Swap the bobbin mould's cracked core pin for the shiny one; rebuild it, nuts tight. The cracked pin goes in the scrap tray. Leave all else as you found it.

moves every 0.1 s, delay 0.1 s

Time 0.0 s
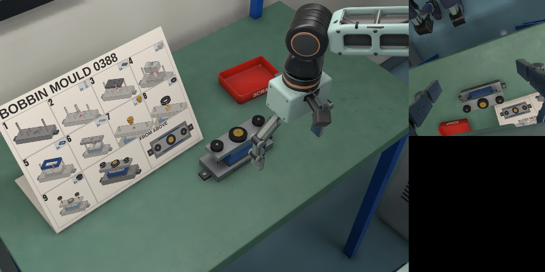C548 R538700416500600500418500443138e620616387

hold
B505502500
B516508500
B530516500
B539521500
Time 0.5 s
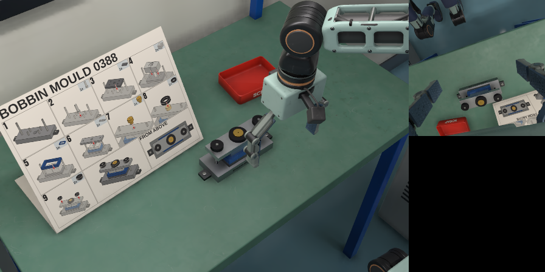C548 R534700419500600500418500443138e618616389

B540521500
B532517500
B518509500
hold
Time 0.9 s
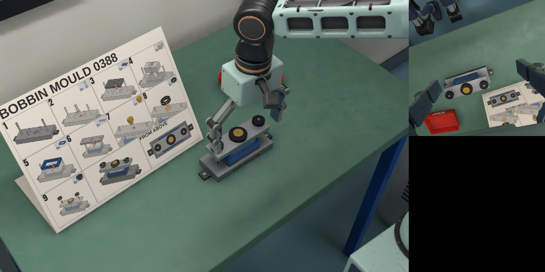C548 R518701427500600500418500443138e601616397

hold
hold
hold
hold
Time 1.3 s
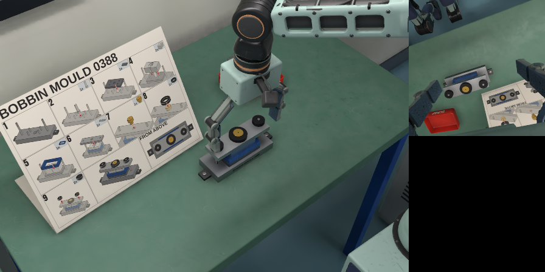C548 R518700427500600500418500443138e600616398

hold
R497503504500511500460
R494506509500523500460
R491508514500535500460
R490508516500544500460
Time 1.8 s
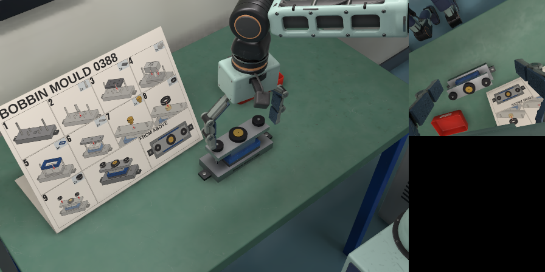C548 R517702429500600500409500458130e598616399

R490509516500548500460
R489510516500550501460
R489510516501549501460
R490510516501549500470
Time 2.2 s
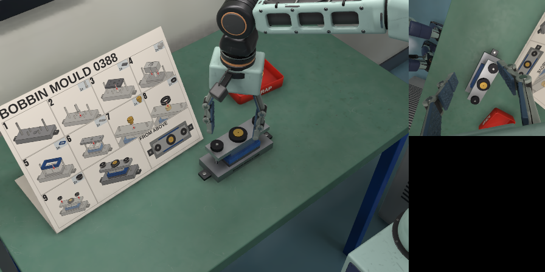C548 R513705435500600500402501518082e592618403

R490511515500549500500
R490512515500550501500
R491514514501550501500
R493515511501547500500
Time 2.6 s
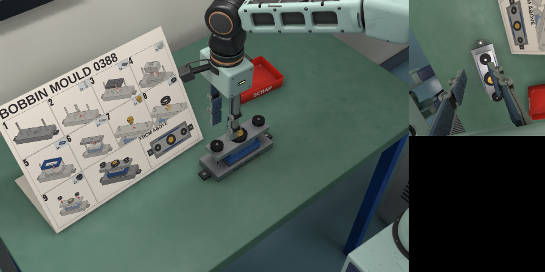C548 R508710442501600500442500581044e585620406

R495516508500538500500
R497516506500528501500
R498509503500515501500
hold
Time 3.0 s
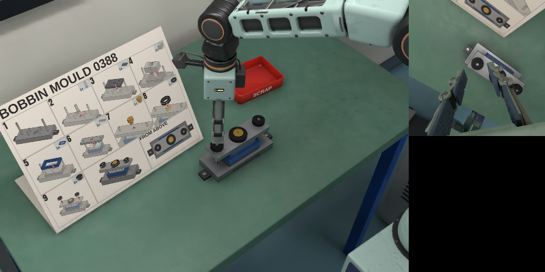C548 R505718447500600500506500600044e580622408

R500500500
hold
hold
hold
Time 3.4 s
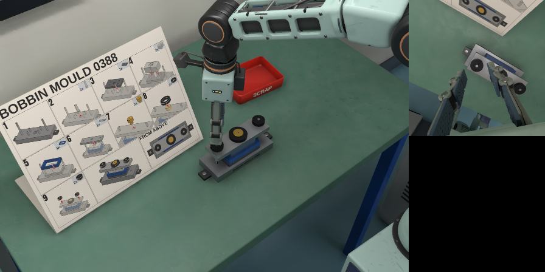C548 R505718447500600500510500599044e580623408

R500506500
R500513500
R500520500
R500523499500501499500
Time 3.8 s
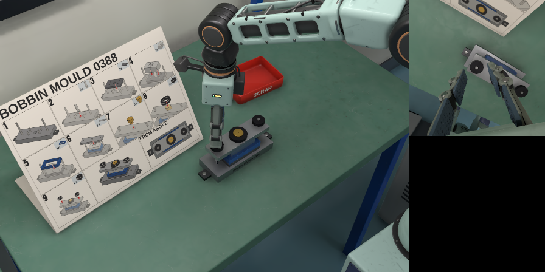C548 R505721447500600500510500599044e579623408

R500519500
R500514500
R501507500
R500502500
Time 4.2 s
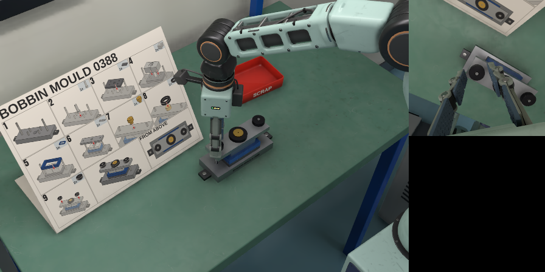C548 R505729447501600500511500599044e576624409

hold
hold
R500500500500492500474
R500499500500482500500
R500499500500467500500
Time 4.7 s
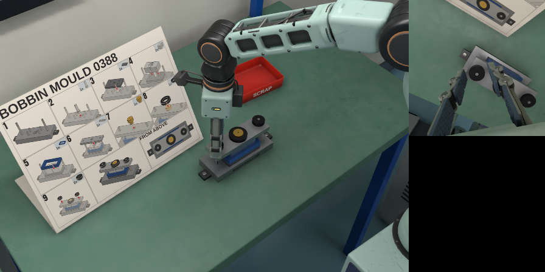C548 R505730447501600500506500600043e576624409

R500500500500453500500
R500500500500447500500
R500500501500445500500
R500500501500445500500
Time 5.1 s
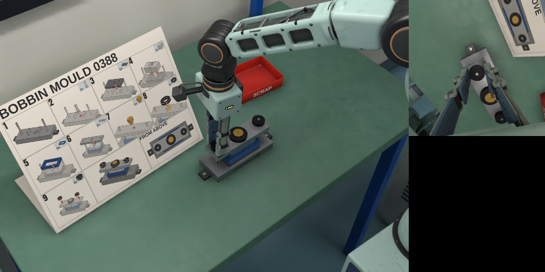C548 R505730447501600501445500583029e578624411

R500500501500445500500
R500500501500446500500
R500500501500445499500
R500500501500446499500
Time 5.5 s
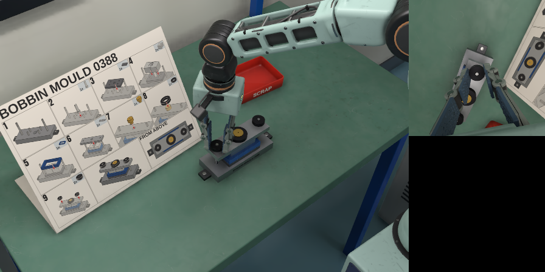C548 R505730447500600501401500515029e579624414

R500500501500446499500
R500500501500445499500
R499500501500446499500
R499500501500445499500
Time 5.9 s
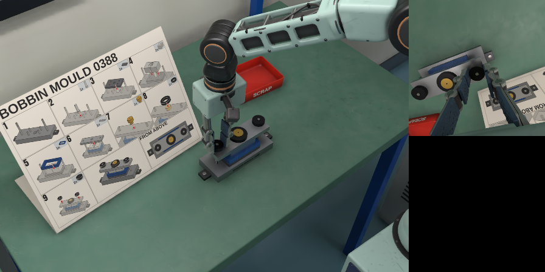C548 R505730447500600500422500437029e581625418

R499500501500446499500e504503513
R499500501500446500500
R499500501500445500500
R499500501500445500500
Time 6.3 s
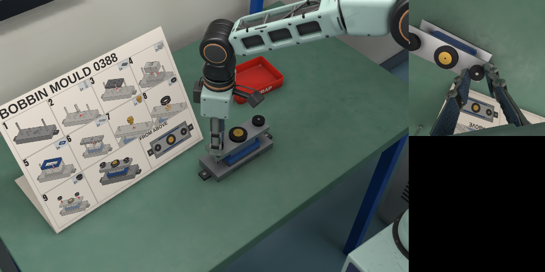C548 R505730447501600500494500400029e583626423

R499500501500445500500
R500500501500446500500
R500500501500446500500
R500500501500445499500
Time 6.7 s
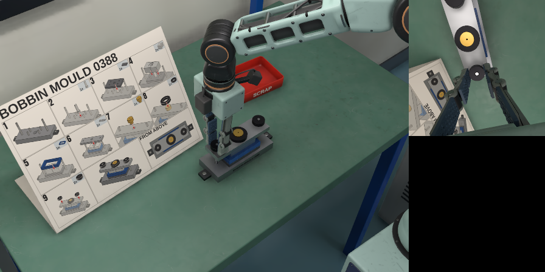C548 R505730447500600501570500429029e585627427

R500500501500446499500
R500500501499446499500e505508518
R500500501499445499500
R500500501500445499500
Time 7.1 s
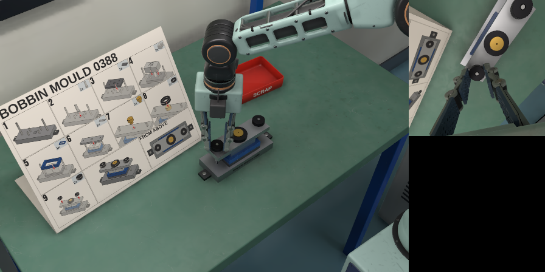C548 R505730447500600501600500504029e587629433

R500500501500449499500
R500500501500469499500
hold
hold
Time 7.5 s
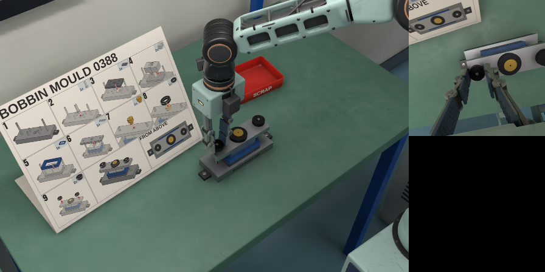C548 R505729447500600500574500567029e588632439

hold
R501500501501508500510
R501500501501518500508
R500501500500534500500
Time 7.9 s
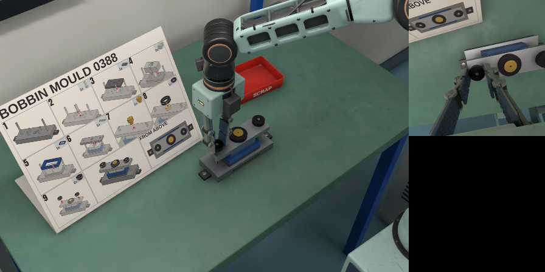C548 R505729447500600500576500565032e588632439

R499501499500548500500
R500500499500553500500
R500499499500555500500
R500499500500554500500
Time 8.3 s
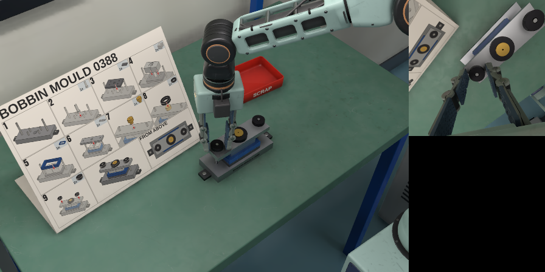C548 R505730447501600500600499505037e586629433

R500500500501555500500
R500500500501555500500
R500500500500554501500
R500500500500554501500
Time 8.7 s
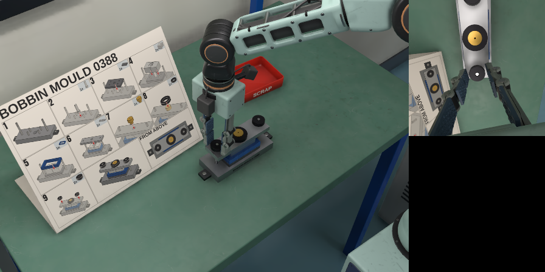C548 R505730447501600500570500429037e584627427

R500500500500554500500
R499500499500554500500
R500500500500555500500
R500500500501555500500
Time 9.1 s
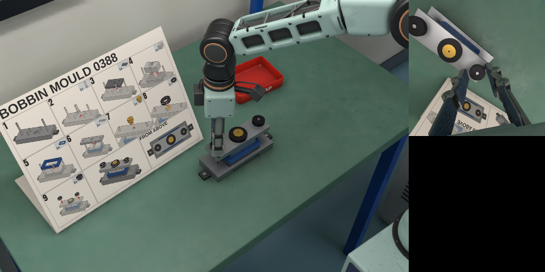C548 R505730447500600500495500400037e582626422

R500500500501554500500
R500500499500554500500
R500500500500555500500
R500500500500554501500
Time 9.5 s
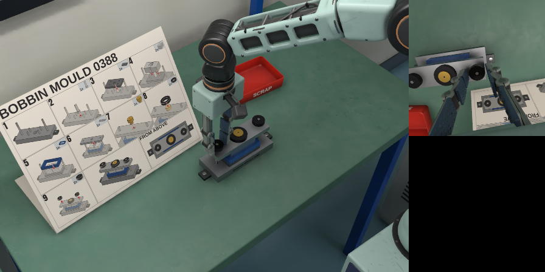C548 R505730447501600500423501437037e580625418

R500500500500554501500e499499495
R500499500500554500500
R500500500500554500500
R500500499501554500500
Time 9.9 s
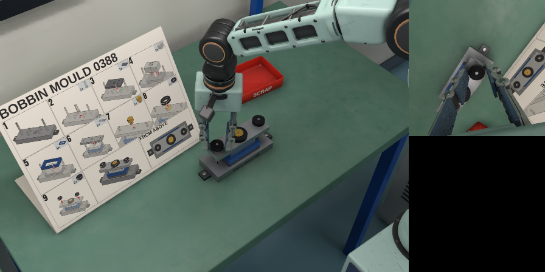C548 R505730447501600500401501515037e579625415

R500500500501554500500
R500500500500554500500
R500500500500550500500
R500500500500531500500
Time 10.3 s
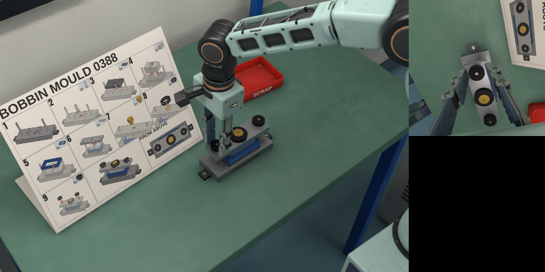C548 R505730447501600500445500583037e577624411

hold
hold
R500500500500500500500
hold
R500500500500499500481
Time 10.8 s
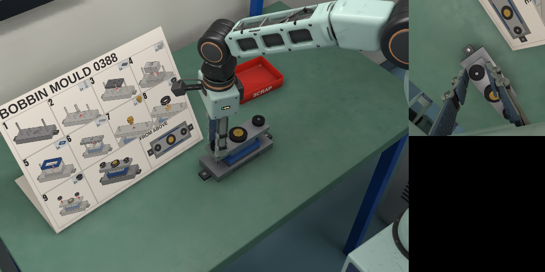C548 R505730447501600500470500595037e577624410

R500500500500492500500
R500500500500482500500
R500500500500467500500
R500500500500453500500
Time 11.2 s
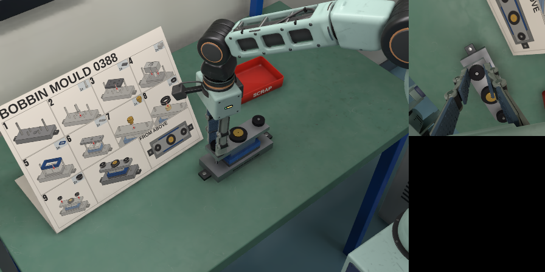C548 R505730447501600500451500587029e577624411

R500500500500446500500
R500500501500445500500
R500500501500446500500
R500500501500446500500
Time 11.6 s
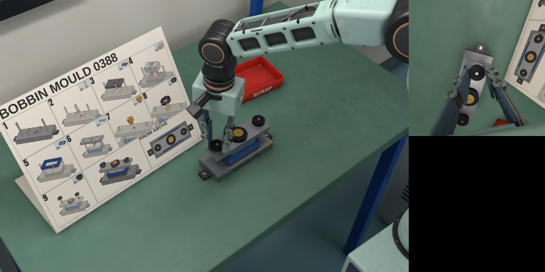C548 R505730447501600501403500526029e579624413

R500500501499445500500
R500500501499446499500
R500500501500445499500e504502512
R500500501500446500500
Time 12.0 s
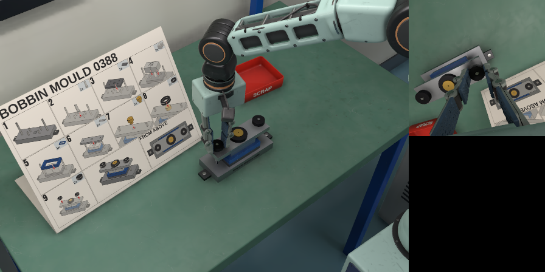C548 R505730447500600500416500446029e580625417

R500500501500445500500
R500500501500445500500
R500500501500446500500
R500500501500445499500
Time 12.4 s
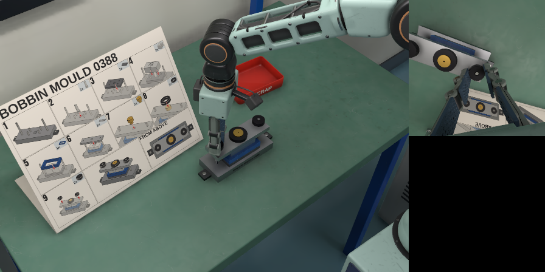C548 R505730447500600500484500401029e582625421

R500500501500446499500
R500500501500445500500
R500500501500446500500
R500500501500446500500
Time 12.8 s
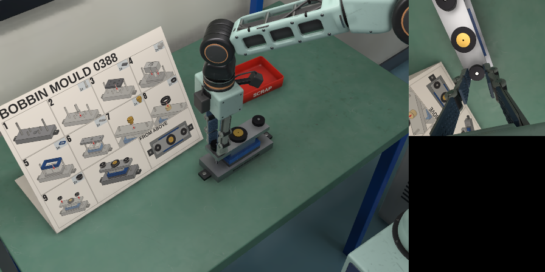C548 R505729447500600500563500422029e584626425

R500500501500446499500e505506516
R500500501500445499500
R500500501499446499500
R500500501499446499500
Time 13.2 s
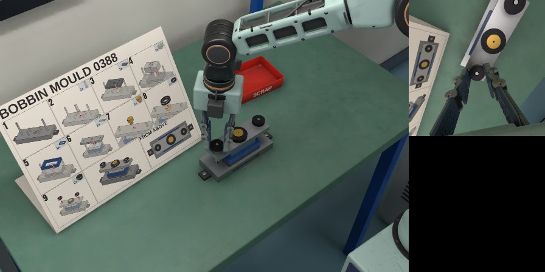C548 R505729447500600501600500494029e586628431

R500500501500445499500
R500500501500450499500
R500500501500468499500
hold
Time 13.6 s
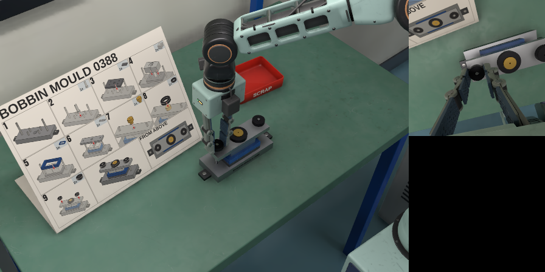C548 R505729447500600500580500560029e588632438

hold
hold
R500500501500508500510
R500500501500518500508
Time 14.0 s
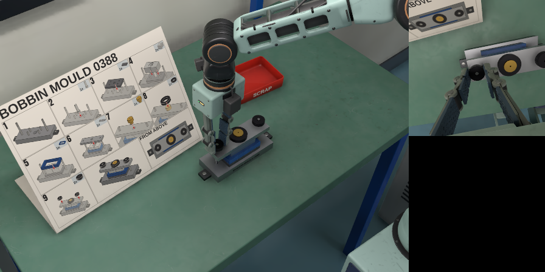C548 R505729447500600500575500567029e588632439

R500500501501534500500
R500500499501548500500
R500500498500554500500
R500500500500555500500
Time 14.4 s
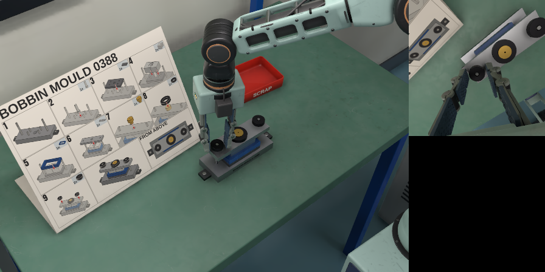C548 R505729447500600501599499515037e587630434

R500500500500555500500
R500500500500554501500
R500500500501554501500
R500500500501554500500
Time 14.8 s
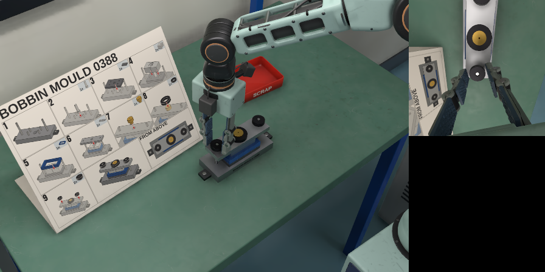C548 R505729447500600500578500437037e585627428

R500500499500555500500
R500500500500554500500
R500499500500555500500
R500500500500554501500
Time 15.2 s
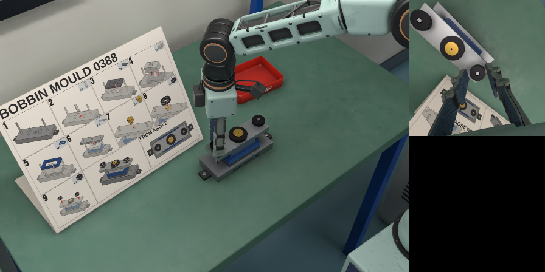C548 R505729447501600500505500400037e583626423

R500500500500553501500
R500500500500554500500
R499500500500555500500
R500500499500555500500
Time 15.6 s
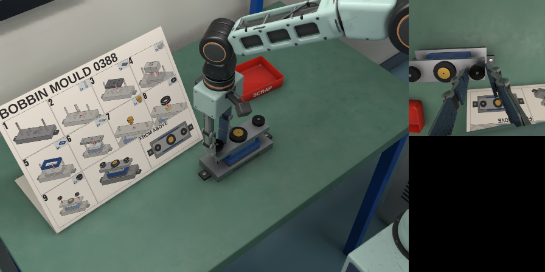C548 R505729447501600500430500429037e581625418

R500500499501554500500
R500500500501554500500
R500500500500554500500
R500500500500555501500
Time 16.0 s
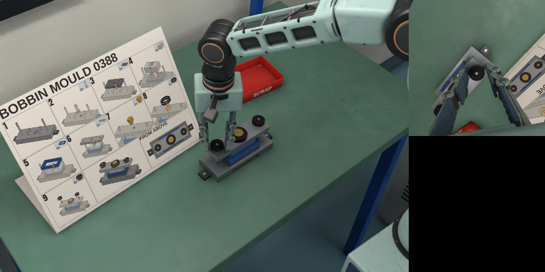C548 R505729447501600501400501504037e579625415

R500500500500555501500e499499496
R500500500500555500500
R500500501500554500500
R499500499500550500500
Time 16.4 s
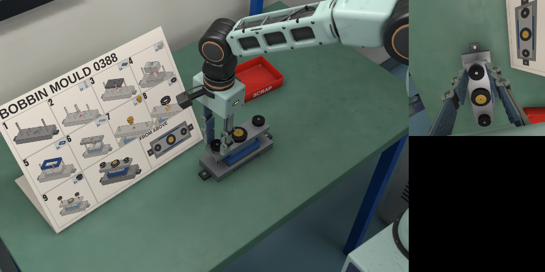C548 R505729447500600500429500570037e578624412

R500499499500532500500
hold
hold
hold
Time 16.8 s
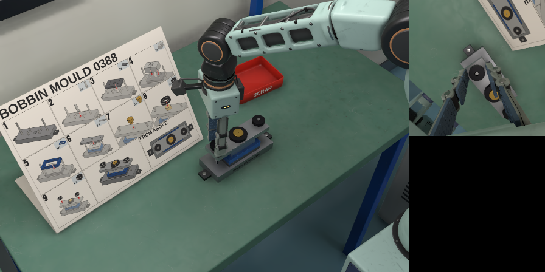C548 R505729447501600500470500595037e577624410

R500500500501492500481
R500500500500482500500
R500500500500467500500
R500500501500453500500
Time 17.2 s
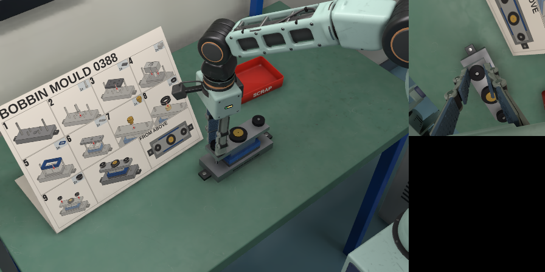C548 R505729447500600500452500588029e577624411

R500500501500446500500
R500500501500445500500
R500500501500446499500
R500500501500445499500
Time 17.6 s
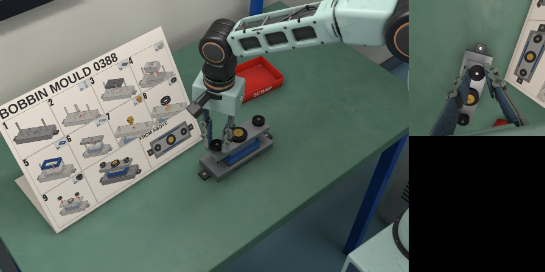C548 R505729447500600500403500526028e579624413

R500500502500445500500
R500500502500445499500
R499500502500445499500
R499500501500445500500
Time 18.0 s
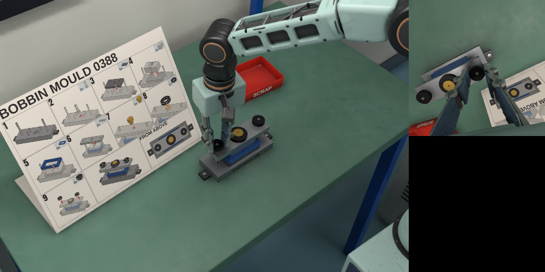C548 R505729447501600500416501445028e580625416

R499500501500446500500e505502512
R499501501500446500500
R499501501500445500500
R499501501500445500500
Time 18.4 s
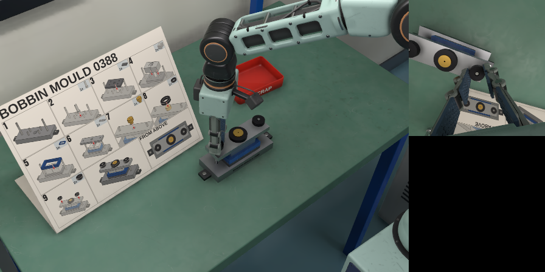C548 R505729447500600500484500401028e582625421

R499501501500445500500
R499501501500446500500
R499501501500446499500
R499501500500445499500
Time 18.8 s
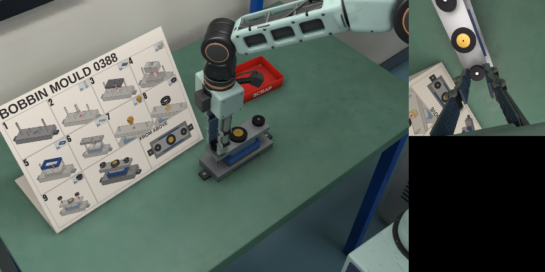C548 R505729447500600500562500422028e584626425

R499501500499445499500
R500501500499445499500
R500501500499445499500e506507517
R500501500499446499500
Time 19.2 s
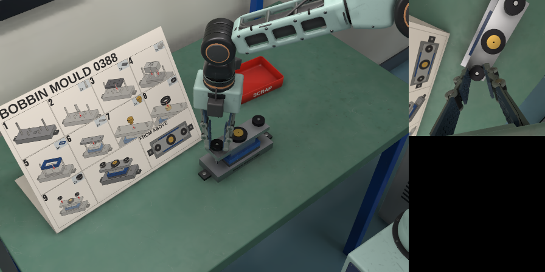C548 R505729447500600501600500494028e586628430

R500501500499446499500
R500501500500449499500
R501501500500468499500
hold
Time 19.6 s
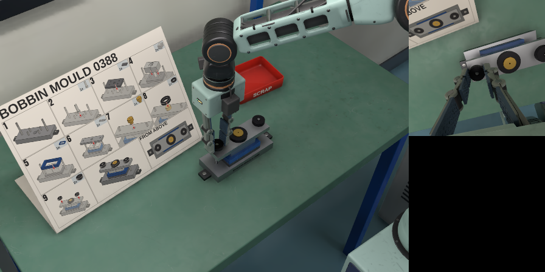C548 R505729447500600500576500565028e588631437

R501501501500499500500
hold
hold
R501501501500508499510
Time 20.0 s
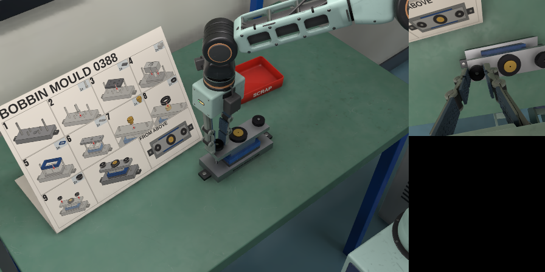C548 R505729447500600500574500568028e588632438

R501501500500518499509
R500500500500533500500
R499499500501547501500
R499500500501553501500
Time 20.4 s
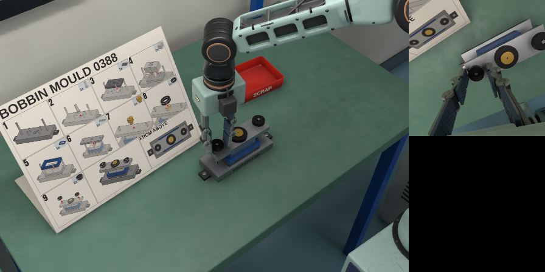C548 R505729447501600500589499545037e587631436

R500500499500553500500
R500500500500554500500
R500499500500554500500
R500500500500553500500
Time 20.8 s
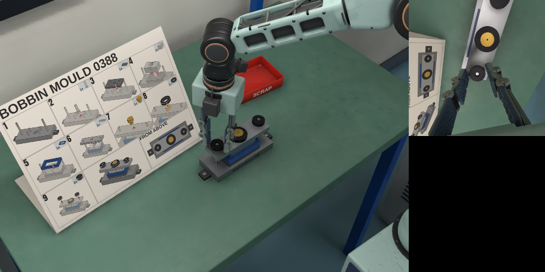C548 R505729447501600500590499456037e585628429

R500500500501553501500
R500500499501554501500
R500499499500553500500
R500500500500553500500
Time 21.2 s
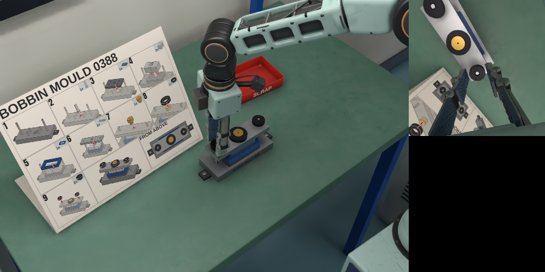C548 R505729447500600501528500404037e584626423

R500500500500553500500
R500500500500554500500
R500500500500554500500
R499500500500554500500
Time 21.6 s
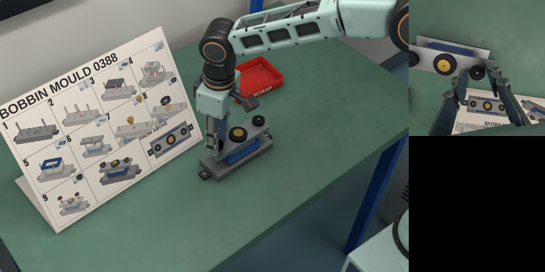C548 R505729447501600500450500413037e581625419

R500500500501554500500
R500500500501553500500
R500500500500554501500e499499495
R500500500500553501500
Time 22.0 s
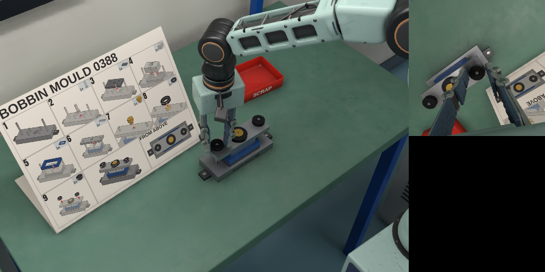C548 R505729447501600500403501478037e580625416

R500500500500554500500
R499500499500553500500
R500500500501553500500
R500500500501553500500
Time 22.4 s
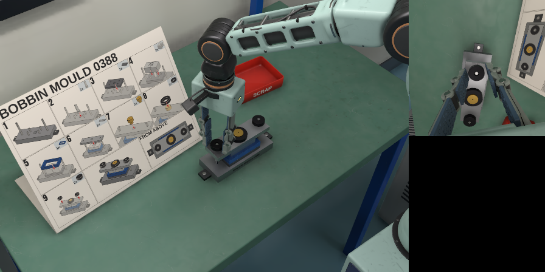C548 R505729447501600500417501556037e578624413

R500500500500554500500
R500500500500553501500
R500500500501549500500
R500500499500531500500
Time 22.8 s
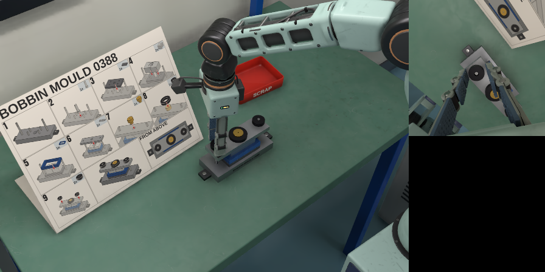C548 R505729447500600500484500599037e577624410

R500500500
hold
hold
R500500500500492500481
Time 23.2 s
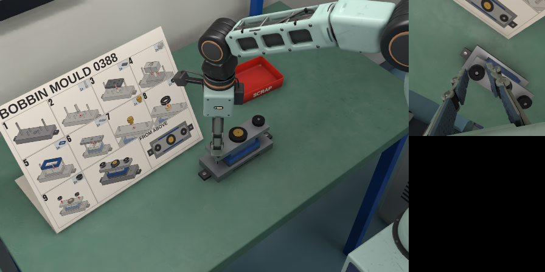C548 R505729447500600500502500600037e577624409

R500500500500482500500
R500500500500467500500
R500500500500453500500
R500500500500448500500
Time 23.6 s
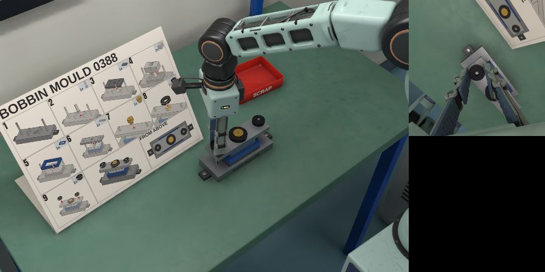C548 R505729447500600500474500596029e577624410

R500500500500447500500
R500500500500446500500
R500500501500447500500
R500500501500446500500
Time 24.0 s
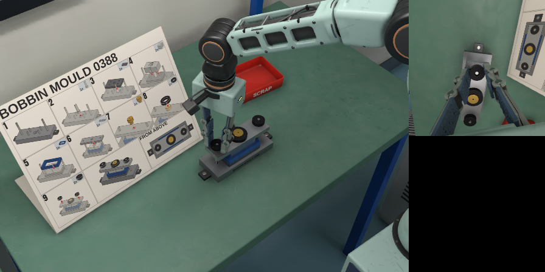C548 R505729447500600500408500538028e579624412

R500500501500446499500e504501511
R500500501500446499500
R500500501500446500500
R500500501500446500500
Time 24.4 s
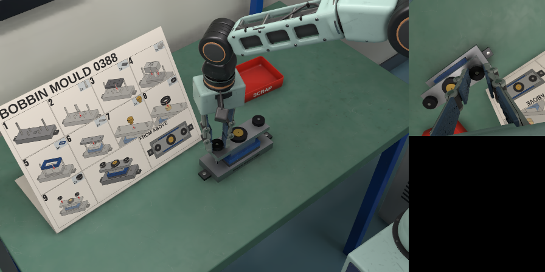C548 R505729447500600500409501459028e580624416

R500500501500446499500
R500500501500446499500
R500500501500447499500
R500500501500446499500
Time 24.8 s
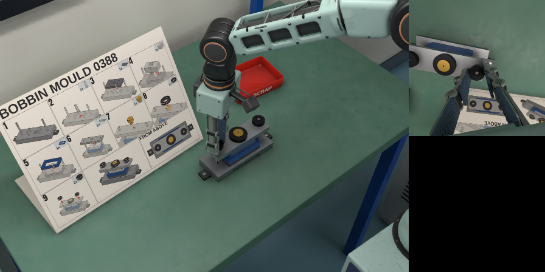C548 R505729447500600500469500405028e582625420

R500500501500447500500
R500500501500446500500
R500500501500447500500
R500500501500446499500e505504514
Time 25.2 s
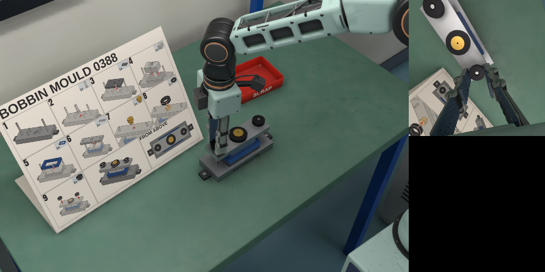C548 R505729447500600500548500412028e584626424

R500500501500447499500
R500500501499447500500
R500500501499447500500
R500500501500447499500
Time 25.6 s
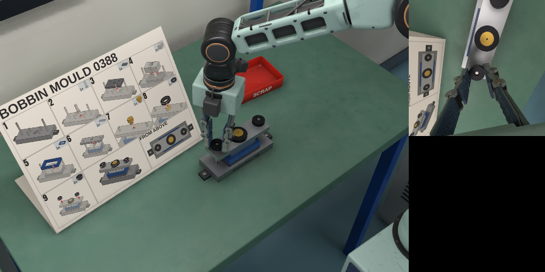C548 R505729447500600500594500465028e586628429

R500500501500447499500
R500501501500446499500
R500501501500450499500
R500501501500470499500
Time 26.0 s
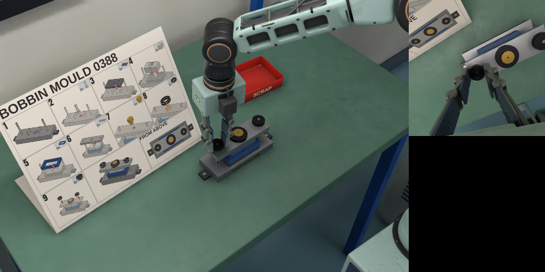C548 R505729447500600501585500553028e588630435

hold
R500501501500499500500
R500501501500500500500
hold
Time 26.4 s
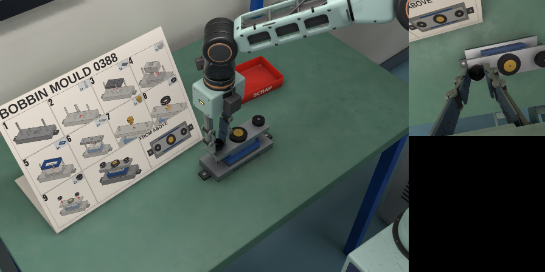C548 R505729447500600500574500568028e588631438

R500501501500502500510
R500501501500508500509
R500500500500518500500
R500500499500534500500
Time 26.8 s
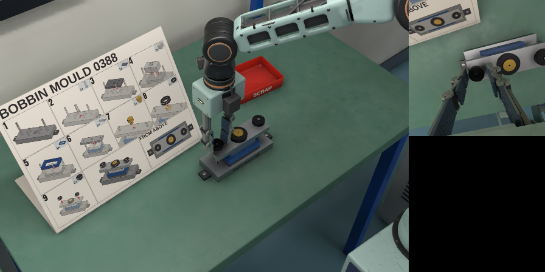C548 R505729447500600500579500561037e588631437

R500500499500548500500
R500500500500553500500
R500499500501554500500
R500500500501555500500
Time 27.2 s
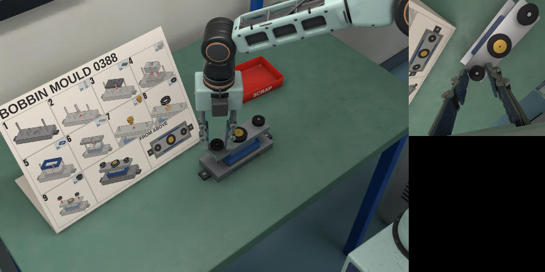C548 R505729447500600500600500495037e586629432

R500500500500555500500
R500500500500554501500
R500500500500554501500
R500500499500555500500
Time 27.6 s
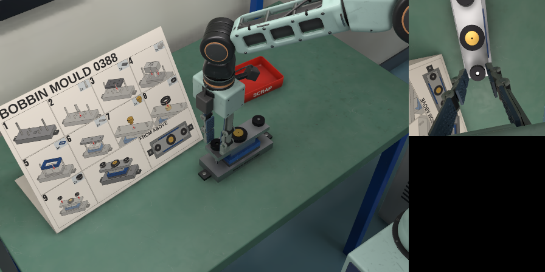C548 R505729447500600500563500422037e584626426

R500500500500554500500
R500500500500554500500
R500500500500554500500
R500500500501554500500e498499494
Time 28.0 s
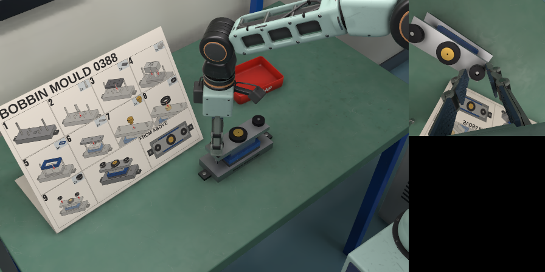C548 R505729447500600500485500401037e582625421

R500499500501554500500
R500500500500555500500
R500500500500554501500
R500500500500554501500
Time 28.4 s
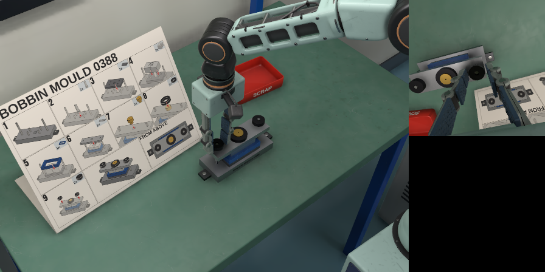C548 R505729447501600500416501445037e581625418

R500500500500554500500
R500500500500554500500
R500500500500555500500
R500500500500554500500
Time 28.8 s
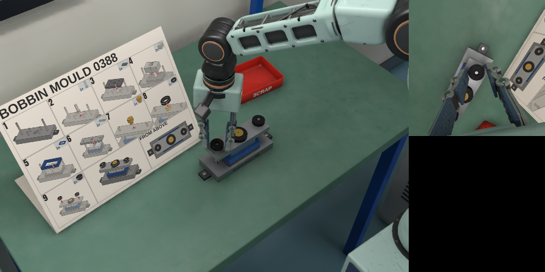C548 R505729447501600500403501525037e579624414

R500500500501554500500
R500500500501554500500
R500500500500554500500
R500500500500555500500
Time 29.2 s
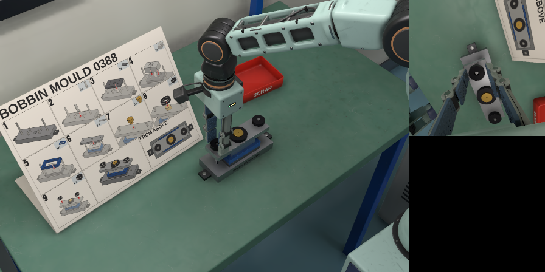C548 R505729447501600500453500588037e578624411

R500500500501550500500
R500500500501532500500
R500500500
hold
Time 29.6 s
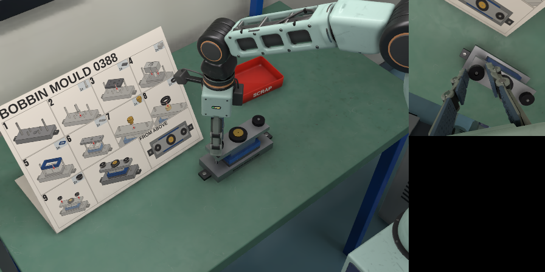C548 R505729447501600501511499599037e576624408

hold
R500500500500492500481
R500500500500482500500
R500500500500467500500
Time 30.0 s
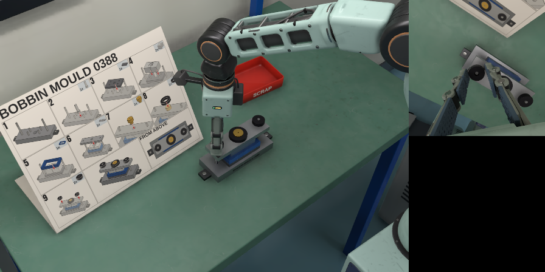C548 R505729447501600501502499600031e576624408

R500500500500453500500
R500500500499447500500
R500500501499446500500
R500500501500445500500
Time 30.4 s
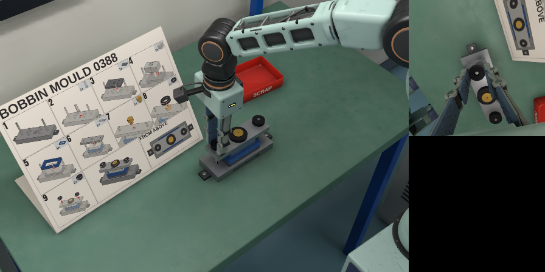C548 R505729447500600501437500577029e578624411

R500500501500445500500
R500500501500446499500
R500500501500446499500
R500500501500446499500
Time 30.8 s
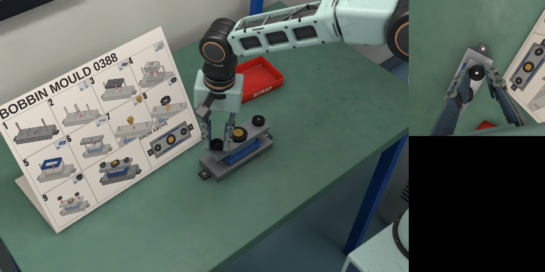C548 R505729447500600501400500504029e579624413

R500500501500446499500e504502512
R500500501500445499500
R500500501500445499500
R500500501500446499500
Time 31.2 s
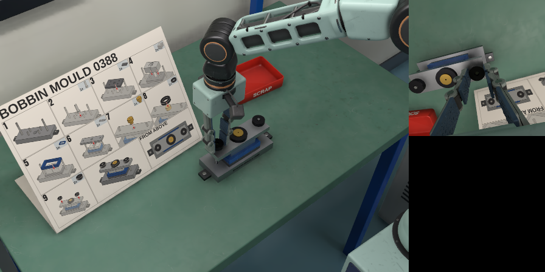C548 R505729447500600500429500429029e581625418

R500500501500445499500
R500500501500446499500
R500500501500445499500
R500500501500445500500
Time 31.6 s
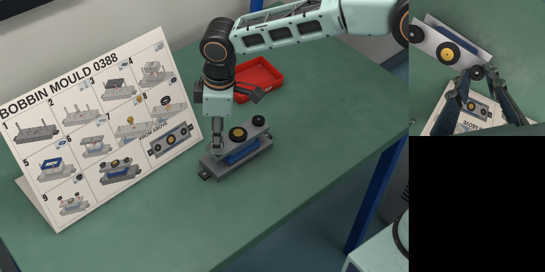C548 R505729447501600500506500400029e583625422

R500500501500446500500
R500500501500446500500
R500500501500447500500
R500500501500445499500
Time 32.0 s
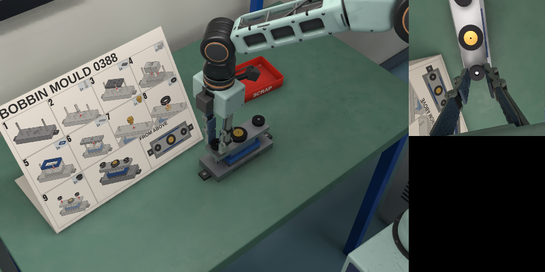C548 R505729447500600500577500437029e584626426

R500500501500445499500e505506516
R500500501500446499500
R500500501499446500500
R500500501499446500500
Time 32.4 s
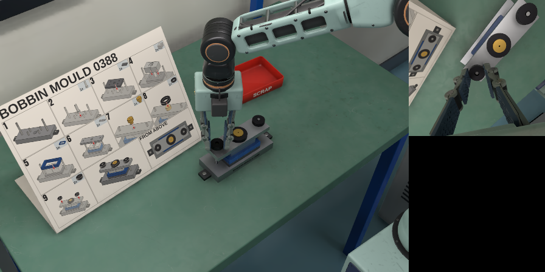C548 R505729447501600501599499515029e586629432

R500500501500449500500
R500498501500468500500
R500497501
hold
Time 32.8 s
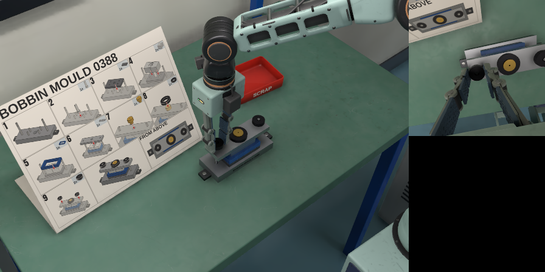C548 R505728447500600500574500568029e588631438

hold
R500493500501510500500
R500487500501522500500
R497485498500534500500
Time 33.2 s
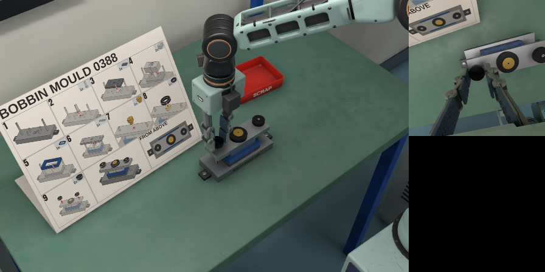C548 R505726447500600501580499560029e588631437

R492487494500543500500
R484495489500546500500
R478505485500547500500
R475512484500547500500
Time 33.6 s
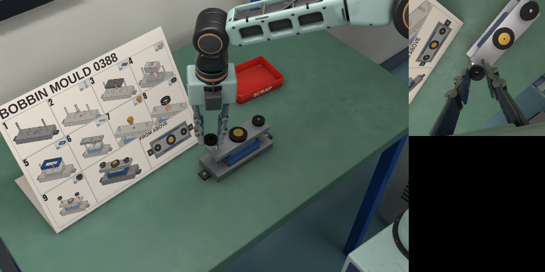C548 R500722444501600500600499499029e585629431

R474515484501547501500
R475517484501547501500
R475518484500548501500
R475518485500547501500
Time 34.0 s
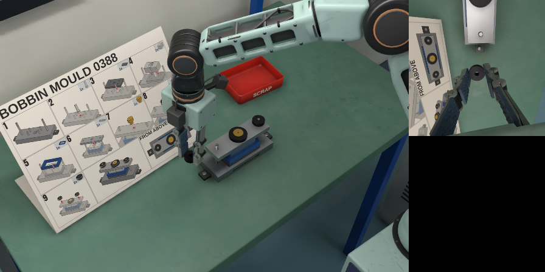C548 R489730436501600500574499433029e573632427

R476518485500547501500
R477520485501547501500
R478522486501547501500
R482523488500547501500
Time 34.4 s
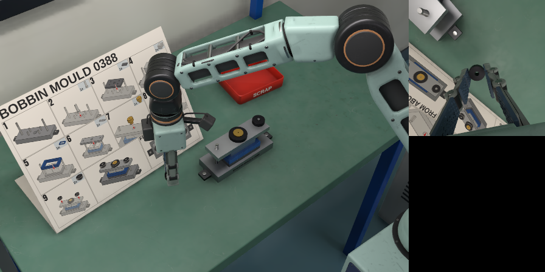C548 R478738430501600501511500401029e562638422

R488523492500545501500
R494519496500536501500
R498513499500525501500
R500507500500513500500
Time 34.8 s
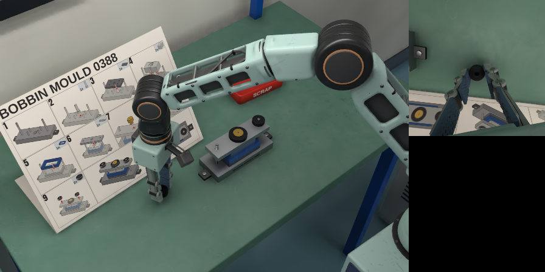C548 R474747427501600500457501410029e554642417

R500502500500504500500
hold
hold
R500501500500500500515
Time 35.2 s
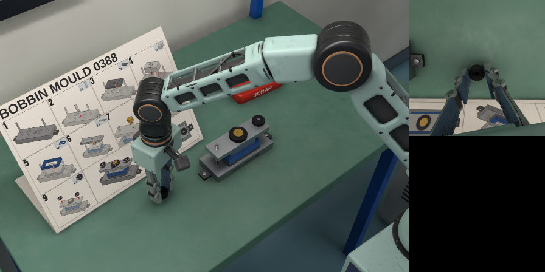C548 R474749427500600500446500416029e554642417

hold
hold
hold
hold
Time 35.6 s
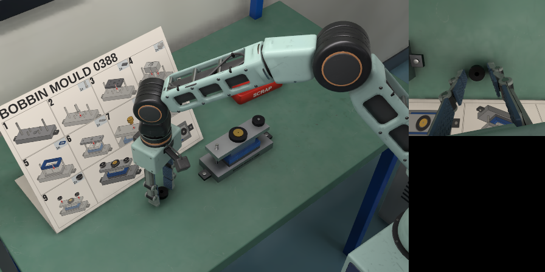C548 R474749427500600500446500416044e553642417

hold
R500495500500504500500
R500488500500512500500
R501480500500522500500e506493496
R503473501500531500500
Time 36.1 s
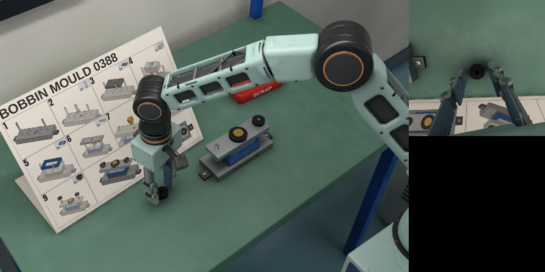C548 R474746427500600500439500421044e554641416

R507469505500537500500
R511471508500538500500
R517475512500538500500
R523479516500538500500
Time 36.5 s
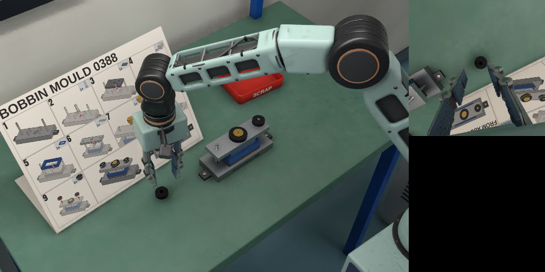C548 R477734429500600500407500462044e559636413

R529484521500537500500
R535489525500538499500
R540491528500538499500
R542491530500538499500
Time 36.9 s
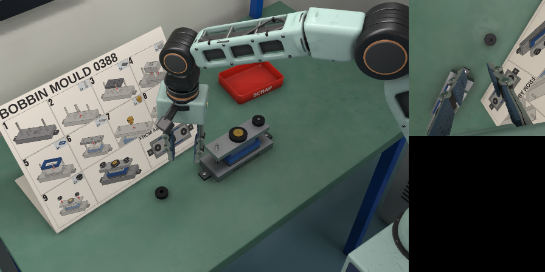C548 R489726438500600500402500520044e569629410

R544491532500538500500
R544492532500538500500
R545492531500538499500
R545493531500538499500
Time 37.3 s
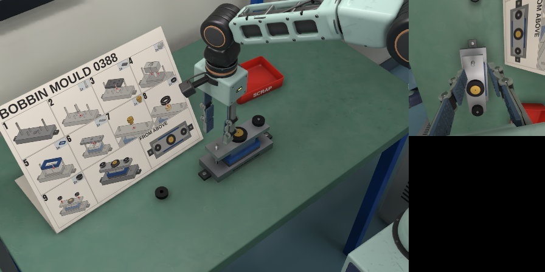C548 R508723452499600500429499571044e580623409

R541496529500538499500
R535501525500538499500
R524509518500538499500
R514516510500538499500
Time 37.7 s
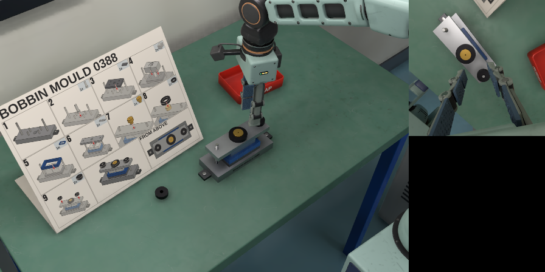C548 R526721464500600500481500598044e587620408

R506520505500533500500
R502518501500525500500
R500512500501516500500
R500505500501507499500
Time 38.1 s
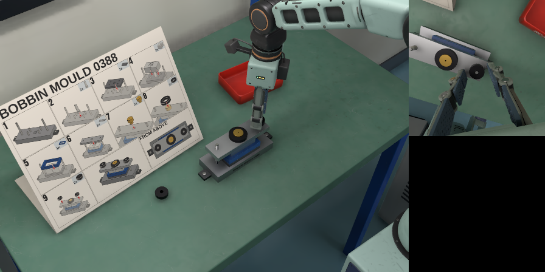C548 R530728467500600499530501595044e585621410

hold
R499500500500500500500
hold
R500500500500496500474
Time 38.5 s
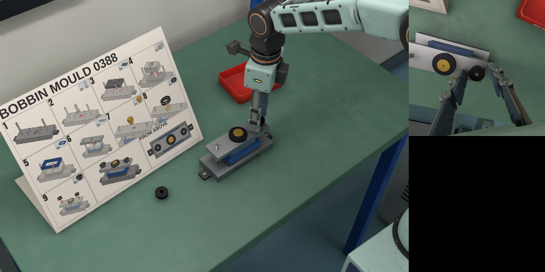C548 R530730467500600500536500593044e585621409

R501500500500488500500
R501500499500475500500
R500500500500459500500
R500500500500449500500
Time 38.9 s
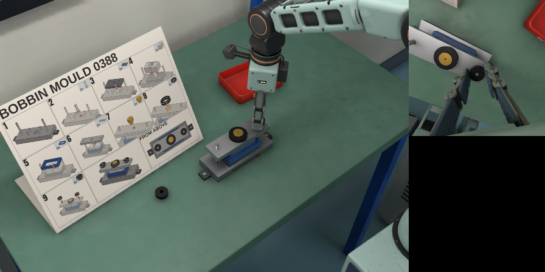C548 R530730467500600500508500600029e585621410

R500500500500445500500
R500500501500445500500
R500500501500446500500
R500500501500445500500
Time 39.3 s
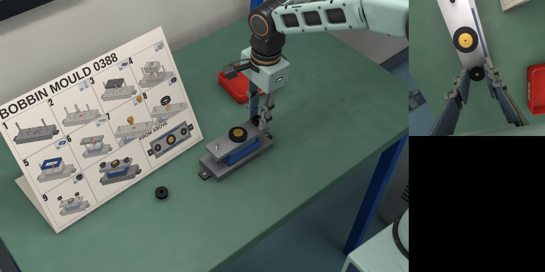C548 R530730467500600500433500574029e587621412

R500500501500445500500
R500500502500446500500
R500500502500446500500
R499500502500446499500
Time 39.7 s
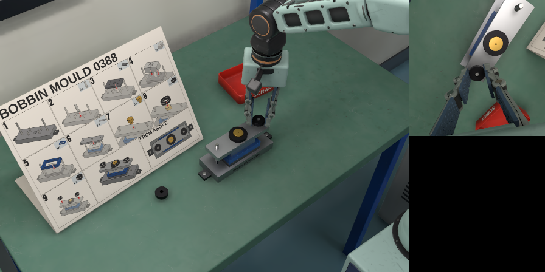C548 R530730467500600500400500499029e589621413

R499500502500446499500
R499500502500445500500
R499500502500445500500
R499500502500445500500
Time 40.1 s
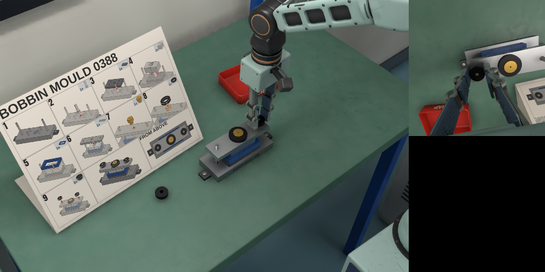C548 R531730467501600500433500426029e590621415

R498500501500445501500
R498500501500446501500
R498500501500446501500
R498500501500445500500
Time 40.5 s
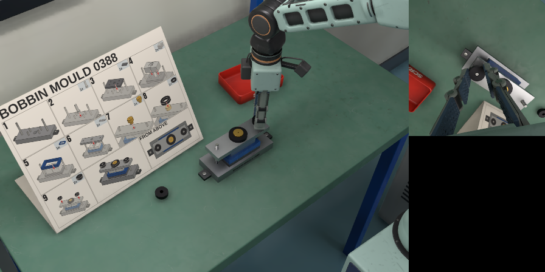C548 R531730467501600500499500400029e592621417

R498500501500445500500
R498500500500446500500
R499500500499445500500
R499500500499445500500
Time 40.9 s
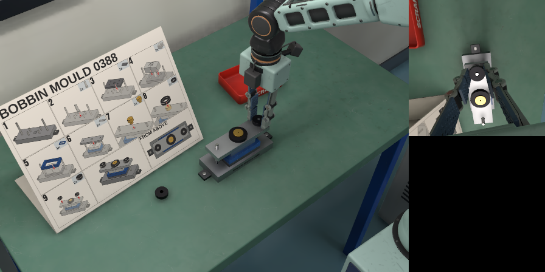C548 R530730467501600501580500440029e594621419

R499500500499445500500
R499500500499445500500
R499500500500445500500
R500500500500458500500
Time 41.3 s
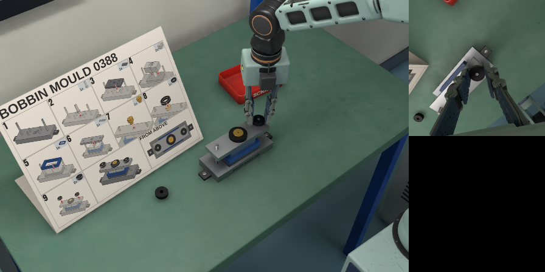C548 R530730467500600500598500520029e596622422

R500500500500480500500
hold
hold
R500500500500508500510
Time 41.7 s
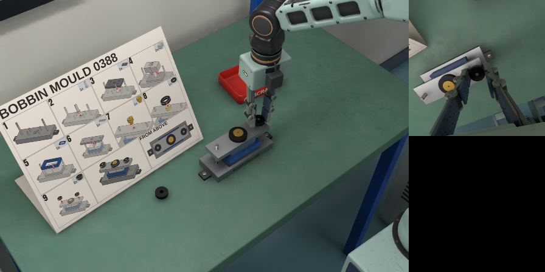C548 R530730467500600500588500547029e597622423

R500500500500518500508
R500500500500534500500
R500500499500547500500
R500500500500554500500
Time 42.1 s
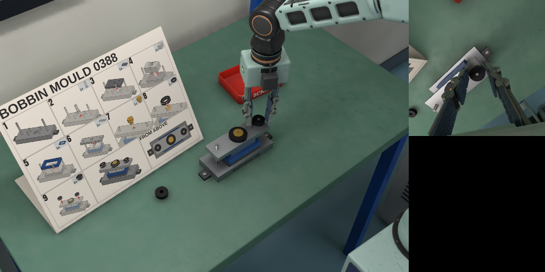C548 R530730467500600500600500509037e596622422

R500500500500554500500
R500500500500554500500
R500500500500554500500
R500500500500555500500
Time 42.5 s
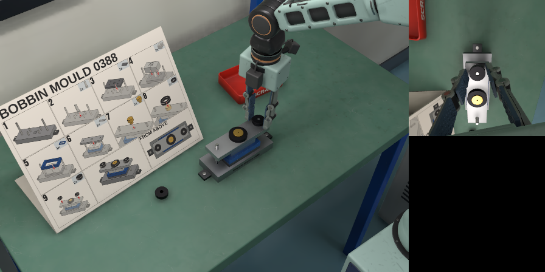C548 R530730467500600500574500433037e594621420

R500500500500555500500
R500500500500555500500
R500500499500555500500
R500500500500554500500
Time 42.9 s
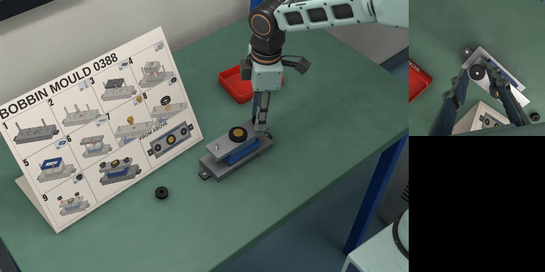C548 R530730467500600500510500401037e592621418

R500500500500553500500
R500500500500553500500
R500500500500554500500
R500500500500555500500
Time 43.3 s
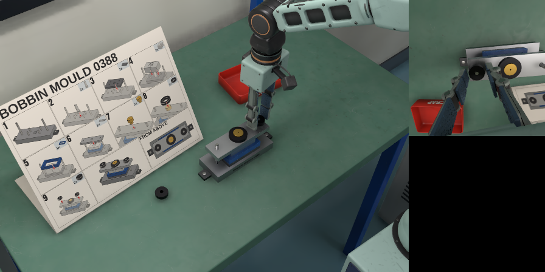C548 R530730467500600500427500432037e590621416

R500500500500555500500
R500500500500554500500
R500500500500554500500
R500500500500554500500
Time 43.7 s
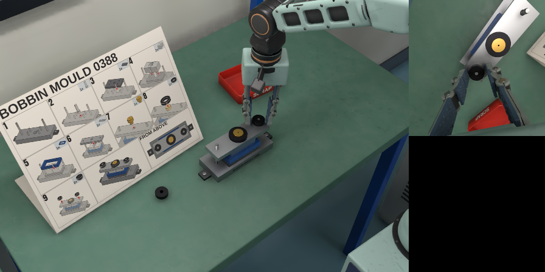C548 R530730467500600500400500499037e589621414

R500500500500554500500
R500500500500555500500
R500500500500555500500
R500500500500554500500
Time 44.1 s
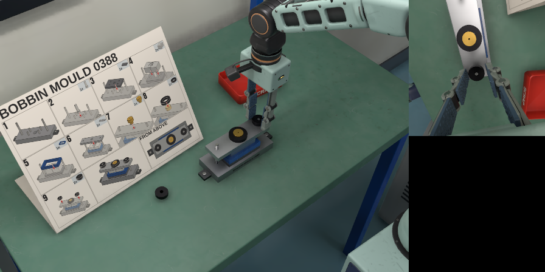C548 R530730467500600500440500580037e587621412

R500500500500551500500
R500500500500532500500
hold
hold
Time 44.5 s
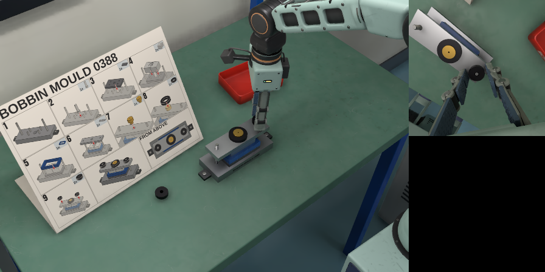C548 R530730467500600500495500600037e586621410

hold
R500500500500492499481
R500500500500482500500
R500500500500467500500
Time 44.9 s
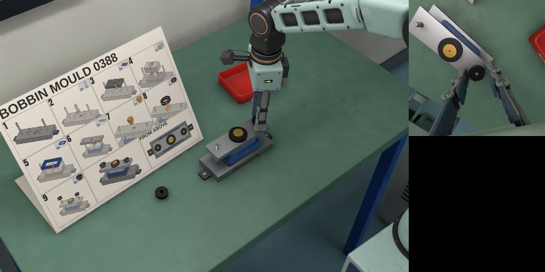C548 R530730467501600500486500599034e586621411

R501500501500453500500
R500500501500447500500
R500500501500445500500
R500500501500446500500
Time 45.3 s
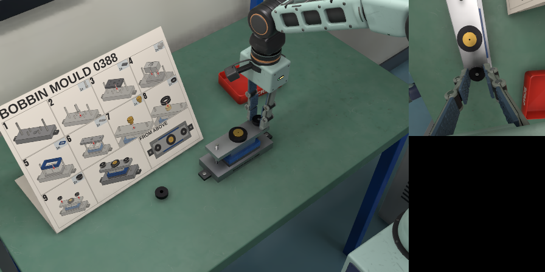C548 R530730467500600500425500566029e587621412

R500500502500446500500
R500500502500445500500
R500500502500446500500
R499500502500446500500
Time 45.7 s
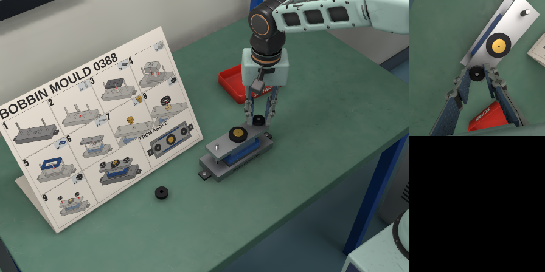C548 R530730467501600500400501499028e589621414

R499500502500445500500
R499500502500445501500
R499500502500445501500
R498500502500445501500
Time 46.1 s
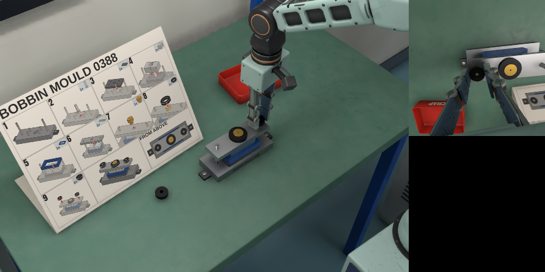C548 R531729467501600500441500419028e590621416

R498500501500445500500
R498500501500446500500
R498500501500446501500
R498500501499445501500
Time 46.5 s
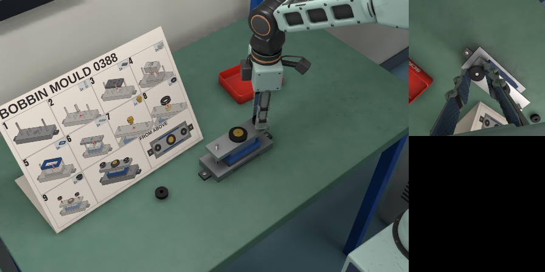C548 R531729467501600500521500402028e592621417

R498500500499446500500
R498500500500446500500
R498500500500446500500
R499500500499445500500
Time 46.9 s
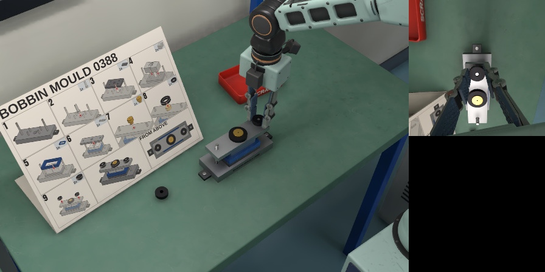C548 R530729467501600500586500450028e594621419

R499500500499445500500
R499500499500445500500
R500500499500450500500
R500500499500468500500
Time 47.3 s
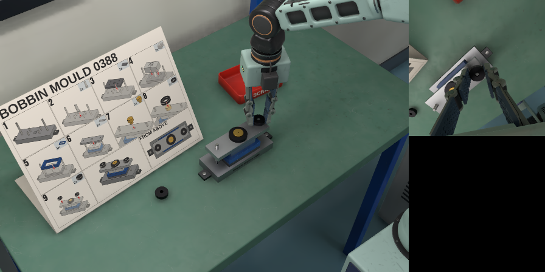C548 R530729467500600500596500530028e596622422

hold
hold
hold
R500500500500508500510
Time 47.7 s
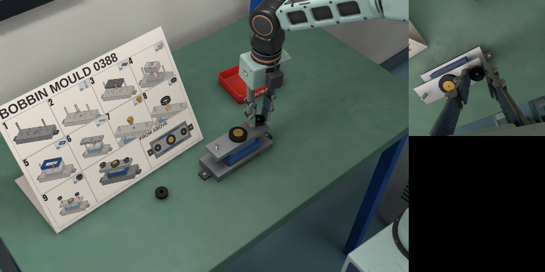C548 R530729467500600500589500546028e597622423

R500500500500518500508
R500500500500534500500
R500500500500548500500
R500500500500553500500
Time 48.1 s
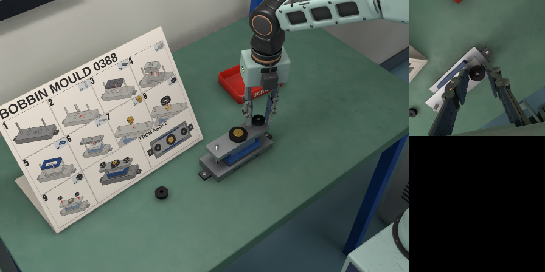C548 R530729467500600500600500509037e596622422

R500500500500554500500
R500500500500554500500
R500500500500554500500
R500500500500554500500
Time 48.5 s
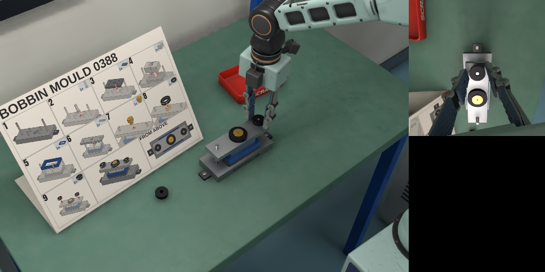C548 R530729467500600500574500433037e594621419

R500500500500554500500
R500500500500554500500
R500500500500554500500
R500500500500555500500
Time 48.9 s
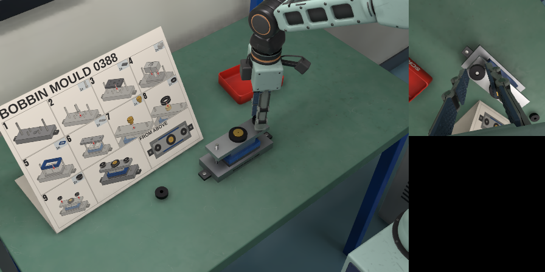C548 R530729467500600500500500400037e592621417

R500500500500554500500
R500500500500554500500
R500500500500554500500
R500500500500554500500
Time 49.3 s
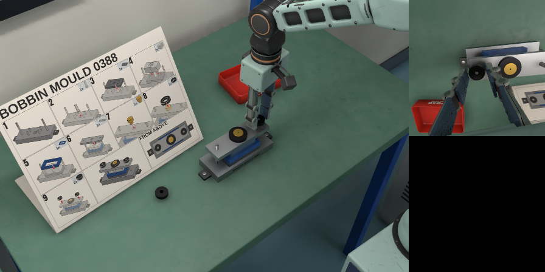C548 R530729467500600500426500433037e590621416

R500500500500553500500
R500500500500554500500
R500500500500554500500
R500500500500554500500
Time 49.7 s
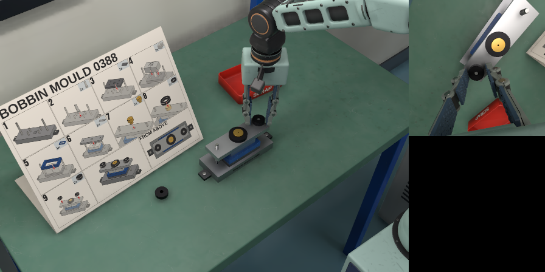C548 R530729467500600500400500509037e589621414

R500500500500555500500
R500500500500554500500
R500500500500555500500
R500500500500555500500
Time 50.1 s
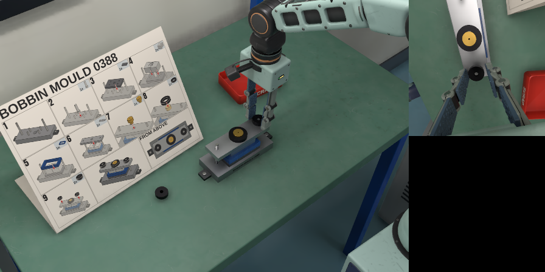C548 R530729467500600500440500580037e587621412

R500500500500551500500
R500500500500531500500
hold
hold
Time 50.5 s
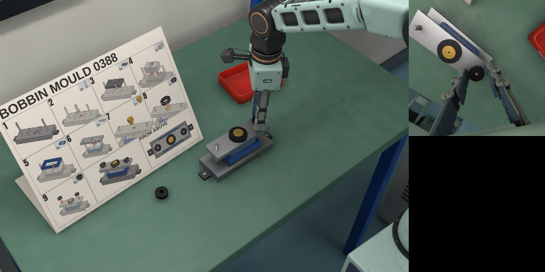C548 R530729467500600500495500600037e586621410

hold
R500500500500492499481
R500500500500482500500
R500500500500466500500
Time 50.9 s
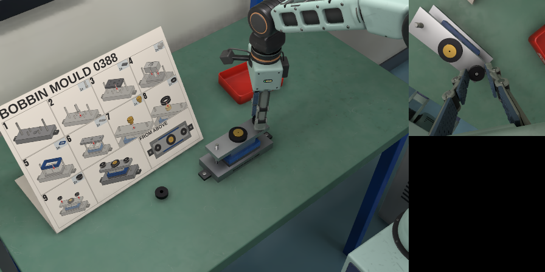C548 R530729467501600500487500599031e586621411

R501500501500453500500
R501500501500447500500
R500500501500446500500
R500500501500446500500
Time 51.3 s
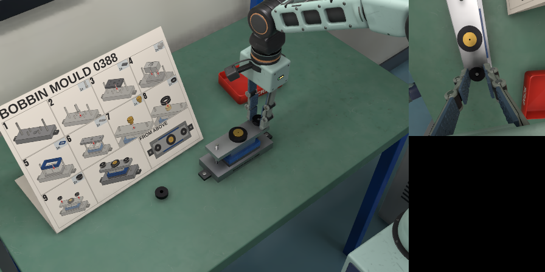C548 R530729467501600500425501566029e587621412

R500500502500446500500
R500500502500445500500
R500500502500445500500
R499500502500445500500
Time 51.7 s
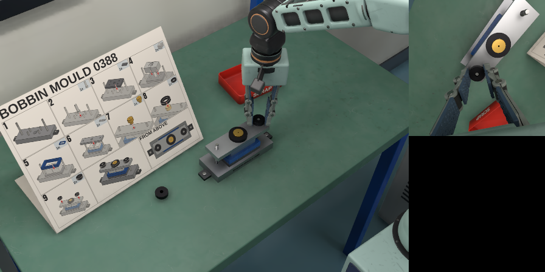C548 R530729467501600500401501489029e589621414

R499500502500445500500
R499500502500446501500
R499500502500446501500
R498500502500445500500
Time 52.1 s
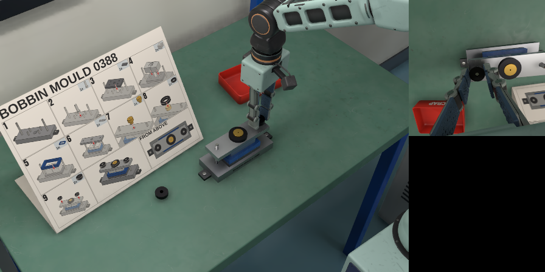C548 R531729467501600500441500419029e590621415

R498500501500445500500
R498500501500446501500
R498500501500446501500
R498500501500445501500
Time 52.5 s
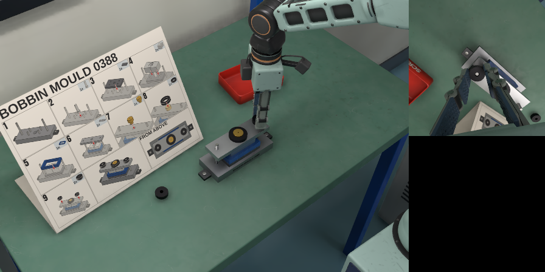C548 R531729467501600500520500402029e592621417

R498500500499445501500
R498500500499445500500
R498500500500446500500
R499500500500445500500
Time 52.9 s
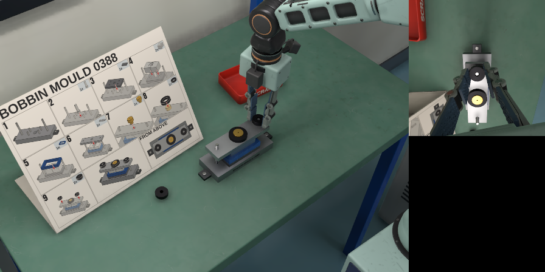C548 R530729467501600500586500450029e594621419

R499500500499445500500
R499500499499446500500
R500500499500449500500
R500500499500469500500
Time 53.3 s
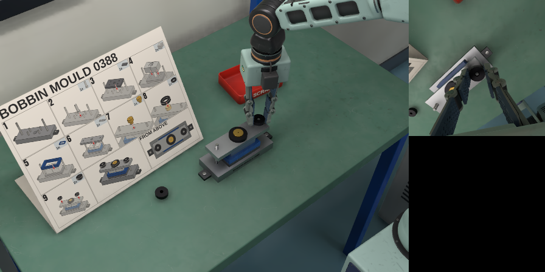C548 R530729467500600500595500530029e596621422

R500500500500490499500
hold
hold
R500500500500508500510
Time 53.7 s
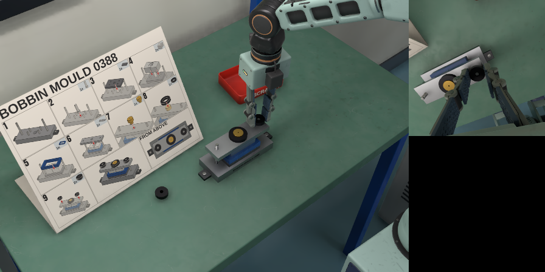C548 R530729467500600500588500547029e596622423

R500500500500518500508
R500500499500533500500
R500500500500547500500
R500500500500553500500
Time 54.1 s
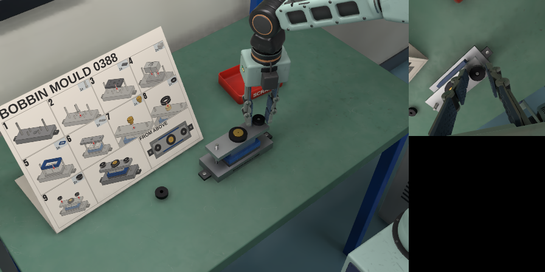C548 R530729467500600500599500510037e596621422

R500500500500554500500
R500500500500554499500
R500500500500554500500
R500500500500553500500
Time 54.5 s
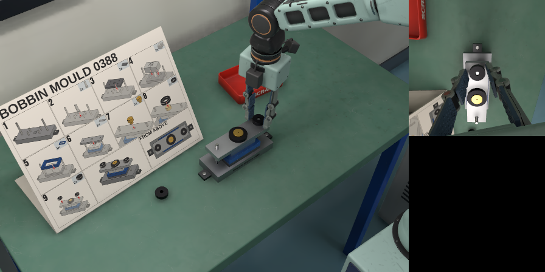C548 R530729467500600500575500434037e594621419

R501500500500553500500
R500500500500554500500
R500500500500553500500
R500500500500553500500
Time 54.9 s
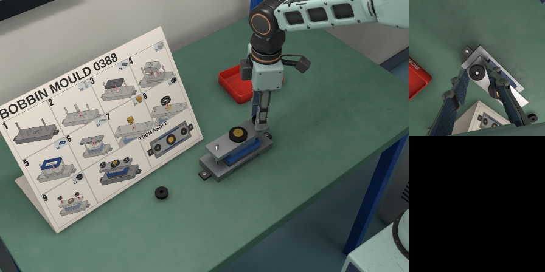C548 R530729467500600500503500400037e592621417

R500500500500554500500
R500500500500554500500
R500499500500554500500
R500499500500554500500
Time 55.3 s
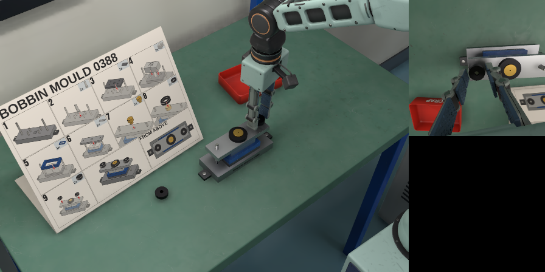C548 R530729467500600500429500430037e591621416

R500500500500553500500
R500501500500554500500
R500500500500553500500
R500500500500554500500
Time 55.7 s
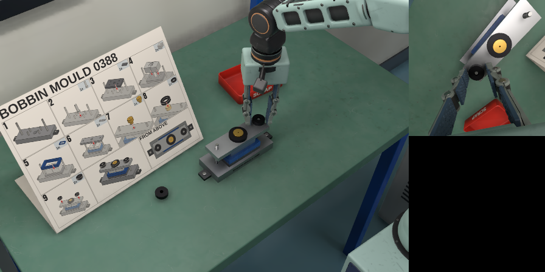C548 R530729467500600500400500504037e589621414

R500500500500553500500
R500500500500553500500
R500500500500554500500
R500500500500554500500
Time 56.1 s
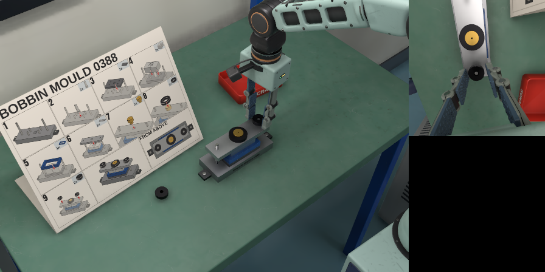C548 R530729467500600500434500575037e587621412

R500500500500554500500
R500500499500554500500
R500500499500550500500
R499500500500530500500
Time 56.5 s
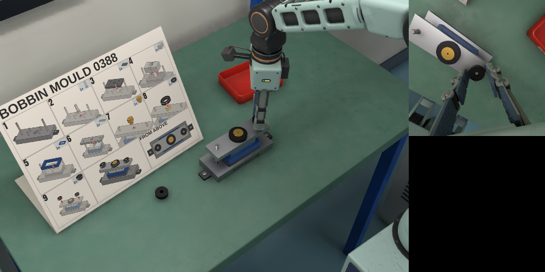C548 R530729467500600500510500600037e586621410

R499500500500511500500
hold
hold
R501500500500491500481
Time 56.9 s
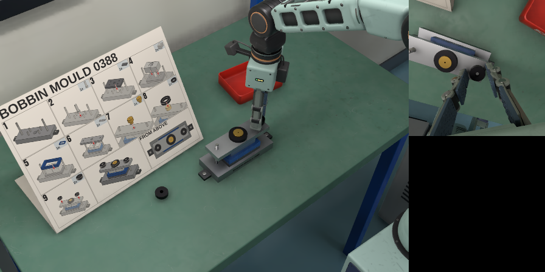C548 R530729467500600500528500596037e585621409

R500500500500481500500
R500500501500467500500
R500500500500454500500
R500500500500448500500
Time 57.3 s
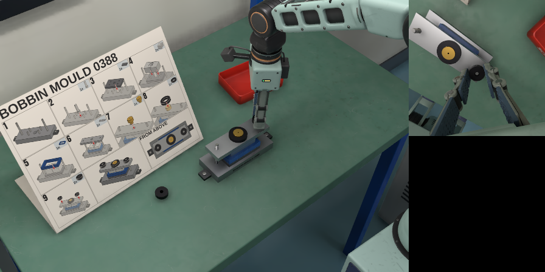C548 R530729467500600500490500600029e586621410

R500500500500446500500
R500500501500447500500
R500500501500447500500
R500500501500446500500
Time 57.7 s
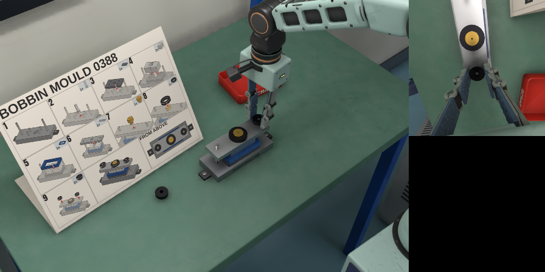C548 R530729467500600500428500569029e587621412

R500500501500446500500
R500500501500447500500
R499500501500446500500
R499500501500447500500
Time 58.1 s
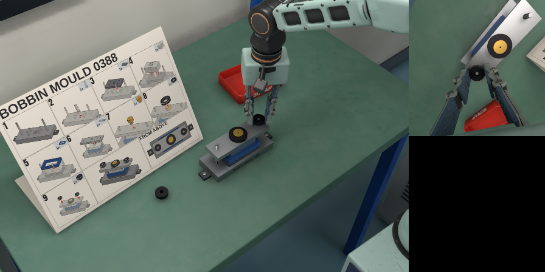C548 R530729467501600500401501483029e589621414

R499500501500447500500
R499500501500446500500
R499500501500447500500
R499500501500446500500
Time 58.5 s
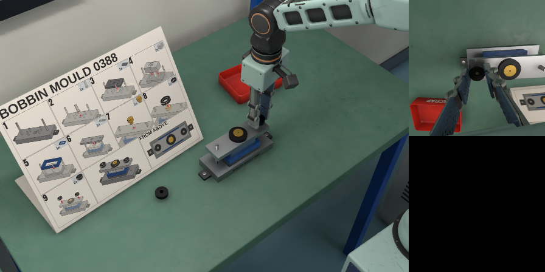C548 R530729467501600500437500423029e591621415

R499500501500446500500
R499500501500446500500
R499500501500446500500
R499500501500446500500
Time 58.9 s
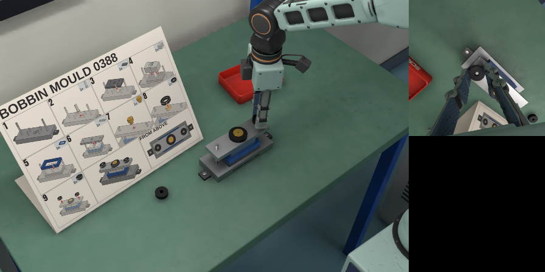C548 R530729467501600500513500401029e592621417

R499500500500446500500
R499500500500447500500
R499500500499446500500
R499500500499447500500
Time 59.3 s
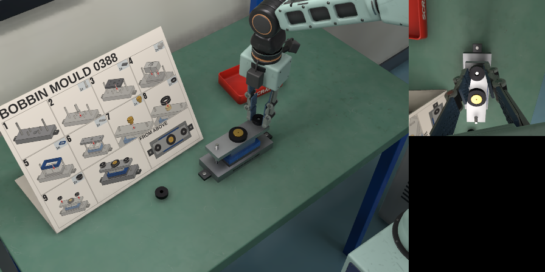C548 R530729467500600500582500443029e594621419

R499500500500447500500
R499500500500447499500
R500500500500450499500
R500500500500469500500
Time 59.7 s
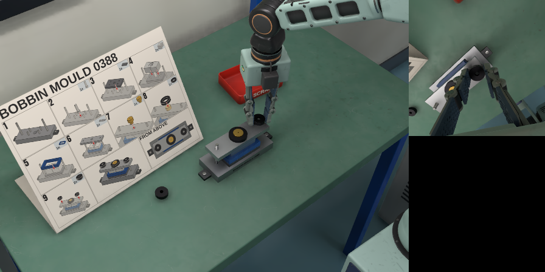C548 R530729467500600500596500529029e596621422

R500500500500489500500
hold
hold
R500500500500508500510
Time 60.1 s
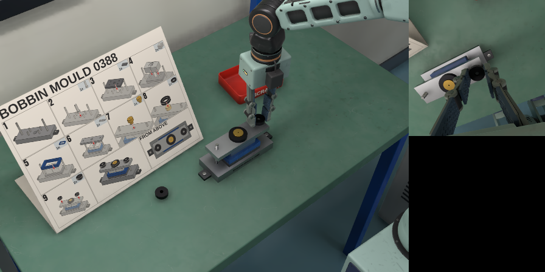C548 R530729467500600500589500546029e596622422

R500500500500518500508
R500500500500534500500
R500500500500548500500
R500500500500553500500
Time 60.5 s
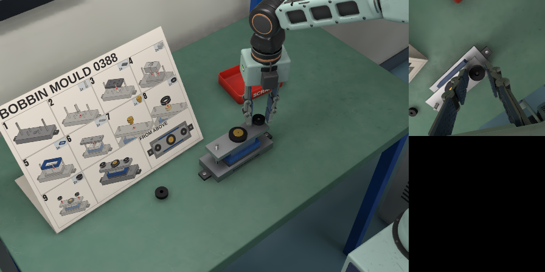C548 R530729467500600500600500509037e596621422

R500500500500553500500
R500500500500554500500
R500500500500554500500
R500500500500555500500
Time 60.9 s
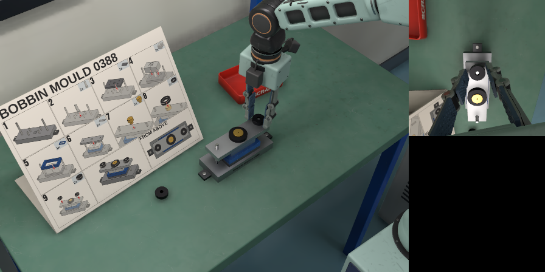C548 R530729467500600500574500433037e594621419

R500500500500555500500
R500500500500554500500
R500500500500554500500
R500500500500554500500
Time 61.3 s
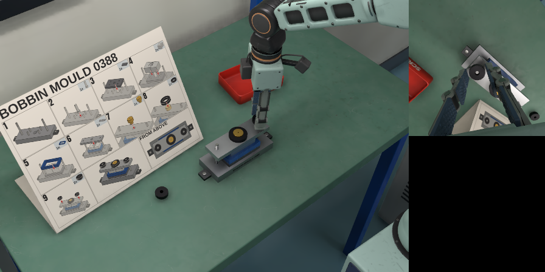C548 R530729467500600500500500400037e592621417

R500500500500554500500
R500500500500555500500
R500500500500554500500
R500500500500555500500
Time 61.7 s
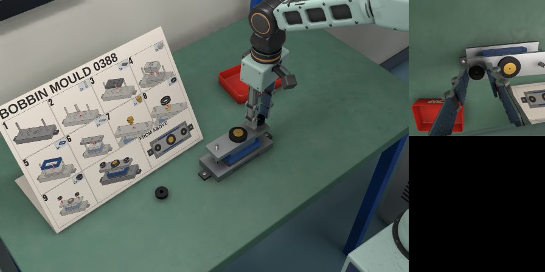C548 R530729467500600500426500433037e591621415

R500500500500554500500
R500500500500555500500
R500500500500555500500
R500500500500554500500
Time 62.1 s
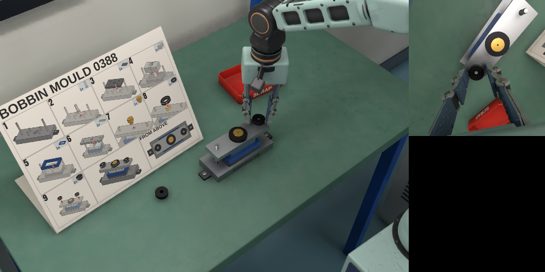C548 R530729467500600500400500509037e589621413

R500500500500554500500
R500500500500553500500
R500500500500554500500
R500500500500554500500
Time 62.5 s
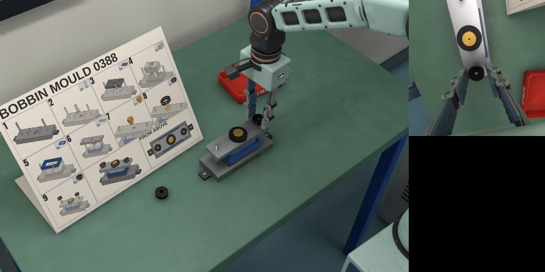C548 R530729467500600500440500580037e587621412

R500500500500554500500
R500500500500555500500
R500500500500550500500
R500501500500532500500
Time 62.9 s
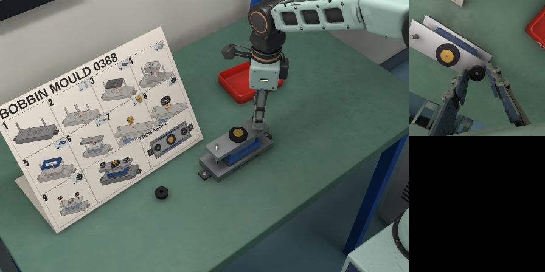C548 R530729467500600500508500600037e586621410

hold
hold
hold
R500500500500492500481
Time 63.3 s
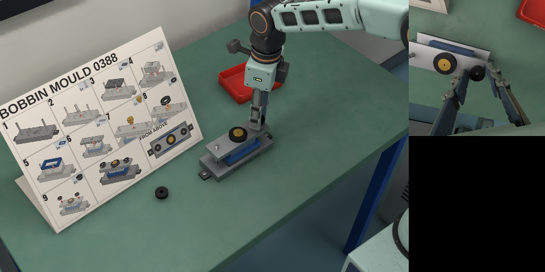C548 R530729467500600500536500593037e585621409

R500499500500482500500
R500499500500467500500
R500499500500453500500
R500499500500446500500
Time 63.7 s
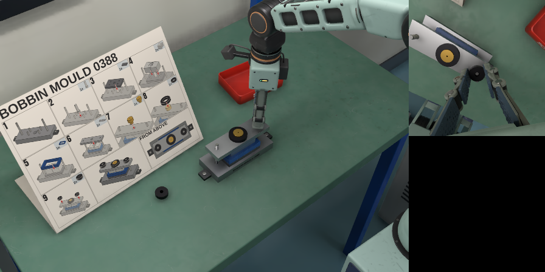C548 R530729467500600500498500600029e585621410

R501499500500446500500
R501499501500446500500
R500499501500445500500
R500499501500446500500
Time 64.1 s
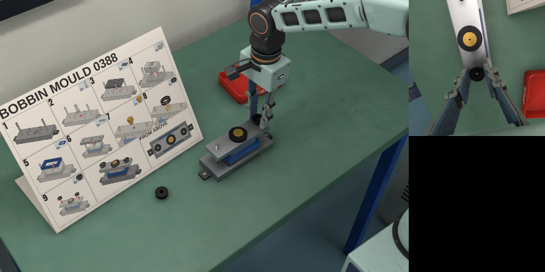C548 R530729467501600500425501566028e587621412

R500499501500446500500
R500499502500445500500
R500499502500445500500
R499499502500446500500
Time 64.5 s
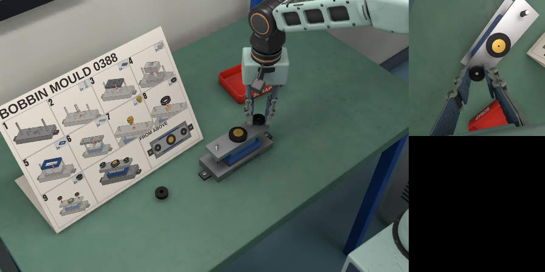C548 R530729467501600500401501489028e589621413

R499499502500446500500
R499499502500445501500
R499499502500446501500
R498499501500445501500
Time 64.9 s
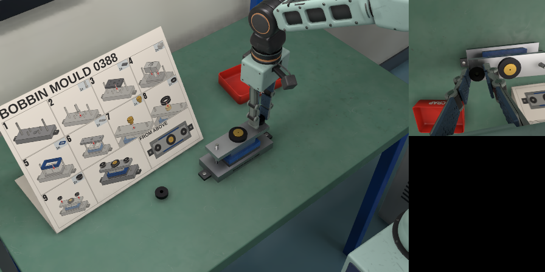C548 R531729467501600500433500426028e591621415

R498499501500445500500
R498499501500446500500
R498499501500446501500
R498499501499445501500
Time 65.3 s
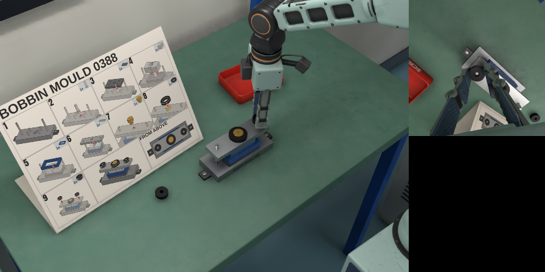C548 R531729467501600500521500402028e592621417

R498499500499446500500
R498499500500446500500
R499499500500445500500
R499499500500445500500
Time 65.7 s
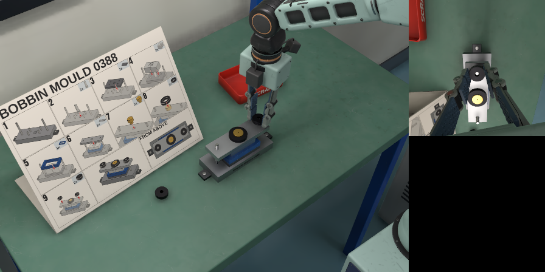C548 R530729467500600500586500449028e594621419

R499500500500445500500
R500501500499446500500
R500500500499449500500
R500498500500468500500
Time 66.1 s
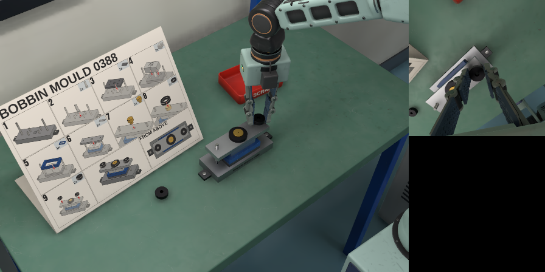C548 R530729467500600500596500529028e596621422

R500497499
R500497499
R500499500500500500500
hold
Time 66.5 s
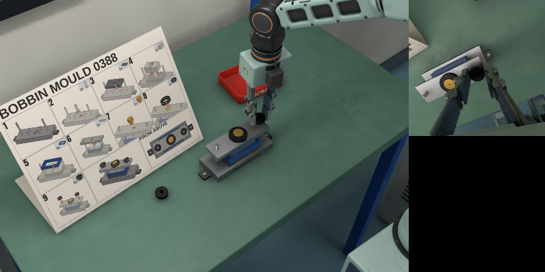C548 R530728467500600500589500546028e597621422

R500500500
R500499500
R500493500500503500500
R500487500500507500500
R501486504500511500500
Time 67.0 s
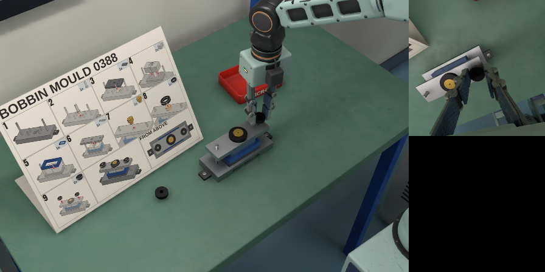C548 R530727467500600500590500545028e597621422

R502489510500514500500
R504499518500515500500
R506510524500515500500
R507521530500514500500
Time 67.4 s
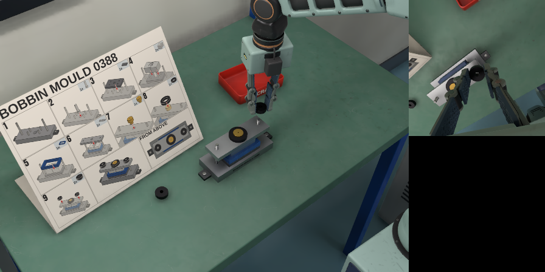C548 R531722470500600500596500529028e597621422

R507527534500514500500
R508531533500515500500
R507534530501515500500
R505532522501515500500
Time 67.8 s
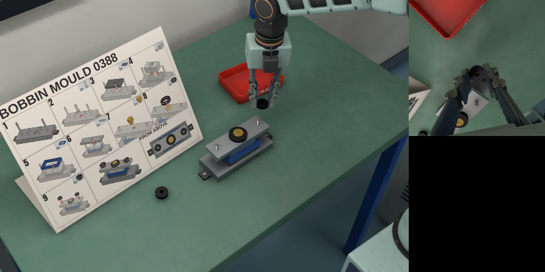C548 R534732484501600499600499507028e594627433

R502528513501514500500
R501522506501511501500
R501515501501508501500
R500506500
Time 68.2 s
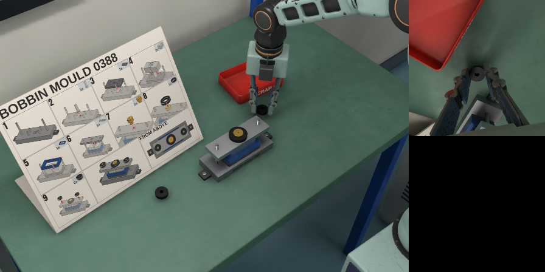C548 R536746492501600499599499485028e590632440

R500502500
hold
hold
R500500499500501500536
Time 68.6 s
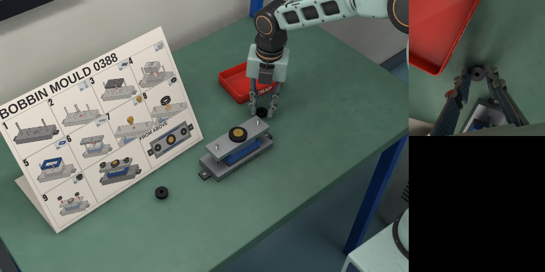C548 R536749492500600500598500480028e590632440

hold
hold
hold
hold
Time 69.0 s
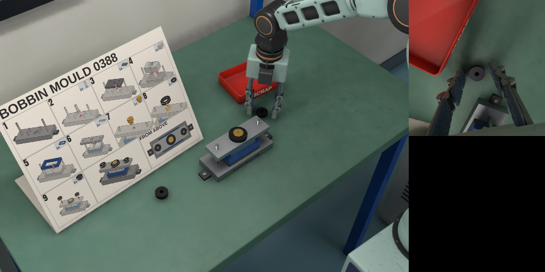C548 R536749492500600500598500479057e590632440

hold
R500499500
R500493500500502500500
R500486500500505500500
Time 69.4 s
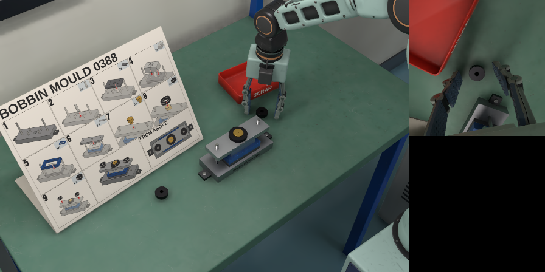C548 R536748492500600500598500479064e590632440

R499479499500508500500
R498473497500511500500
R496472492500512499500
R494473488500511499500
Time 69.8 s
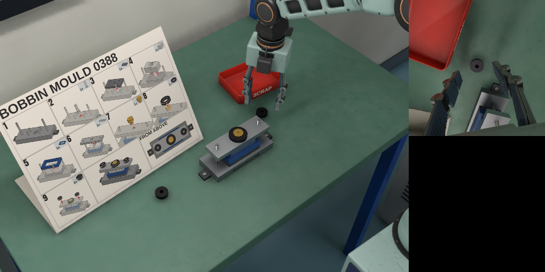C548 R535738491500600500594500465064e591629436

R491477483500511500500
R489479479499512500500
R487483474499512500500
R485486471500511500500
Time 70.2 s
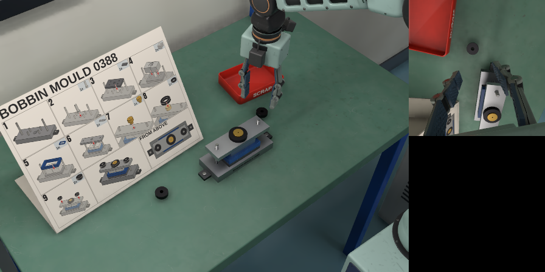C548 R531728483500600500586500449064e591625429

R482488465500511500500
R479489461500512500500
R480493462499512500500
R483497466499511500500
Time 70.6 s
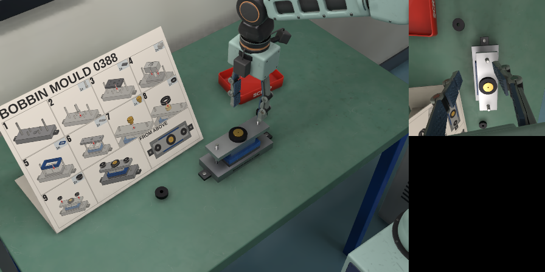C548 R523723467500600501576500434064e591622420

R487504476500511500500
R491511484500511500500
R496519492499507500500
R499522498
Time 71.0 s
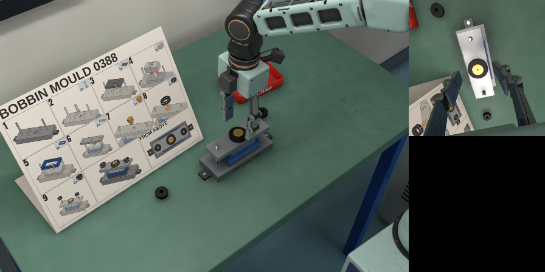C548 R518726457501600500564500423064e589622417

R500520500
R500514500500501500500
R500507500
hold
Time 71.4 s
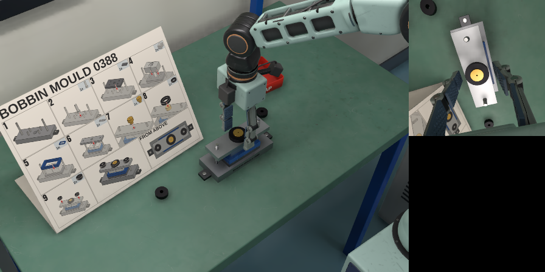C548 R518733457501600500563499422064e586623419

hold
R500500500500499500472
hold
hold
hold
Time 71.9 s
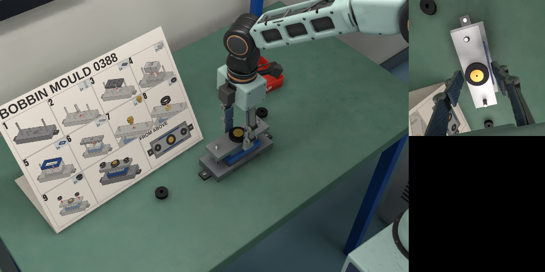C548 R518733457501600500563499422053e586623419

hold
hold
R500499500
R500495500
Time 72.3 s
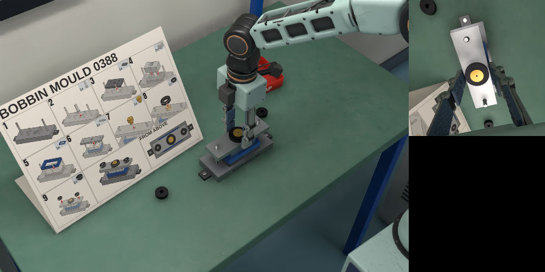C548 R518733457501600500563499422047e586623419

R500489500
R500480500
R500474499
R498472497
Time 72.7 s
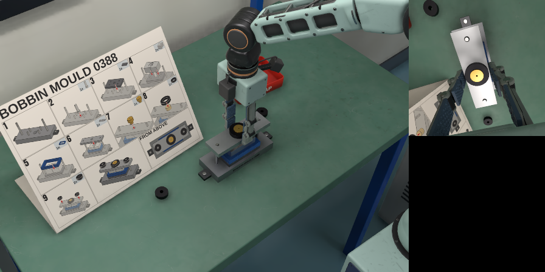C548 R518728457501600500563499422047e587623418

R497477494
R494485488
R491494480
R487500474
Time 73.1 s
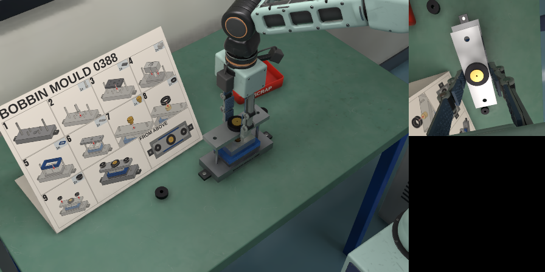C548 R516721453501600500563499422047e589621415

R485503469
R483507465
R482510463
R484510466
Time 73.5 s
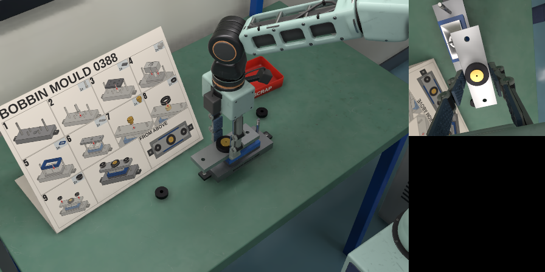C548 R509724439501600500563500422047e586621412

R487510471
R489511475
R489514478
R491515481
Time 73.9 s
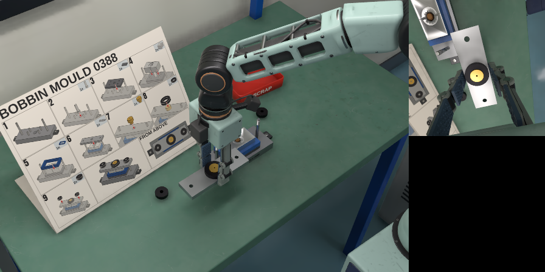C548 R503730426501600500563499422047e582623411

R493516485
R495519489
R496521492
R498521495
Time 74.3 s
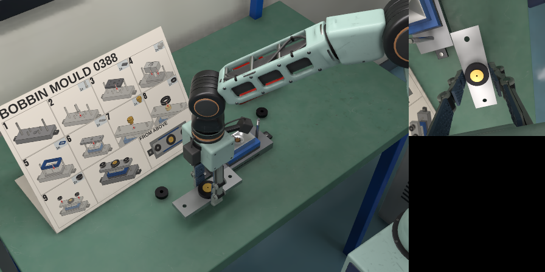C548 R500740420501600500563499422047e576625412

R499519497
R500514499
R501508500
R501502500
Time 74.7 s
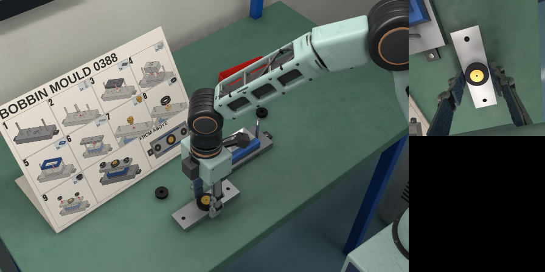C548 R499748419501600500563499422047e572628413

hold
R500498500
hold
R500500500500500500526
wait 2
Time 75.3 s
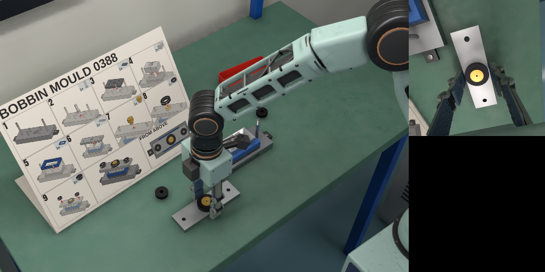C548 R499749419501600500563499422049e571628414

hold
hold
hold
R500499500
R500493500
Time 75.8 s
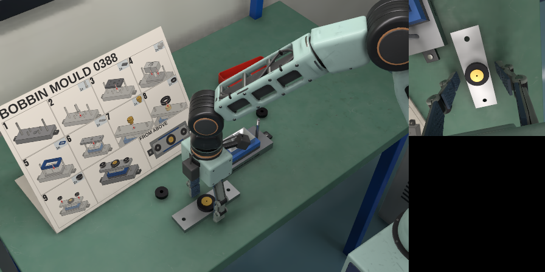C548 R499749419501600500563499422074e571628414

R500485500
R500475500
R501469501
R504467506
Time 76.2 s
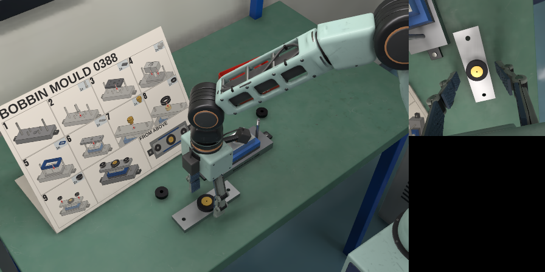C548 R499744419501600500563499422074e574626412

R506470512500500500500
R509476519
R512482524
R515488530
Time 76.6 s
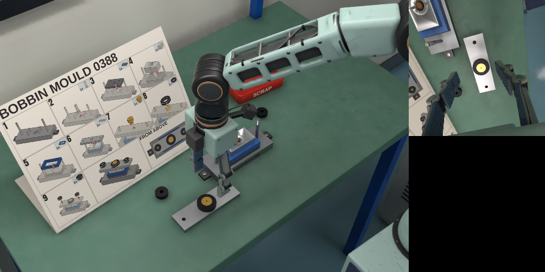C548 R502729424500600500563500422074e581623411

R517494535
R519498541
R521501543
R519506539
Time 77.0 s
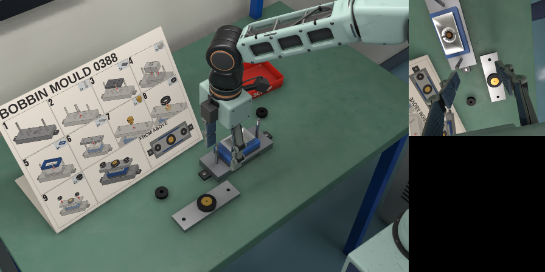C548 R509726440500600500563500422074e586622413

R516510532
R512515524
R509520518
R504526510
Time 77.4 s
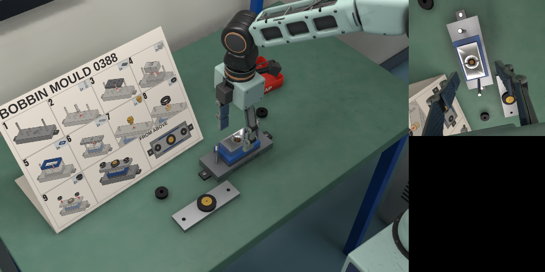C548 R517730454500600500563499422074e587622418

R502528504
R501524501
R500516500
R500508500
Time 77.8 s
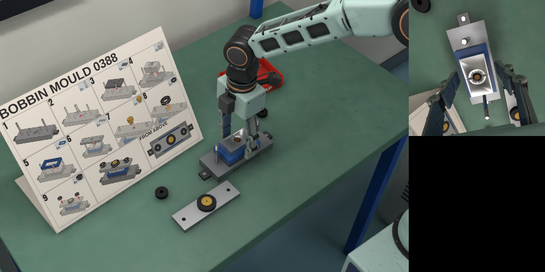C548 R518741457501600500563499422074e584625422

hold
R500500500
hold
R500500500500500500472
hold
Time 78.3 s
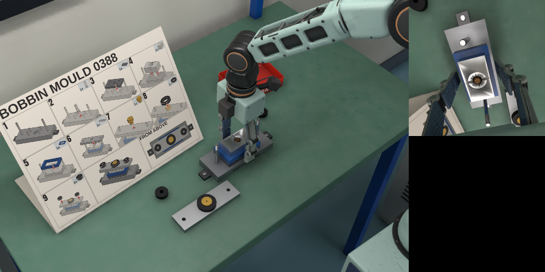C548 R518744457501600500563500422074e583626423

hold
hold
hold
hold
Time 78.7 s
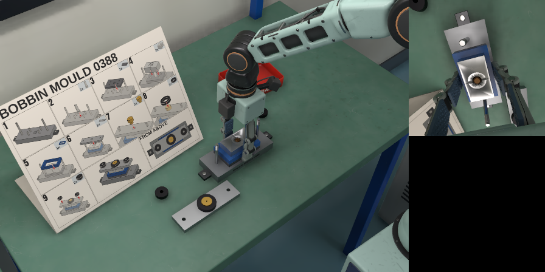C548 R518744457501600500563500422057e583626423

R500499500
R500495500
R500488500
R500479500
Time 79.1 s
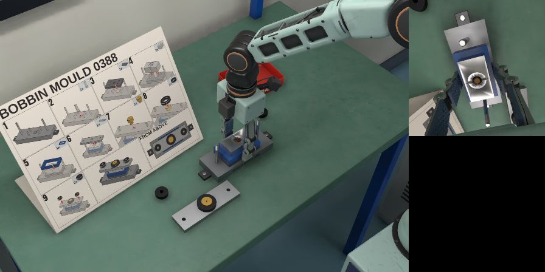C548 R518744457501600500563499422057e583626422

R500471500
R500466499
R501468498
R505477493
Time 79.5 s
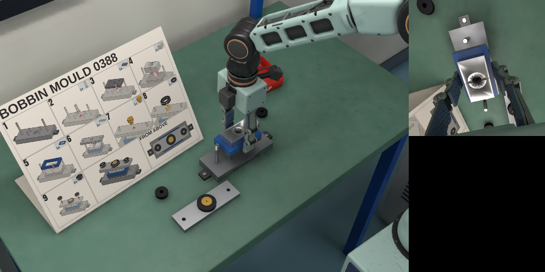C548 R518734457501600500563499422057e587623419

R510487486
R514495479
R517501475
R520507471
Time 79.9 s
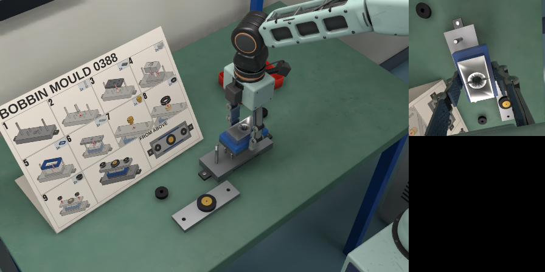C548 R522729451500600500563500422057e591620414

R520510470
R518513474
R514514480
R509513488
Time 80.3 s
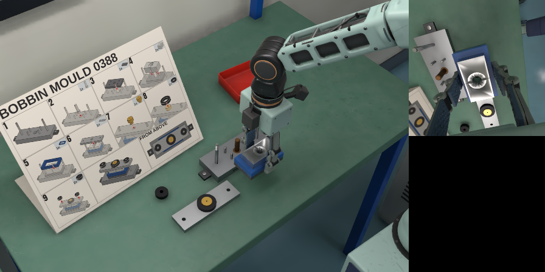C548 R530735439500600500563500422057e597617406

R505511493
R502505497
hold
hold
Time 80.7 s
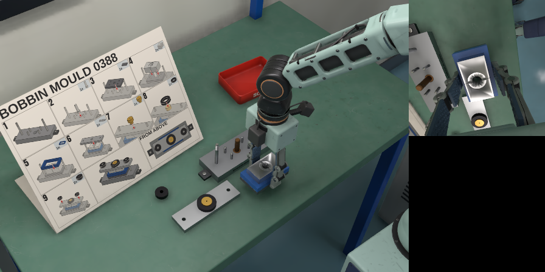C548 R533742435501600500563500422057e596617407

hold
R500500500
R500505500
R501510500
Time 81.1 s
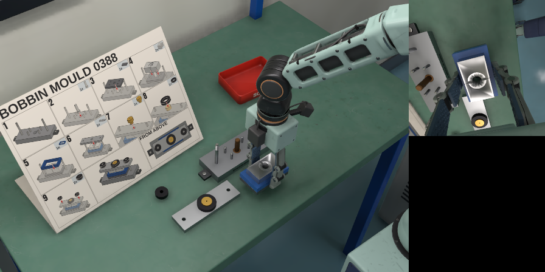C548 R532742435500600500563500422057e596618407

R501511500
R501509500
R500504500
R500499499
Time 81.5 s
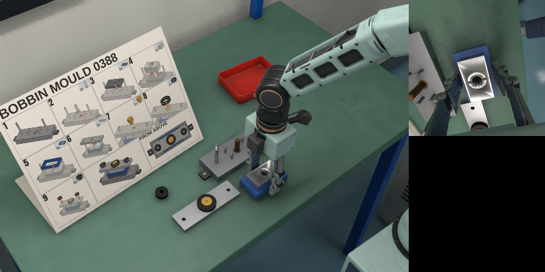C548 R533748436501600500563499422057e593619410

R500497499
hold
hold
R500501500500500500517
hold
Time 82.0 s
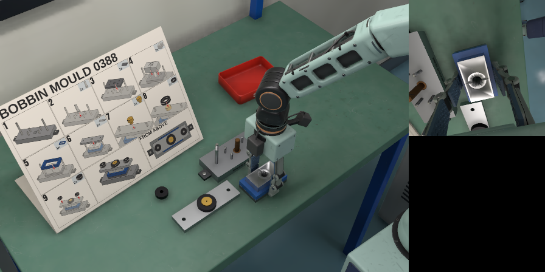C548 R533749435501600500563500422057e592619410

hold
hold
hold
hold
R501496500
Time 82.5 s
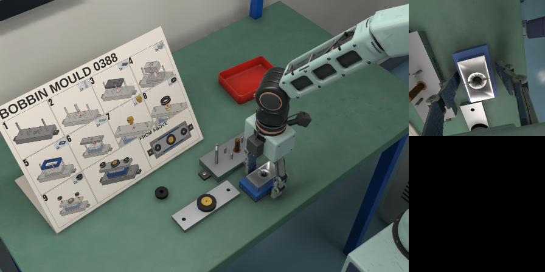C548 R533749435501600500563500423074e592619411

R501489500
R500481500
R499473501
R497471504
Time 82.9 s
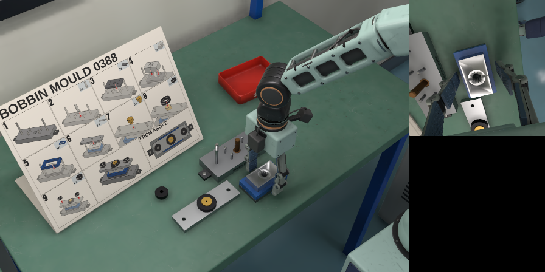C548 R533745435500600500563500422074e594618408

R494474508
R489480516500500500500
R485487523
R481494529
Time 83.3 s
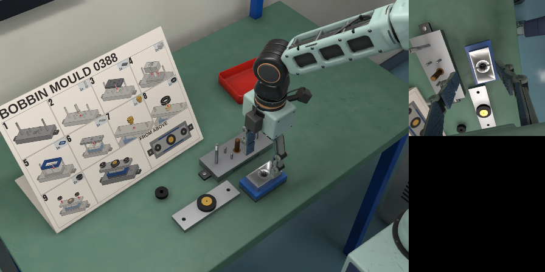C548 R530733439500600500563500422074e597617406

R478500532
R479507530
R484513524
R490515515500500501500
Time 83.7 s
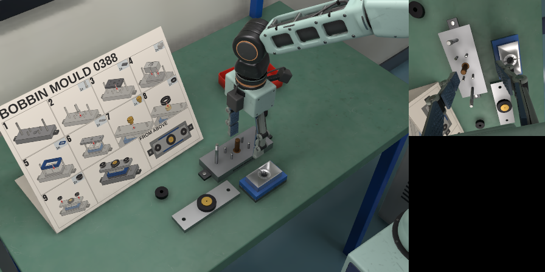C548 R521733453501600500563499422074e589621416

R494515508
R498511503
hold
R500501499
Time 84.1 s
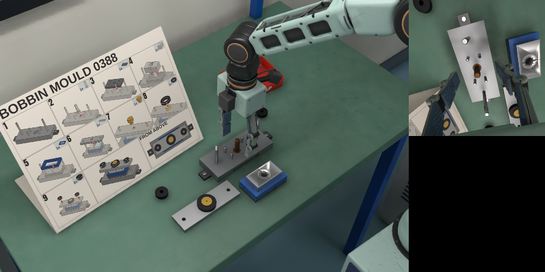C548 R518739457500600499563499422074e585624421

hold
hold
R500500500500500500460
R500500500500500500460
R500500500500500500460
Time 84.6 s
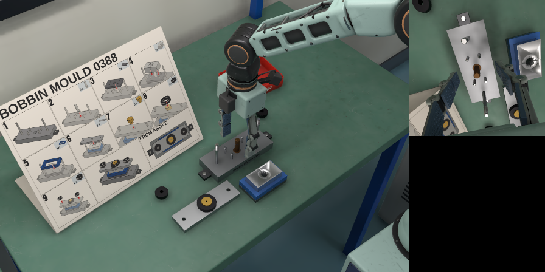C548 R518739457500600500563500422074e585624421

R500500500500500500460
R500500500500500500460
R500500500500500500460
R500500500500500500472
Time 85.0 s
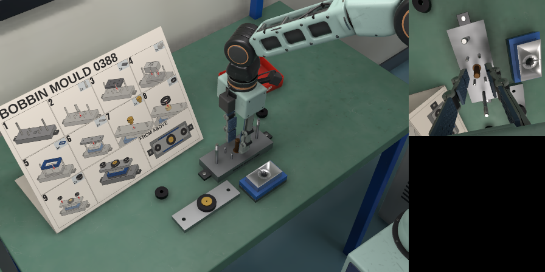C548 R518739457500600500563500422028e585624421

hold
hold
hold
R500496500
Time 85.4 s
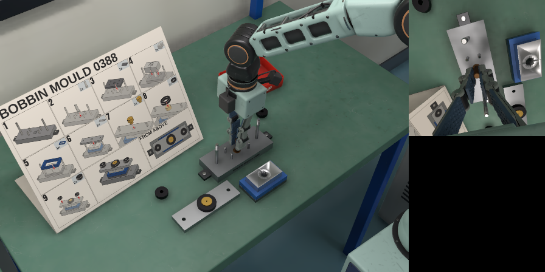C548 R518739457500600500563500422011e585624421

R500489500
R500484502
R501481504
R502481512
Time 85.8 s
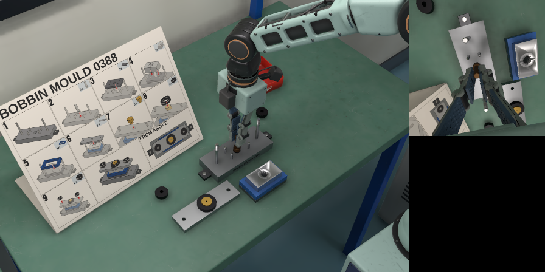C548 R518736457500600500563500422011e586624420

R504483522
R505488533
R506491542
R507494548
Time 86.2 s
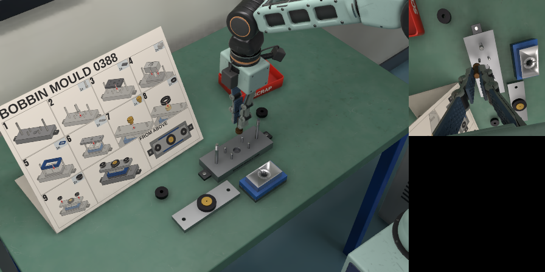C548 R519728466500600499563500422011e587624422

R507495549
R507496550
R507496549
R508496550
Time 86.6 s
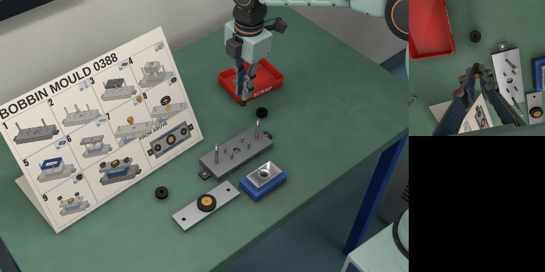C548 R522726488500600499563499422011e585629433

R508497550
R507500545
R505504538
R504508529
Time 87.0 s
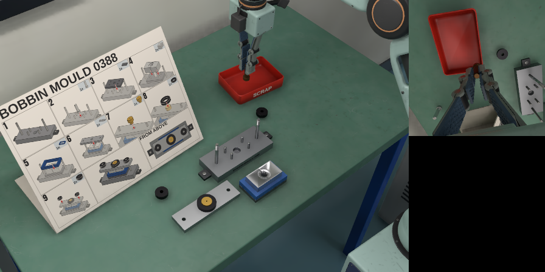C548 R525725509500600499563499422011e583639445

R502512519
R501510510
R501505504
hold
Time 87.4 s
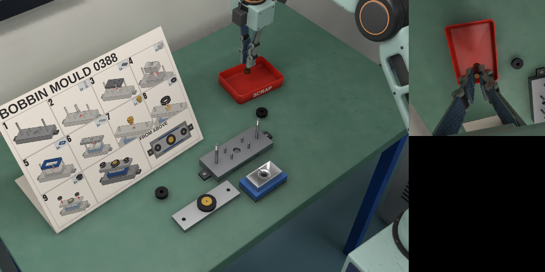C548 R526729519500600499563499422011e581645451

hold
hold
R499506498
R499513496
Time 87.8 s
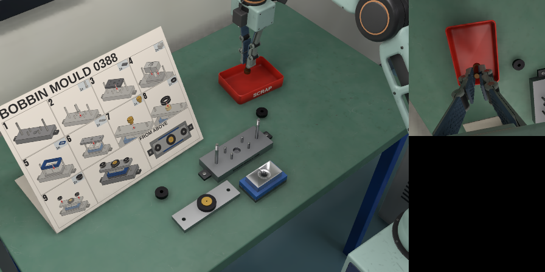C548 R527729519500600500563500422011e581645451

R499521496
R500525496
R500522497
R500515499
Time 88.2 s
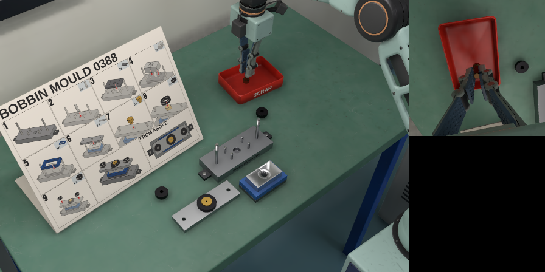C548 R526736517500600500563500422011e581646452

R500507500
hold
hold
R500500500500500500525
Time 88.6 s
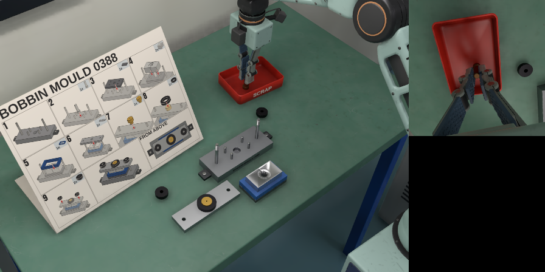C548 R526742517500600500563500422011e580646452

hold
hold
hold
hold
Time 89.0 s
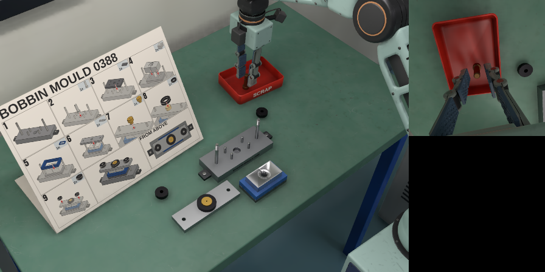C548 R526742517500600500563500422032e580646452

hold
R499497499500501501500
R498492498500502501500
R497484497500506501500
R494476496500513501500
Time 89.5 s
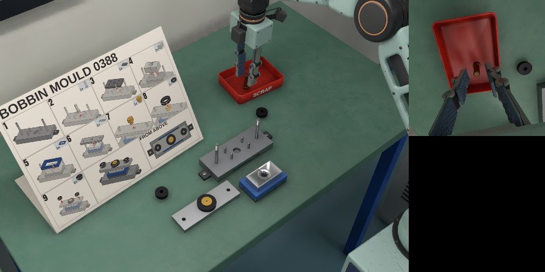C548 R526740516499600500562500422036e581646451

R491469495500521502500
R489466495500529504500
R489467496500534504500
R489468497499535504500
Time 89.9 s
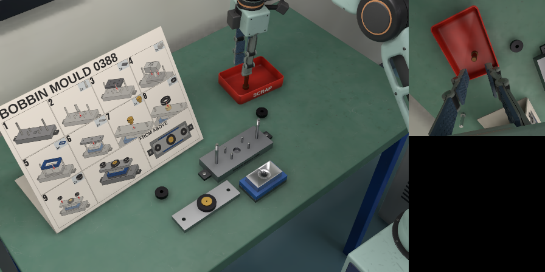C548 R522727515496600501535502406036e581641447

R489471499498536505500
R489475500498536506500
R490478501497535506500
R490480503496535506500
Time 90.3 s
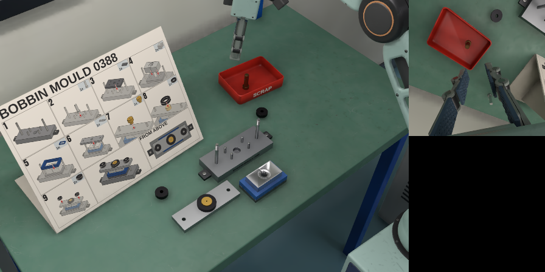C548 R518715514489599503481501402036e580638443

R492485506496535506500
R492489508495536506500
R491493509495535506500
R490500511494535506500
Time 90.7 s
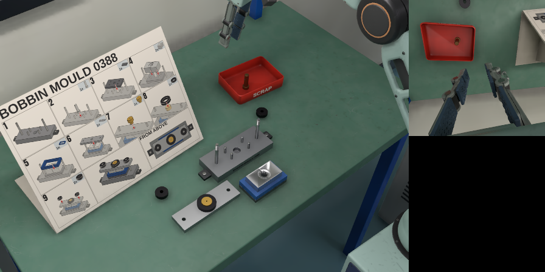C548 R514707516482598505433491426036e578638442

R489506513493535507500
R489513514493535507500
R487517513493535507500
R485520511493534507500
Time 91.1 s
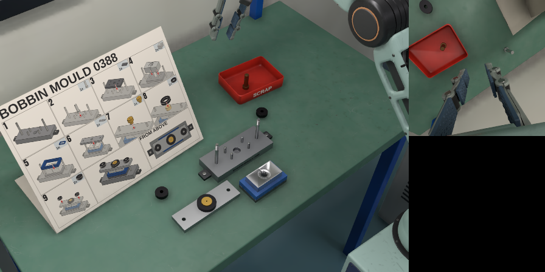C548 R509710522476597506406478473036e575642444

R484520509492534507500
R483520506491534508500
R482518504490534508500
R482516502489534508500
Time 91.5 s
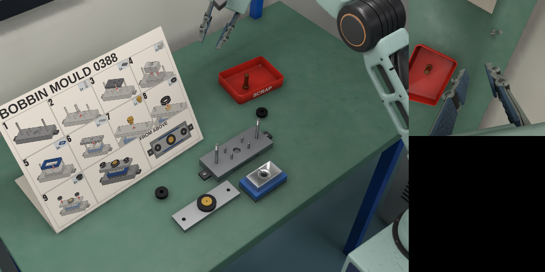C548 R502718525469595508409468526036e572646446

R481514501489534508500
R480512499489533508500
R479512497488533508500
R480510496488533508500
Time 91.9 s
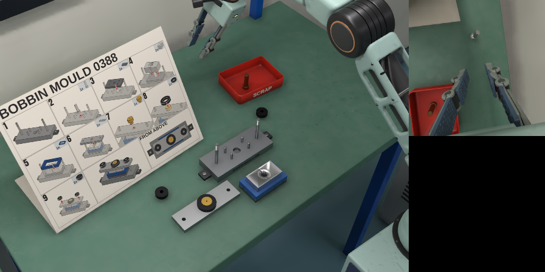C548 R493725526463592510439468573036e567649446

R479509495488533509500
R477507494487532509500
R476507493486532509500
R474506491486531509500
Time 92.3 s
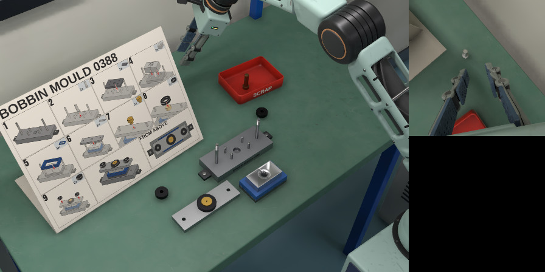C548 R484729523457589512486480597036e563651443

R475505490488525508500
R480503491492516505500
R486502494495509503500
R494501497
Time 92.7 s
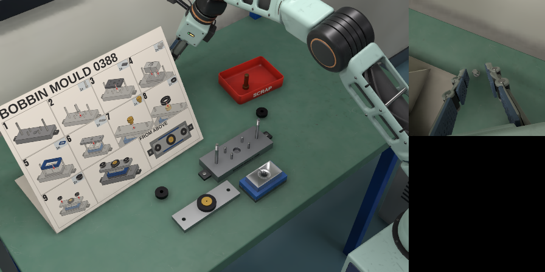C548 R474731520452587514525498597036e558653440

R499500499
R500499499500500500500
hold
hold
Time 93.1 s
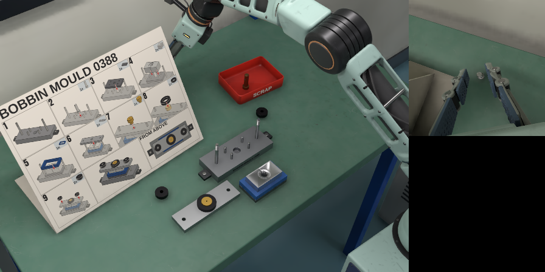C548 R472731519452586513528500596036e558653440

R500506501
R500513501
R500520500
R500522500
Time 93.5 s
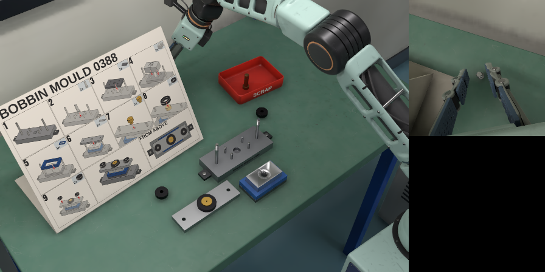C548 R472734519452587513528501596036e557654440

R500519500
R500513500
R500506500
hold
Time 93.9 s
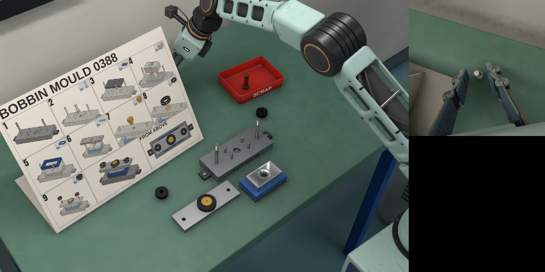C548 R472742519452587513528500596036e556656442

hold
hold
R499500500500500500464
hold
R500500500
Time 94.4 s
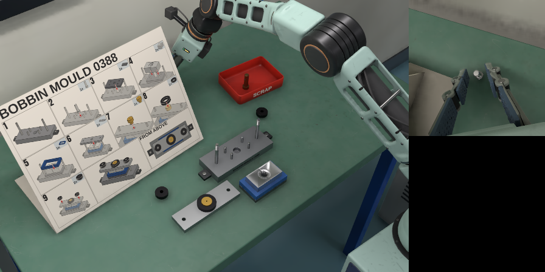C548 R472743519452587513528500596033e556656442

hold
hold
hold
hold
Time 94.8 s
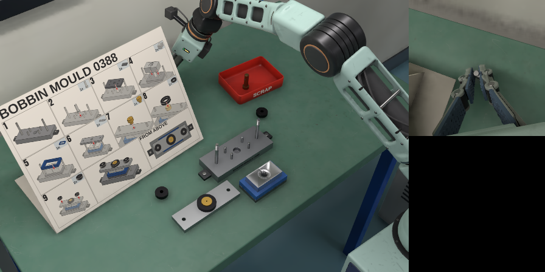C548 R472743519452587513528500596011e556656442

hold
R500497500
R501491500
R504483502502498499500
R509477506504494497500
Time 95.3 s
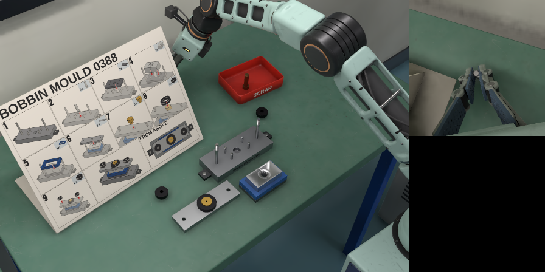C548 R472741519452587513528500596011e557656441

R515473509507488494500
R522467511510482492500
R527464508513476490500
R529465503514472488500
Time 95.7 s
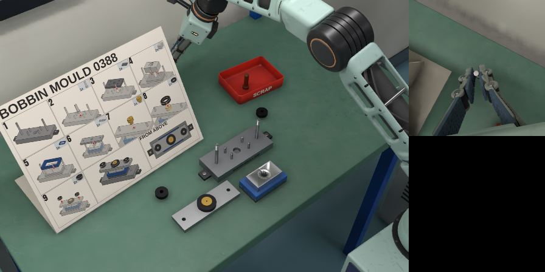C548 R478729522456589515510488599011e560652441

R526468497514470487500
R524472492514469486500
R522477487513468486500
R519481483512468485500
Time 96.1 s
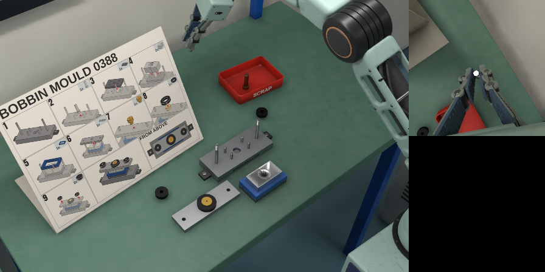C548 R490715522466593517463470588011e565644438

R516485479511468485500
R514487477510468485500
R514491475508468485500
R512493474507467484500
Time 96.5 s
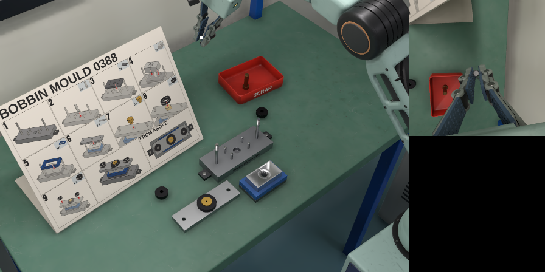C548 R498707513478595520420470553011e569637431

R511496473507467484500
R509498472505467485500
R509499472504467484500
R509502472504468484500
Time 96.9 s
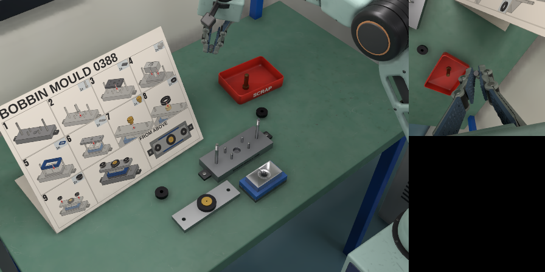C548 R503705501489597522401488503011e572631423

R508504472503468484500
R507505471501467484500
R507507473500468483500
R507509473500467483500
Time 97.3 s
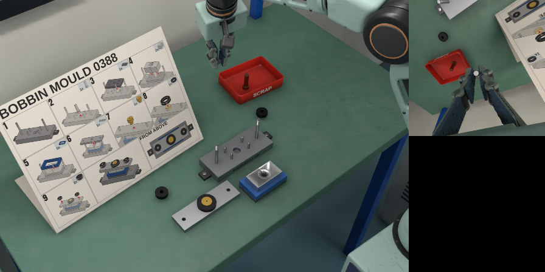C548 R506706489501597525412513454011e574628417

R507509473498467483500
R507510474497468483500
R506513475497468483500
R506514475496468483500
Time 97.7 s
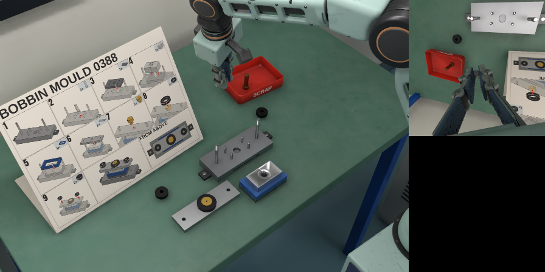C548 R510711477513595527451530418011e574627413

R507515476494469482500
R507517477493469482500
R506519479492469482500
R507521480492469482500
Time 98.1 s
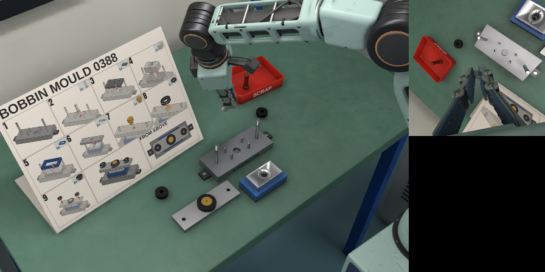C548 R513718467525592529504529404011e572627412

R507524482491471482500
R507526483490473483500
R505525487492478487500
R504522492495486492500
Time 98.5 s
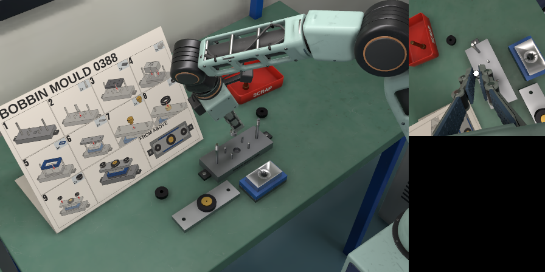C548 R515726459535588531547512412011e567630413

R502515496497494497500
R501507499
hold
R500499500500500500500
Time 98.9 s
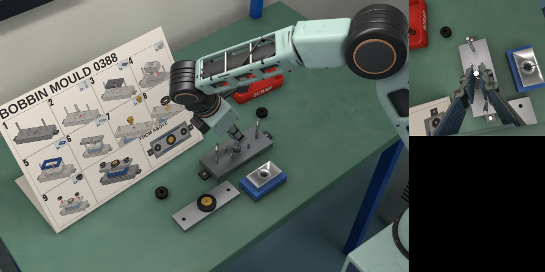C548 R517735456539587531562500422011e565632413

hold
R500501500
R499505500
R499508500e495503497
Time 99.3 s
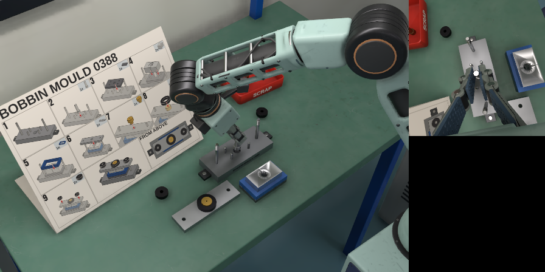C548 R517735456539587531563500422011e565632413

R500509500
R500506499
hold
hold
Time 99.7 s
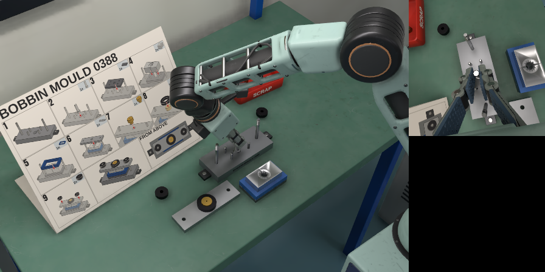C548 R517738456539587531562500422011e563633413

hold
R500502500
R500504500
R500505500
R500504500
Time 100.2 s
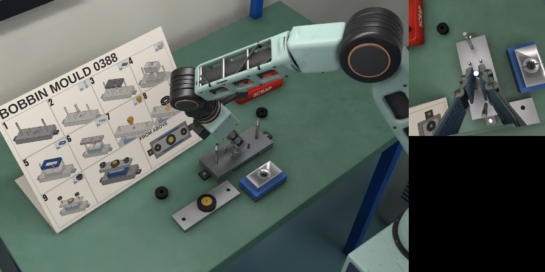C548 R517739456539587531562500422011e563634413

hold
hold
R500504500500500500540
R500504500500500500540
R500503500499500500540
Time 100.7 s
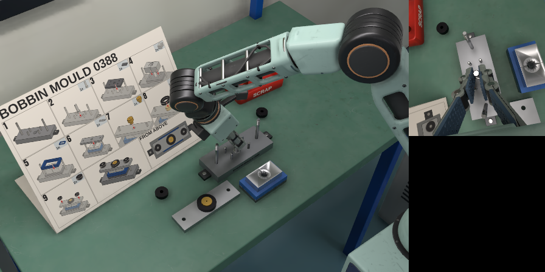C548 R517739456539586532562500422011e562634413

R500500500500500500540
R500500500500500500540
R500500500500500500531
hold
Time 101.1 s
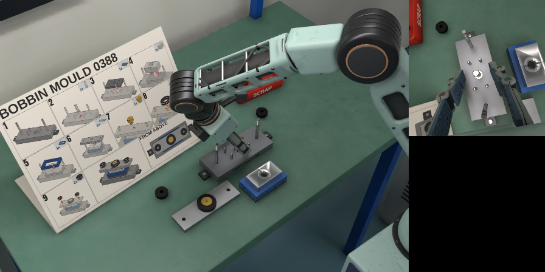C548 R517740456539587531562500422057e562634413

hold
R500496499499500501500
R501489498497500503500
R504483495495500506500
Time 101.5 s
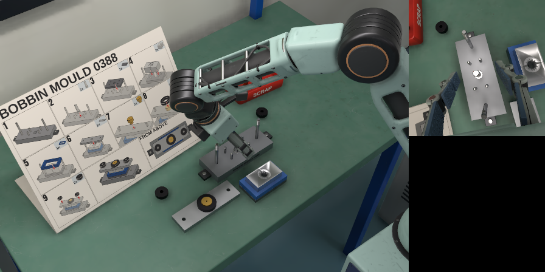C548 R517740456539587531562500422074e563634413

R509481489493500509500
R514483481492500511500
R520488474491500511500
R523496470491500510500
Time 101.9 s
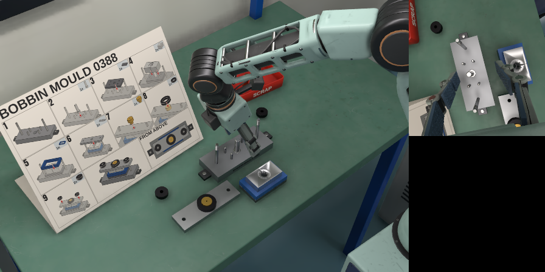C548 R520732451527594522563500422074e576625411

R523504471491500510500
R519511476491500510500
R514518481491500510500
R508522488492500509500
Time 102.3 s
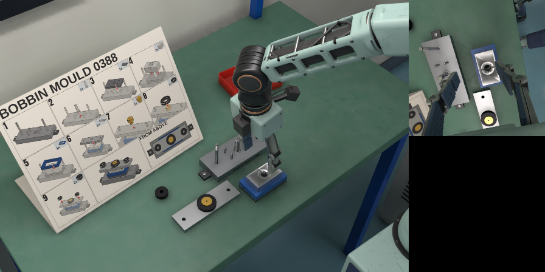C548 R530733439511599510563500422074e592618404

R504523494493500507500
R501517498496500505500
R500508500
hold
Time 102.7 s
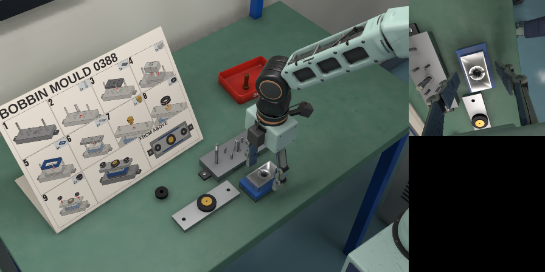C548 R532742435500600500563500422074e595618405

hold
R500494500
R500491499
R501504499
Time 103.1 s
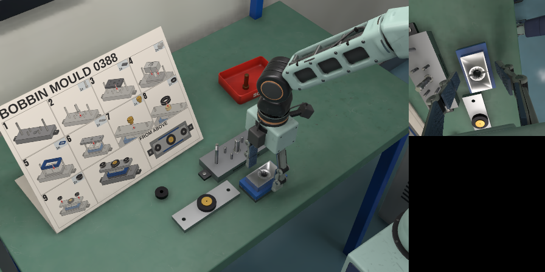C548 R532742436500600500563500422074e595617405

R500519500
R500522501
R500516500
R500508500
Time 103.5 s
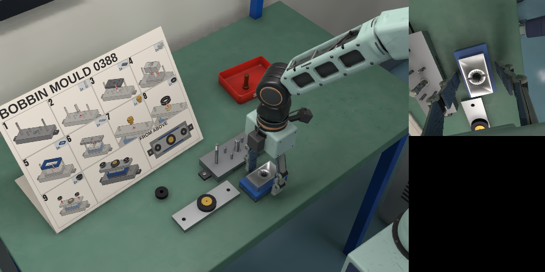C548 R532747435500600500563500422074e592618407

hold
R500500500
hold
R500500500499500500472
hold
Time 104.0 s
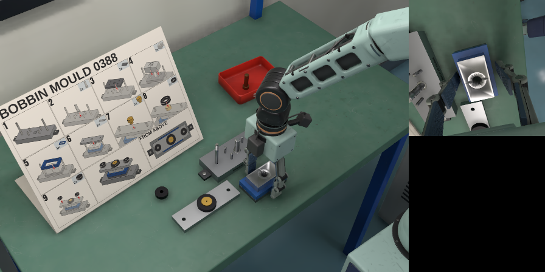C548 R532749435500600500563500422074e591619408

R500500500500500500500
hold
hold
hold
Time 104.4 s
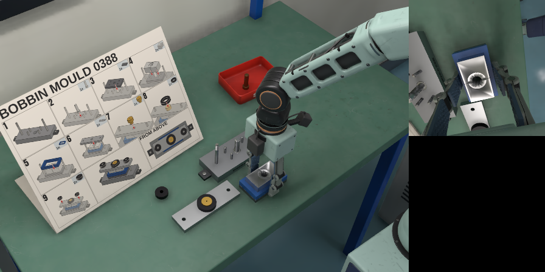C548 R533749435500600499563500422057e591619408

R500499500
R500495500
R499490500
R498481502
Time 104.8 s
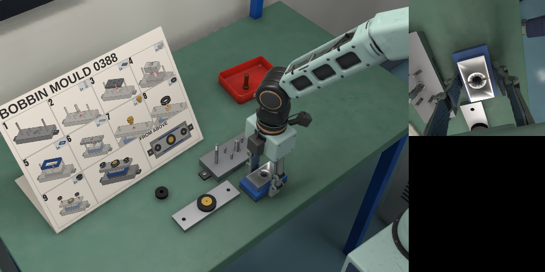C548 R533749435500600499563499422057e591619408

R496475505
R493470511
R490471515
R486473520
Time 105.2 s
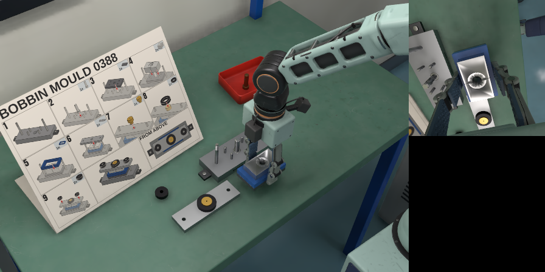C548 R531741438500600499563499422057e594618406

R485477523
R483479525
R483481525
R485486523
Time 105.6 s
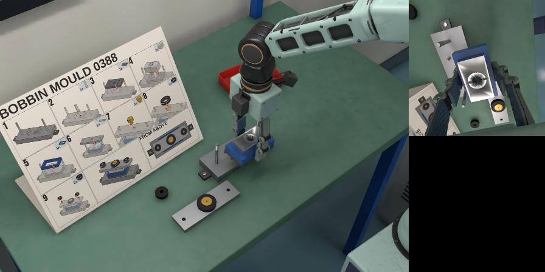C548 R523731449500600499563499422057e591619409

R488492519
R492499513
R494504508
R498503503
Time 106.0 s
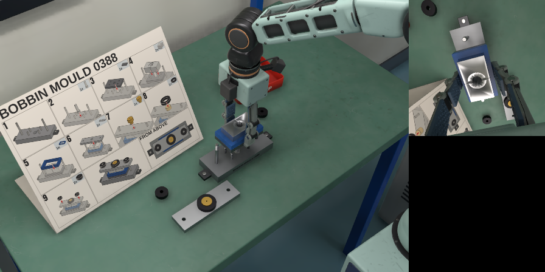C548 R518730456500600499563499422057e586622415

hold
hold
R500495499
hold
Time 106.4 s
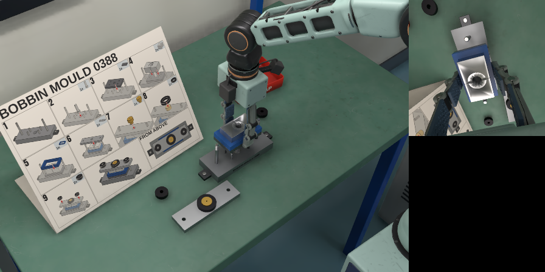C548 R518731457500600500563500422057e586622415

hold
hold
R501495499
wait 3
R501499500
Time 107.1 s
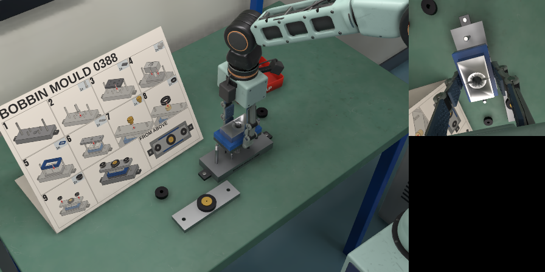C548 R518731457500600500563500422057e586622415

R501503500
R501505500
R501503500
R501499500
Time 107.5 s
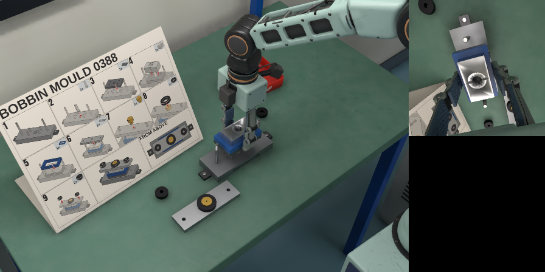C548 R518734457500600500563500422057e585623416

hold
hold
R500501500
R500506500
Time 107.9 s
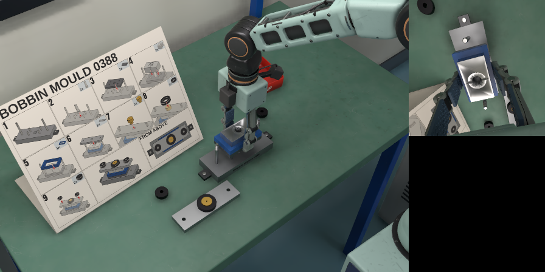C548 R518735457500600500563500422057e585623416

R501511499
R501513499
R500511499
R500506499
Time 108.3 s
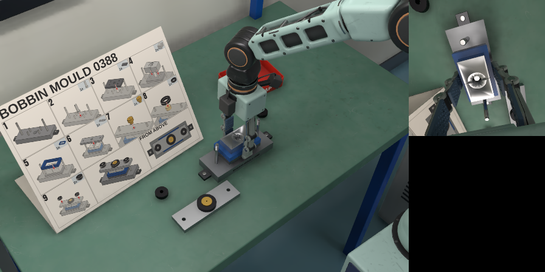C548 R518742457500600500563500422057e582624418

hold
R501497500500500500500
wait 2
R500501499500500500517
hold
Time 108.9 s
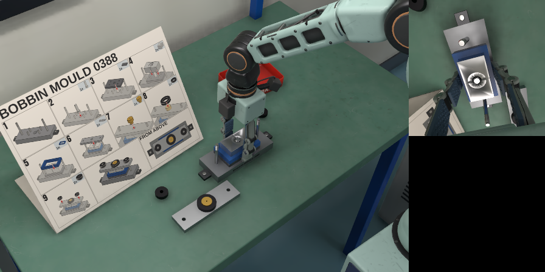C548 R518744457500600500563500422057e581625419

hold
R501500500
hold
hold
R500497500
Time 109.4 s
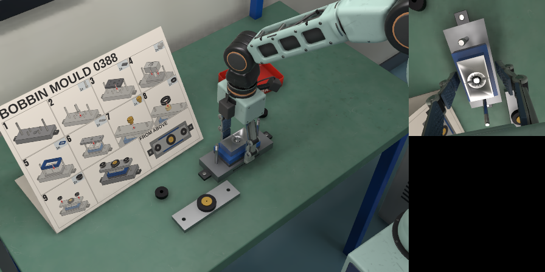C548 R518744457500600500563500422074e581625419

R500491500
R500483500
R500475500
R499472496
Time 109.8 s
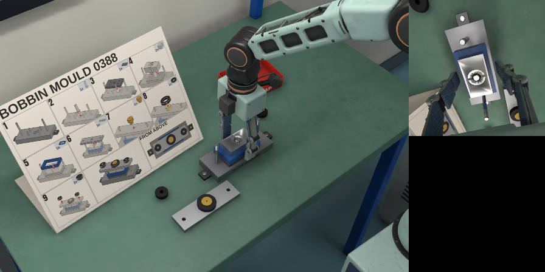C548 R518740457500600500563500422074e583624418

R496475490
R491480483
R488484476
R485490469
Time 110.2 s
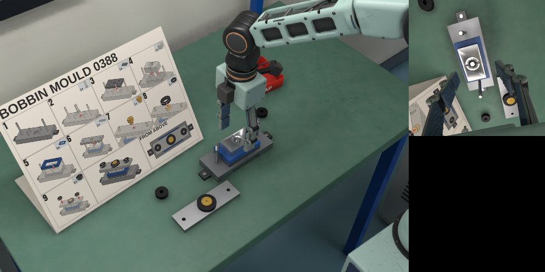C548 R516729453500600500563500422074e586622414

R482494463
R480498460
R480501460
R482505463
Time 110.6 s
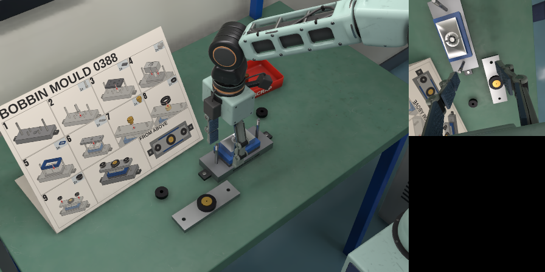C548 R510726439500600500563500422074e585621409

R485509469
R488513475
R490517480
R493519487
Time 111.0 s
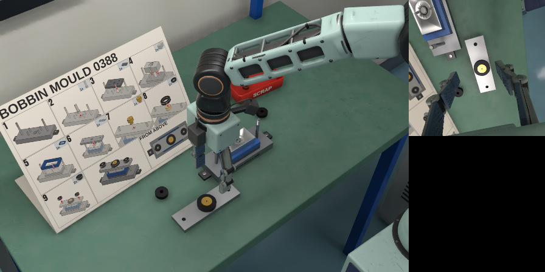C548 R502729423500600500563500422074e580623407

R496520493
R499515497
hold
R500501500
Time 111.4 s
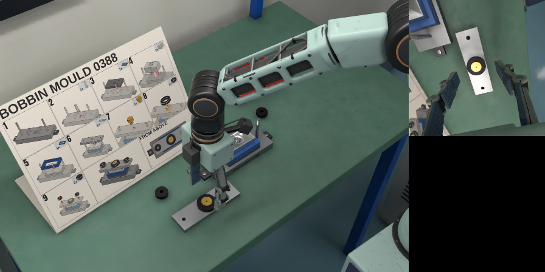C548 R500737419501600500563499422074e576625408

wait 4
R500500501
hold
hold
hold
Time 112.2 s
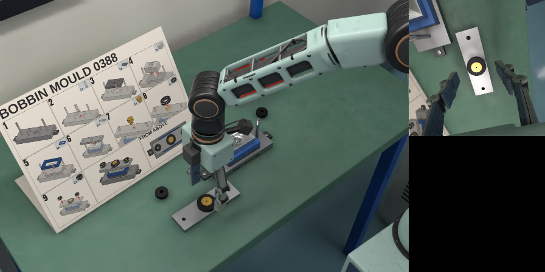C548 R500738419500600500563500422074e576625408

R500506500500500500490
R500512500
R500519500
R499523500
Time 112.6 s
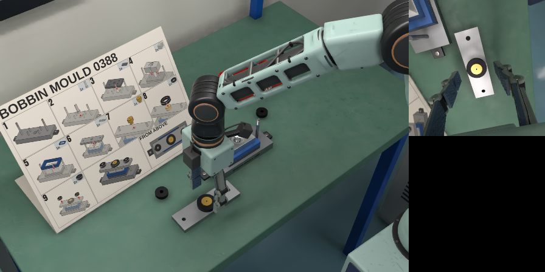C548 R500741419500600500563500422065e575625408

R500520501
R500513501
R500505500
hold
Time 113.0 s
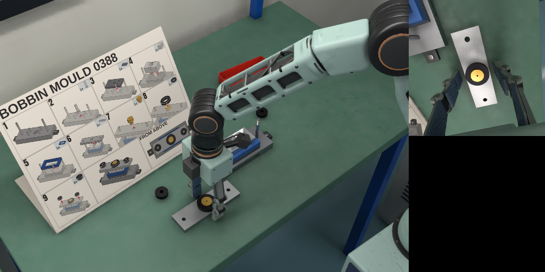C548 R500749419500600500563499422064e571628410

R500500500
hold
R500500500500500500472
R500500500
hold
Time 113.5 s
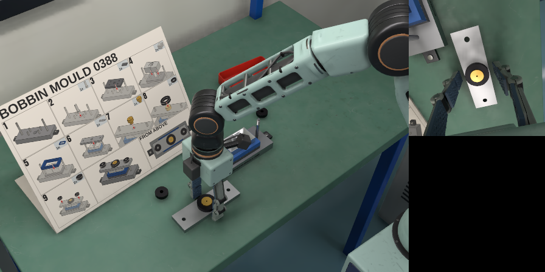C548 R500749419500600500563500422062e571628410

hold
hold
hold
R500499500
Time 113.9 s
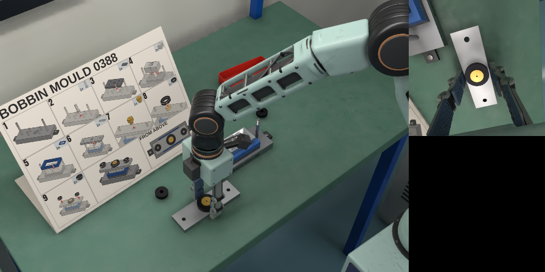C548 R500749419500600500563500422047e571628410

R500495500
R500489500
R500480501
R501474502
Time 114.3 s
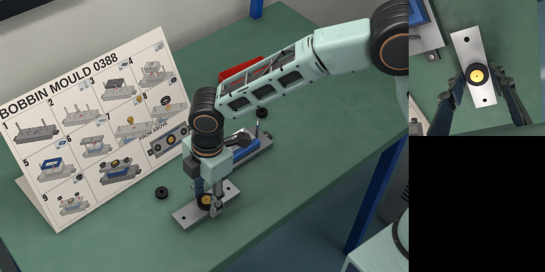C548 R500747419501600499563499422047e572627410

R502470505
R504472508
R506475511
R507478514
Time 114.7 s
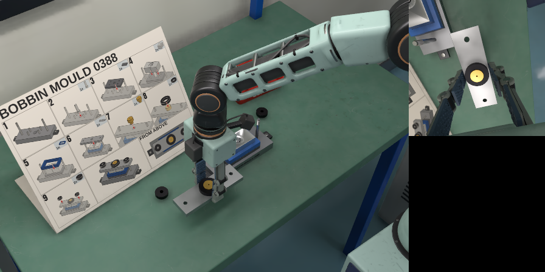C548 R501735422500600499563499422047e577624408

R508480516
R510482519
R512484523
R513485526
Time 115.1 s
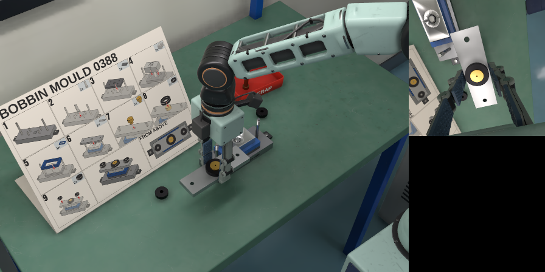C548 R505728430500600499563499422047e582622409

R514485530
R516486532
R517488534
R516490532
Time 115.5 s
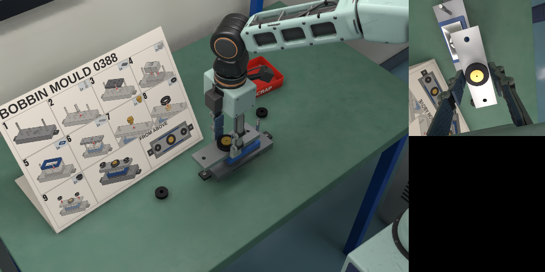C548 R511722443500600499563499422047e586621410

R514493528
R512497523
R509503517
R505507510
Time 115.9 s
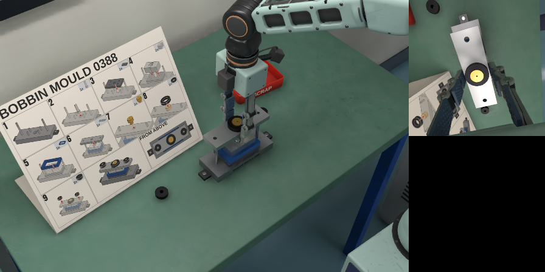C548 R517721455500600499563499422047e588621413

R503505504
R501500501
hold
hold
R500501500
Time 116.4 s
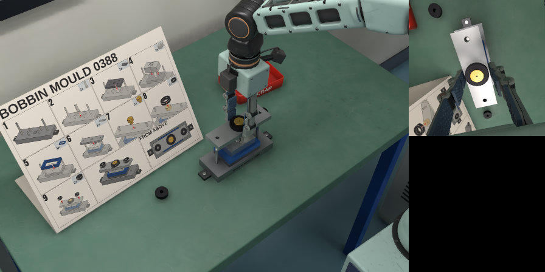C548 R518724457500600500563499422047e588621414

R500504500
R500506500
R500505499
hold
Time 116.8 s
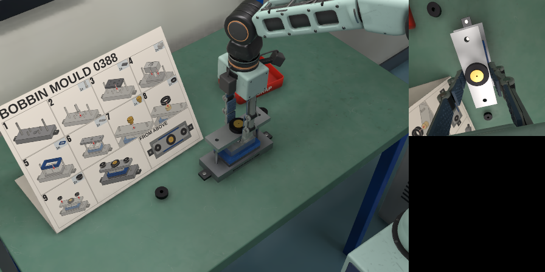C548 R518726457500600499563499422047e587622415

hold
hold
R500501500
R500505500
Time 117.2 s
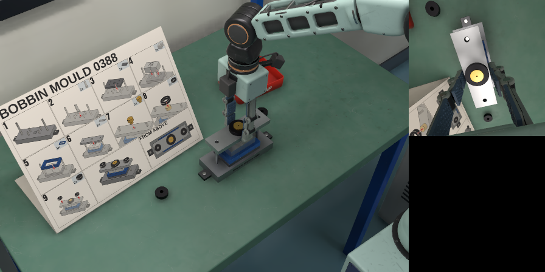C548 R518727457500600500563499422047e587622415

R500508500
R500509500
R500508500
R500505500
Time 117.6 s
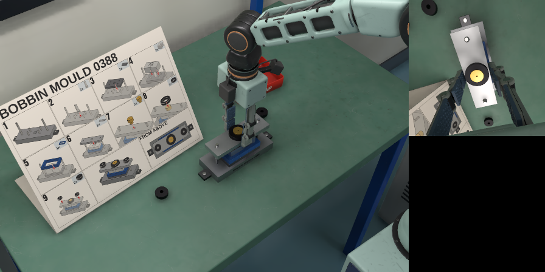C548 R518732457500600500563499422047e586623416

hold
R500499500
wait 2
R500501500500500500516
hold
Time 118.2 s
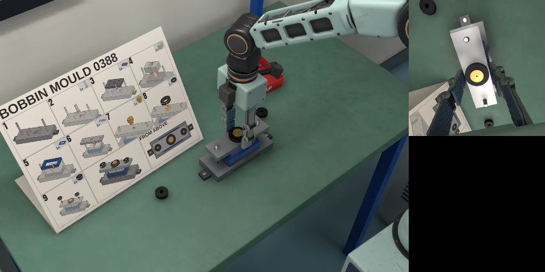C548 R518733457500600500563500422047e585623417

hold
hold
hold
hold
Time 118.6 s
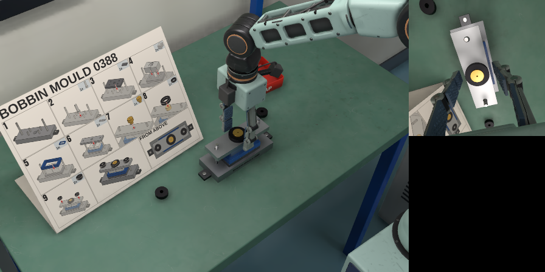C548 R518734457500600500563500422064e585623417

R501497500
R501491500
R500484500500499500500
R500478499500498500500
R496478497500493500500
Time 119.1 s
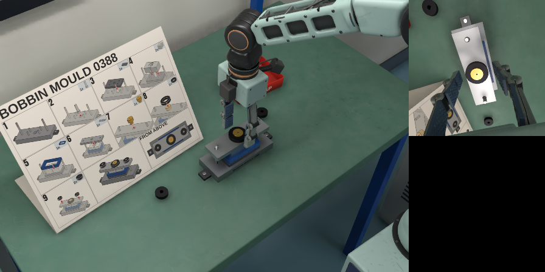C548 R518731457500600500563500422064e586622416

R490484493500486500500
R481492488500482500500
R473499482500480500500e485505500
R468505478500480500500
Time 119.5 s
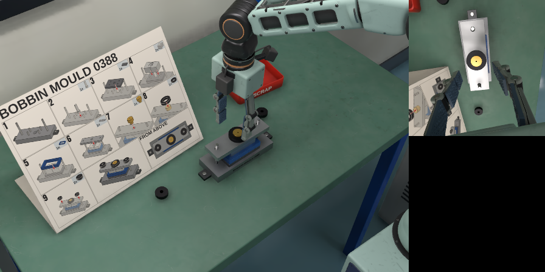C548 R515723455500600500574500433064e586622415

R463510475500480500500
R461512474500480500500
R460513473500481501500
R460514473500481501500
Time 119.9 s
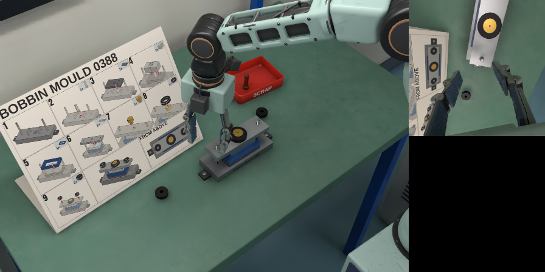C548 R498726443501600500593499462064e576627416

R461514474500481501500
R465515476500481501500
R470517480500480501500
R478518486500482501500
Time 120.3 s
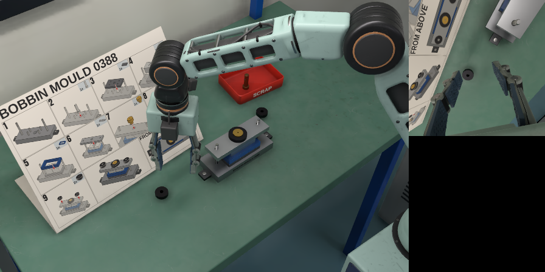C548 R481733432501600500600499491064e563635418

R487517492500487501500
R494512495500492501500
R498506498
hold
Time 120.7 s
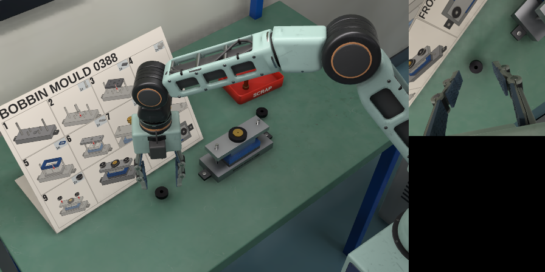C548 R474740427501600500599499512064e557640419

hold
R500504500500500500480
R499509500
R499514501
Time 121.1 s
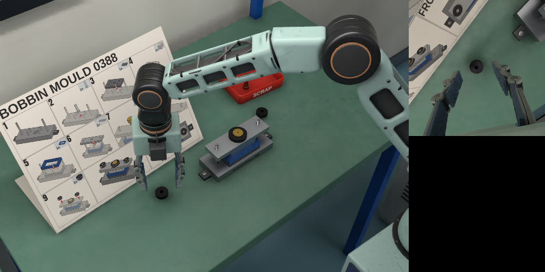C548 R474741427500600500599500513063e556641419

R500517501
R500515500
R500510499500500501500
R500504499
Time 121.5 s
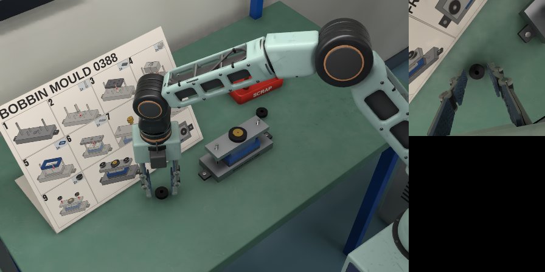C548 R474747427501600500599499513044e554643420

R500501500
hold
hold
R500500500500500500474
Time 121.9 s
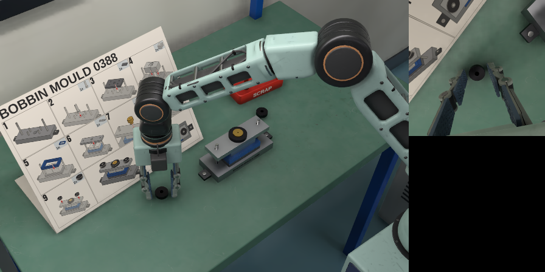C548 R474749427500600500599500513044e554643420

hold
hold
hold
hold
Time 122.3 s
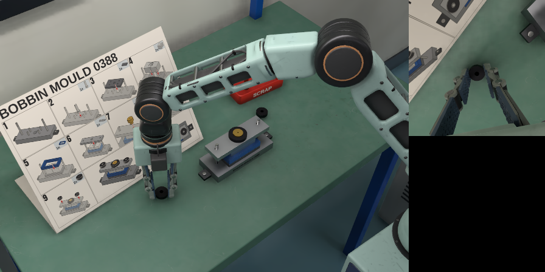C548 R474749427500600500599500513029e554643420

hold
R500499500
R500494500500497500500
R501487501500494500500
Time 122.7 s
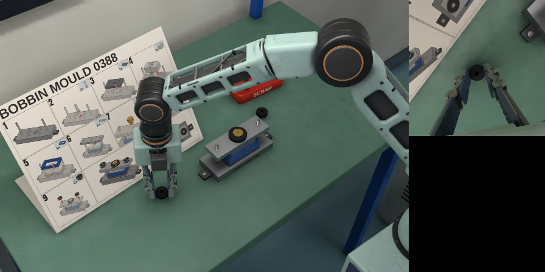C548 R474748427500600500599500513028e554643420

R506481504500491500500
R512476508500488500500
R521473513500487500500
R527472517500487500500
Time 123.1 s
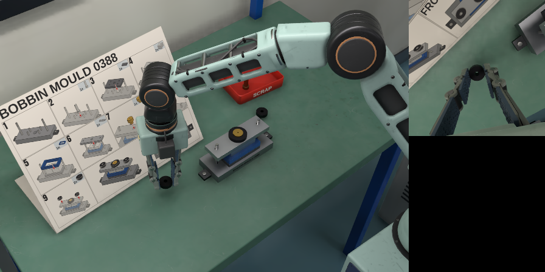C548 R476741429499600500597500526028e559639421

R532473519499487499500
R534474520500487499500
R533476521500487499500
R533478521500487499500
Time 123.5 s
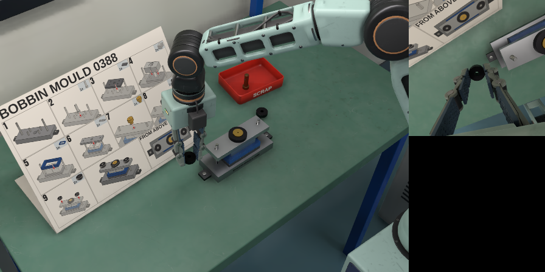C548 R491727438499600500588501547028e572630422

R529484518500487499500
R525491515500487499500
R517500510500490499500
R510506507500493500500
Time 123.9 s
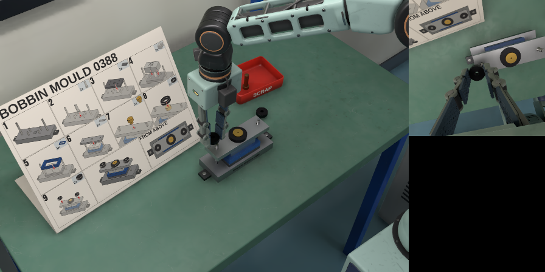C548 R504722446500600500577500563028e583625421

R505506503
hold
R500500500
hold
hold
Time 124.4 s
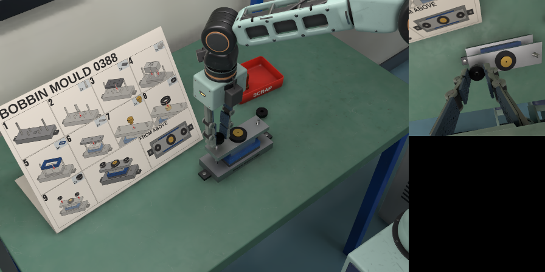C548 R505723447500600500574501567028e585624421

R500503500
R500507500
R500508500
R500507500
R500504500
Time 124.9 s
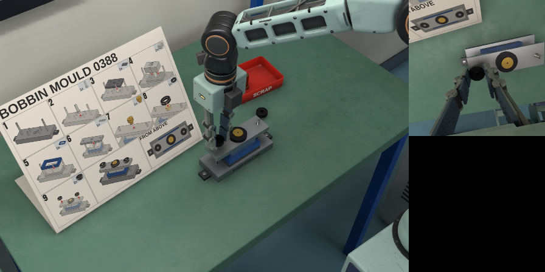C548 R505726447500600500575501567028e584625422

hold
hold
R500502501
R500504501
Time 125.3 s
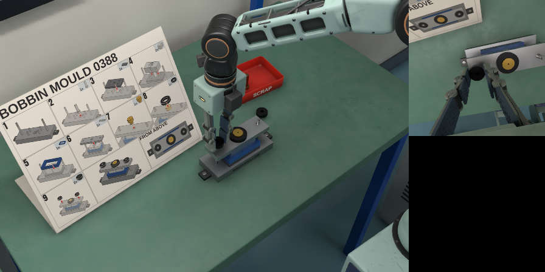C548 R505727447500600500575501567028e584625422

R500505500
R500504500
hold
hold
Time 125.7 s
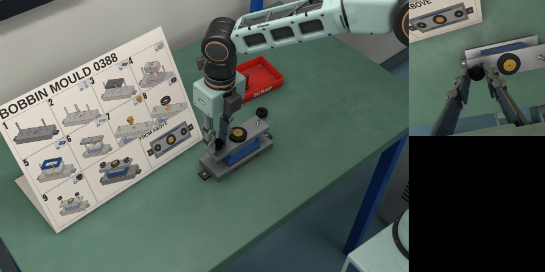C548 R505729447500600500575500567028e584626423

R500501500500507500500
R500501500500518500500
R500501500500534500500
R500501500500547500500
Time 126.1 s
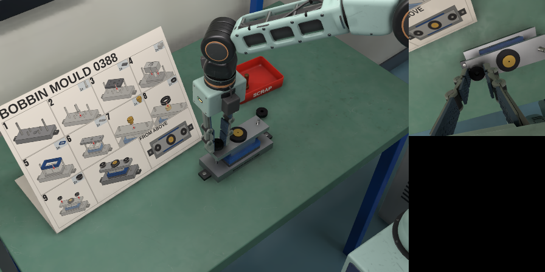C548 R505729447500600500582500557028e583625422

R500501500500553500500
R500501500499554500500
R500501500499554500500
R500501500500554500500
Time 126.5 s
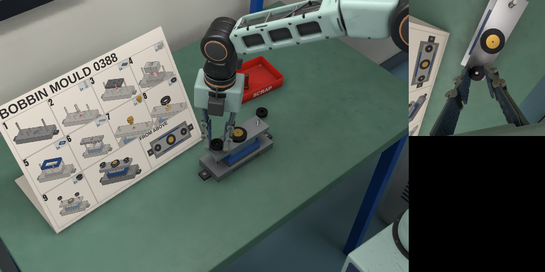C548 R505729447500600499596500473028e582625419

R500501500500554499500
R500501500500554499500
R500501500500555500500
R500501500499555500500
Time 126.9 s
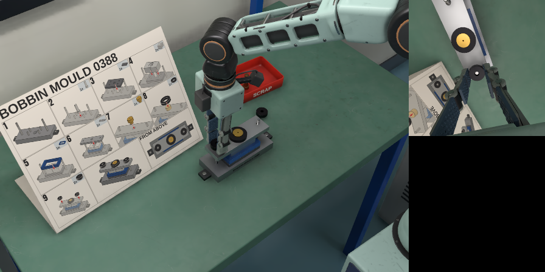C548 R505729447500600500554500416028e580624415

R500501500499555500500
R500501500500554500500e494500490
R500501500500555500500
R500501500499554500500
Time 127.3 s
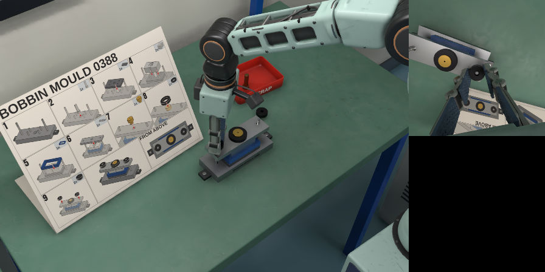C548 R505729447500600500464500407028e579624411

R500501500499555500500
R500501500499555500500
R500501500500554500500
R500501500500554500500
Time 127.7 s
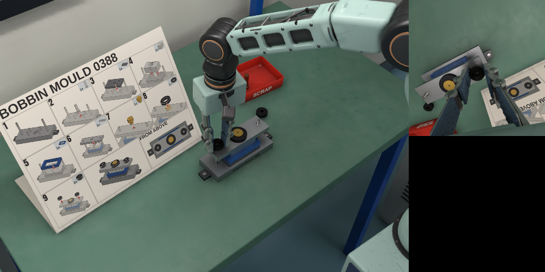C548 R505729447500600500407500464028e577624408

R500501500500554500500
R500501500499555500500
R500501500499555500500
R500501500500554499500
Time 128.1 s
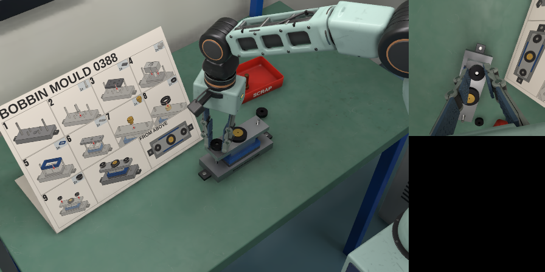C548 R505729447500600500407500535028e575624405

R500501500500553499500
R500501500500554499500
R500501500499555500500
R500501500499551500500
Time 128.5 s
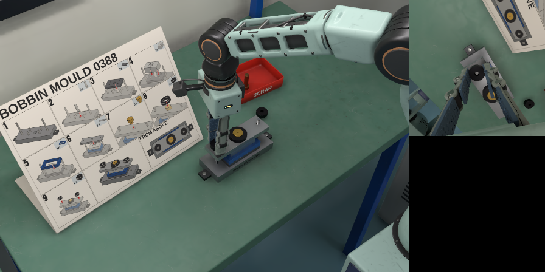C548 R505729447500600500473500596028e573625402

R500501499499531499500
hold
R500501499500501500500
hold
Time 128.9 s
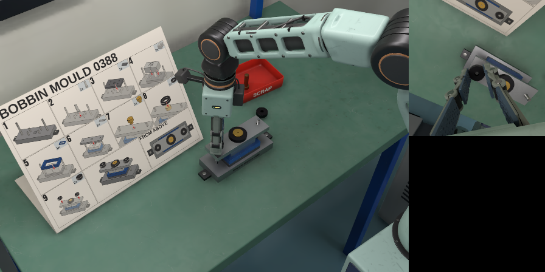C548 R505729447500600500512500599028e572625400

hold
R500501500500492500510
R500501500500482500509
R500501500500467500500
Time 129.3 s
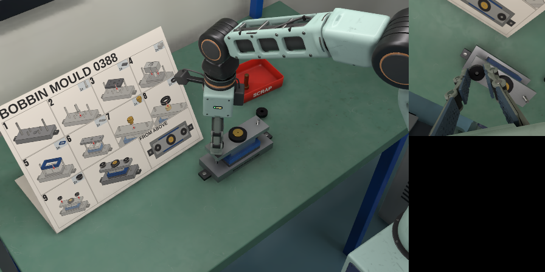C548 R505729447500600500504500600031e572625400

R500500500500454500500
R500499500500449500500
R500499500500447500500
R500500500500447501500
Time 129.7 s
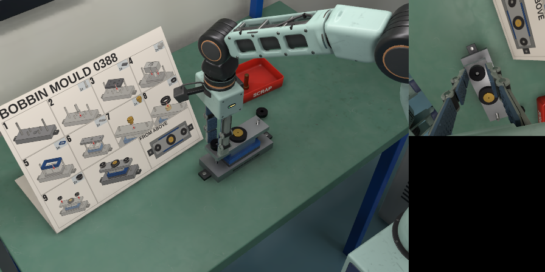C548 R505729447500600500439500579037e574625403

R500500500500448501500
R500500501500447500500
R500500500500448500500
R500500500500448500500
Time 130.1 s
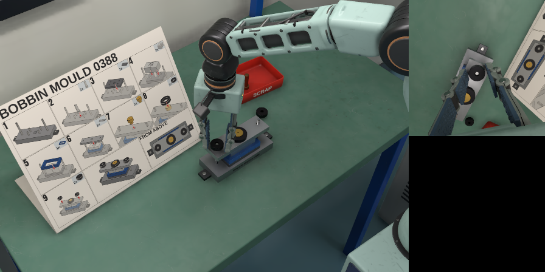C548 R505729447500600500401500511037e576624406

R500499500500447500500
R500500500500448500500
R500500500500448500500
R500500500500448500500e502499503
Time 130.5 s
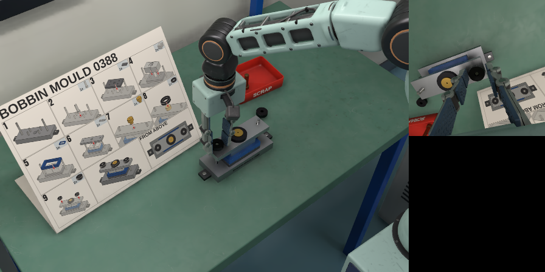C548 R505729447500600500423500437037e577624410

R500500500500447501500
R500501500500448501500
R500500501501448500500
R500500500501448500500
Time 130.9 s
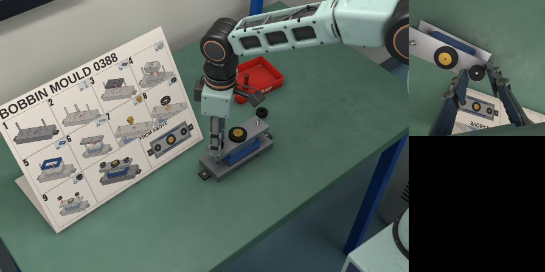C548 R505729447499600500492500400037e579624412

R500500500500448500500
R501500500500448500500
R500500500500448500500
R500500500500448500500
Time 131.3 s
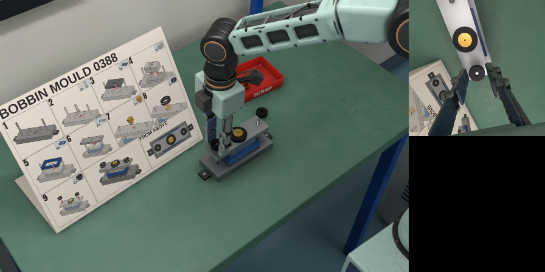C548 R505729447500600500566500425037e580624415

R500500500500448500500
R500500500500448500500
R500500500501451500500
R500500500500470500500
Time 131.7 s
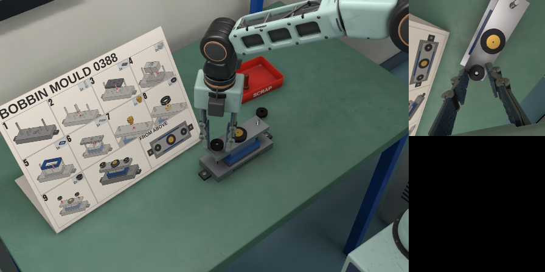C548 R505729447500600500600500494037e581625419

R500500500500490500500
hold
hold
R500500500500508500481
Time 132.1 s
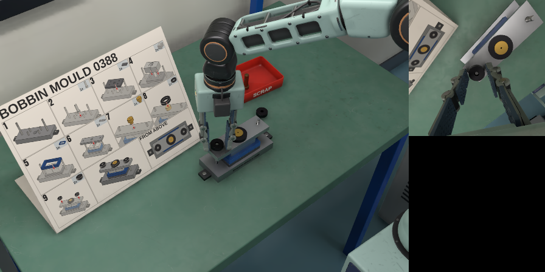C548 R505729447500600500599500512037e582625420

R500500500500518500500
R500500500500533500500
R500500500500546500500
R500500500500552500500
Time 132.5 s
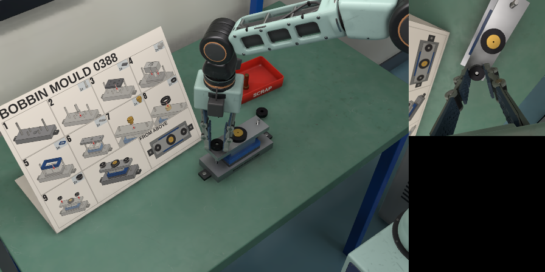C548 R505729447500600500597500475028e581625418

R500500500500553500500
R500500500500552500500
R500500500500552500500
R500500500500552500500
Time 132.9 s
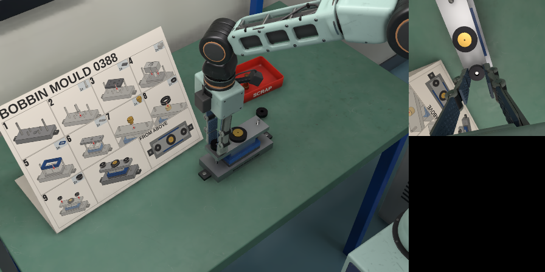C548 R505729447500600500549500413028e580624415

R500500500500552500500
R500500500500553500500
R500500500500552500500
R500500500499552500500
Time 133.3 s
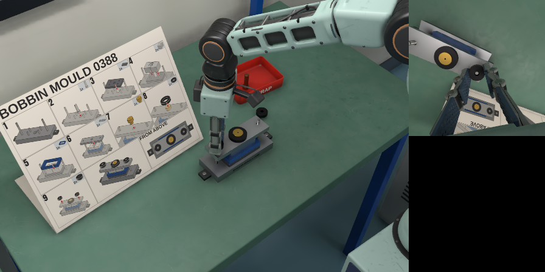C548 R505729447500600500472500404028e578624412

R500500500499552500500
R500500500500552500500
R500500500500553500500
R500500500500552500500
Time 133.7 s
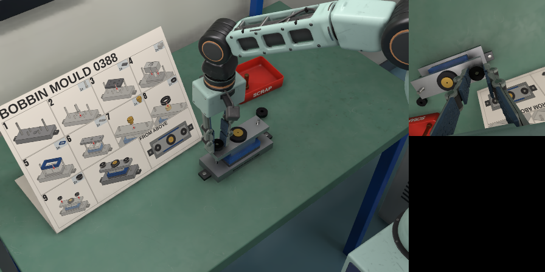C548 R505729447500600500411500454028e577624409

R500500500500552500500
R500500500500552500500e495501490
R500500499499553500500
R500500499500553500500
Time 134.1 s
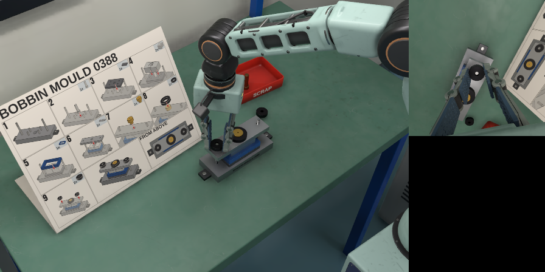C548 R505729447500600500405500530028e575624406

R500501499500552500500
R500501499500552500500
R500501499499552500500
R500501500499553500500
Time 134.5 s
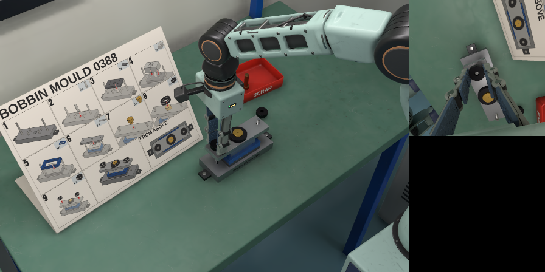C548 R505729447500600500455500590028e574625403

R500501499500549499500
R500501499500530499500
R500501499499510500500
hold
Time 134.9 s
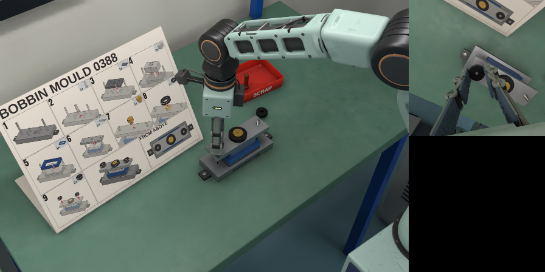C548 R505729447500600500511500599028e572625400

hold
R500501500500492500510
R500501500500482500509
R500500500499467500500
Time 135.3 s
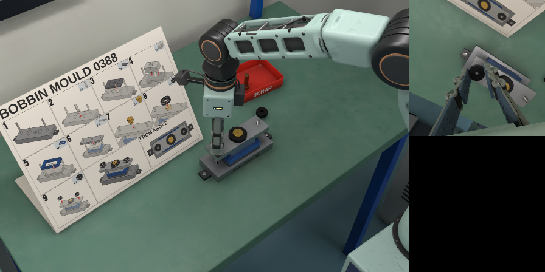C548 R505729447500600500503500600031e572625400

R500499500500454500500
R500500500500448500500
R500500500500448500500
R500500501500448501500
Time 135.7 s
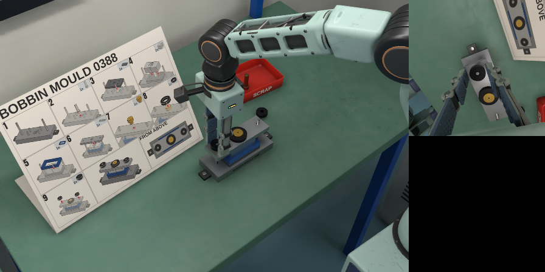C548 R505730447500600500438500579037e573625403

R500500501500448501500
R500500500500448500500
R500500500500448500500
R500499500500448500500
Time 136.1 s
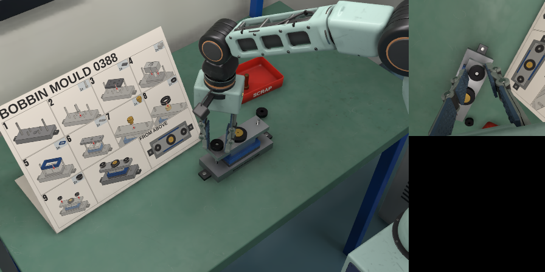C548 R505730447500600500402500520037e575624406

R500500500500447500500
R500500500500448500500
R500500500500449501500
R500500500500448501500
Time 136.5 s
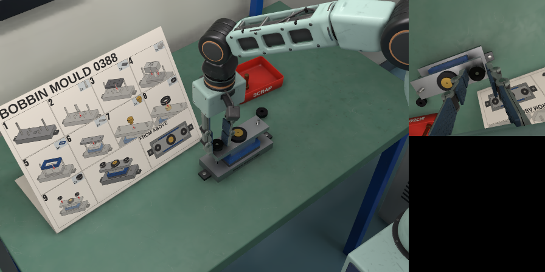C548 R505730447500600500417500444037e577624409

R500500500501448500500
R500500500501448500500
R500500500500448500500
R500500500500448500500
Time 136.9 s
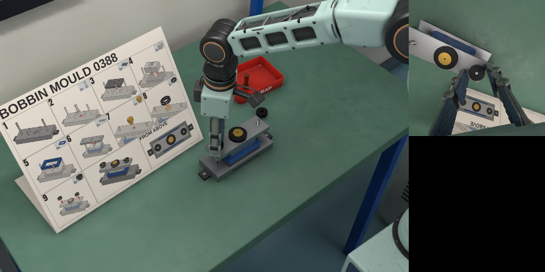C548 R505729447500600500492500400037e579624412

R500500500500448500500
R500500500500447500500
R500500501500447500500
R500500500500448500500
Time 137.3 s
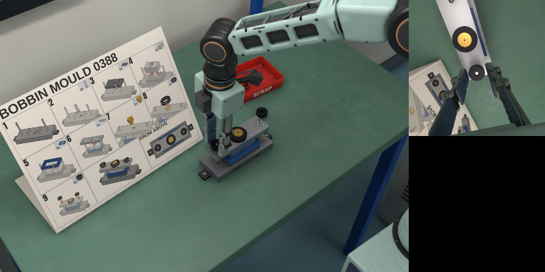C548 R505729447500600499567500425037e580624416

R500500500500449500500e502500504
R500500500500448500500
R500501500501451500500
R500500500500470501500
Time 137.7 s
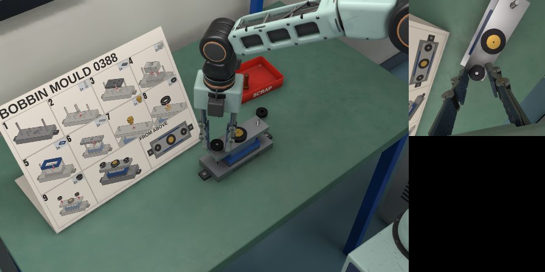C548 R505729447500600500600500494037e581625418

R500500500500489500500
hold
hold
R500500500500509501481
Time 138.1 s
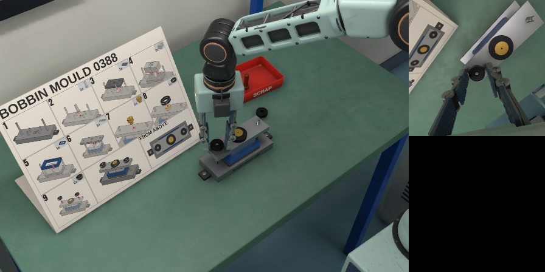C548 R505730447500600500599500513037e582625420

R500500500500519501500
R500500500500532500500
R500500500499545499500
R500500500499552500500
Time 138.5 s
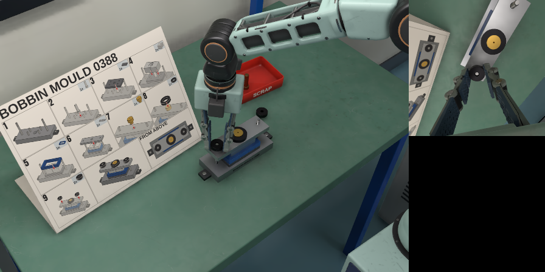C548 R505730447500600500599500485029e581625418

R500500500500552500500
R500500500500552500500
R500500500500552500500
R500500500500552499500
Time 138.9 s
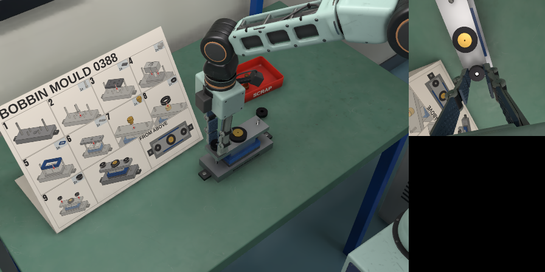C548 R505730447499600500550500413028e580624415

R500500500500552499500
R500500500500553500500
R500500500500553500500
R500500500499553500500
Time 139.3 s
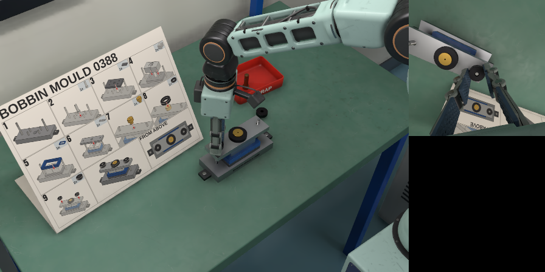C548 R505730447500600500472500404028e578624412

R500500500499552500500
R500500500500552500500
R500500500500553500500
R500500500499552500500
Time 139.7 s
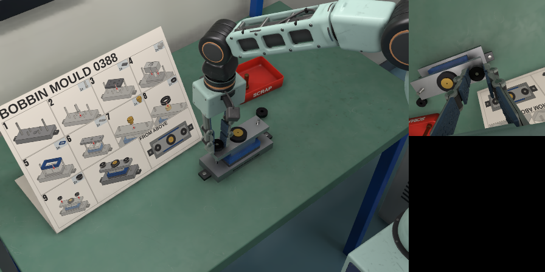C548 R505730447500600500412500453028e577624409

R500500500500553500500
R500500500500553500500
R500500500500552500500
R500500500500552500500
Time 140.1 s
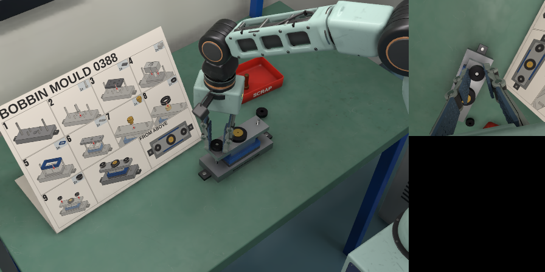C548 R505730447500600500405500531028e575624406

R500500500500553500500e494501490
R500500500500552500500
R500500500500551500500
R500500500499552500500
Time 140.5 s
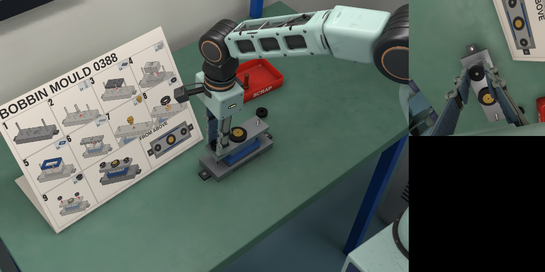C548 R505730447500600500455500590028e573625402

R500500500499549499500
R500500499500531499500
R500500499500510500500
hold
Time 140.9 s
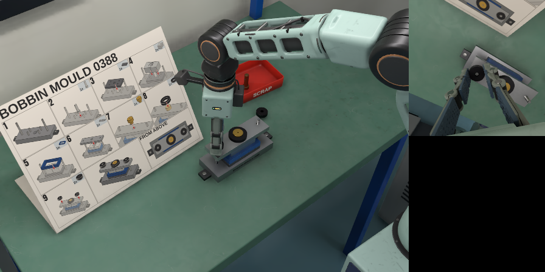C548 R505730447500600500511500599028e571625400

hold
R500500499500492500510
R500500499500482500509
R500499500500467500500
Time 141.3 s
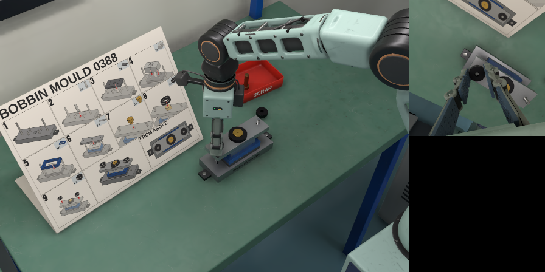C548 R505730447500600500503500600034e572625400

R500499501500454500500
R500500501500448500500
R500500500500448501500
R500500500500448501500
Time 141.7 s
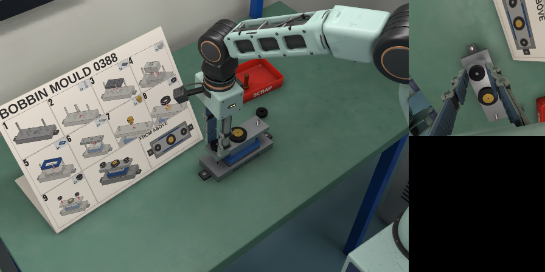C548 R505730447500600500438500579037e573625403

R501500500500448500500
R500500500500448500500
R500500500500447500500
R500500500500447500500
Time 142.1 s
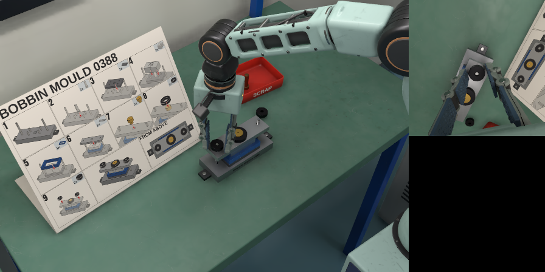C548 R505730447500600500401500511037e575624406

R500500500500449500500
R500500500500448500500
R500500500500448500500
R500500500500448501500
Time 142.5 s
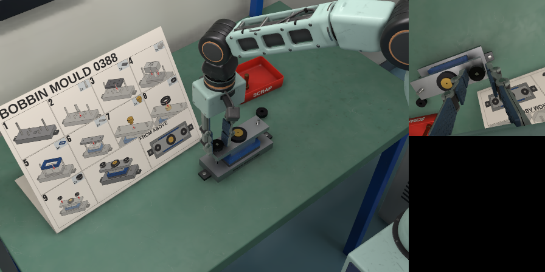C548 R505730447500600500417500444037e577624409

R500500500500448501500
R500500500500447500500
R500500500501448500500
R500500500501449500500
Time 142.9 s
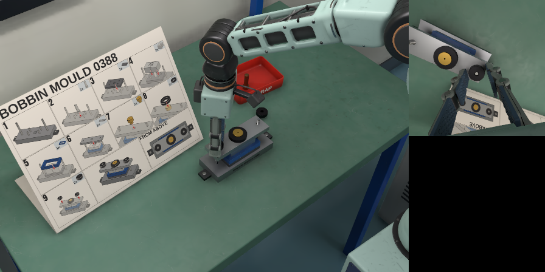C548 R505730447500600500492500400037e578624413

R501500500500447500500
R500500501500447500500
R500500501500448500500
R500500500500449500500
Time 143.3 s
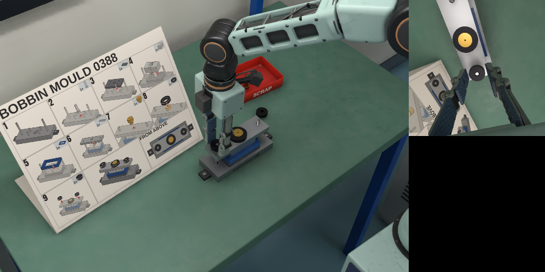C548 R505730447500600500566500425037e580624416

R500500500500448500500
R500500500500447500500
R500500500500452500500e502501504
R500500500500470500500
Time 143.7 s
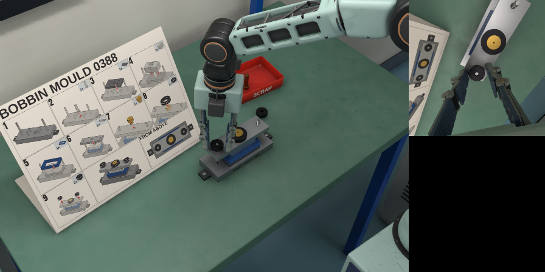C548 R505730447500600499600500495037e582625419

hold
hold
hold
R500500500500508500481
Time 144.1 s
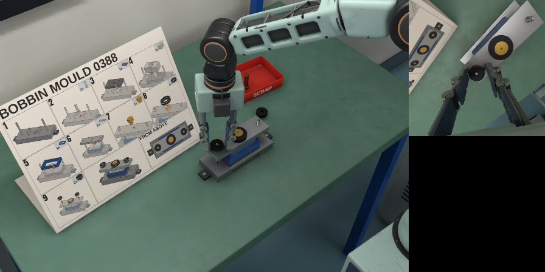C548 R505730447500600500599500512037e582625420

R500500500500518500500
R500500500500532500500
R500500500500546500500
R500500500500552500500
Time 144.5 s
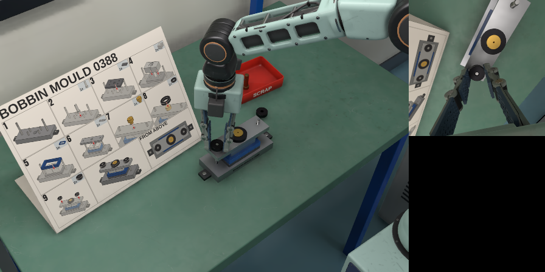C548 R505730447500600499597500476029e581625419

R500500500500553500500
R500500500500552500500
R500500500500552500500
R500500500500553500500
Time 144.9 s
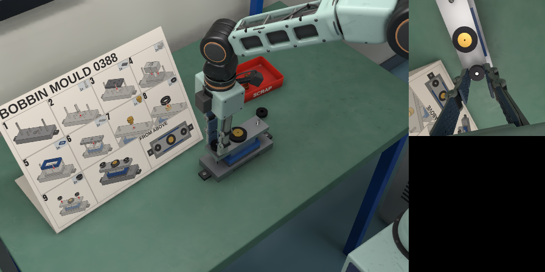C548 R505730447500600500550500413029e580624415

R500500500500553500500
R500500500499553500500
R500500500499552500500
R500500500499553500500
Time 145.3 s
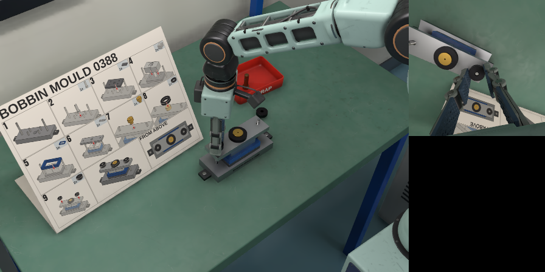C548 R505730447500600500473500404029e579624412

R500500500499553500500
R500500500499552500500
R500500500499552500500
R500500500499552500500
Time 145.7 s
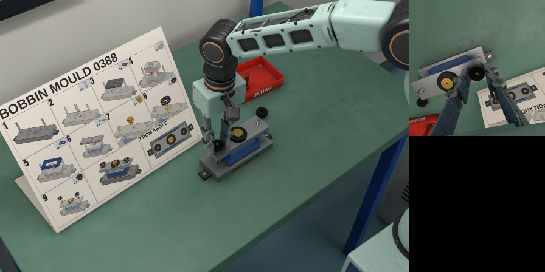C548 R505730447500600500412500453029e577624409

R500500500499553500500
R500500500500552500500
R500500500500552500500
R500500500500552500500
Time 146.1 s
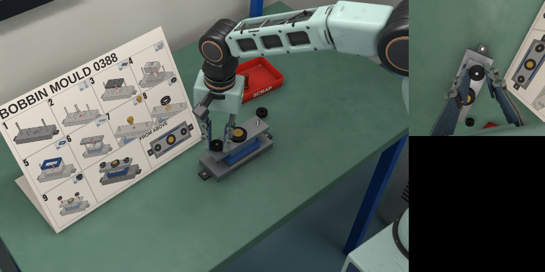C548 R505730447500600499402500521029e575624406

R500501500500552500500e494502489
R500501500500552499500
R500501500500552499500
R500501500500552500500
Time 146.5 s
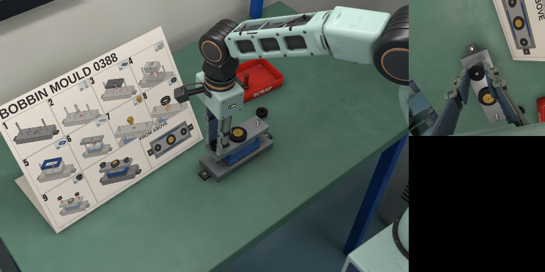C548 R505730447500600500456500590029e573625402

R500501499499548500500
R500501499499530500500
hold
hold
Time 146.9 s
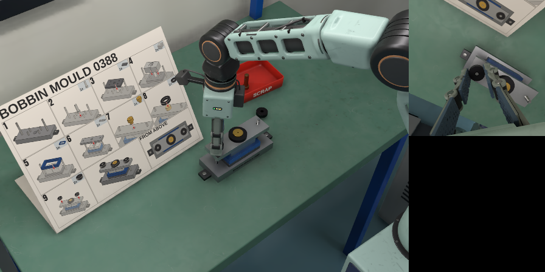C548 R505730447499600500511500599029e572625399

R500501500499500499500
hold
hold
R500501499500492500510
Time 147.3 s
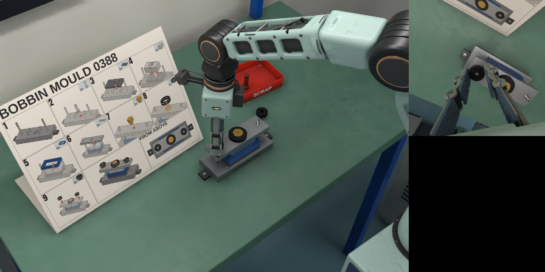C548 R505730447500600500511500599029e571626399

R500501499500482500508
R500500500500467501500
R500499501500454501500
R500499501500449500500
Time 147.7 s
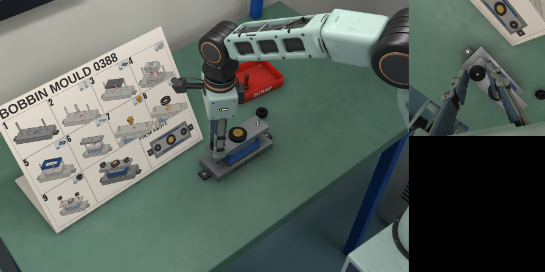C548 R505730447500600500474500597037e572625401

R500500500500448500500
R500500500500448500500
R500500500500448500500
R500500500500449500500
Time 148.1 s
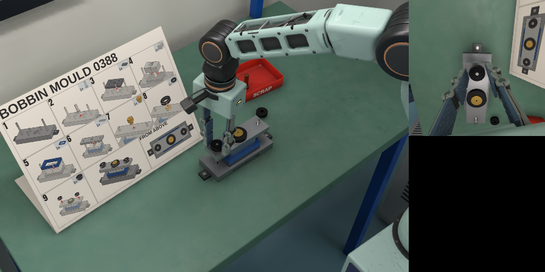C548 R505730447500600500413500549037e574625404

R500500500500448500500
R500500500500447500500
R500500501500448500500
R500499500500448500500
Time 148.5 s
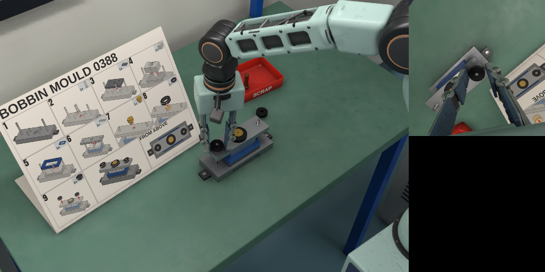C548 R505730447500600500404500471037e576624408

R500499500500448500500
R500500500500449501500
R500501501500448501500
R500500500500448500500
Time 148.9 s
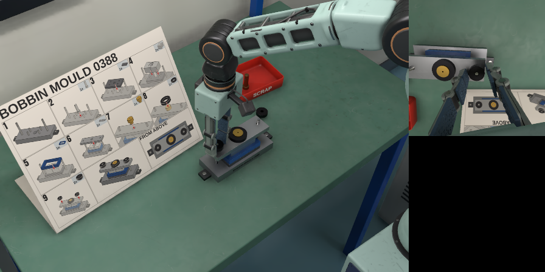C548 R505730447499600500454499411037e578624411

R500500500500448500500
R500500500500448500500
R501500500501447500500
R500500500501448500500
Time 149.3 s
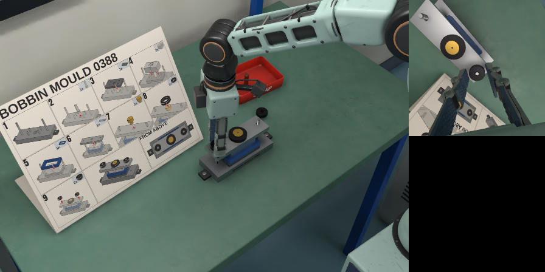C548 R505730447500600500531500405037e579625414

R500500500500447500500
R500500500500447500500
R500500500500448500500
R500500500500449500500
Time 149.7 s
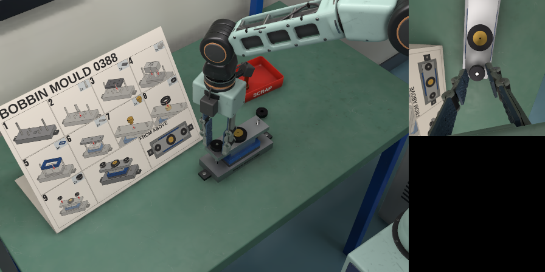C548 R505730447500600500590500457037e581625417

R500501500500451500500
R500500500500470500500
R500500500
R500500500500499500500
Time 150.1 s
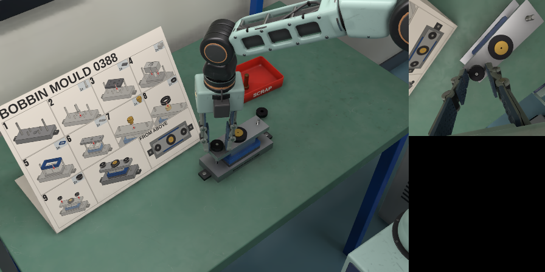C548 R505730447500600500599500512037e582625420

hold
R500500500500501500481
R500500500500508500500
R500500500500518500500
R500500500500532500500
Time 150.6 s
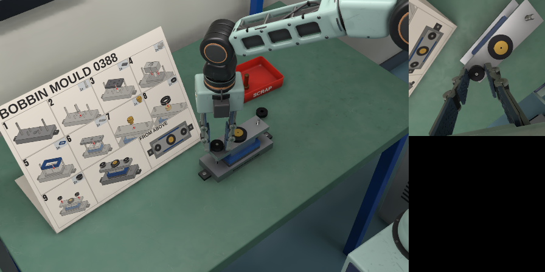C548 R505730447500600500599500510034e582625420

R500500500500545500500
R500500500500551500500
R500500500500553500500
R500500500500552500500
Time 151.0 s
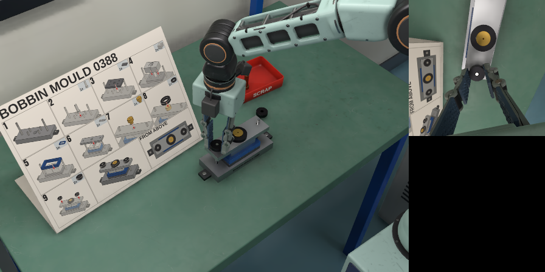C548 R505730447500600500585500448029e581625417

R500500500500553500500
R500500500500553500500
R500500500500552500500
R500500500500552500500
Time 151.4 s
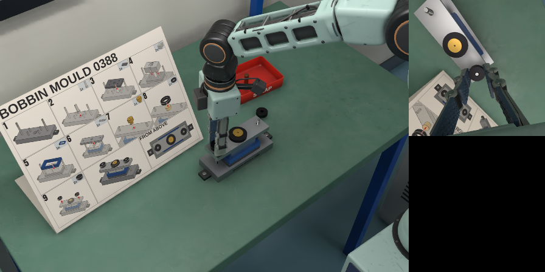C548 R505730447500600500531500405028e579624414

R500500500499552500500
R500500500499552500500e495499490
R500500500499552500500
R500500500500552500500
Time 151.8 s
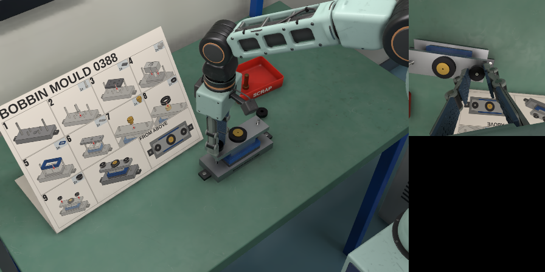C548 R505730447500600500454500411029e577624410

R500500500500552500500
R500500500500553500500
R500500500500552500500
R500500500499553500500
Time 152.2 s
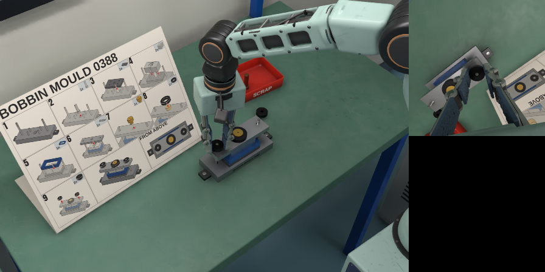C548 R505730447500600500402500481029e576624407

R500500500499553500500
R500500500500552500500
R500500500500553499500
R500500500500552499500
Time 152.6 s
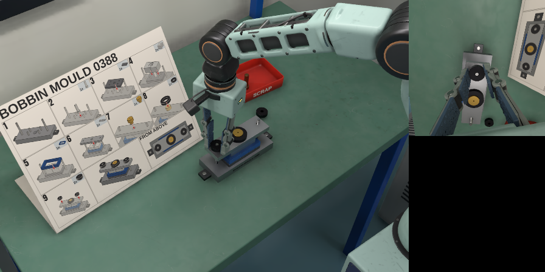C548 R505730447500600500418500558029e574624404

R500500500500552499500
R500500500499553500500
R500500500499549500500
R500500499499529500500
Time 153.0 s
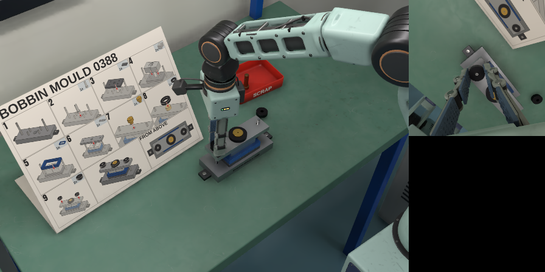C548 R505730447500600500475500597029e572625401

R500500499500510499500
hold
hold
R500500500500499500515
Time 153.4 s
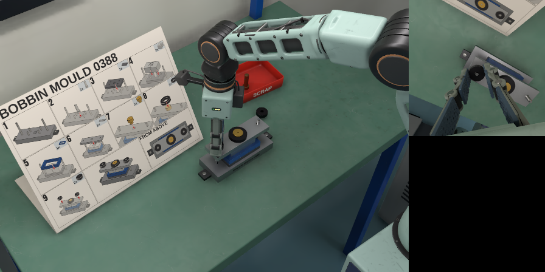C548 R505730447500600500512500599029e571625400

hold
hold
hold
R500499500500499500500
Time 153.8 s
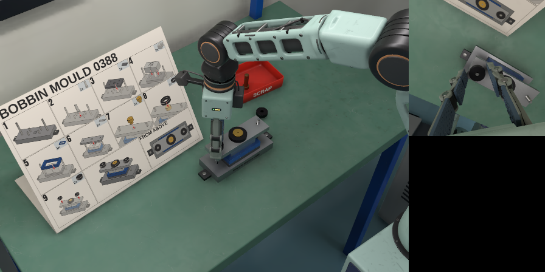C548 R505730447500600500511500599044e571625400

R500493500500491500500
R500486500500480500500
R502481502500467500500
R504481505500458500500
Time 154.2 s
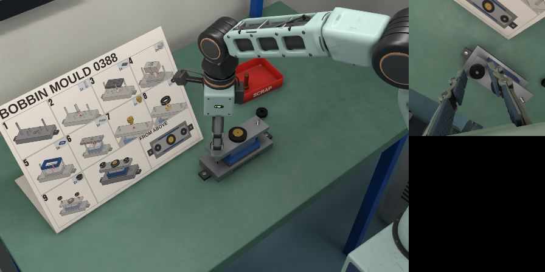C548 R505728447500600500501500600044e573625400

R508486512500455500500
R513492520500455500500
R520499530500454500500
R525505537499454500500
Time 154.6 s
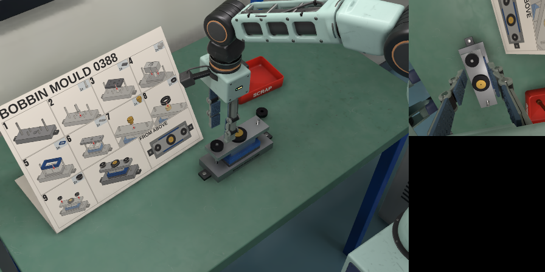C548 R509721452500600500435500576044e577623404

R528509541500454500500
R528511542500454500500
R528511541500455500500
R528512540501455500500
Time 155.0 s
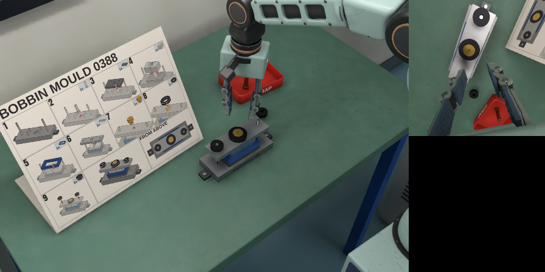C548 R521724470500600499401500515044e580623412

R526513537501453501500
R521515532500454501500
R517519526501454500500
R513521519501456500500
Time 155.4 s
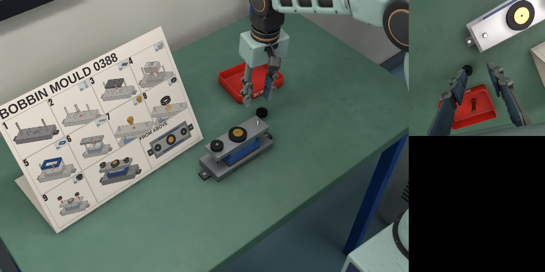C548 R531729484499600499410499456044e582626422

R509521511501464500500
R504518506501475500500
R501511502501486500500
R500503501500495500500
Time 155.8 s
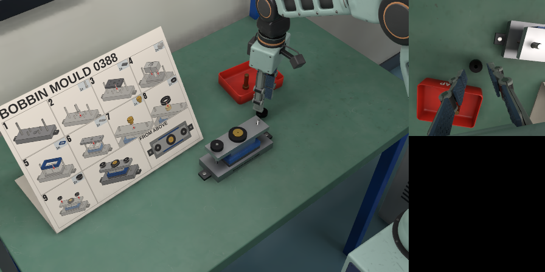C548 R536739492500600499454499411044e583629429

hold
hold
R500505499
R501510500
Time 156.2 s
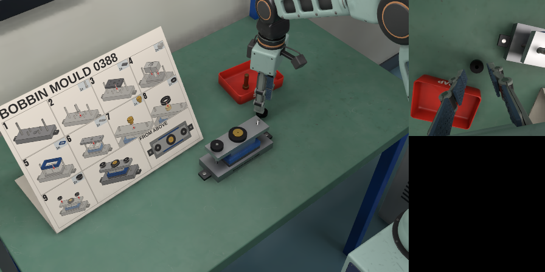C548 R536740492500600499458499409044e583629430

R500515500
R500517500
R500514500
R500510500
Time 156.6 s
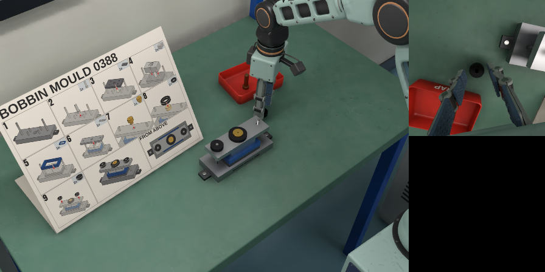C548 R536746492500600499458499409044e581630432

R500505500
hold
hold
hold
R500500500500500500474
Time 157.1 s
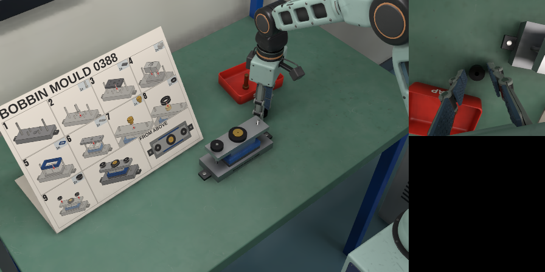C548 R536749492500600499458499409044e581631432

hold
hold
hold
hold
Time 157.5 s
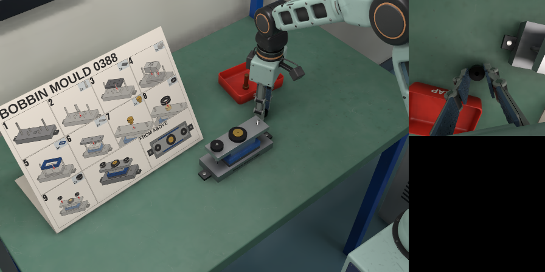C548 R536749492500600499458499409029e581631432

hold
R500497500500495500500
R500491500500486500500
R500484497500474500500
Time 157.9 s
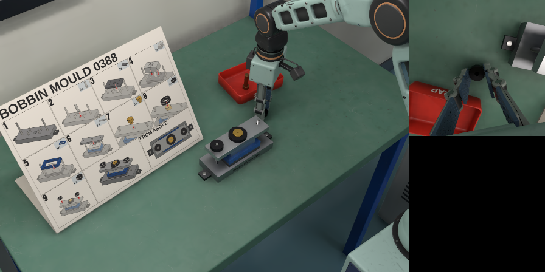C548 R536748492500600499461499408029e581631432

R499480493500463500500e509492492
R498478490500456500500
R496478486500454500500
R497480485500455500500
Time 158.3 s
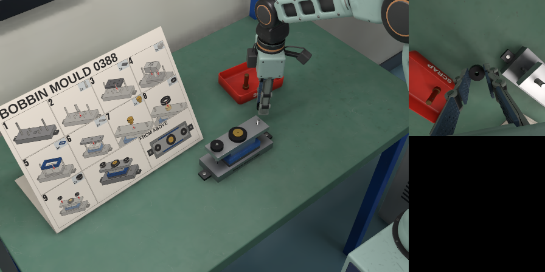C548 R535740489500600499513499401029e585628430

R496481483500454500500
R496482482500453500500
R496483482500454500500
R496483482500454500500
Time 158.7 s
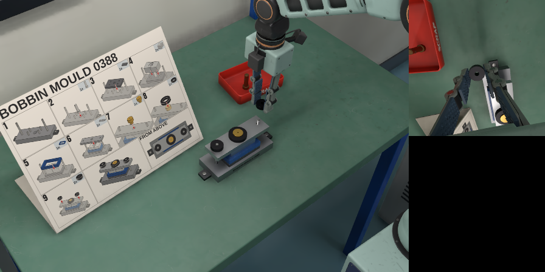C548 R534731482500600500574500433029e590624425

R496483481499454500500
R495485480499454500500
R495487480500454500500
R496492482500459500500
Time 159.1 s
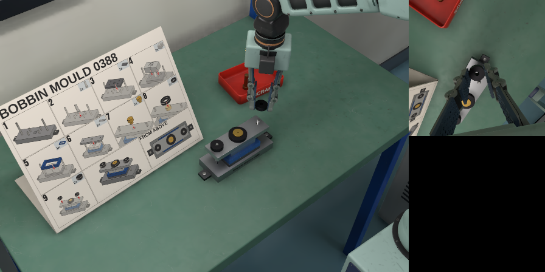C548 R532725475500600500599500488029e595621421

R497501486499469500500
R498506491499481500500
R499504497500492500500
hold
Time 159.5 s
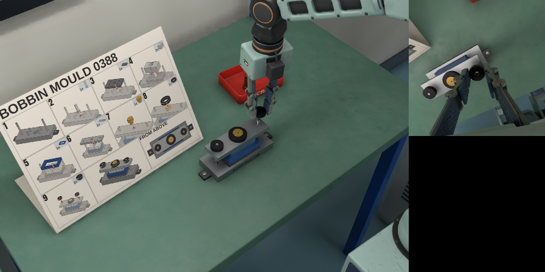C548 R530723467500600499590500544029e596620419

hold
R500503499
R500506498
R500508499
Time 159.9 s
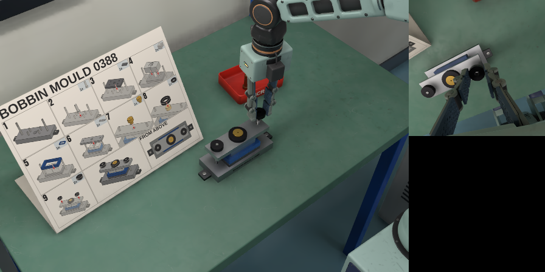C548 R530724467500600499589500546029e596620419

R499507500
R499504501
hold
hold
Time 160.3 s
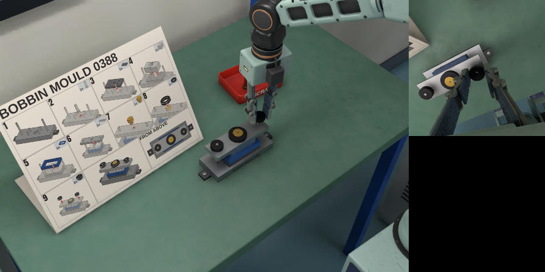C548 R530726466500600500589500545029e596621420

R500501501
R500498501
R500494500
R500492500
R500495500
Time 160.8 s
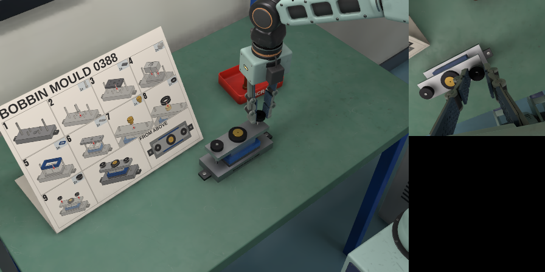C548 R530725467500600499589500545029e596621419

hold
hold
R500503500
R500506500
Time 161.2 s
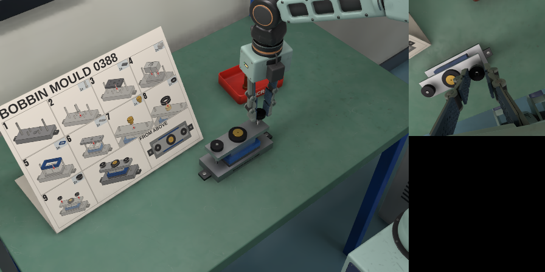C548 R530724467500600499589500545029e596620419

R500507500
R499506500
R499504500
R500502500
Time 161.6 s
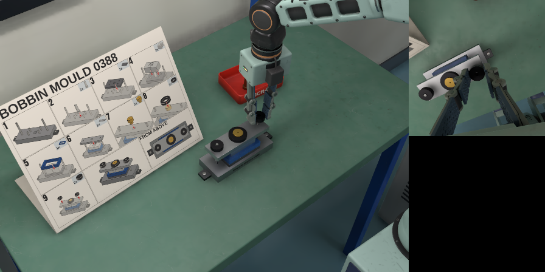C548 R530726467500600500589500545029e596621420

hold
hold
R500502500
R500505500
R500505500
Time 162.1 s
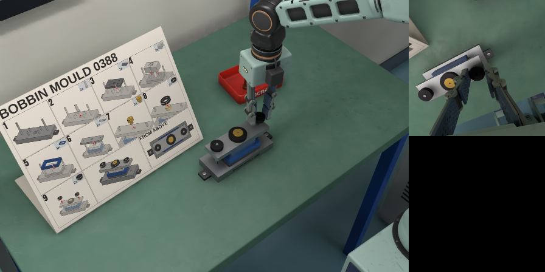C548 R530727467500600499589500545029e595621420

R500504500
hold
hold
R500501500500508501500
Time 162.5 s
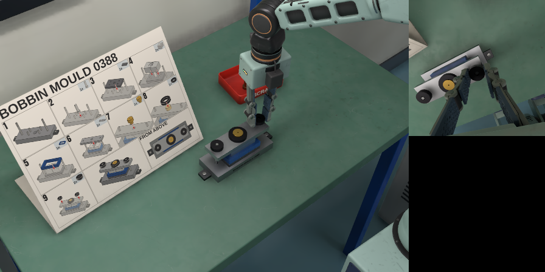C548 R530729467500600500589500545029e595621421

R500501500500518500500
R499501500500533500500
R500501500500547500500
R499501500500554500500
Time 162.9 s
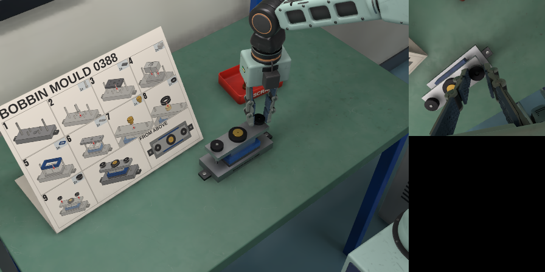C548 R530729467500600499598500519029e594621420

R499501500500555500500
R499501500500554500500
R499501500500555500500
R499501500500554500500
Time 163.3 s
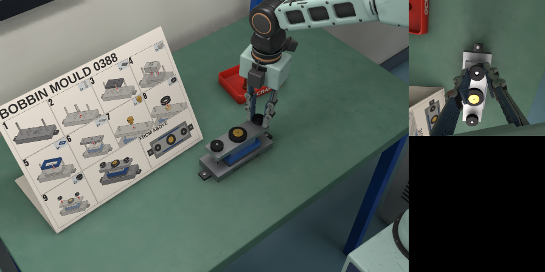C548 R530729467500600500586500449029e593621418

R499501500499554500500
R499501500499555500500
R499501500500555499500
R499501500499555499500
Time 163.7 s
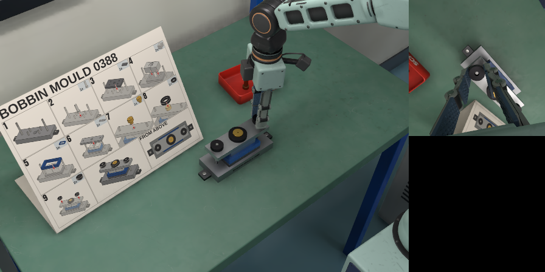C548 R530729467500600499520500402029e591621416

R499501500499554500500
R499501499500554500500
R499501499500555500500
R499501499500555500500
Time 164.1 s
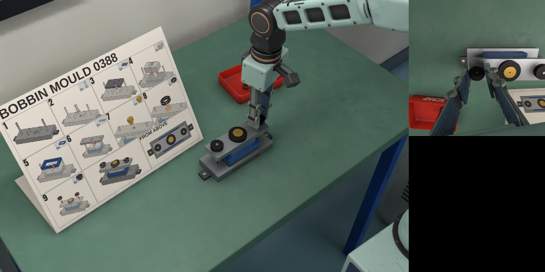C548 R530729467500600499433500426029e589621414

R499501499500555500500
R499501499500555500500
R499501499500554500500
R499501499499554500500
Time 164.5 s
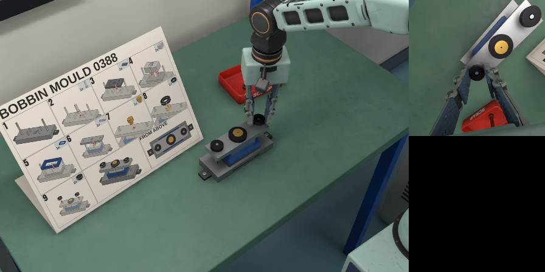C548 R530729467500600499400500500029e588621413

R499501499499554499500
R499501499499555499500
R499501499500555499500
R499501499500554499500
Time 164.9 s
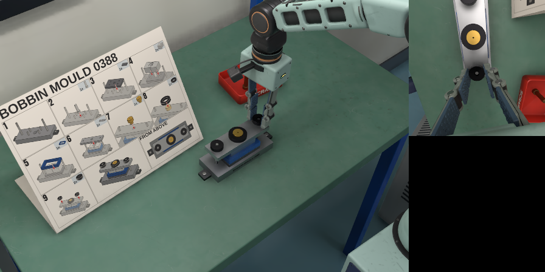C548 R530729467500600499433500574029e586621411

R499501499499555500500
R499501499499555500500
R499501499499550500500e492502494
R499501499499532500500
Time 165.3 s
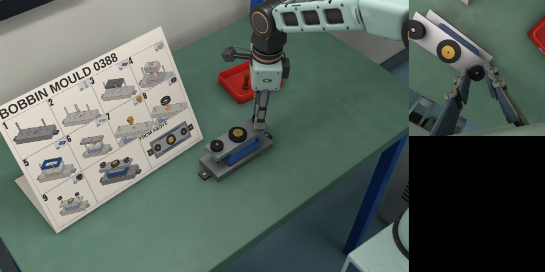C548 R530729467500600500509500600029e585621409

hold
hold
hold
R499501499499492500510
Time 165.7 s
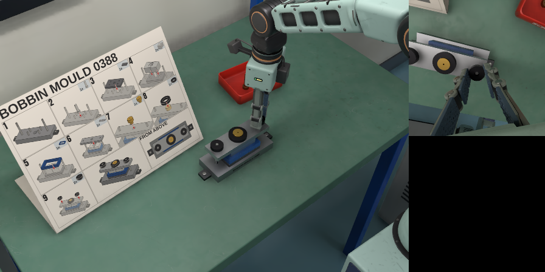C548 R530729467500600500537500593029e583621407

R499501499499482500508
R499501499500466500500
R500500501500453501500
R501500501500448501500
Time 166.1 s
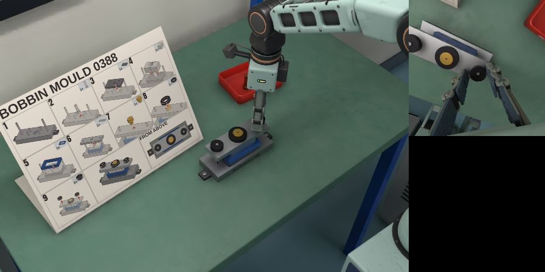C548 R530729467500600500509500600037e584621408

R500500500500447500500
R500500499500446500500
R500500500500447501500
R501500500500446501500
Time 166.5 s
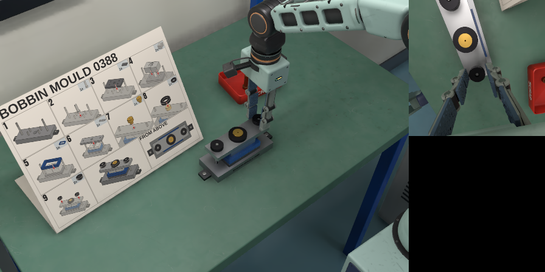C548 R530729467500600499434501576037e585621410

R500500500500447500500
R500500500500447500500
R500500500500447501500
R500500501500446501500
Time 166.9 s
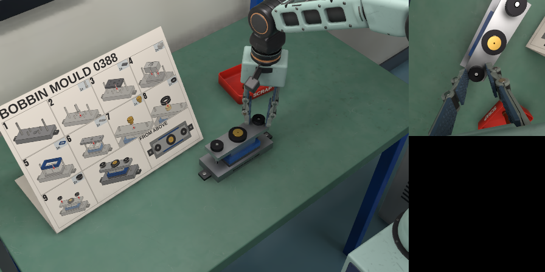C548 R530729467500600499400500504037e587621412

R500500501500447500500
R500500500500447500500
R500500500500447500500
R500500500500447501500
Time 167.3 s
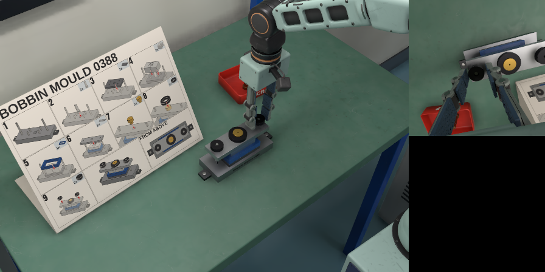C548 R530729467500600499429499429037e589621414

R500500500500447501500
R501500500501447500500
R500500500501446500500
R500500500500446500500
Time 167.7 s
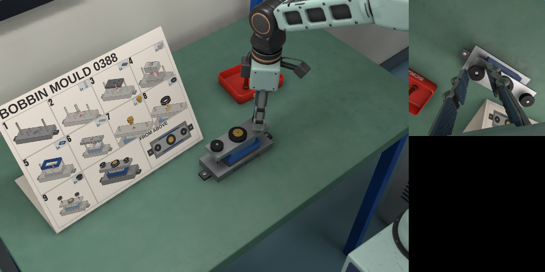C548 R530729467500600499503499400037e591621416

R500500500500447500500
R500500500500447501500
R500500500500446501500
R500500500500447500500
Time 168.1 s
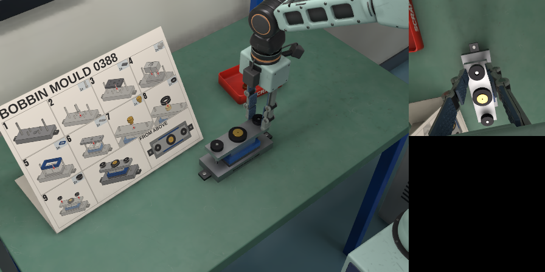C548 R530729467500600499575500434037e592621418

R500500500500447500500
R500500500500446500500
R501500500500450500500
R500500500500469500500
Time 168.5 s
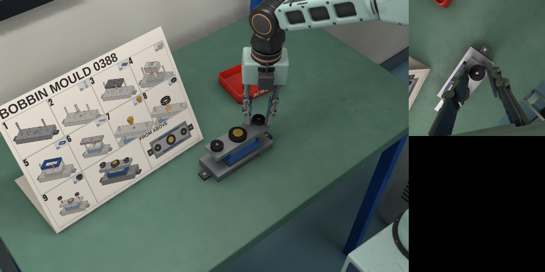C548 R530729467500600499600500510037e594621420

hold
hold
hold
R500500500500508500481
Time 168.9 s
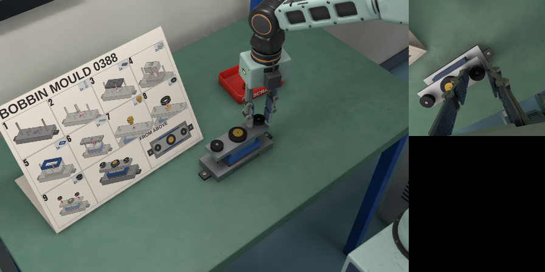C548 R530729467500600499593500537037e595621421

R500500500500518500500
R500500500500533500500
R499500500500547500500
R499500500500552500500
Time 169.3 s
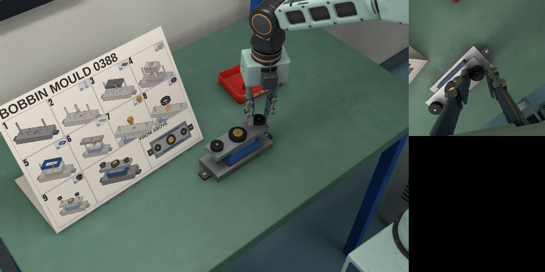C548 R530729467500600499600500509029e594621420

R499500500500552500500
R499500500500553500500
R499500500500553500500
R499500500500554499500
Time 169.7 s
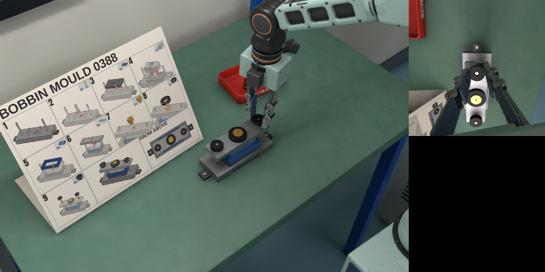C548 R530729467500600499576500435028e593621418

R499500500500554499500
R499500500499553500500
R499500500499553500500
R499500500500553500500
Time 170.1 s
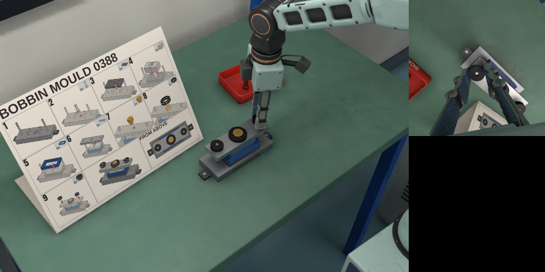C548 R530729467500600499503499400028e591621416

R499500499500554500500
R499500499500553500500
R499500499500554500500
R499500499499554500500
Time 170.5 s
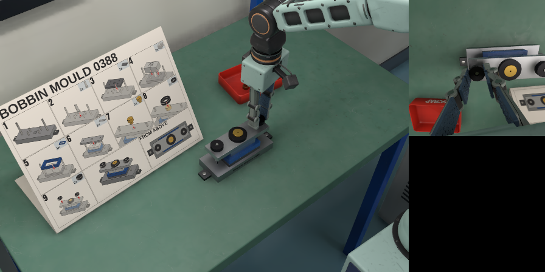C548 R530729467500600500429500429028e589621414

R499500499499553500500
R499500499500553500500
R499500499500554499500
R499500499499553499500
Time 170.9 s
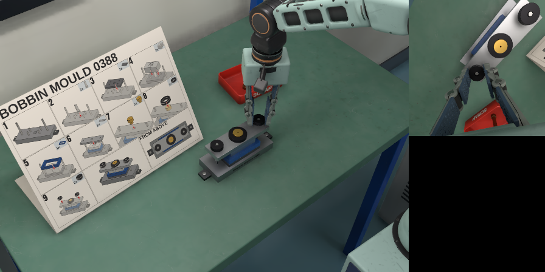C548 R530730467500600500400500504028e588621412

R499500499499554500500
R499500499499553500500
R499500499499553499500
R499500499499553499500
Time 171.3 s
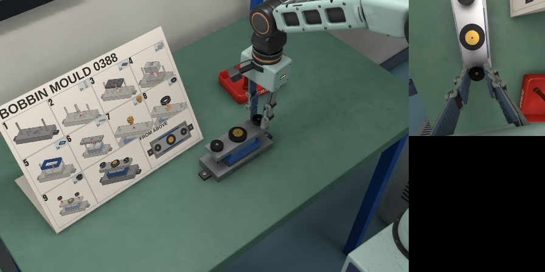C548 R530730467500600499427500569028e586621411

R499500499499553499500
R499500499499553500500
R499500499499550500500
R499500499499531500500
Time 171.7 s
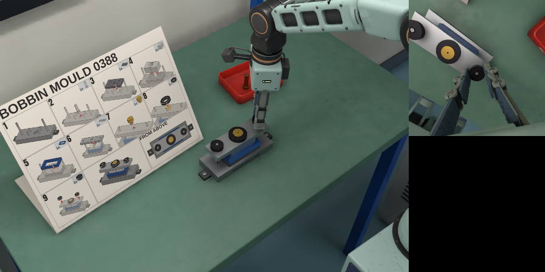C548 R530730467500600500510500600028e584621409

R499500499499510500500
hold
hold
R499500499500492500510
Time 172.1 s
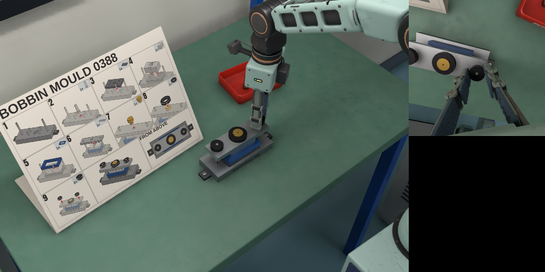C548 R530730467500600500537500593028e584621408

R499500499500482500509
R499500500499466500500
R501500501499452501500
R501501500500446501500
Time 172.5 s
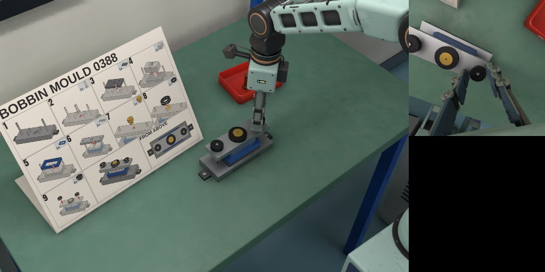C548 R530730467500600500509500600037e584621409

R501500499500445501500
R500500500500446500500
R500500501500446500500
R500500500500445500500
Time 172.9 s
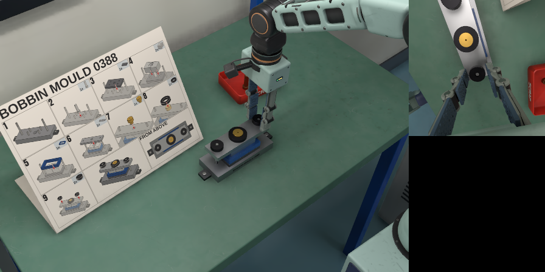C548 R530730467500600499433501574037e586621411

R500500500500446501500
R500500500500447501500
R500500500500445501500
R500500500500445500500
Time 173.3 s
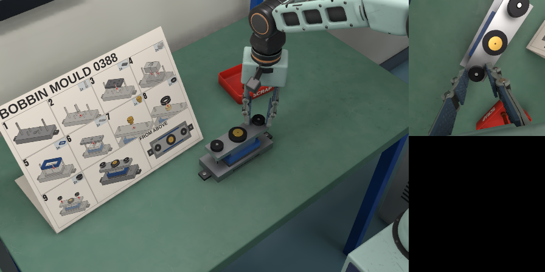C548 R530730467500600499400500501037e588621413

R500500500500446500500
R500500500500446501500
R500500500500446501500
R500500500500446500500
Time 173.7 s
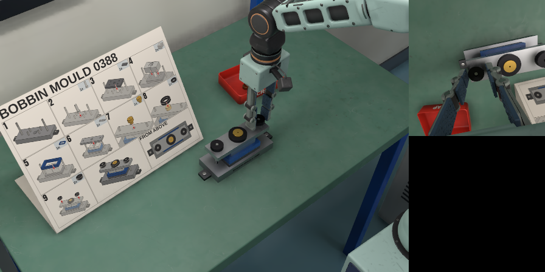C548 R530730467500600499433499426037e590621415

R500500500501445500500
R500500500500446501500
R501499500500446501500
R500500501500446500500
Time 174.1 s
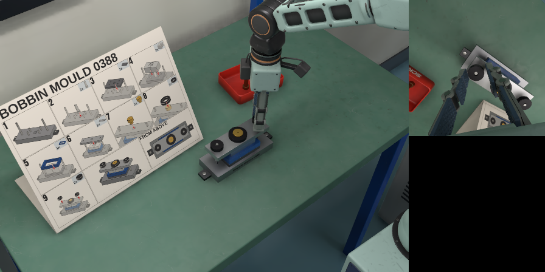C548 R530730467500600499509499400037e591621417

R500500500500446500500
R500500500500446500500
R501500500500445501500
R500500500500445501500
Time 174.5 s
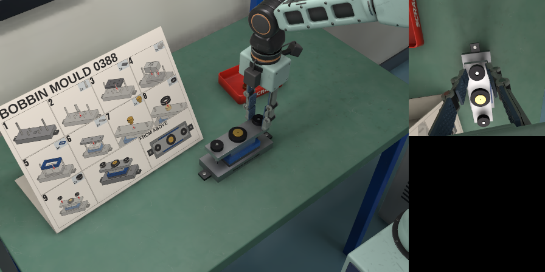C548 R530730467500600499573499432037e593621419

R500501500500446500500
R500501500500446500500
R500500500500450501500e502500501
R500499500500469501500
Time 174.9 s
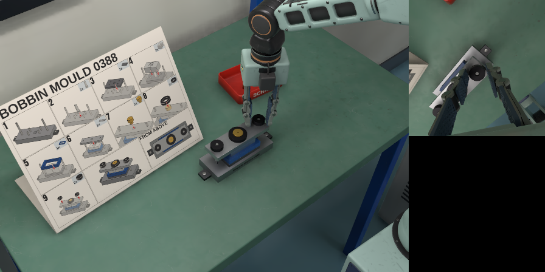C548 R530730467500600499598500519037e595622421

R499499500500490500500
R500500500
R500501500500500500500
R500500500
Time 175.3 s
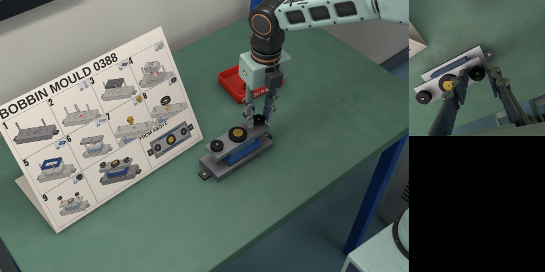C548 R530730467500600499589500545037e595622421

R500500500500501500481
R500500500500508500500
R500500500500518500500
R500500500500533500500
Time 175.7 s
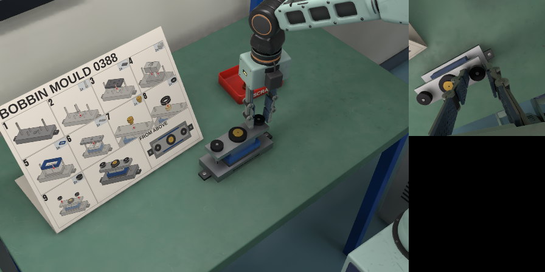C548 R530730467500600499591500541032e595621421

R500500499500547500500
R500500499500553499500
R499500499500555499500
R499500499500555500500
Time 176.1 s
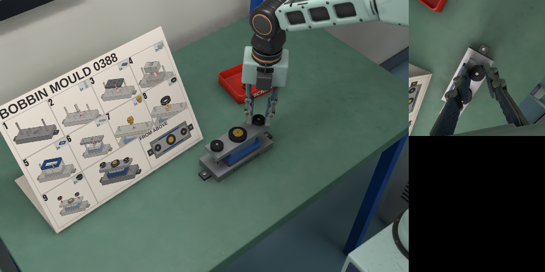C548 R530730467500600499598500478028e593621419

R499500499500555500500
R499500500500554499500
R499500500499554499500
R499500500499555500500
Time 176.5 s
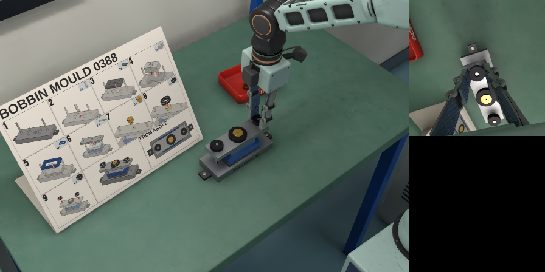C548 R530730467500600500550500413028e592621417

R499500499500554500500
R499500499500555500500
R499500500499555500500
R499500500499554500500
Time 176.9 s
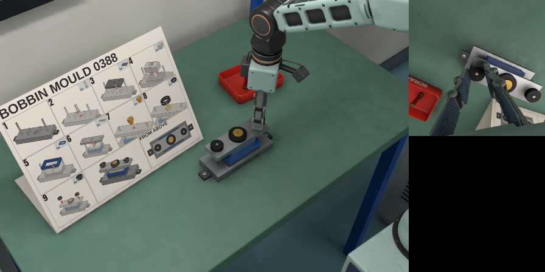C548 R530730467500600500469500405028e590621415

R499500500500554500500
R499500500500555500500
R499500500499554500500
R499500500499555500500
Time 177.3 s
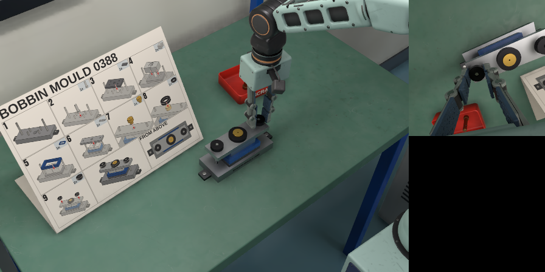C548 R530730467500600500409500459028e588621413

R499500500500555500500
R499500499500554499500
R499500499500554499500
R499500499500554499500
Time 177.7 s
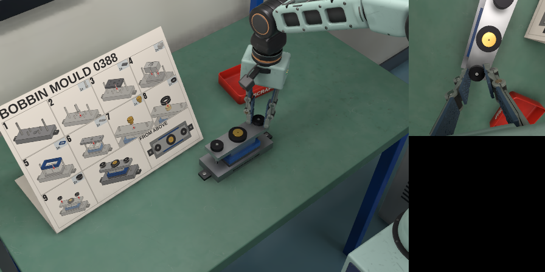C548 R530730467500600499409500541028e587621412

R499500499499554499500
R499500499499554500500
R499500499499555500500
R499500499499554499500
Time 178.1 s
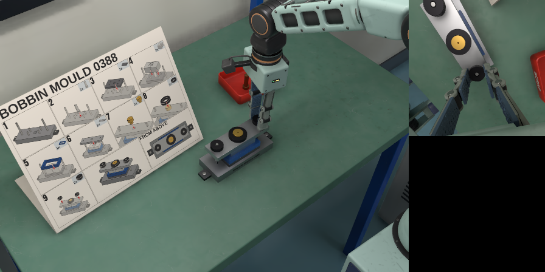C548 R530730467500600500469500595028e585621410

R499500499499550499500
R499500499499532500500
hold
hold
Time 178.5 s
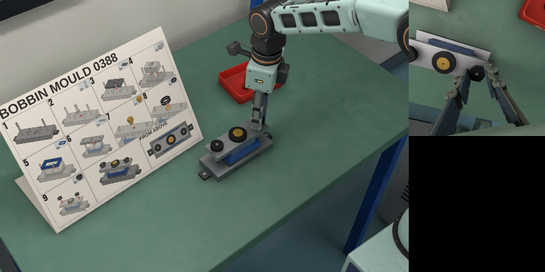C548 R530730467500600500536500593028e583621408

hold
R499500499499492500510
R499499499500482500508
R500499499500466500500
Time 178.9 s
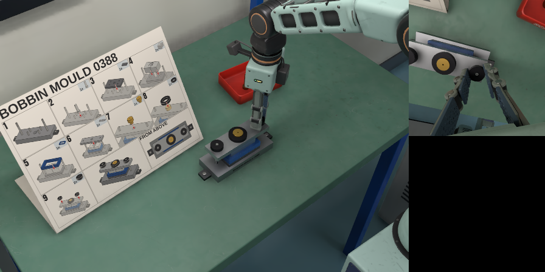C548 R530730467500600499533500594030e583621408

R501500500500452501500
R500501501499446501500
R500500500500446500500
R500500500500446500500
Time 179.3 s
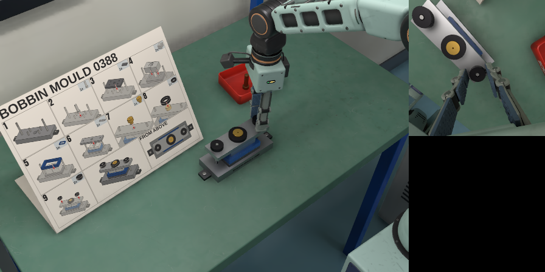C548 R530730467500600499469501595037e585621410

R501500500500445501500
R501500501500445501500
R500500500500445500500
R499500500500445500500
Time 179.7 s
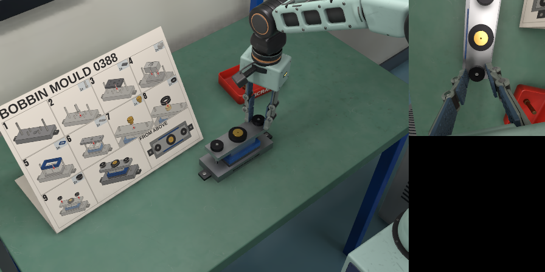C548 R530730467500600499414500550037e587621412

R500500500500446500500
R501500500500445501500
R500500500500445501500
R500500500500446500500
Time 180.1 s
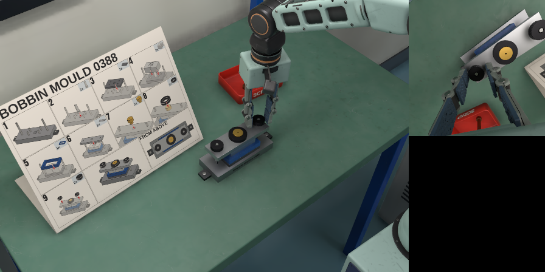C548 R530730467500600499408500460037e589621414

R500500500500446500500
R500500500500446501500
R500500500500446501500
R500500500500445500500
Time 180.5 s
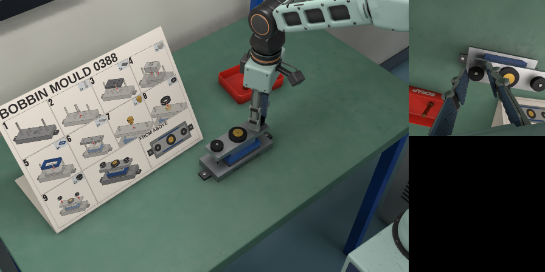C548 R530730467500600499468499405037e590621416

R500500500500447500500
R500500500500446501500
R501500500500445501500
R501500500501445500500
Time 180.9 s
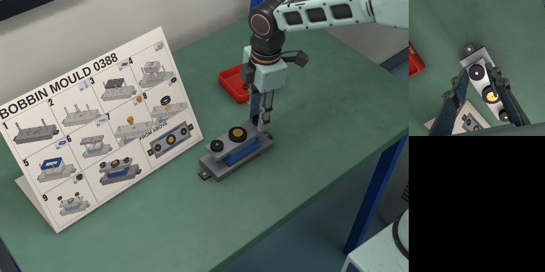C548 R530730467500600499548499412037e592621418

R500500500501445500500
R500500500500445500500
R500500501500446500500
R500500500500446501500
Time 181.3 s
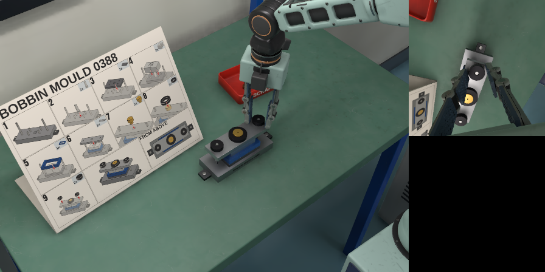C548 R530730467500600500597500478037e594621420

R500500500500449501500
R500500500500468500500
hold
hold
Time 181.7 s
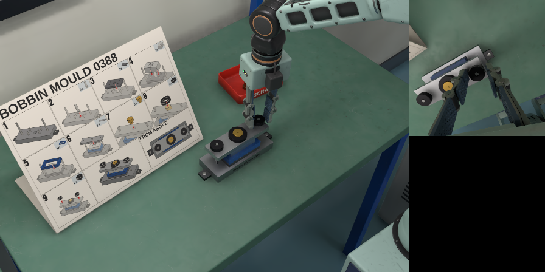C548 R530730467500600499591500542037e595622422

hold
R500500500500508500481
R500500500500518500500
R500500500500533500500
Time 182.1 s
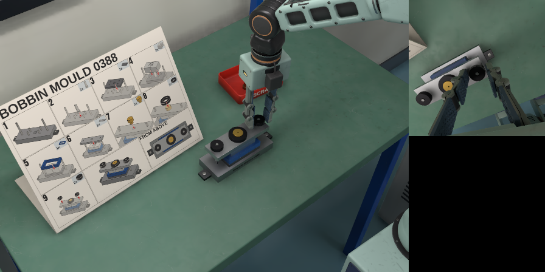C548 R530730467500600499590500544037e595622422

R500500500500548500500
R499500500500553500500
R499500500500554500500
R499500500500555500500
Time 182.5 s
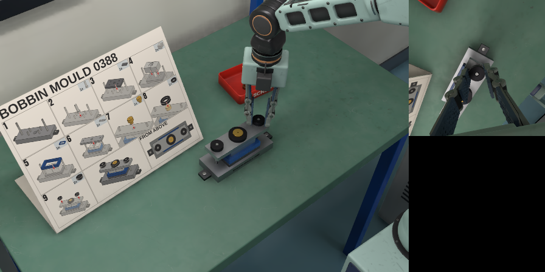C548 R530730467500600499599500488028e594621420

R499500500499554499500
R499500500499554499500
R499500500500554500500
R499500500500555500500
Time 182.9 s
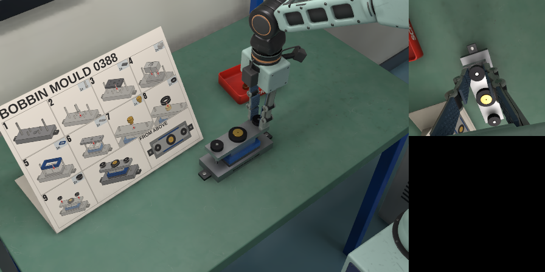C548 R530730467500600499550499413028e592621418

R499500500500555500500
R499500500500555500500
R499500500499554500500
R499500499499555499500
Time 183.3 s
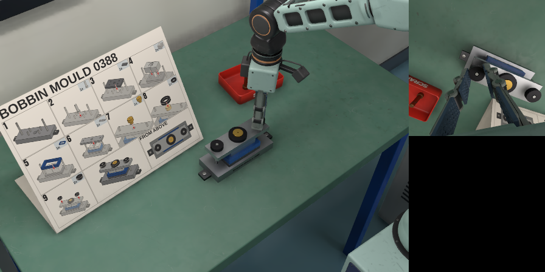C548 R530730467500600500469500405028e590621416

R499500499500554499500
R499500499500555500500
R499500499500554500500
R499500499500555500500
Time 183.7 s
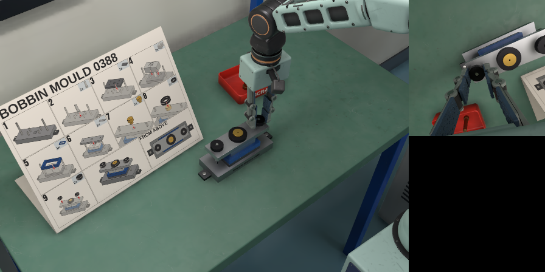C548 R530730467500600499409500459028e589621414

R499500499500555500500e493500493
R499500499499554500500
R499500499499555500500
R499500499500554499500
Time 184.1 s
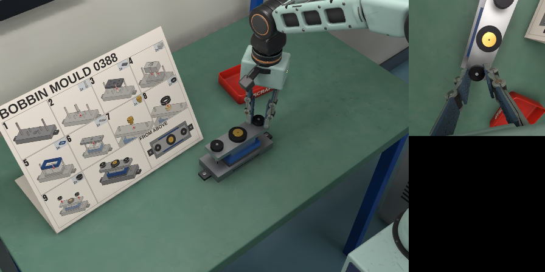C548 R530730467500600499409500541028e586621411

R499500499500553499500
R499500499499554500500
R499500499499555500500
R499500499499554500500
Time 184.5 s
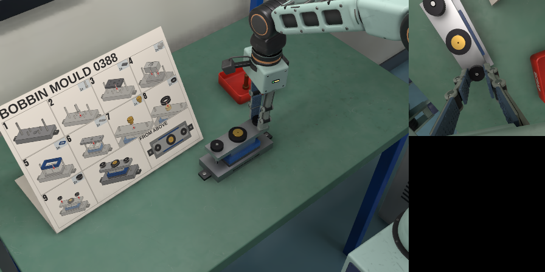C548 R530730467500600500469500595028e585621409

R499500499499550500500
R499500499499532500500
hold
hold
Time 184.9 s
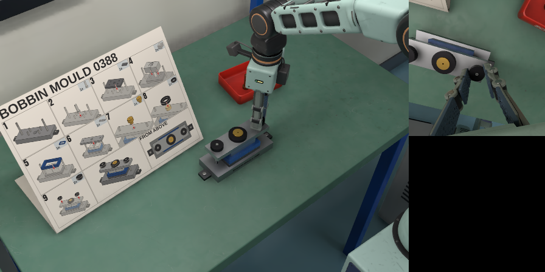C548 R530730467500600500536500593028e583621408

R499500499499500500500
hold
R499500499500498500510
R499500499500492500508
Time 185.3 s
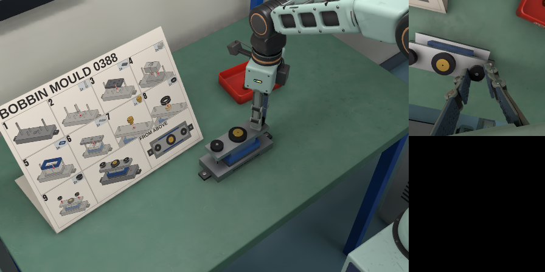C548 R530730467500600499537500593028e583621408

R499500499499482500500
R501500501499466500500
R501500501500452501500
R500500500500447501500
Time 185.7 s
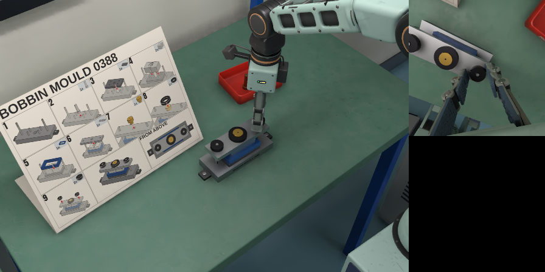C548 R530730467500600499517501598036e583621409

R500500499500446500500
R500500500500446500500
R501500500500445501500
R501500500500446501500
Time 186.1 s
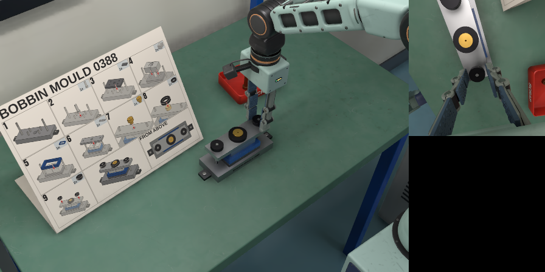C548 R530730467500600499433501574036e585621411

R500500500500447501500
R499500500500446501500
R500500501500446500500
R500500501501446500500
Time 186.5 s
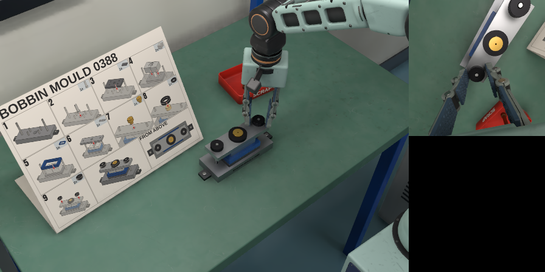C548 R530730467500600499400500500036e587621413

R500500500500446501500
R500499499500446501500
R500500500500445500500
R500500500500446500500
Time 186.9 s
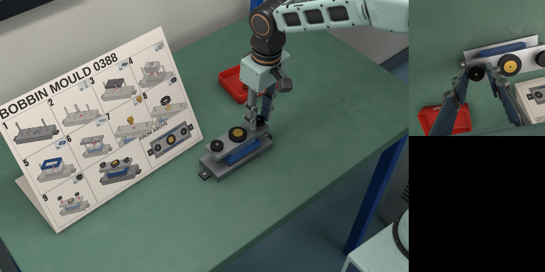C548 R530730467500600499433499426036e589621414

R500500500500446500500
R501500500500445501500
R500500500500446501500
R500500500500445500500
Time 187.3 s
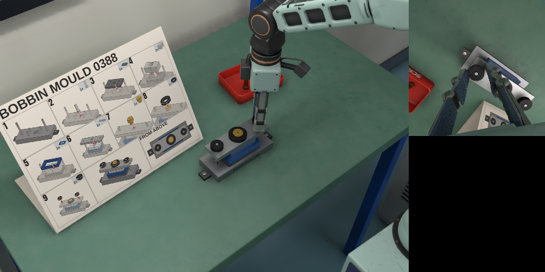C548 R530730467500600499509499400036e591621417

R500500500500445500500
R500500500500446501500
R500500500500447501500
R500500500500446500500
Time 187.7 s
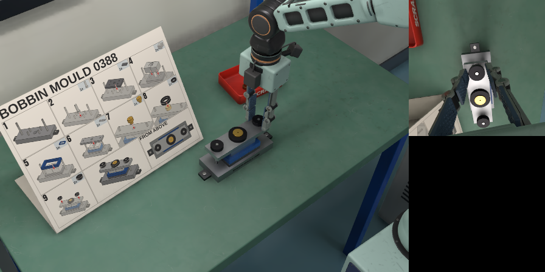C548 R530730467500600499580499440036e593621419

R500500500500445500500
R500500500500445501500
R500500500500449501500
R500500500500469500500
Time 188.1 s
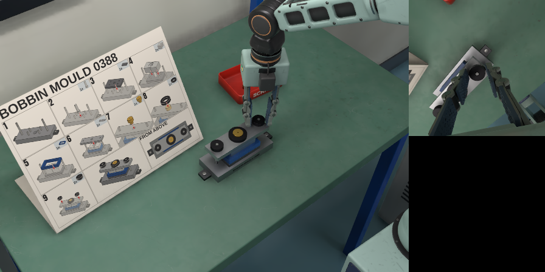C548 R530730467500600499598500519036e594621421

R500500500500490500500
hold
hold
R500500500500508500481
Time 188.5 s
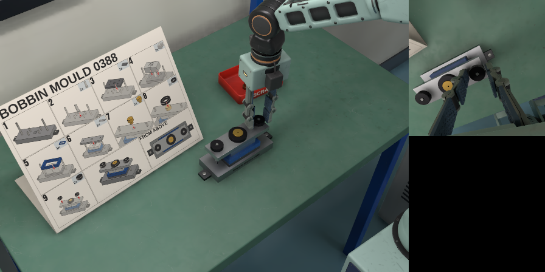C548 R530730467500600499589500545036e595622422

R500500500500518500500
R500500500500534500500
R500500500500547500500
R499500500500553499500
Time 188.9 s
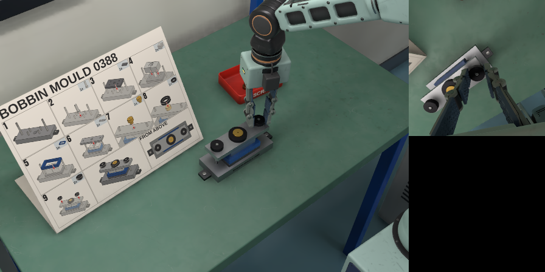C548 R530730467500600499598500518029e595621421

R499500500500554499500
R499500500500554500500
R499500499500554500500
R499500499500555499500
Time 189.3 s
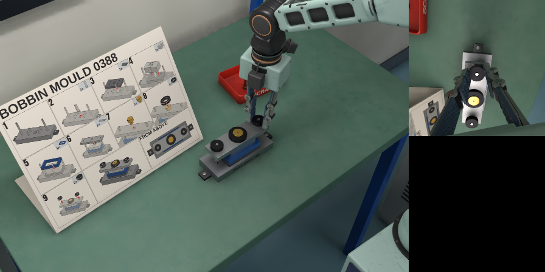C548 R530730467500600499580500440028e593621419

R499500500500554499500
R499500500500553500500
R499500500499554500500
R499500500499554500500
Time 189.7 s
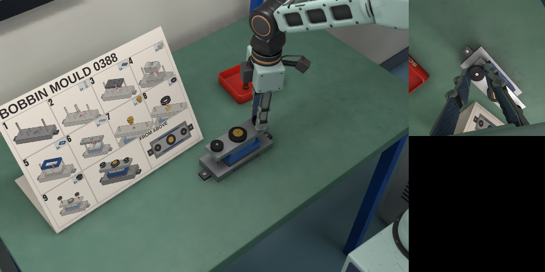C548 R530730467500600500509500400028e591621417

R499500499500555500500
R499500499500555500500
R499500500499554500500
R499500500499554499500
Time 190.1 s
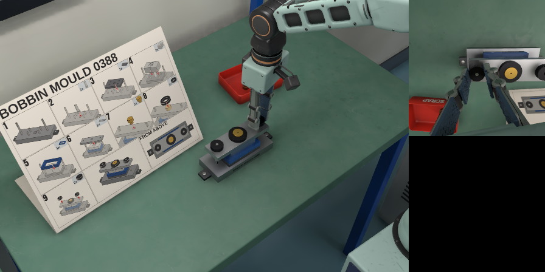C548 R530730467500600500432500426028e589621415

R499500500499554499500
R499500499500554500500
R499500499500554500500
R499500499500554499500
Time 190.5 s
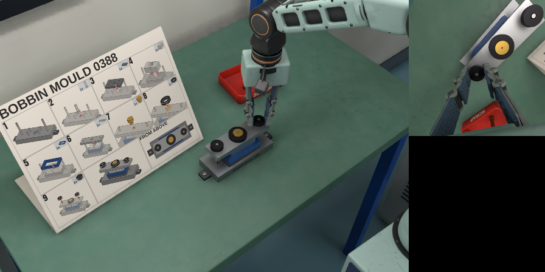C548 R530730467500600499400500501028e588621413

R499500499500554499500
R499500499500555499500
R499500499499555500500
R499500499499556500500
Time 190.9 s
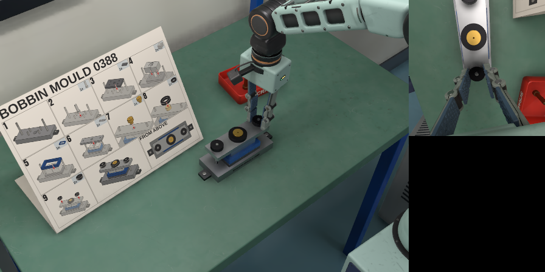C548 R530730467500600500432500573028e586621411

R499500499499556500500e492502493
R499500500499557499500
R501500499500552499500
R502500499500532499500
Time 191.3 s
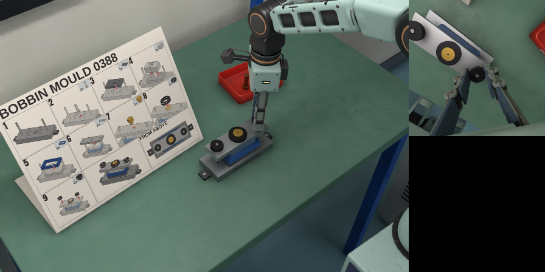C548 R530731467500600499509501600029e583622409

R501500498500512500500
hold
hold
R500500499499501500515
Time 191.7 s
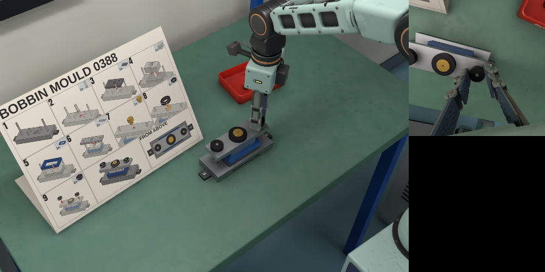C548 R530731467500600500536500593029e582622407

hold
hold
hold
R501499500500498500500
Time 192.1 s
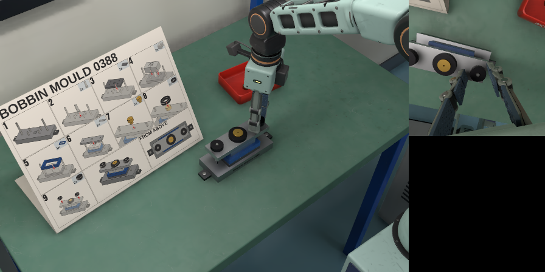C548 R530731467500600499537501593044e582622408

R501492500500489500500
R500485500500479500500
R497479498500467500500
R493478494501457500500
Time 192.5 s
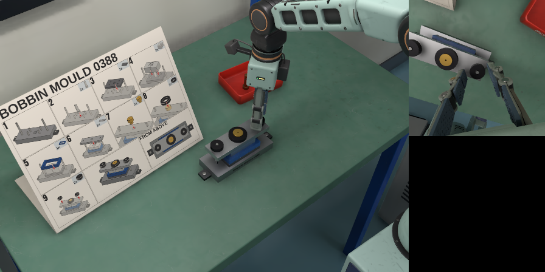C548 R530727467500600499521501598044e584621407

R484481487501453501500
R474488480500452500500
R465494473500451500500
R461500469500452500500
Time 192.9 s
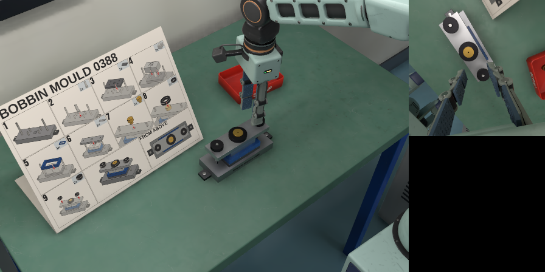C548 R523719461500600500453500588044e586620406

R465505471500453500500
R471510477500453500500
R480516485500452501500
R490521492500454501500
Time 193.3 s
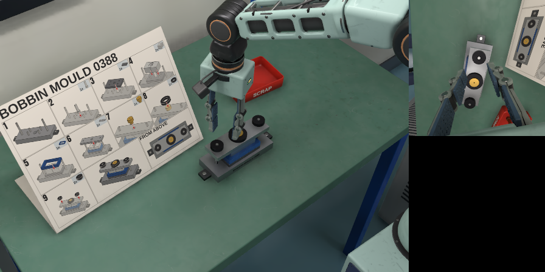C548 R509720450501600500410501543044e580623407

R496520497499463501500
R499516499499474501500
R500509500500486500500
R500502500500495500500
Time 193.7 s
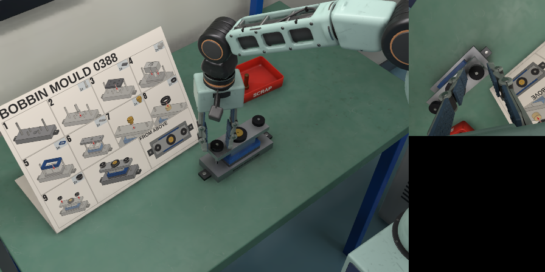C548 R505729447500600499402500478044e577624410

R500500500
hold
R500500500500502500474
R500500500500508500500
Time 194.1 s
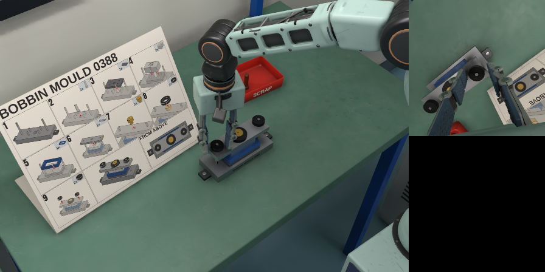C548 R505730447500600499404500474044e577624410

R501500501500517500500
R501500501500530500500
R500500500500541500500
R500500499500545500500
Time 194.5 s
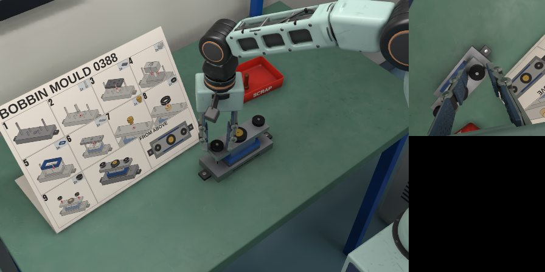C548 R505730447500600499400500493041e577624409

R500500500500546500500
R500500500500547499500
R500500500500547500500
R500500500500547500500
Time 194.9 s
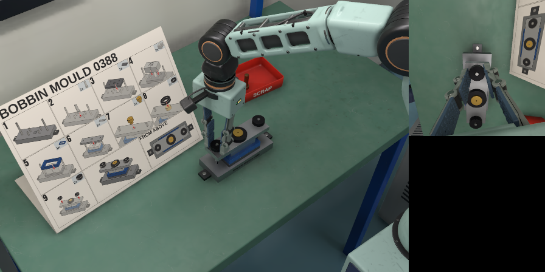C548 R505730447500600500423500564028e575625406

R500500500500547500500
R500500500500548499500
R501500500500545499500
R501500500500528500500
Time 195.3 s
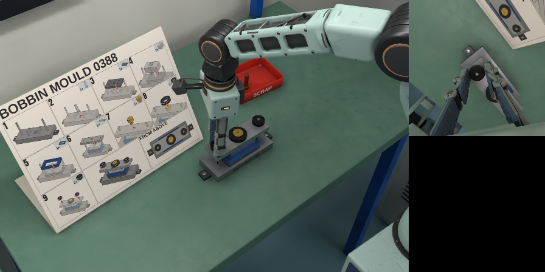C548 R505730447500600500483500599029e574625403

R500500500500510500500
hold
hold
R500500500500501500522
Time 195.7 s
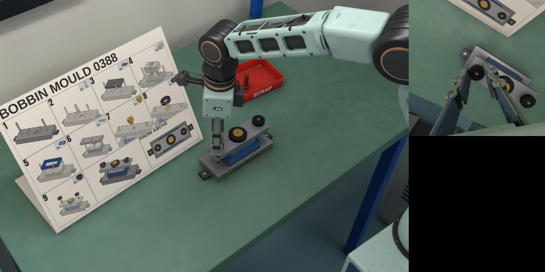C548 R505730447500600500508500600028e573625402

hold
hold
hold
hold
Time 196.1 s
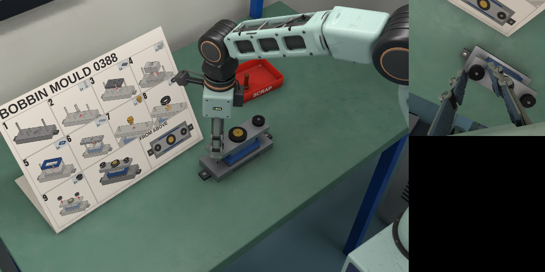C548 R505730447500600500509500600050e573625402

hold
R500499500
R500493499
R502486499
R508478498
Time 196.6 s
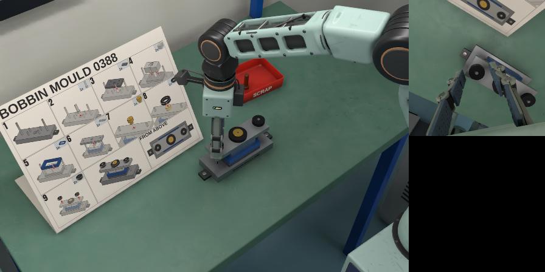C548 R506729447500600500509500600050e573625402

R516472496
R527468494
R533470493
R532474493
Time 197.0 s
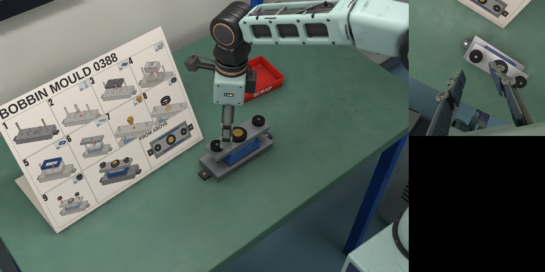C548 R512717445500600500509500600050e583620400

R528478493
R520485495
R514491497
R506496499
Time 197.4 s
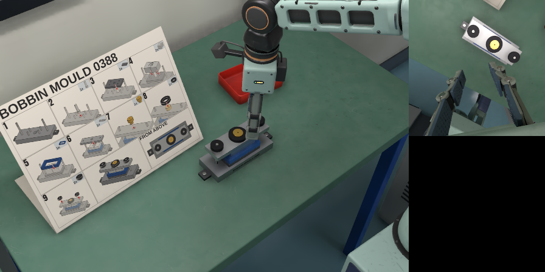C548 R524708443499600500509500600050e598616397

R501499500500500500500
R500500500
hold
hold
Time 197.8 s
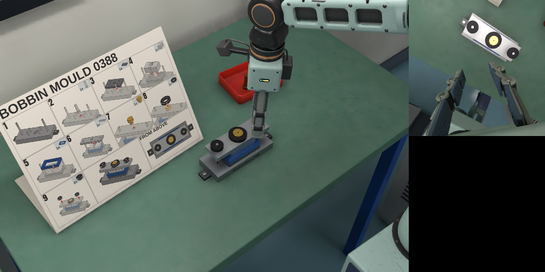C548 R526706442500600500509500600050e600616397

hold
hold
hold
hold
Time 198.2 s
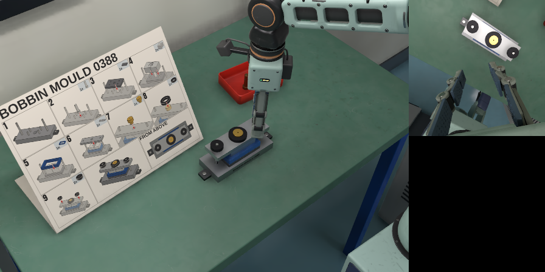C548 R526706442500600500509500600050e600616397

hold
hold
hold
hold
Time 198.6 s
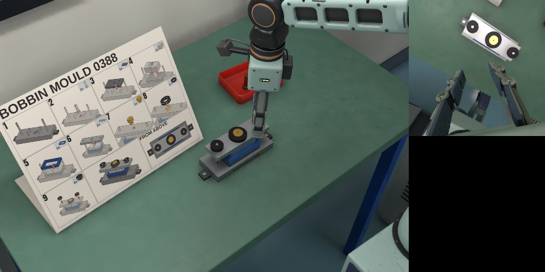C548 R526706442500600500509500600050e600616397

done
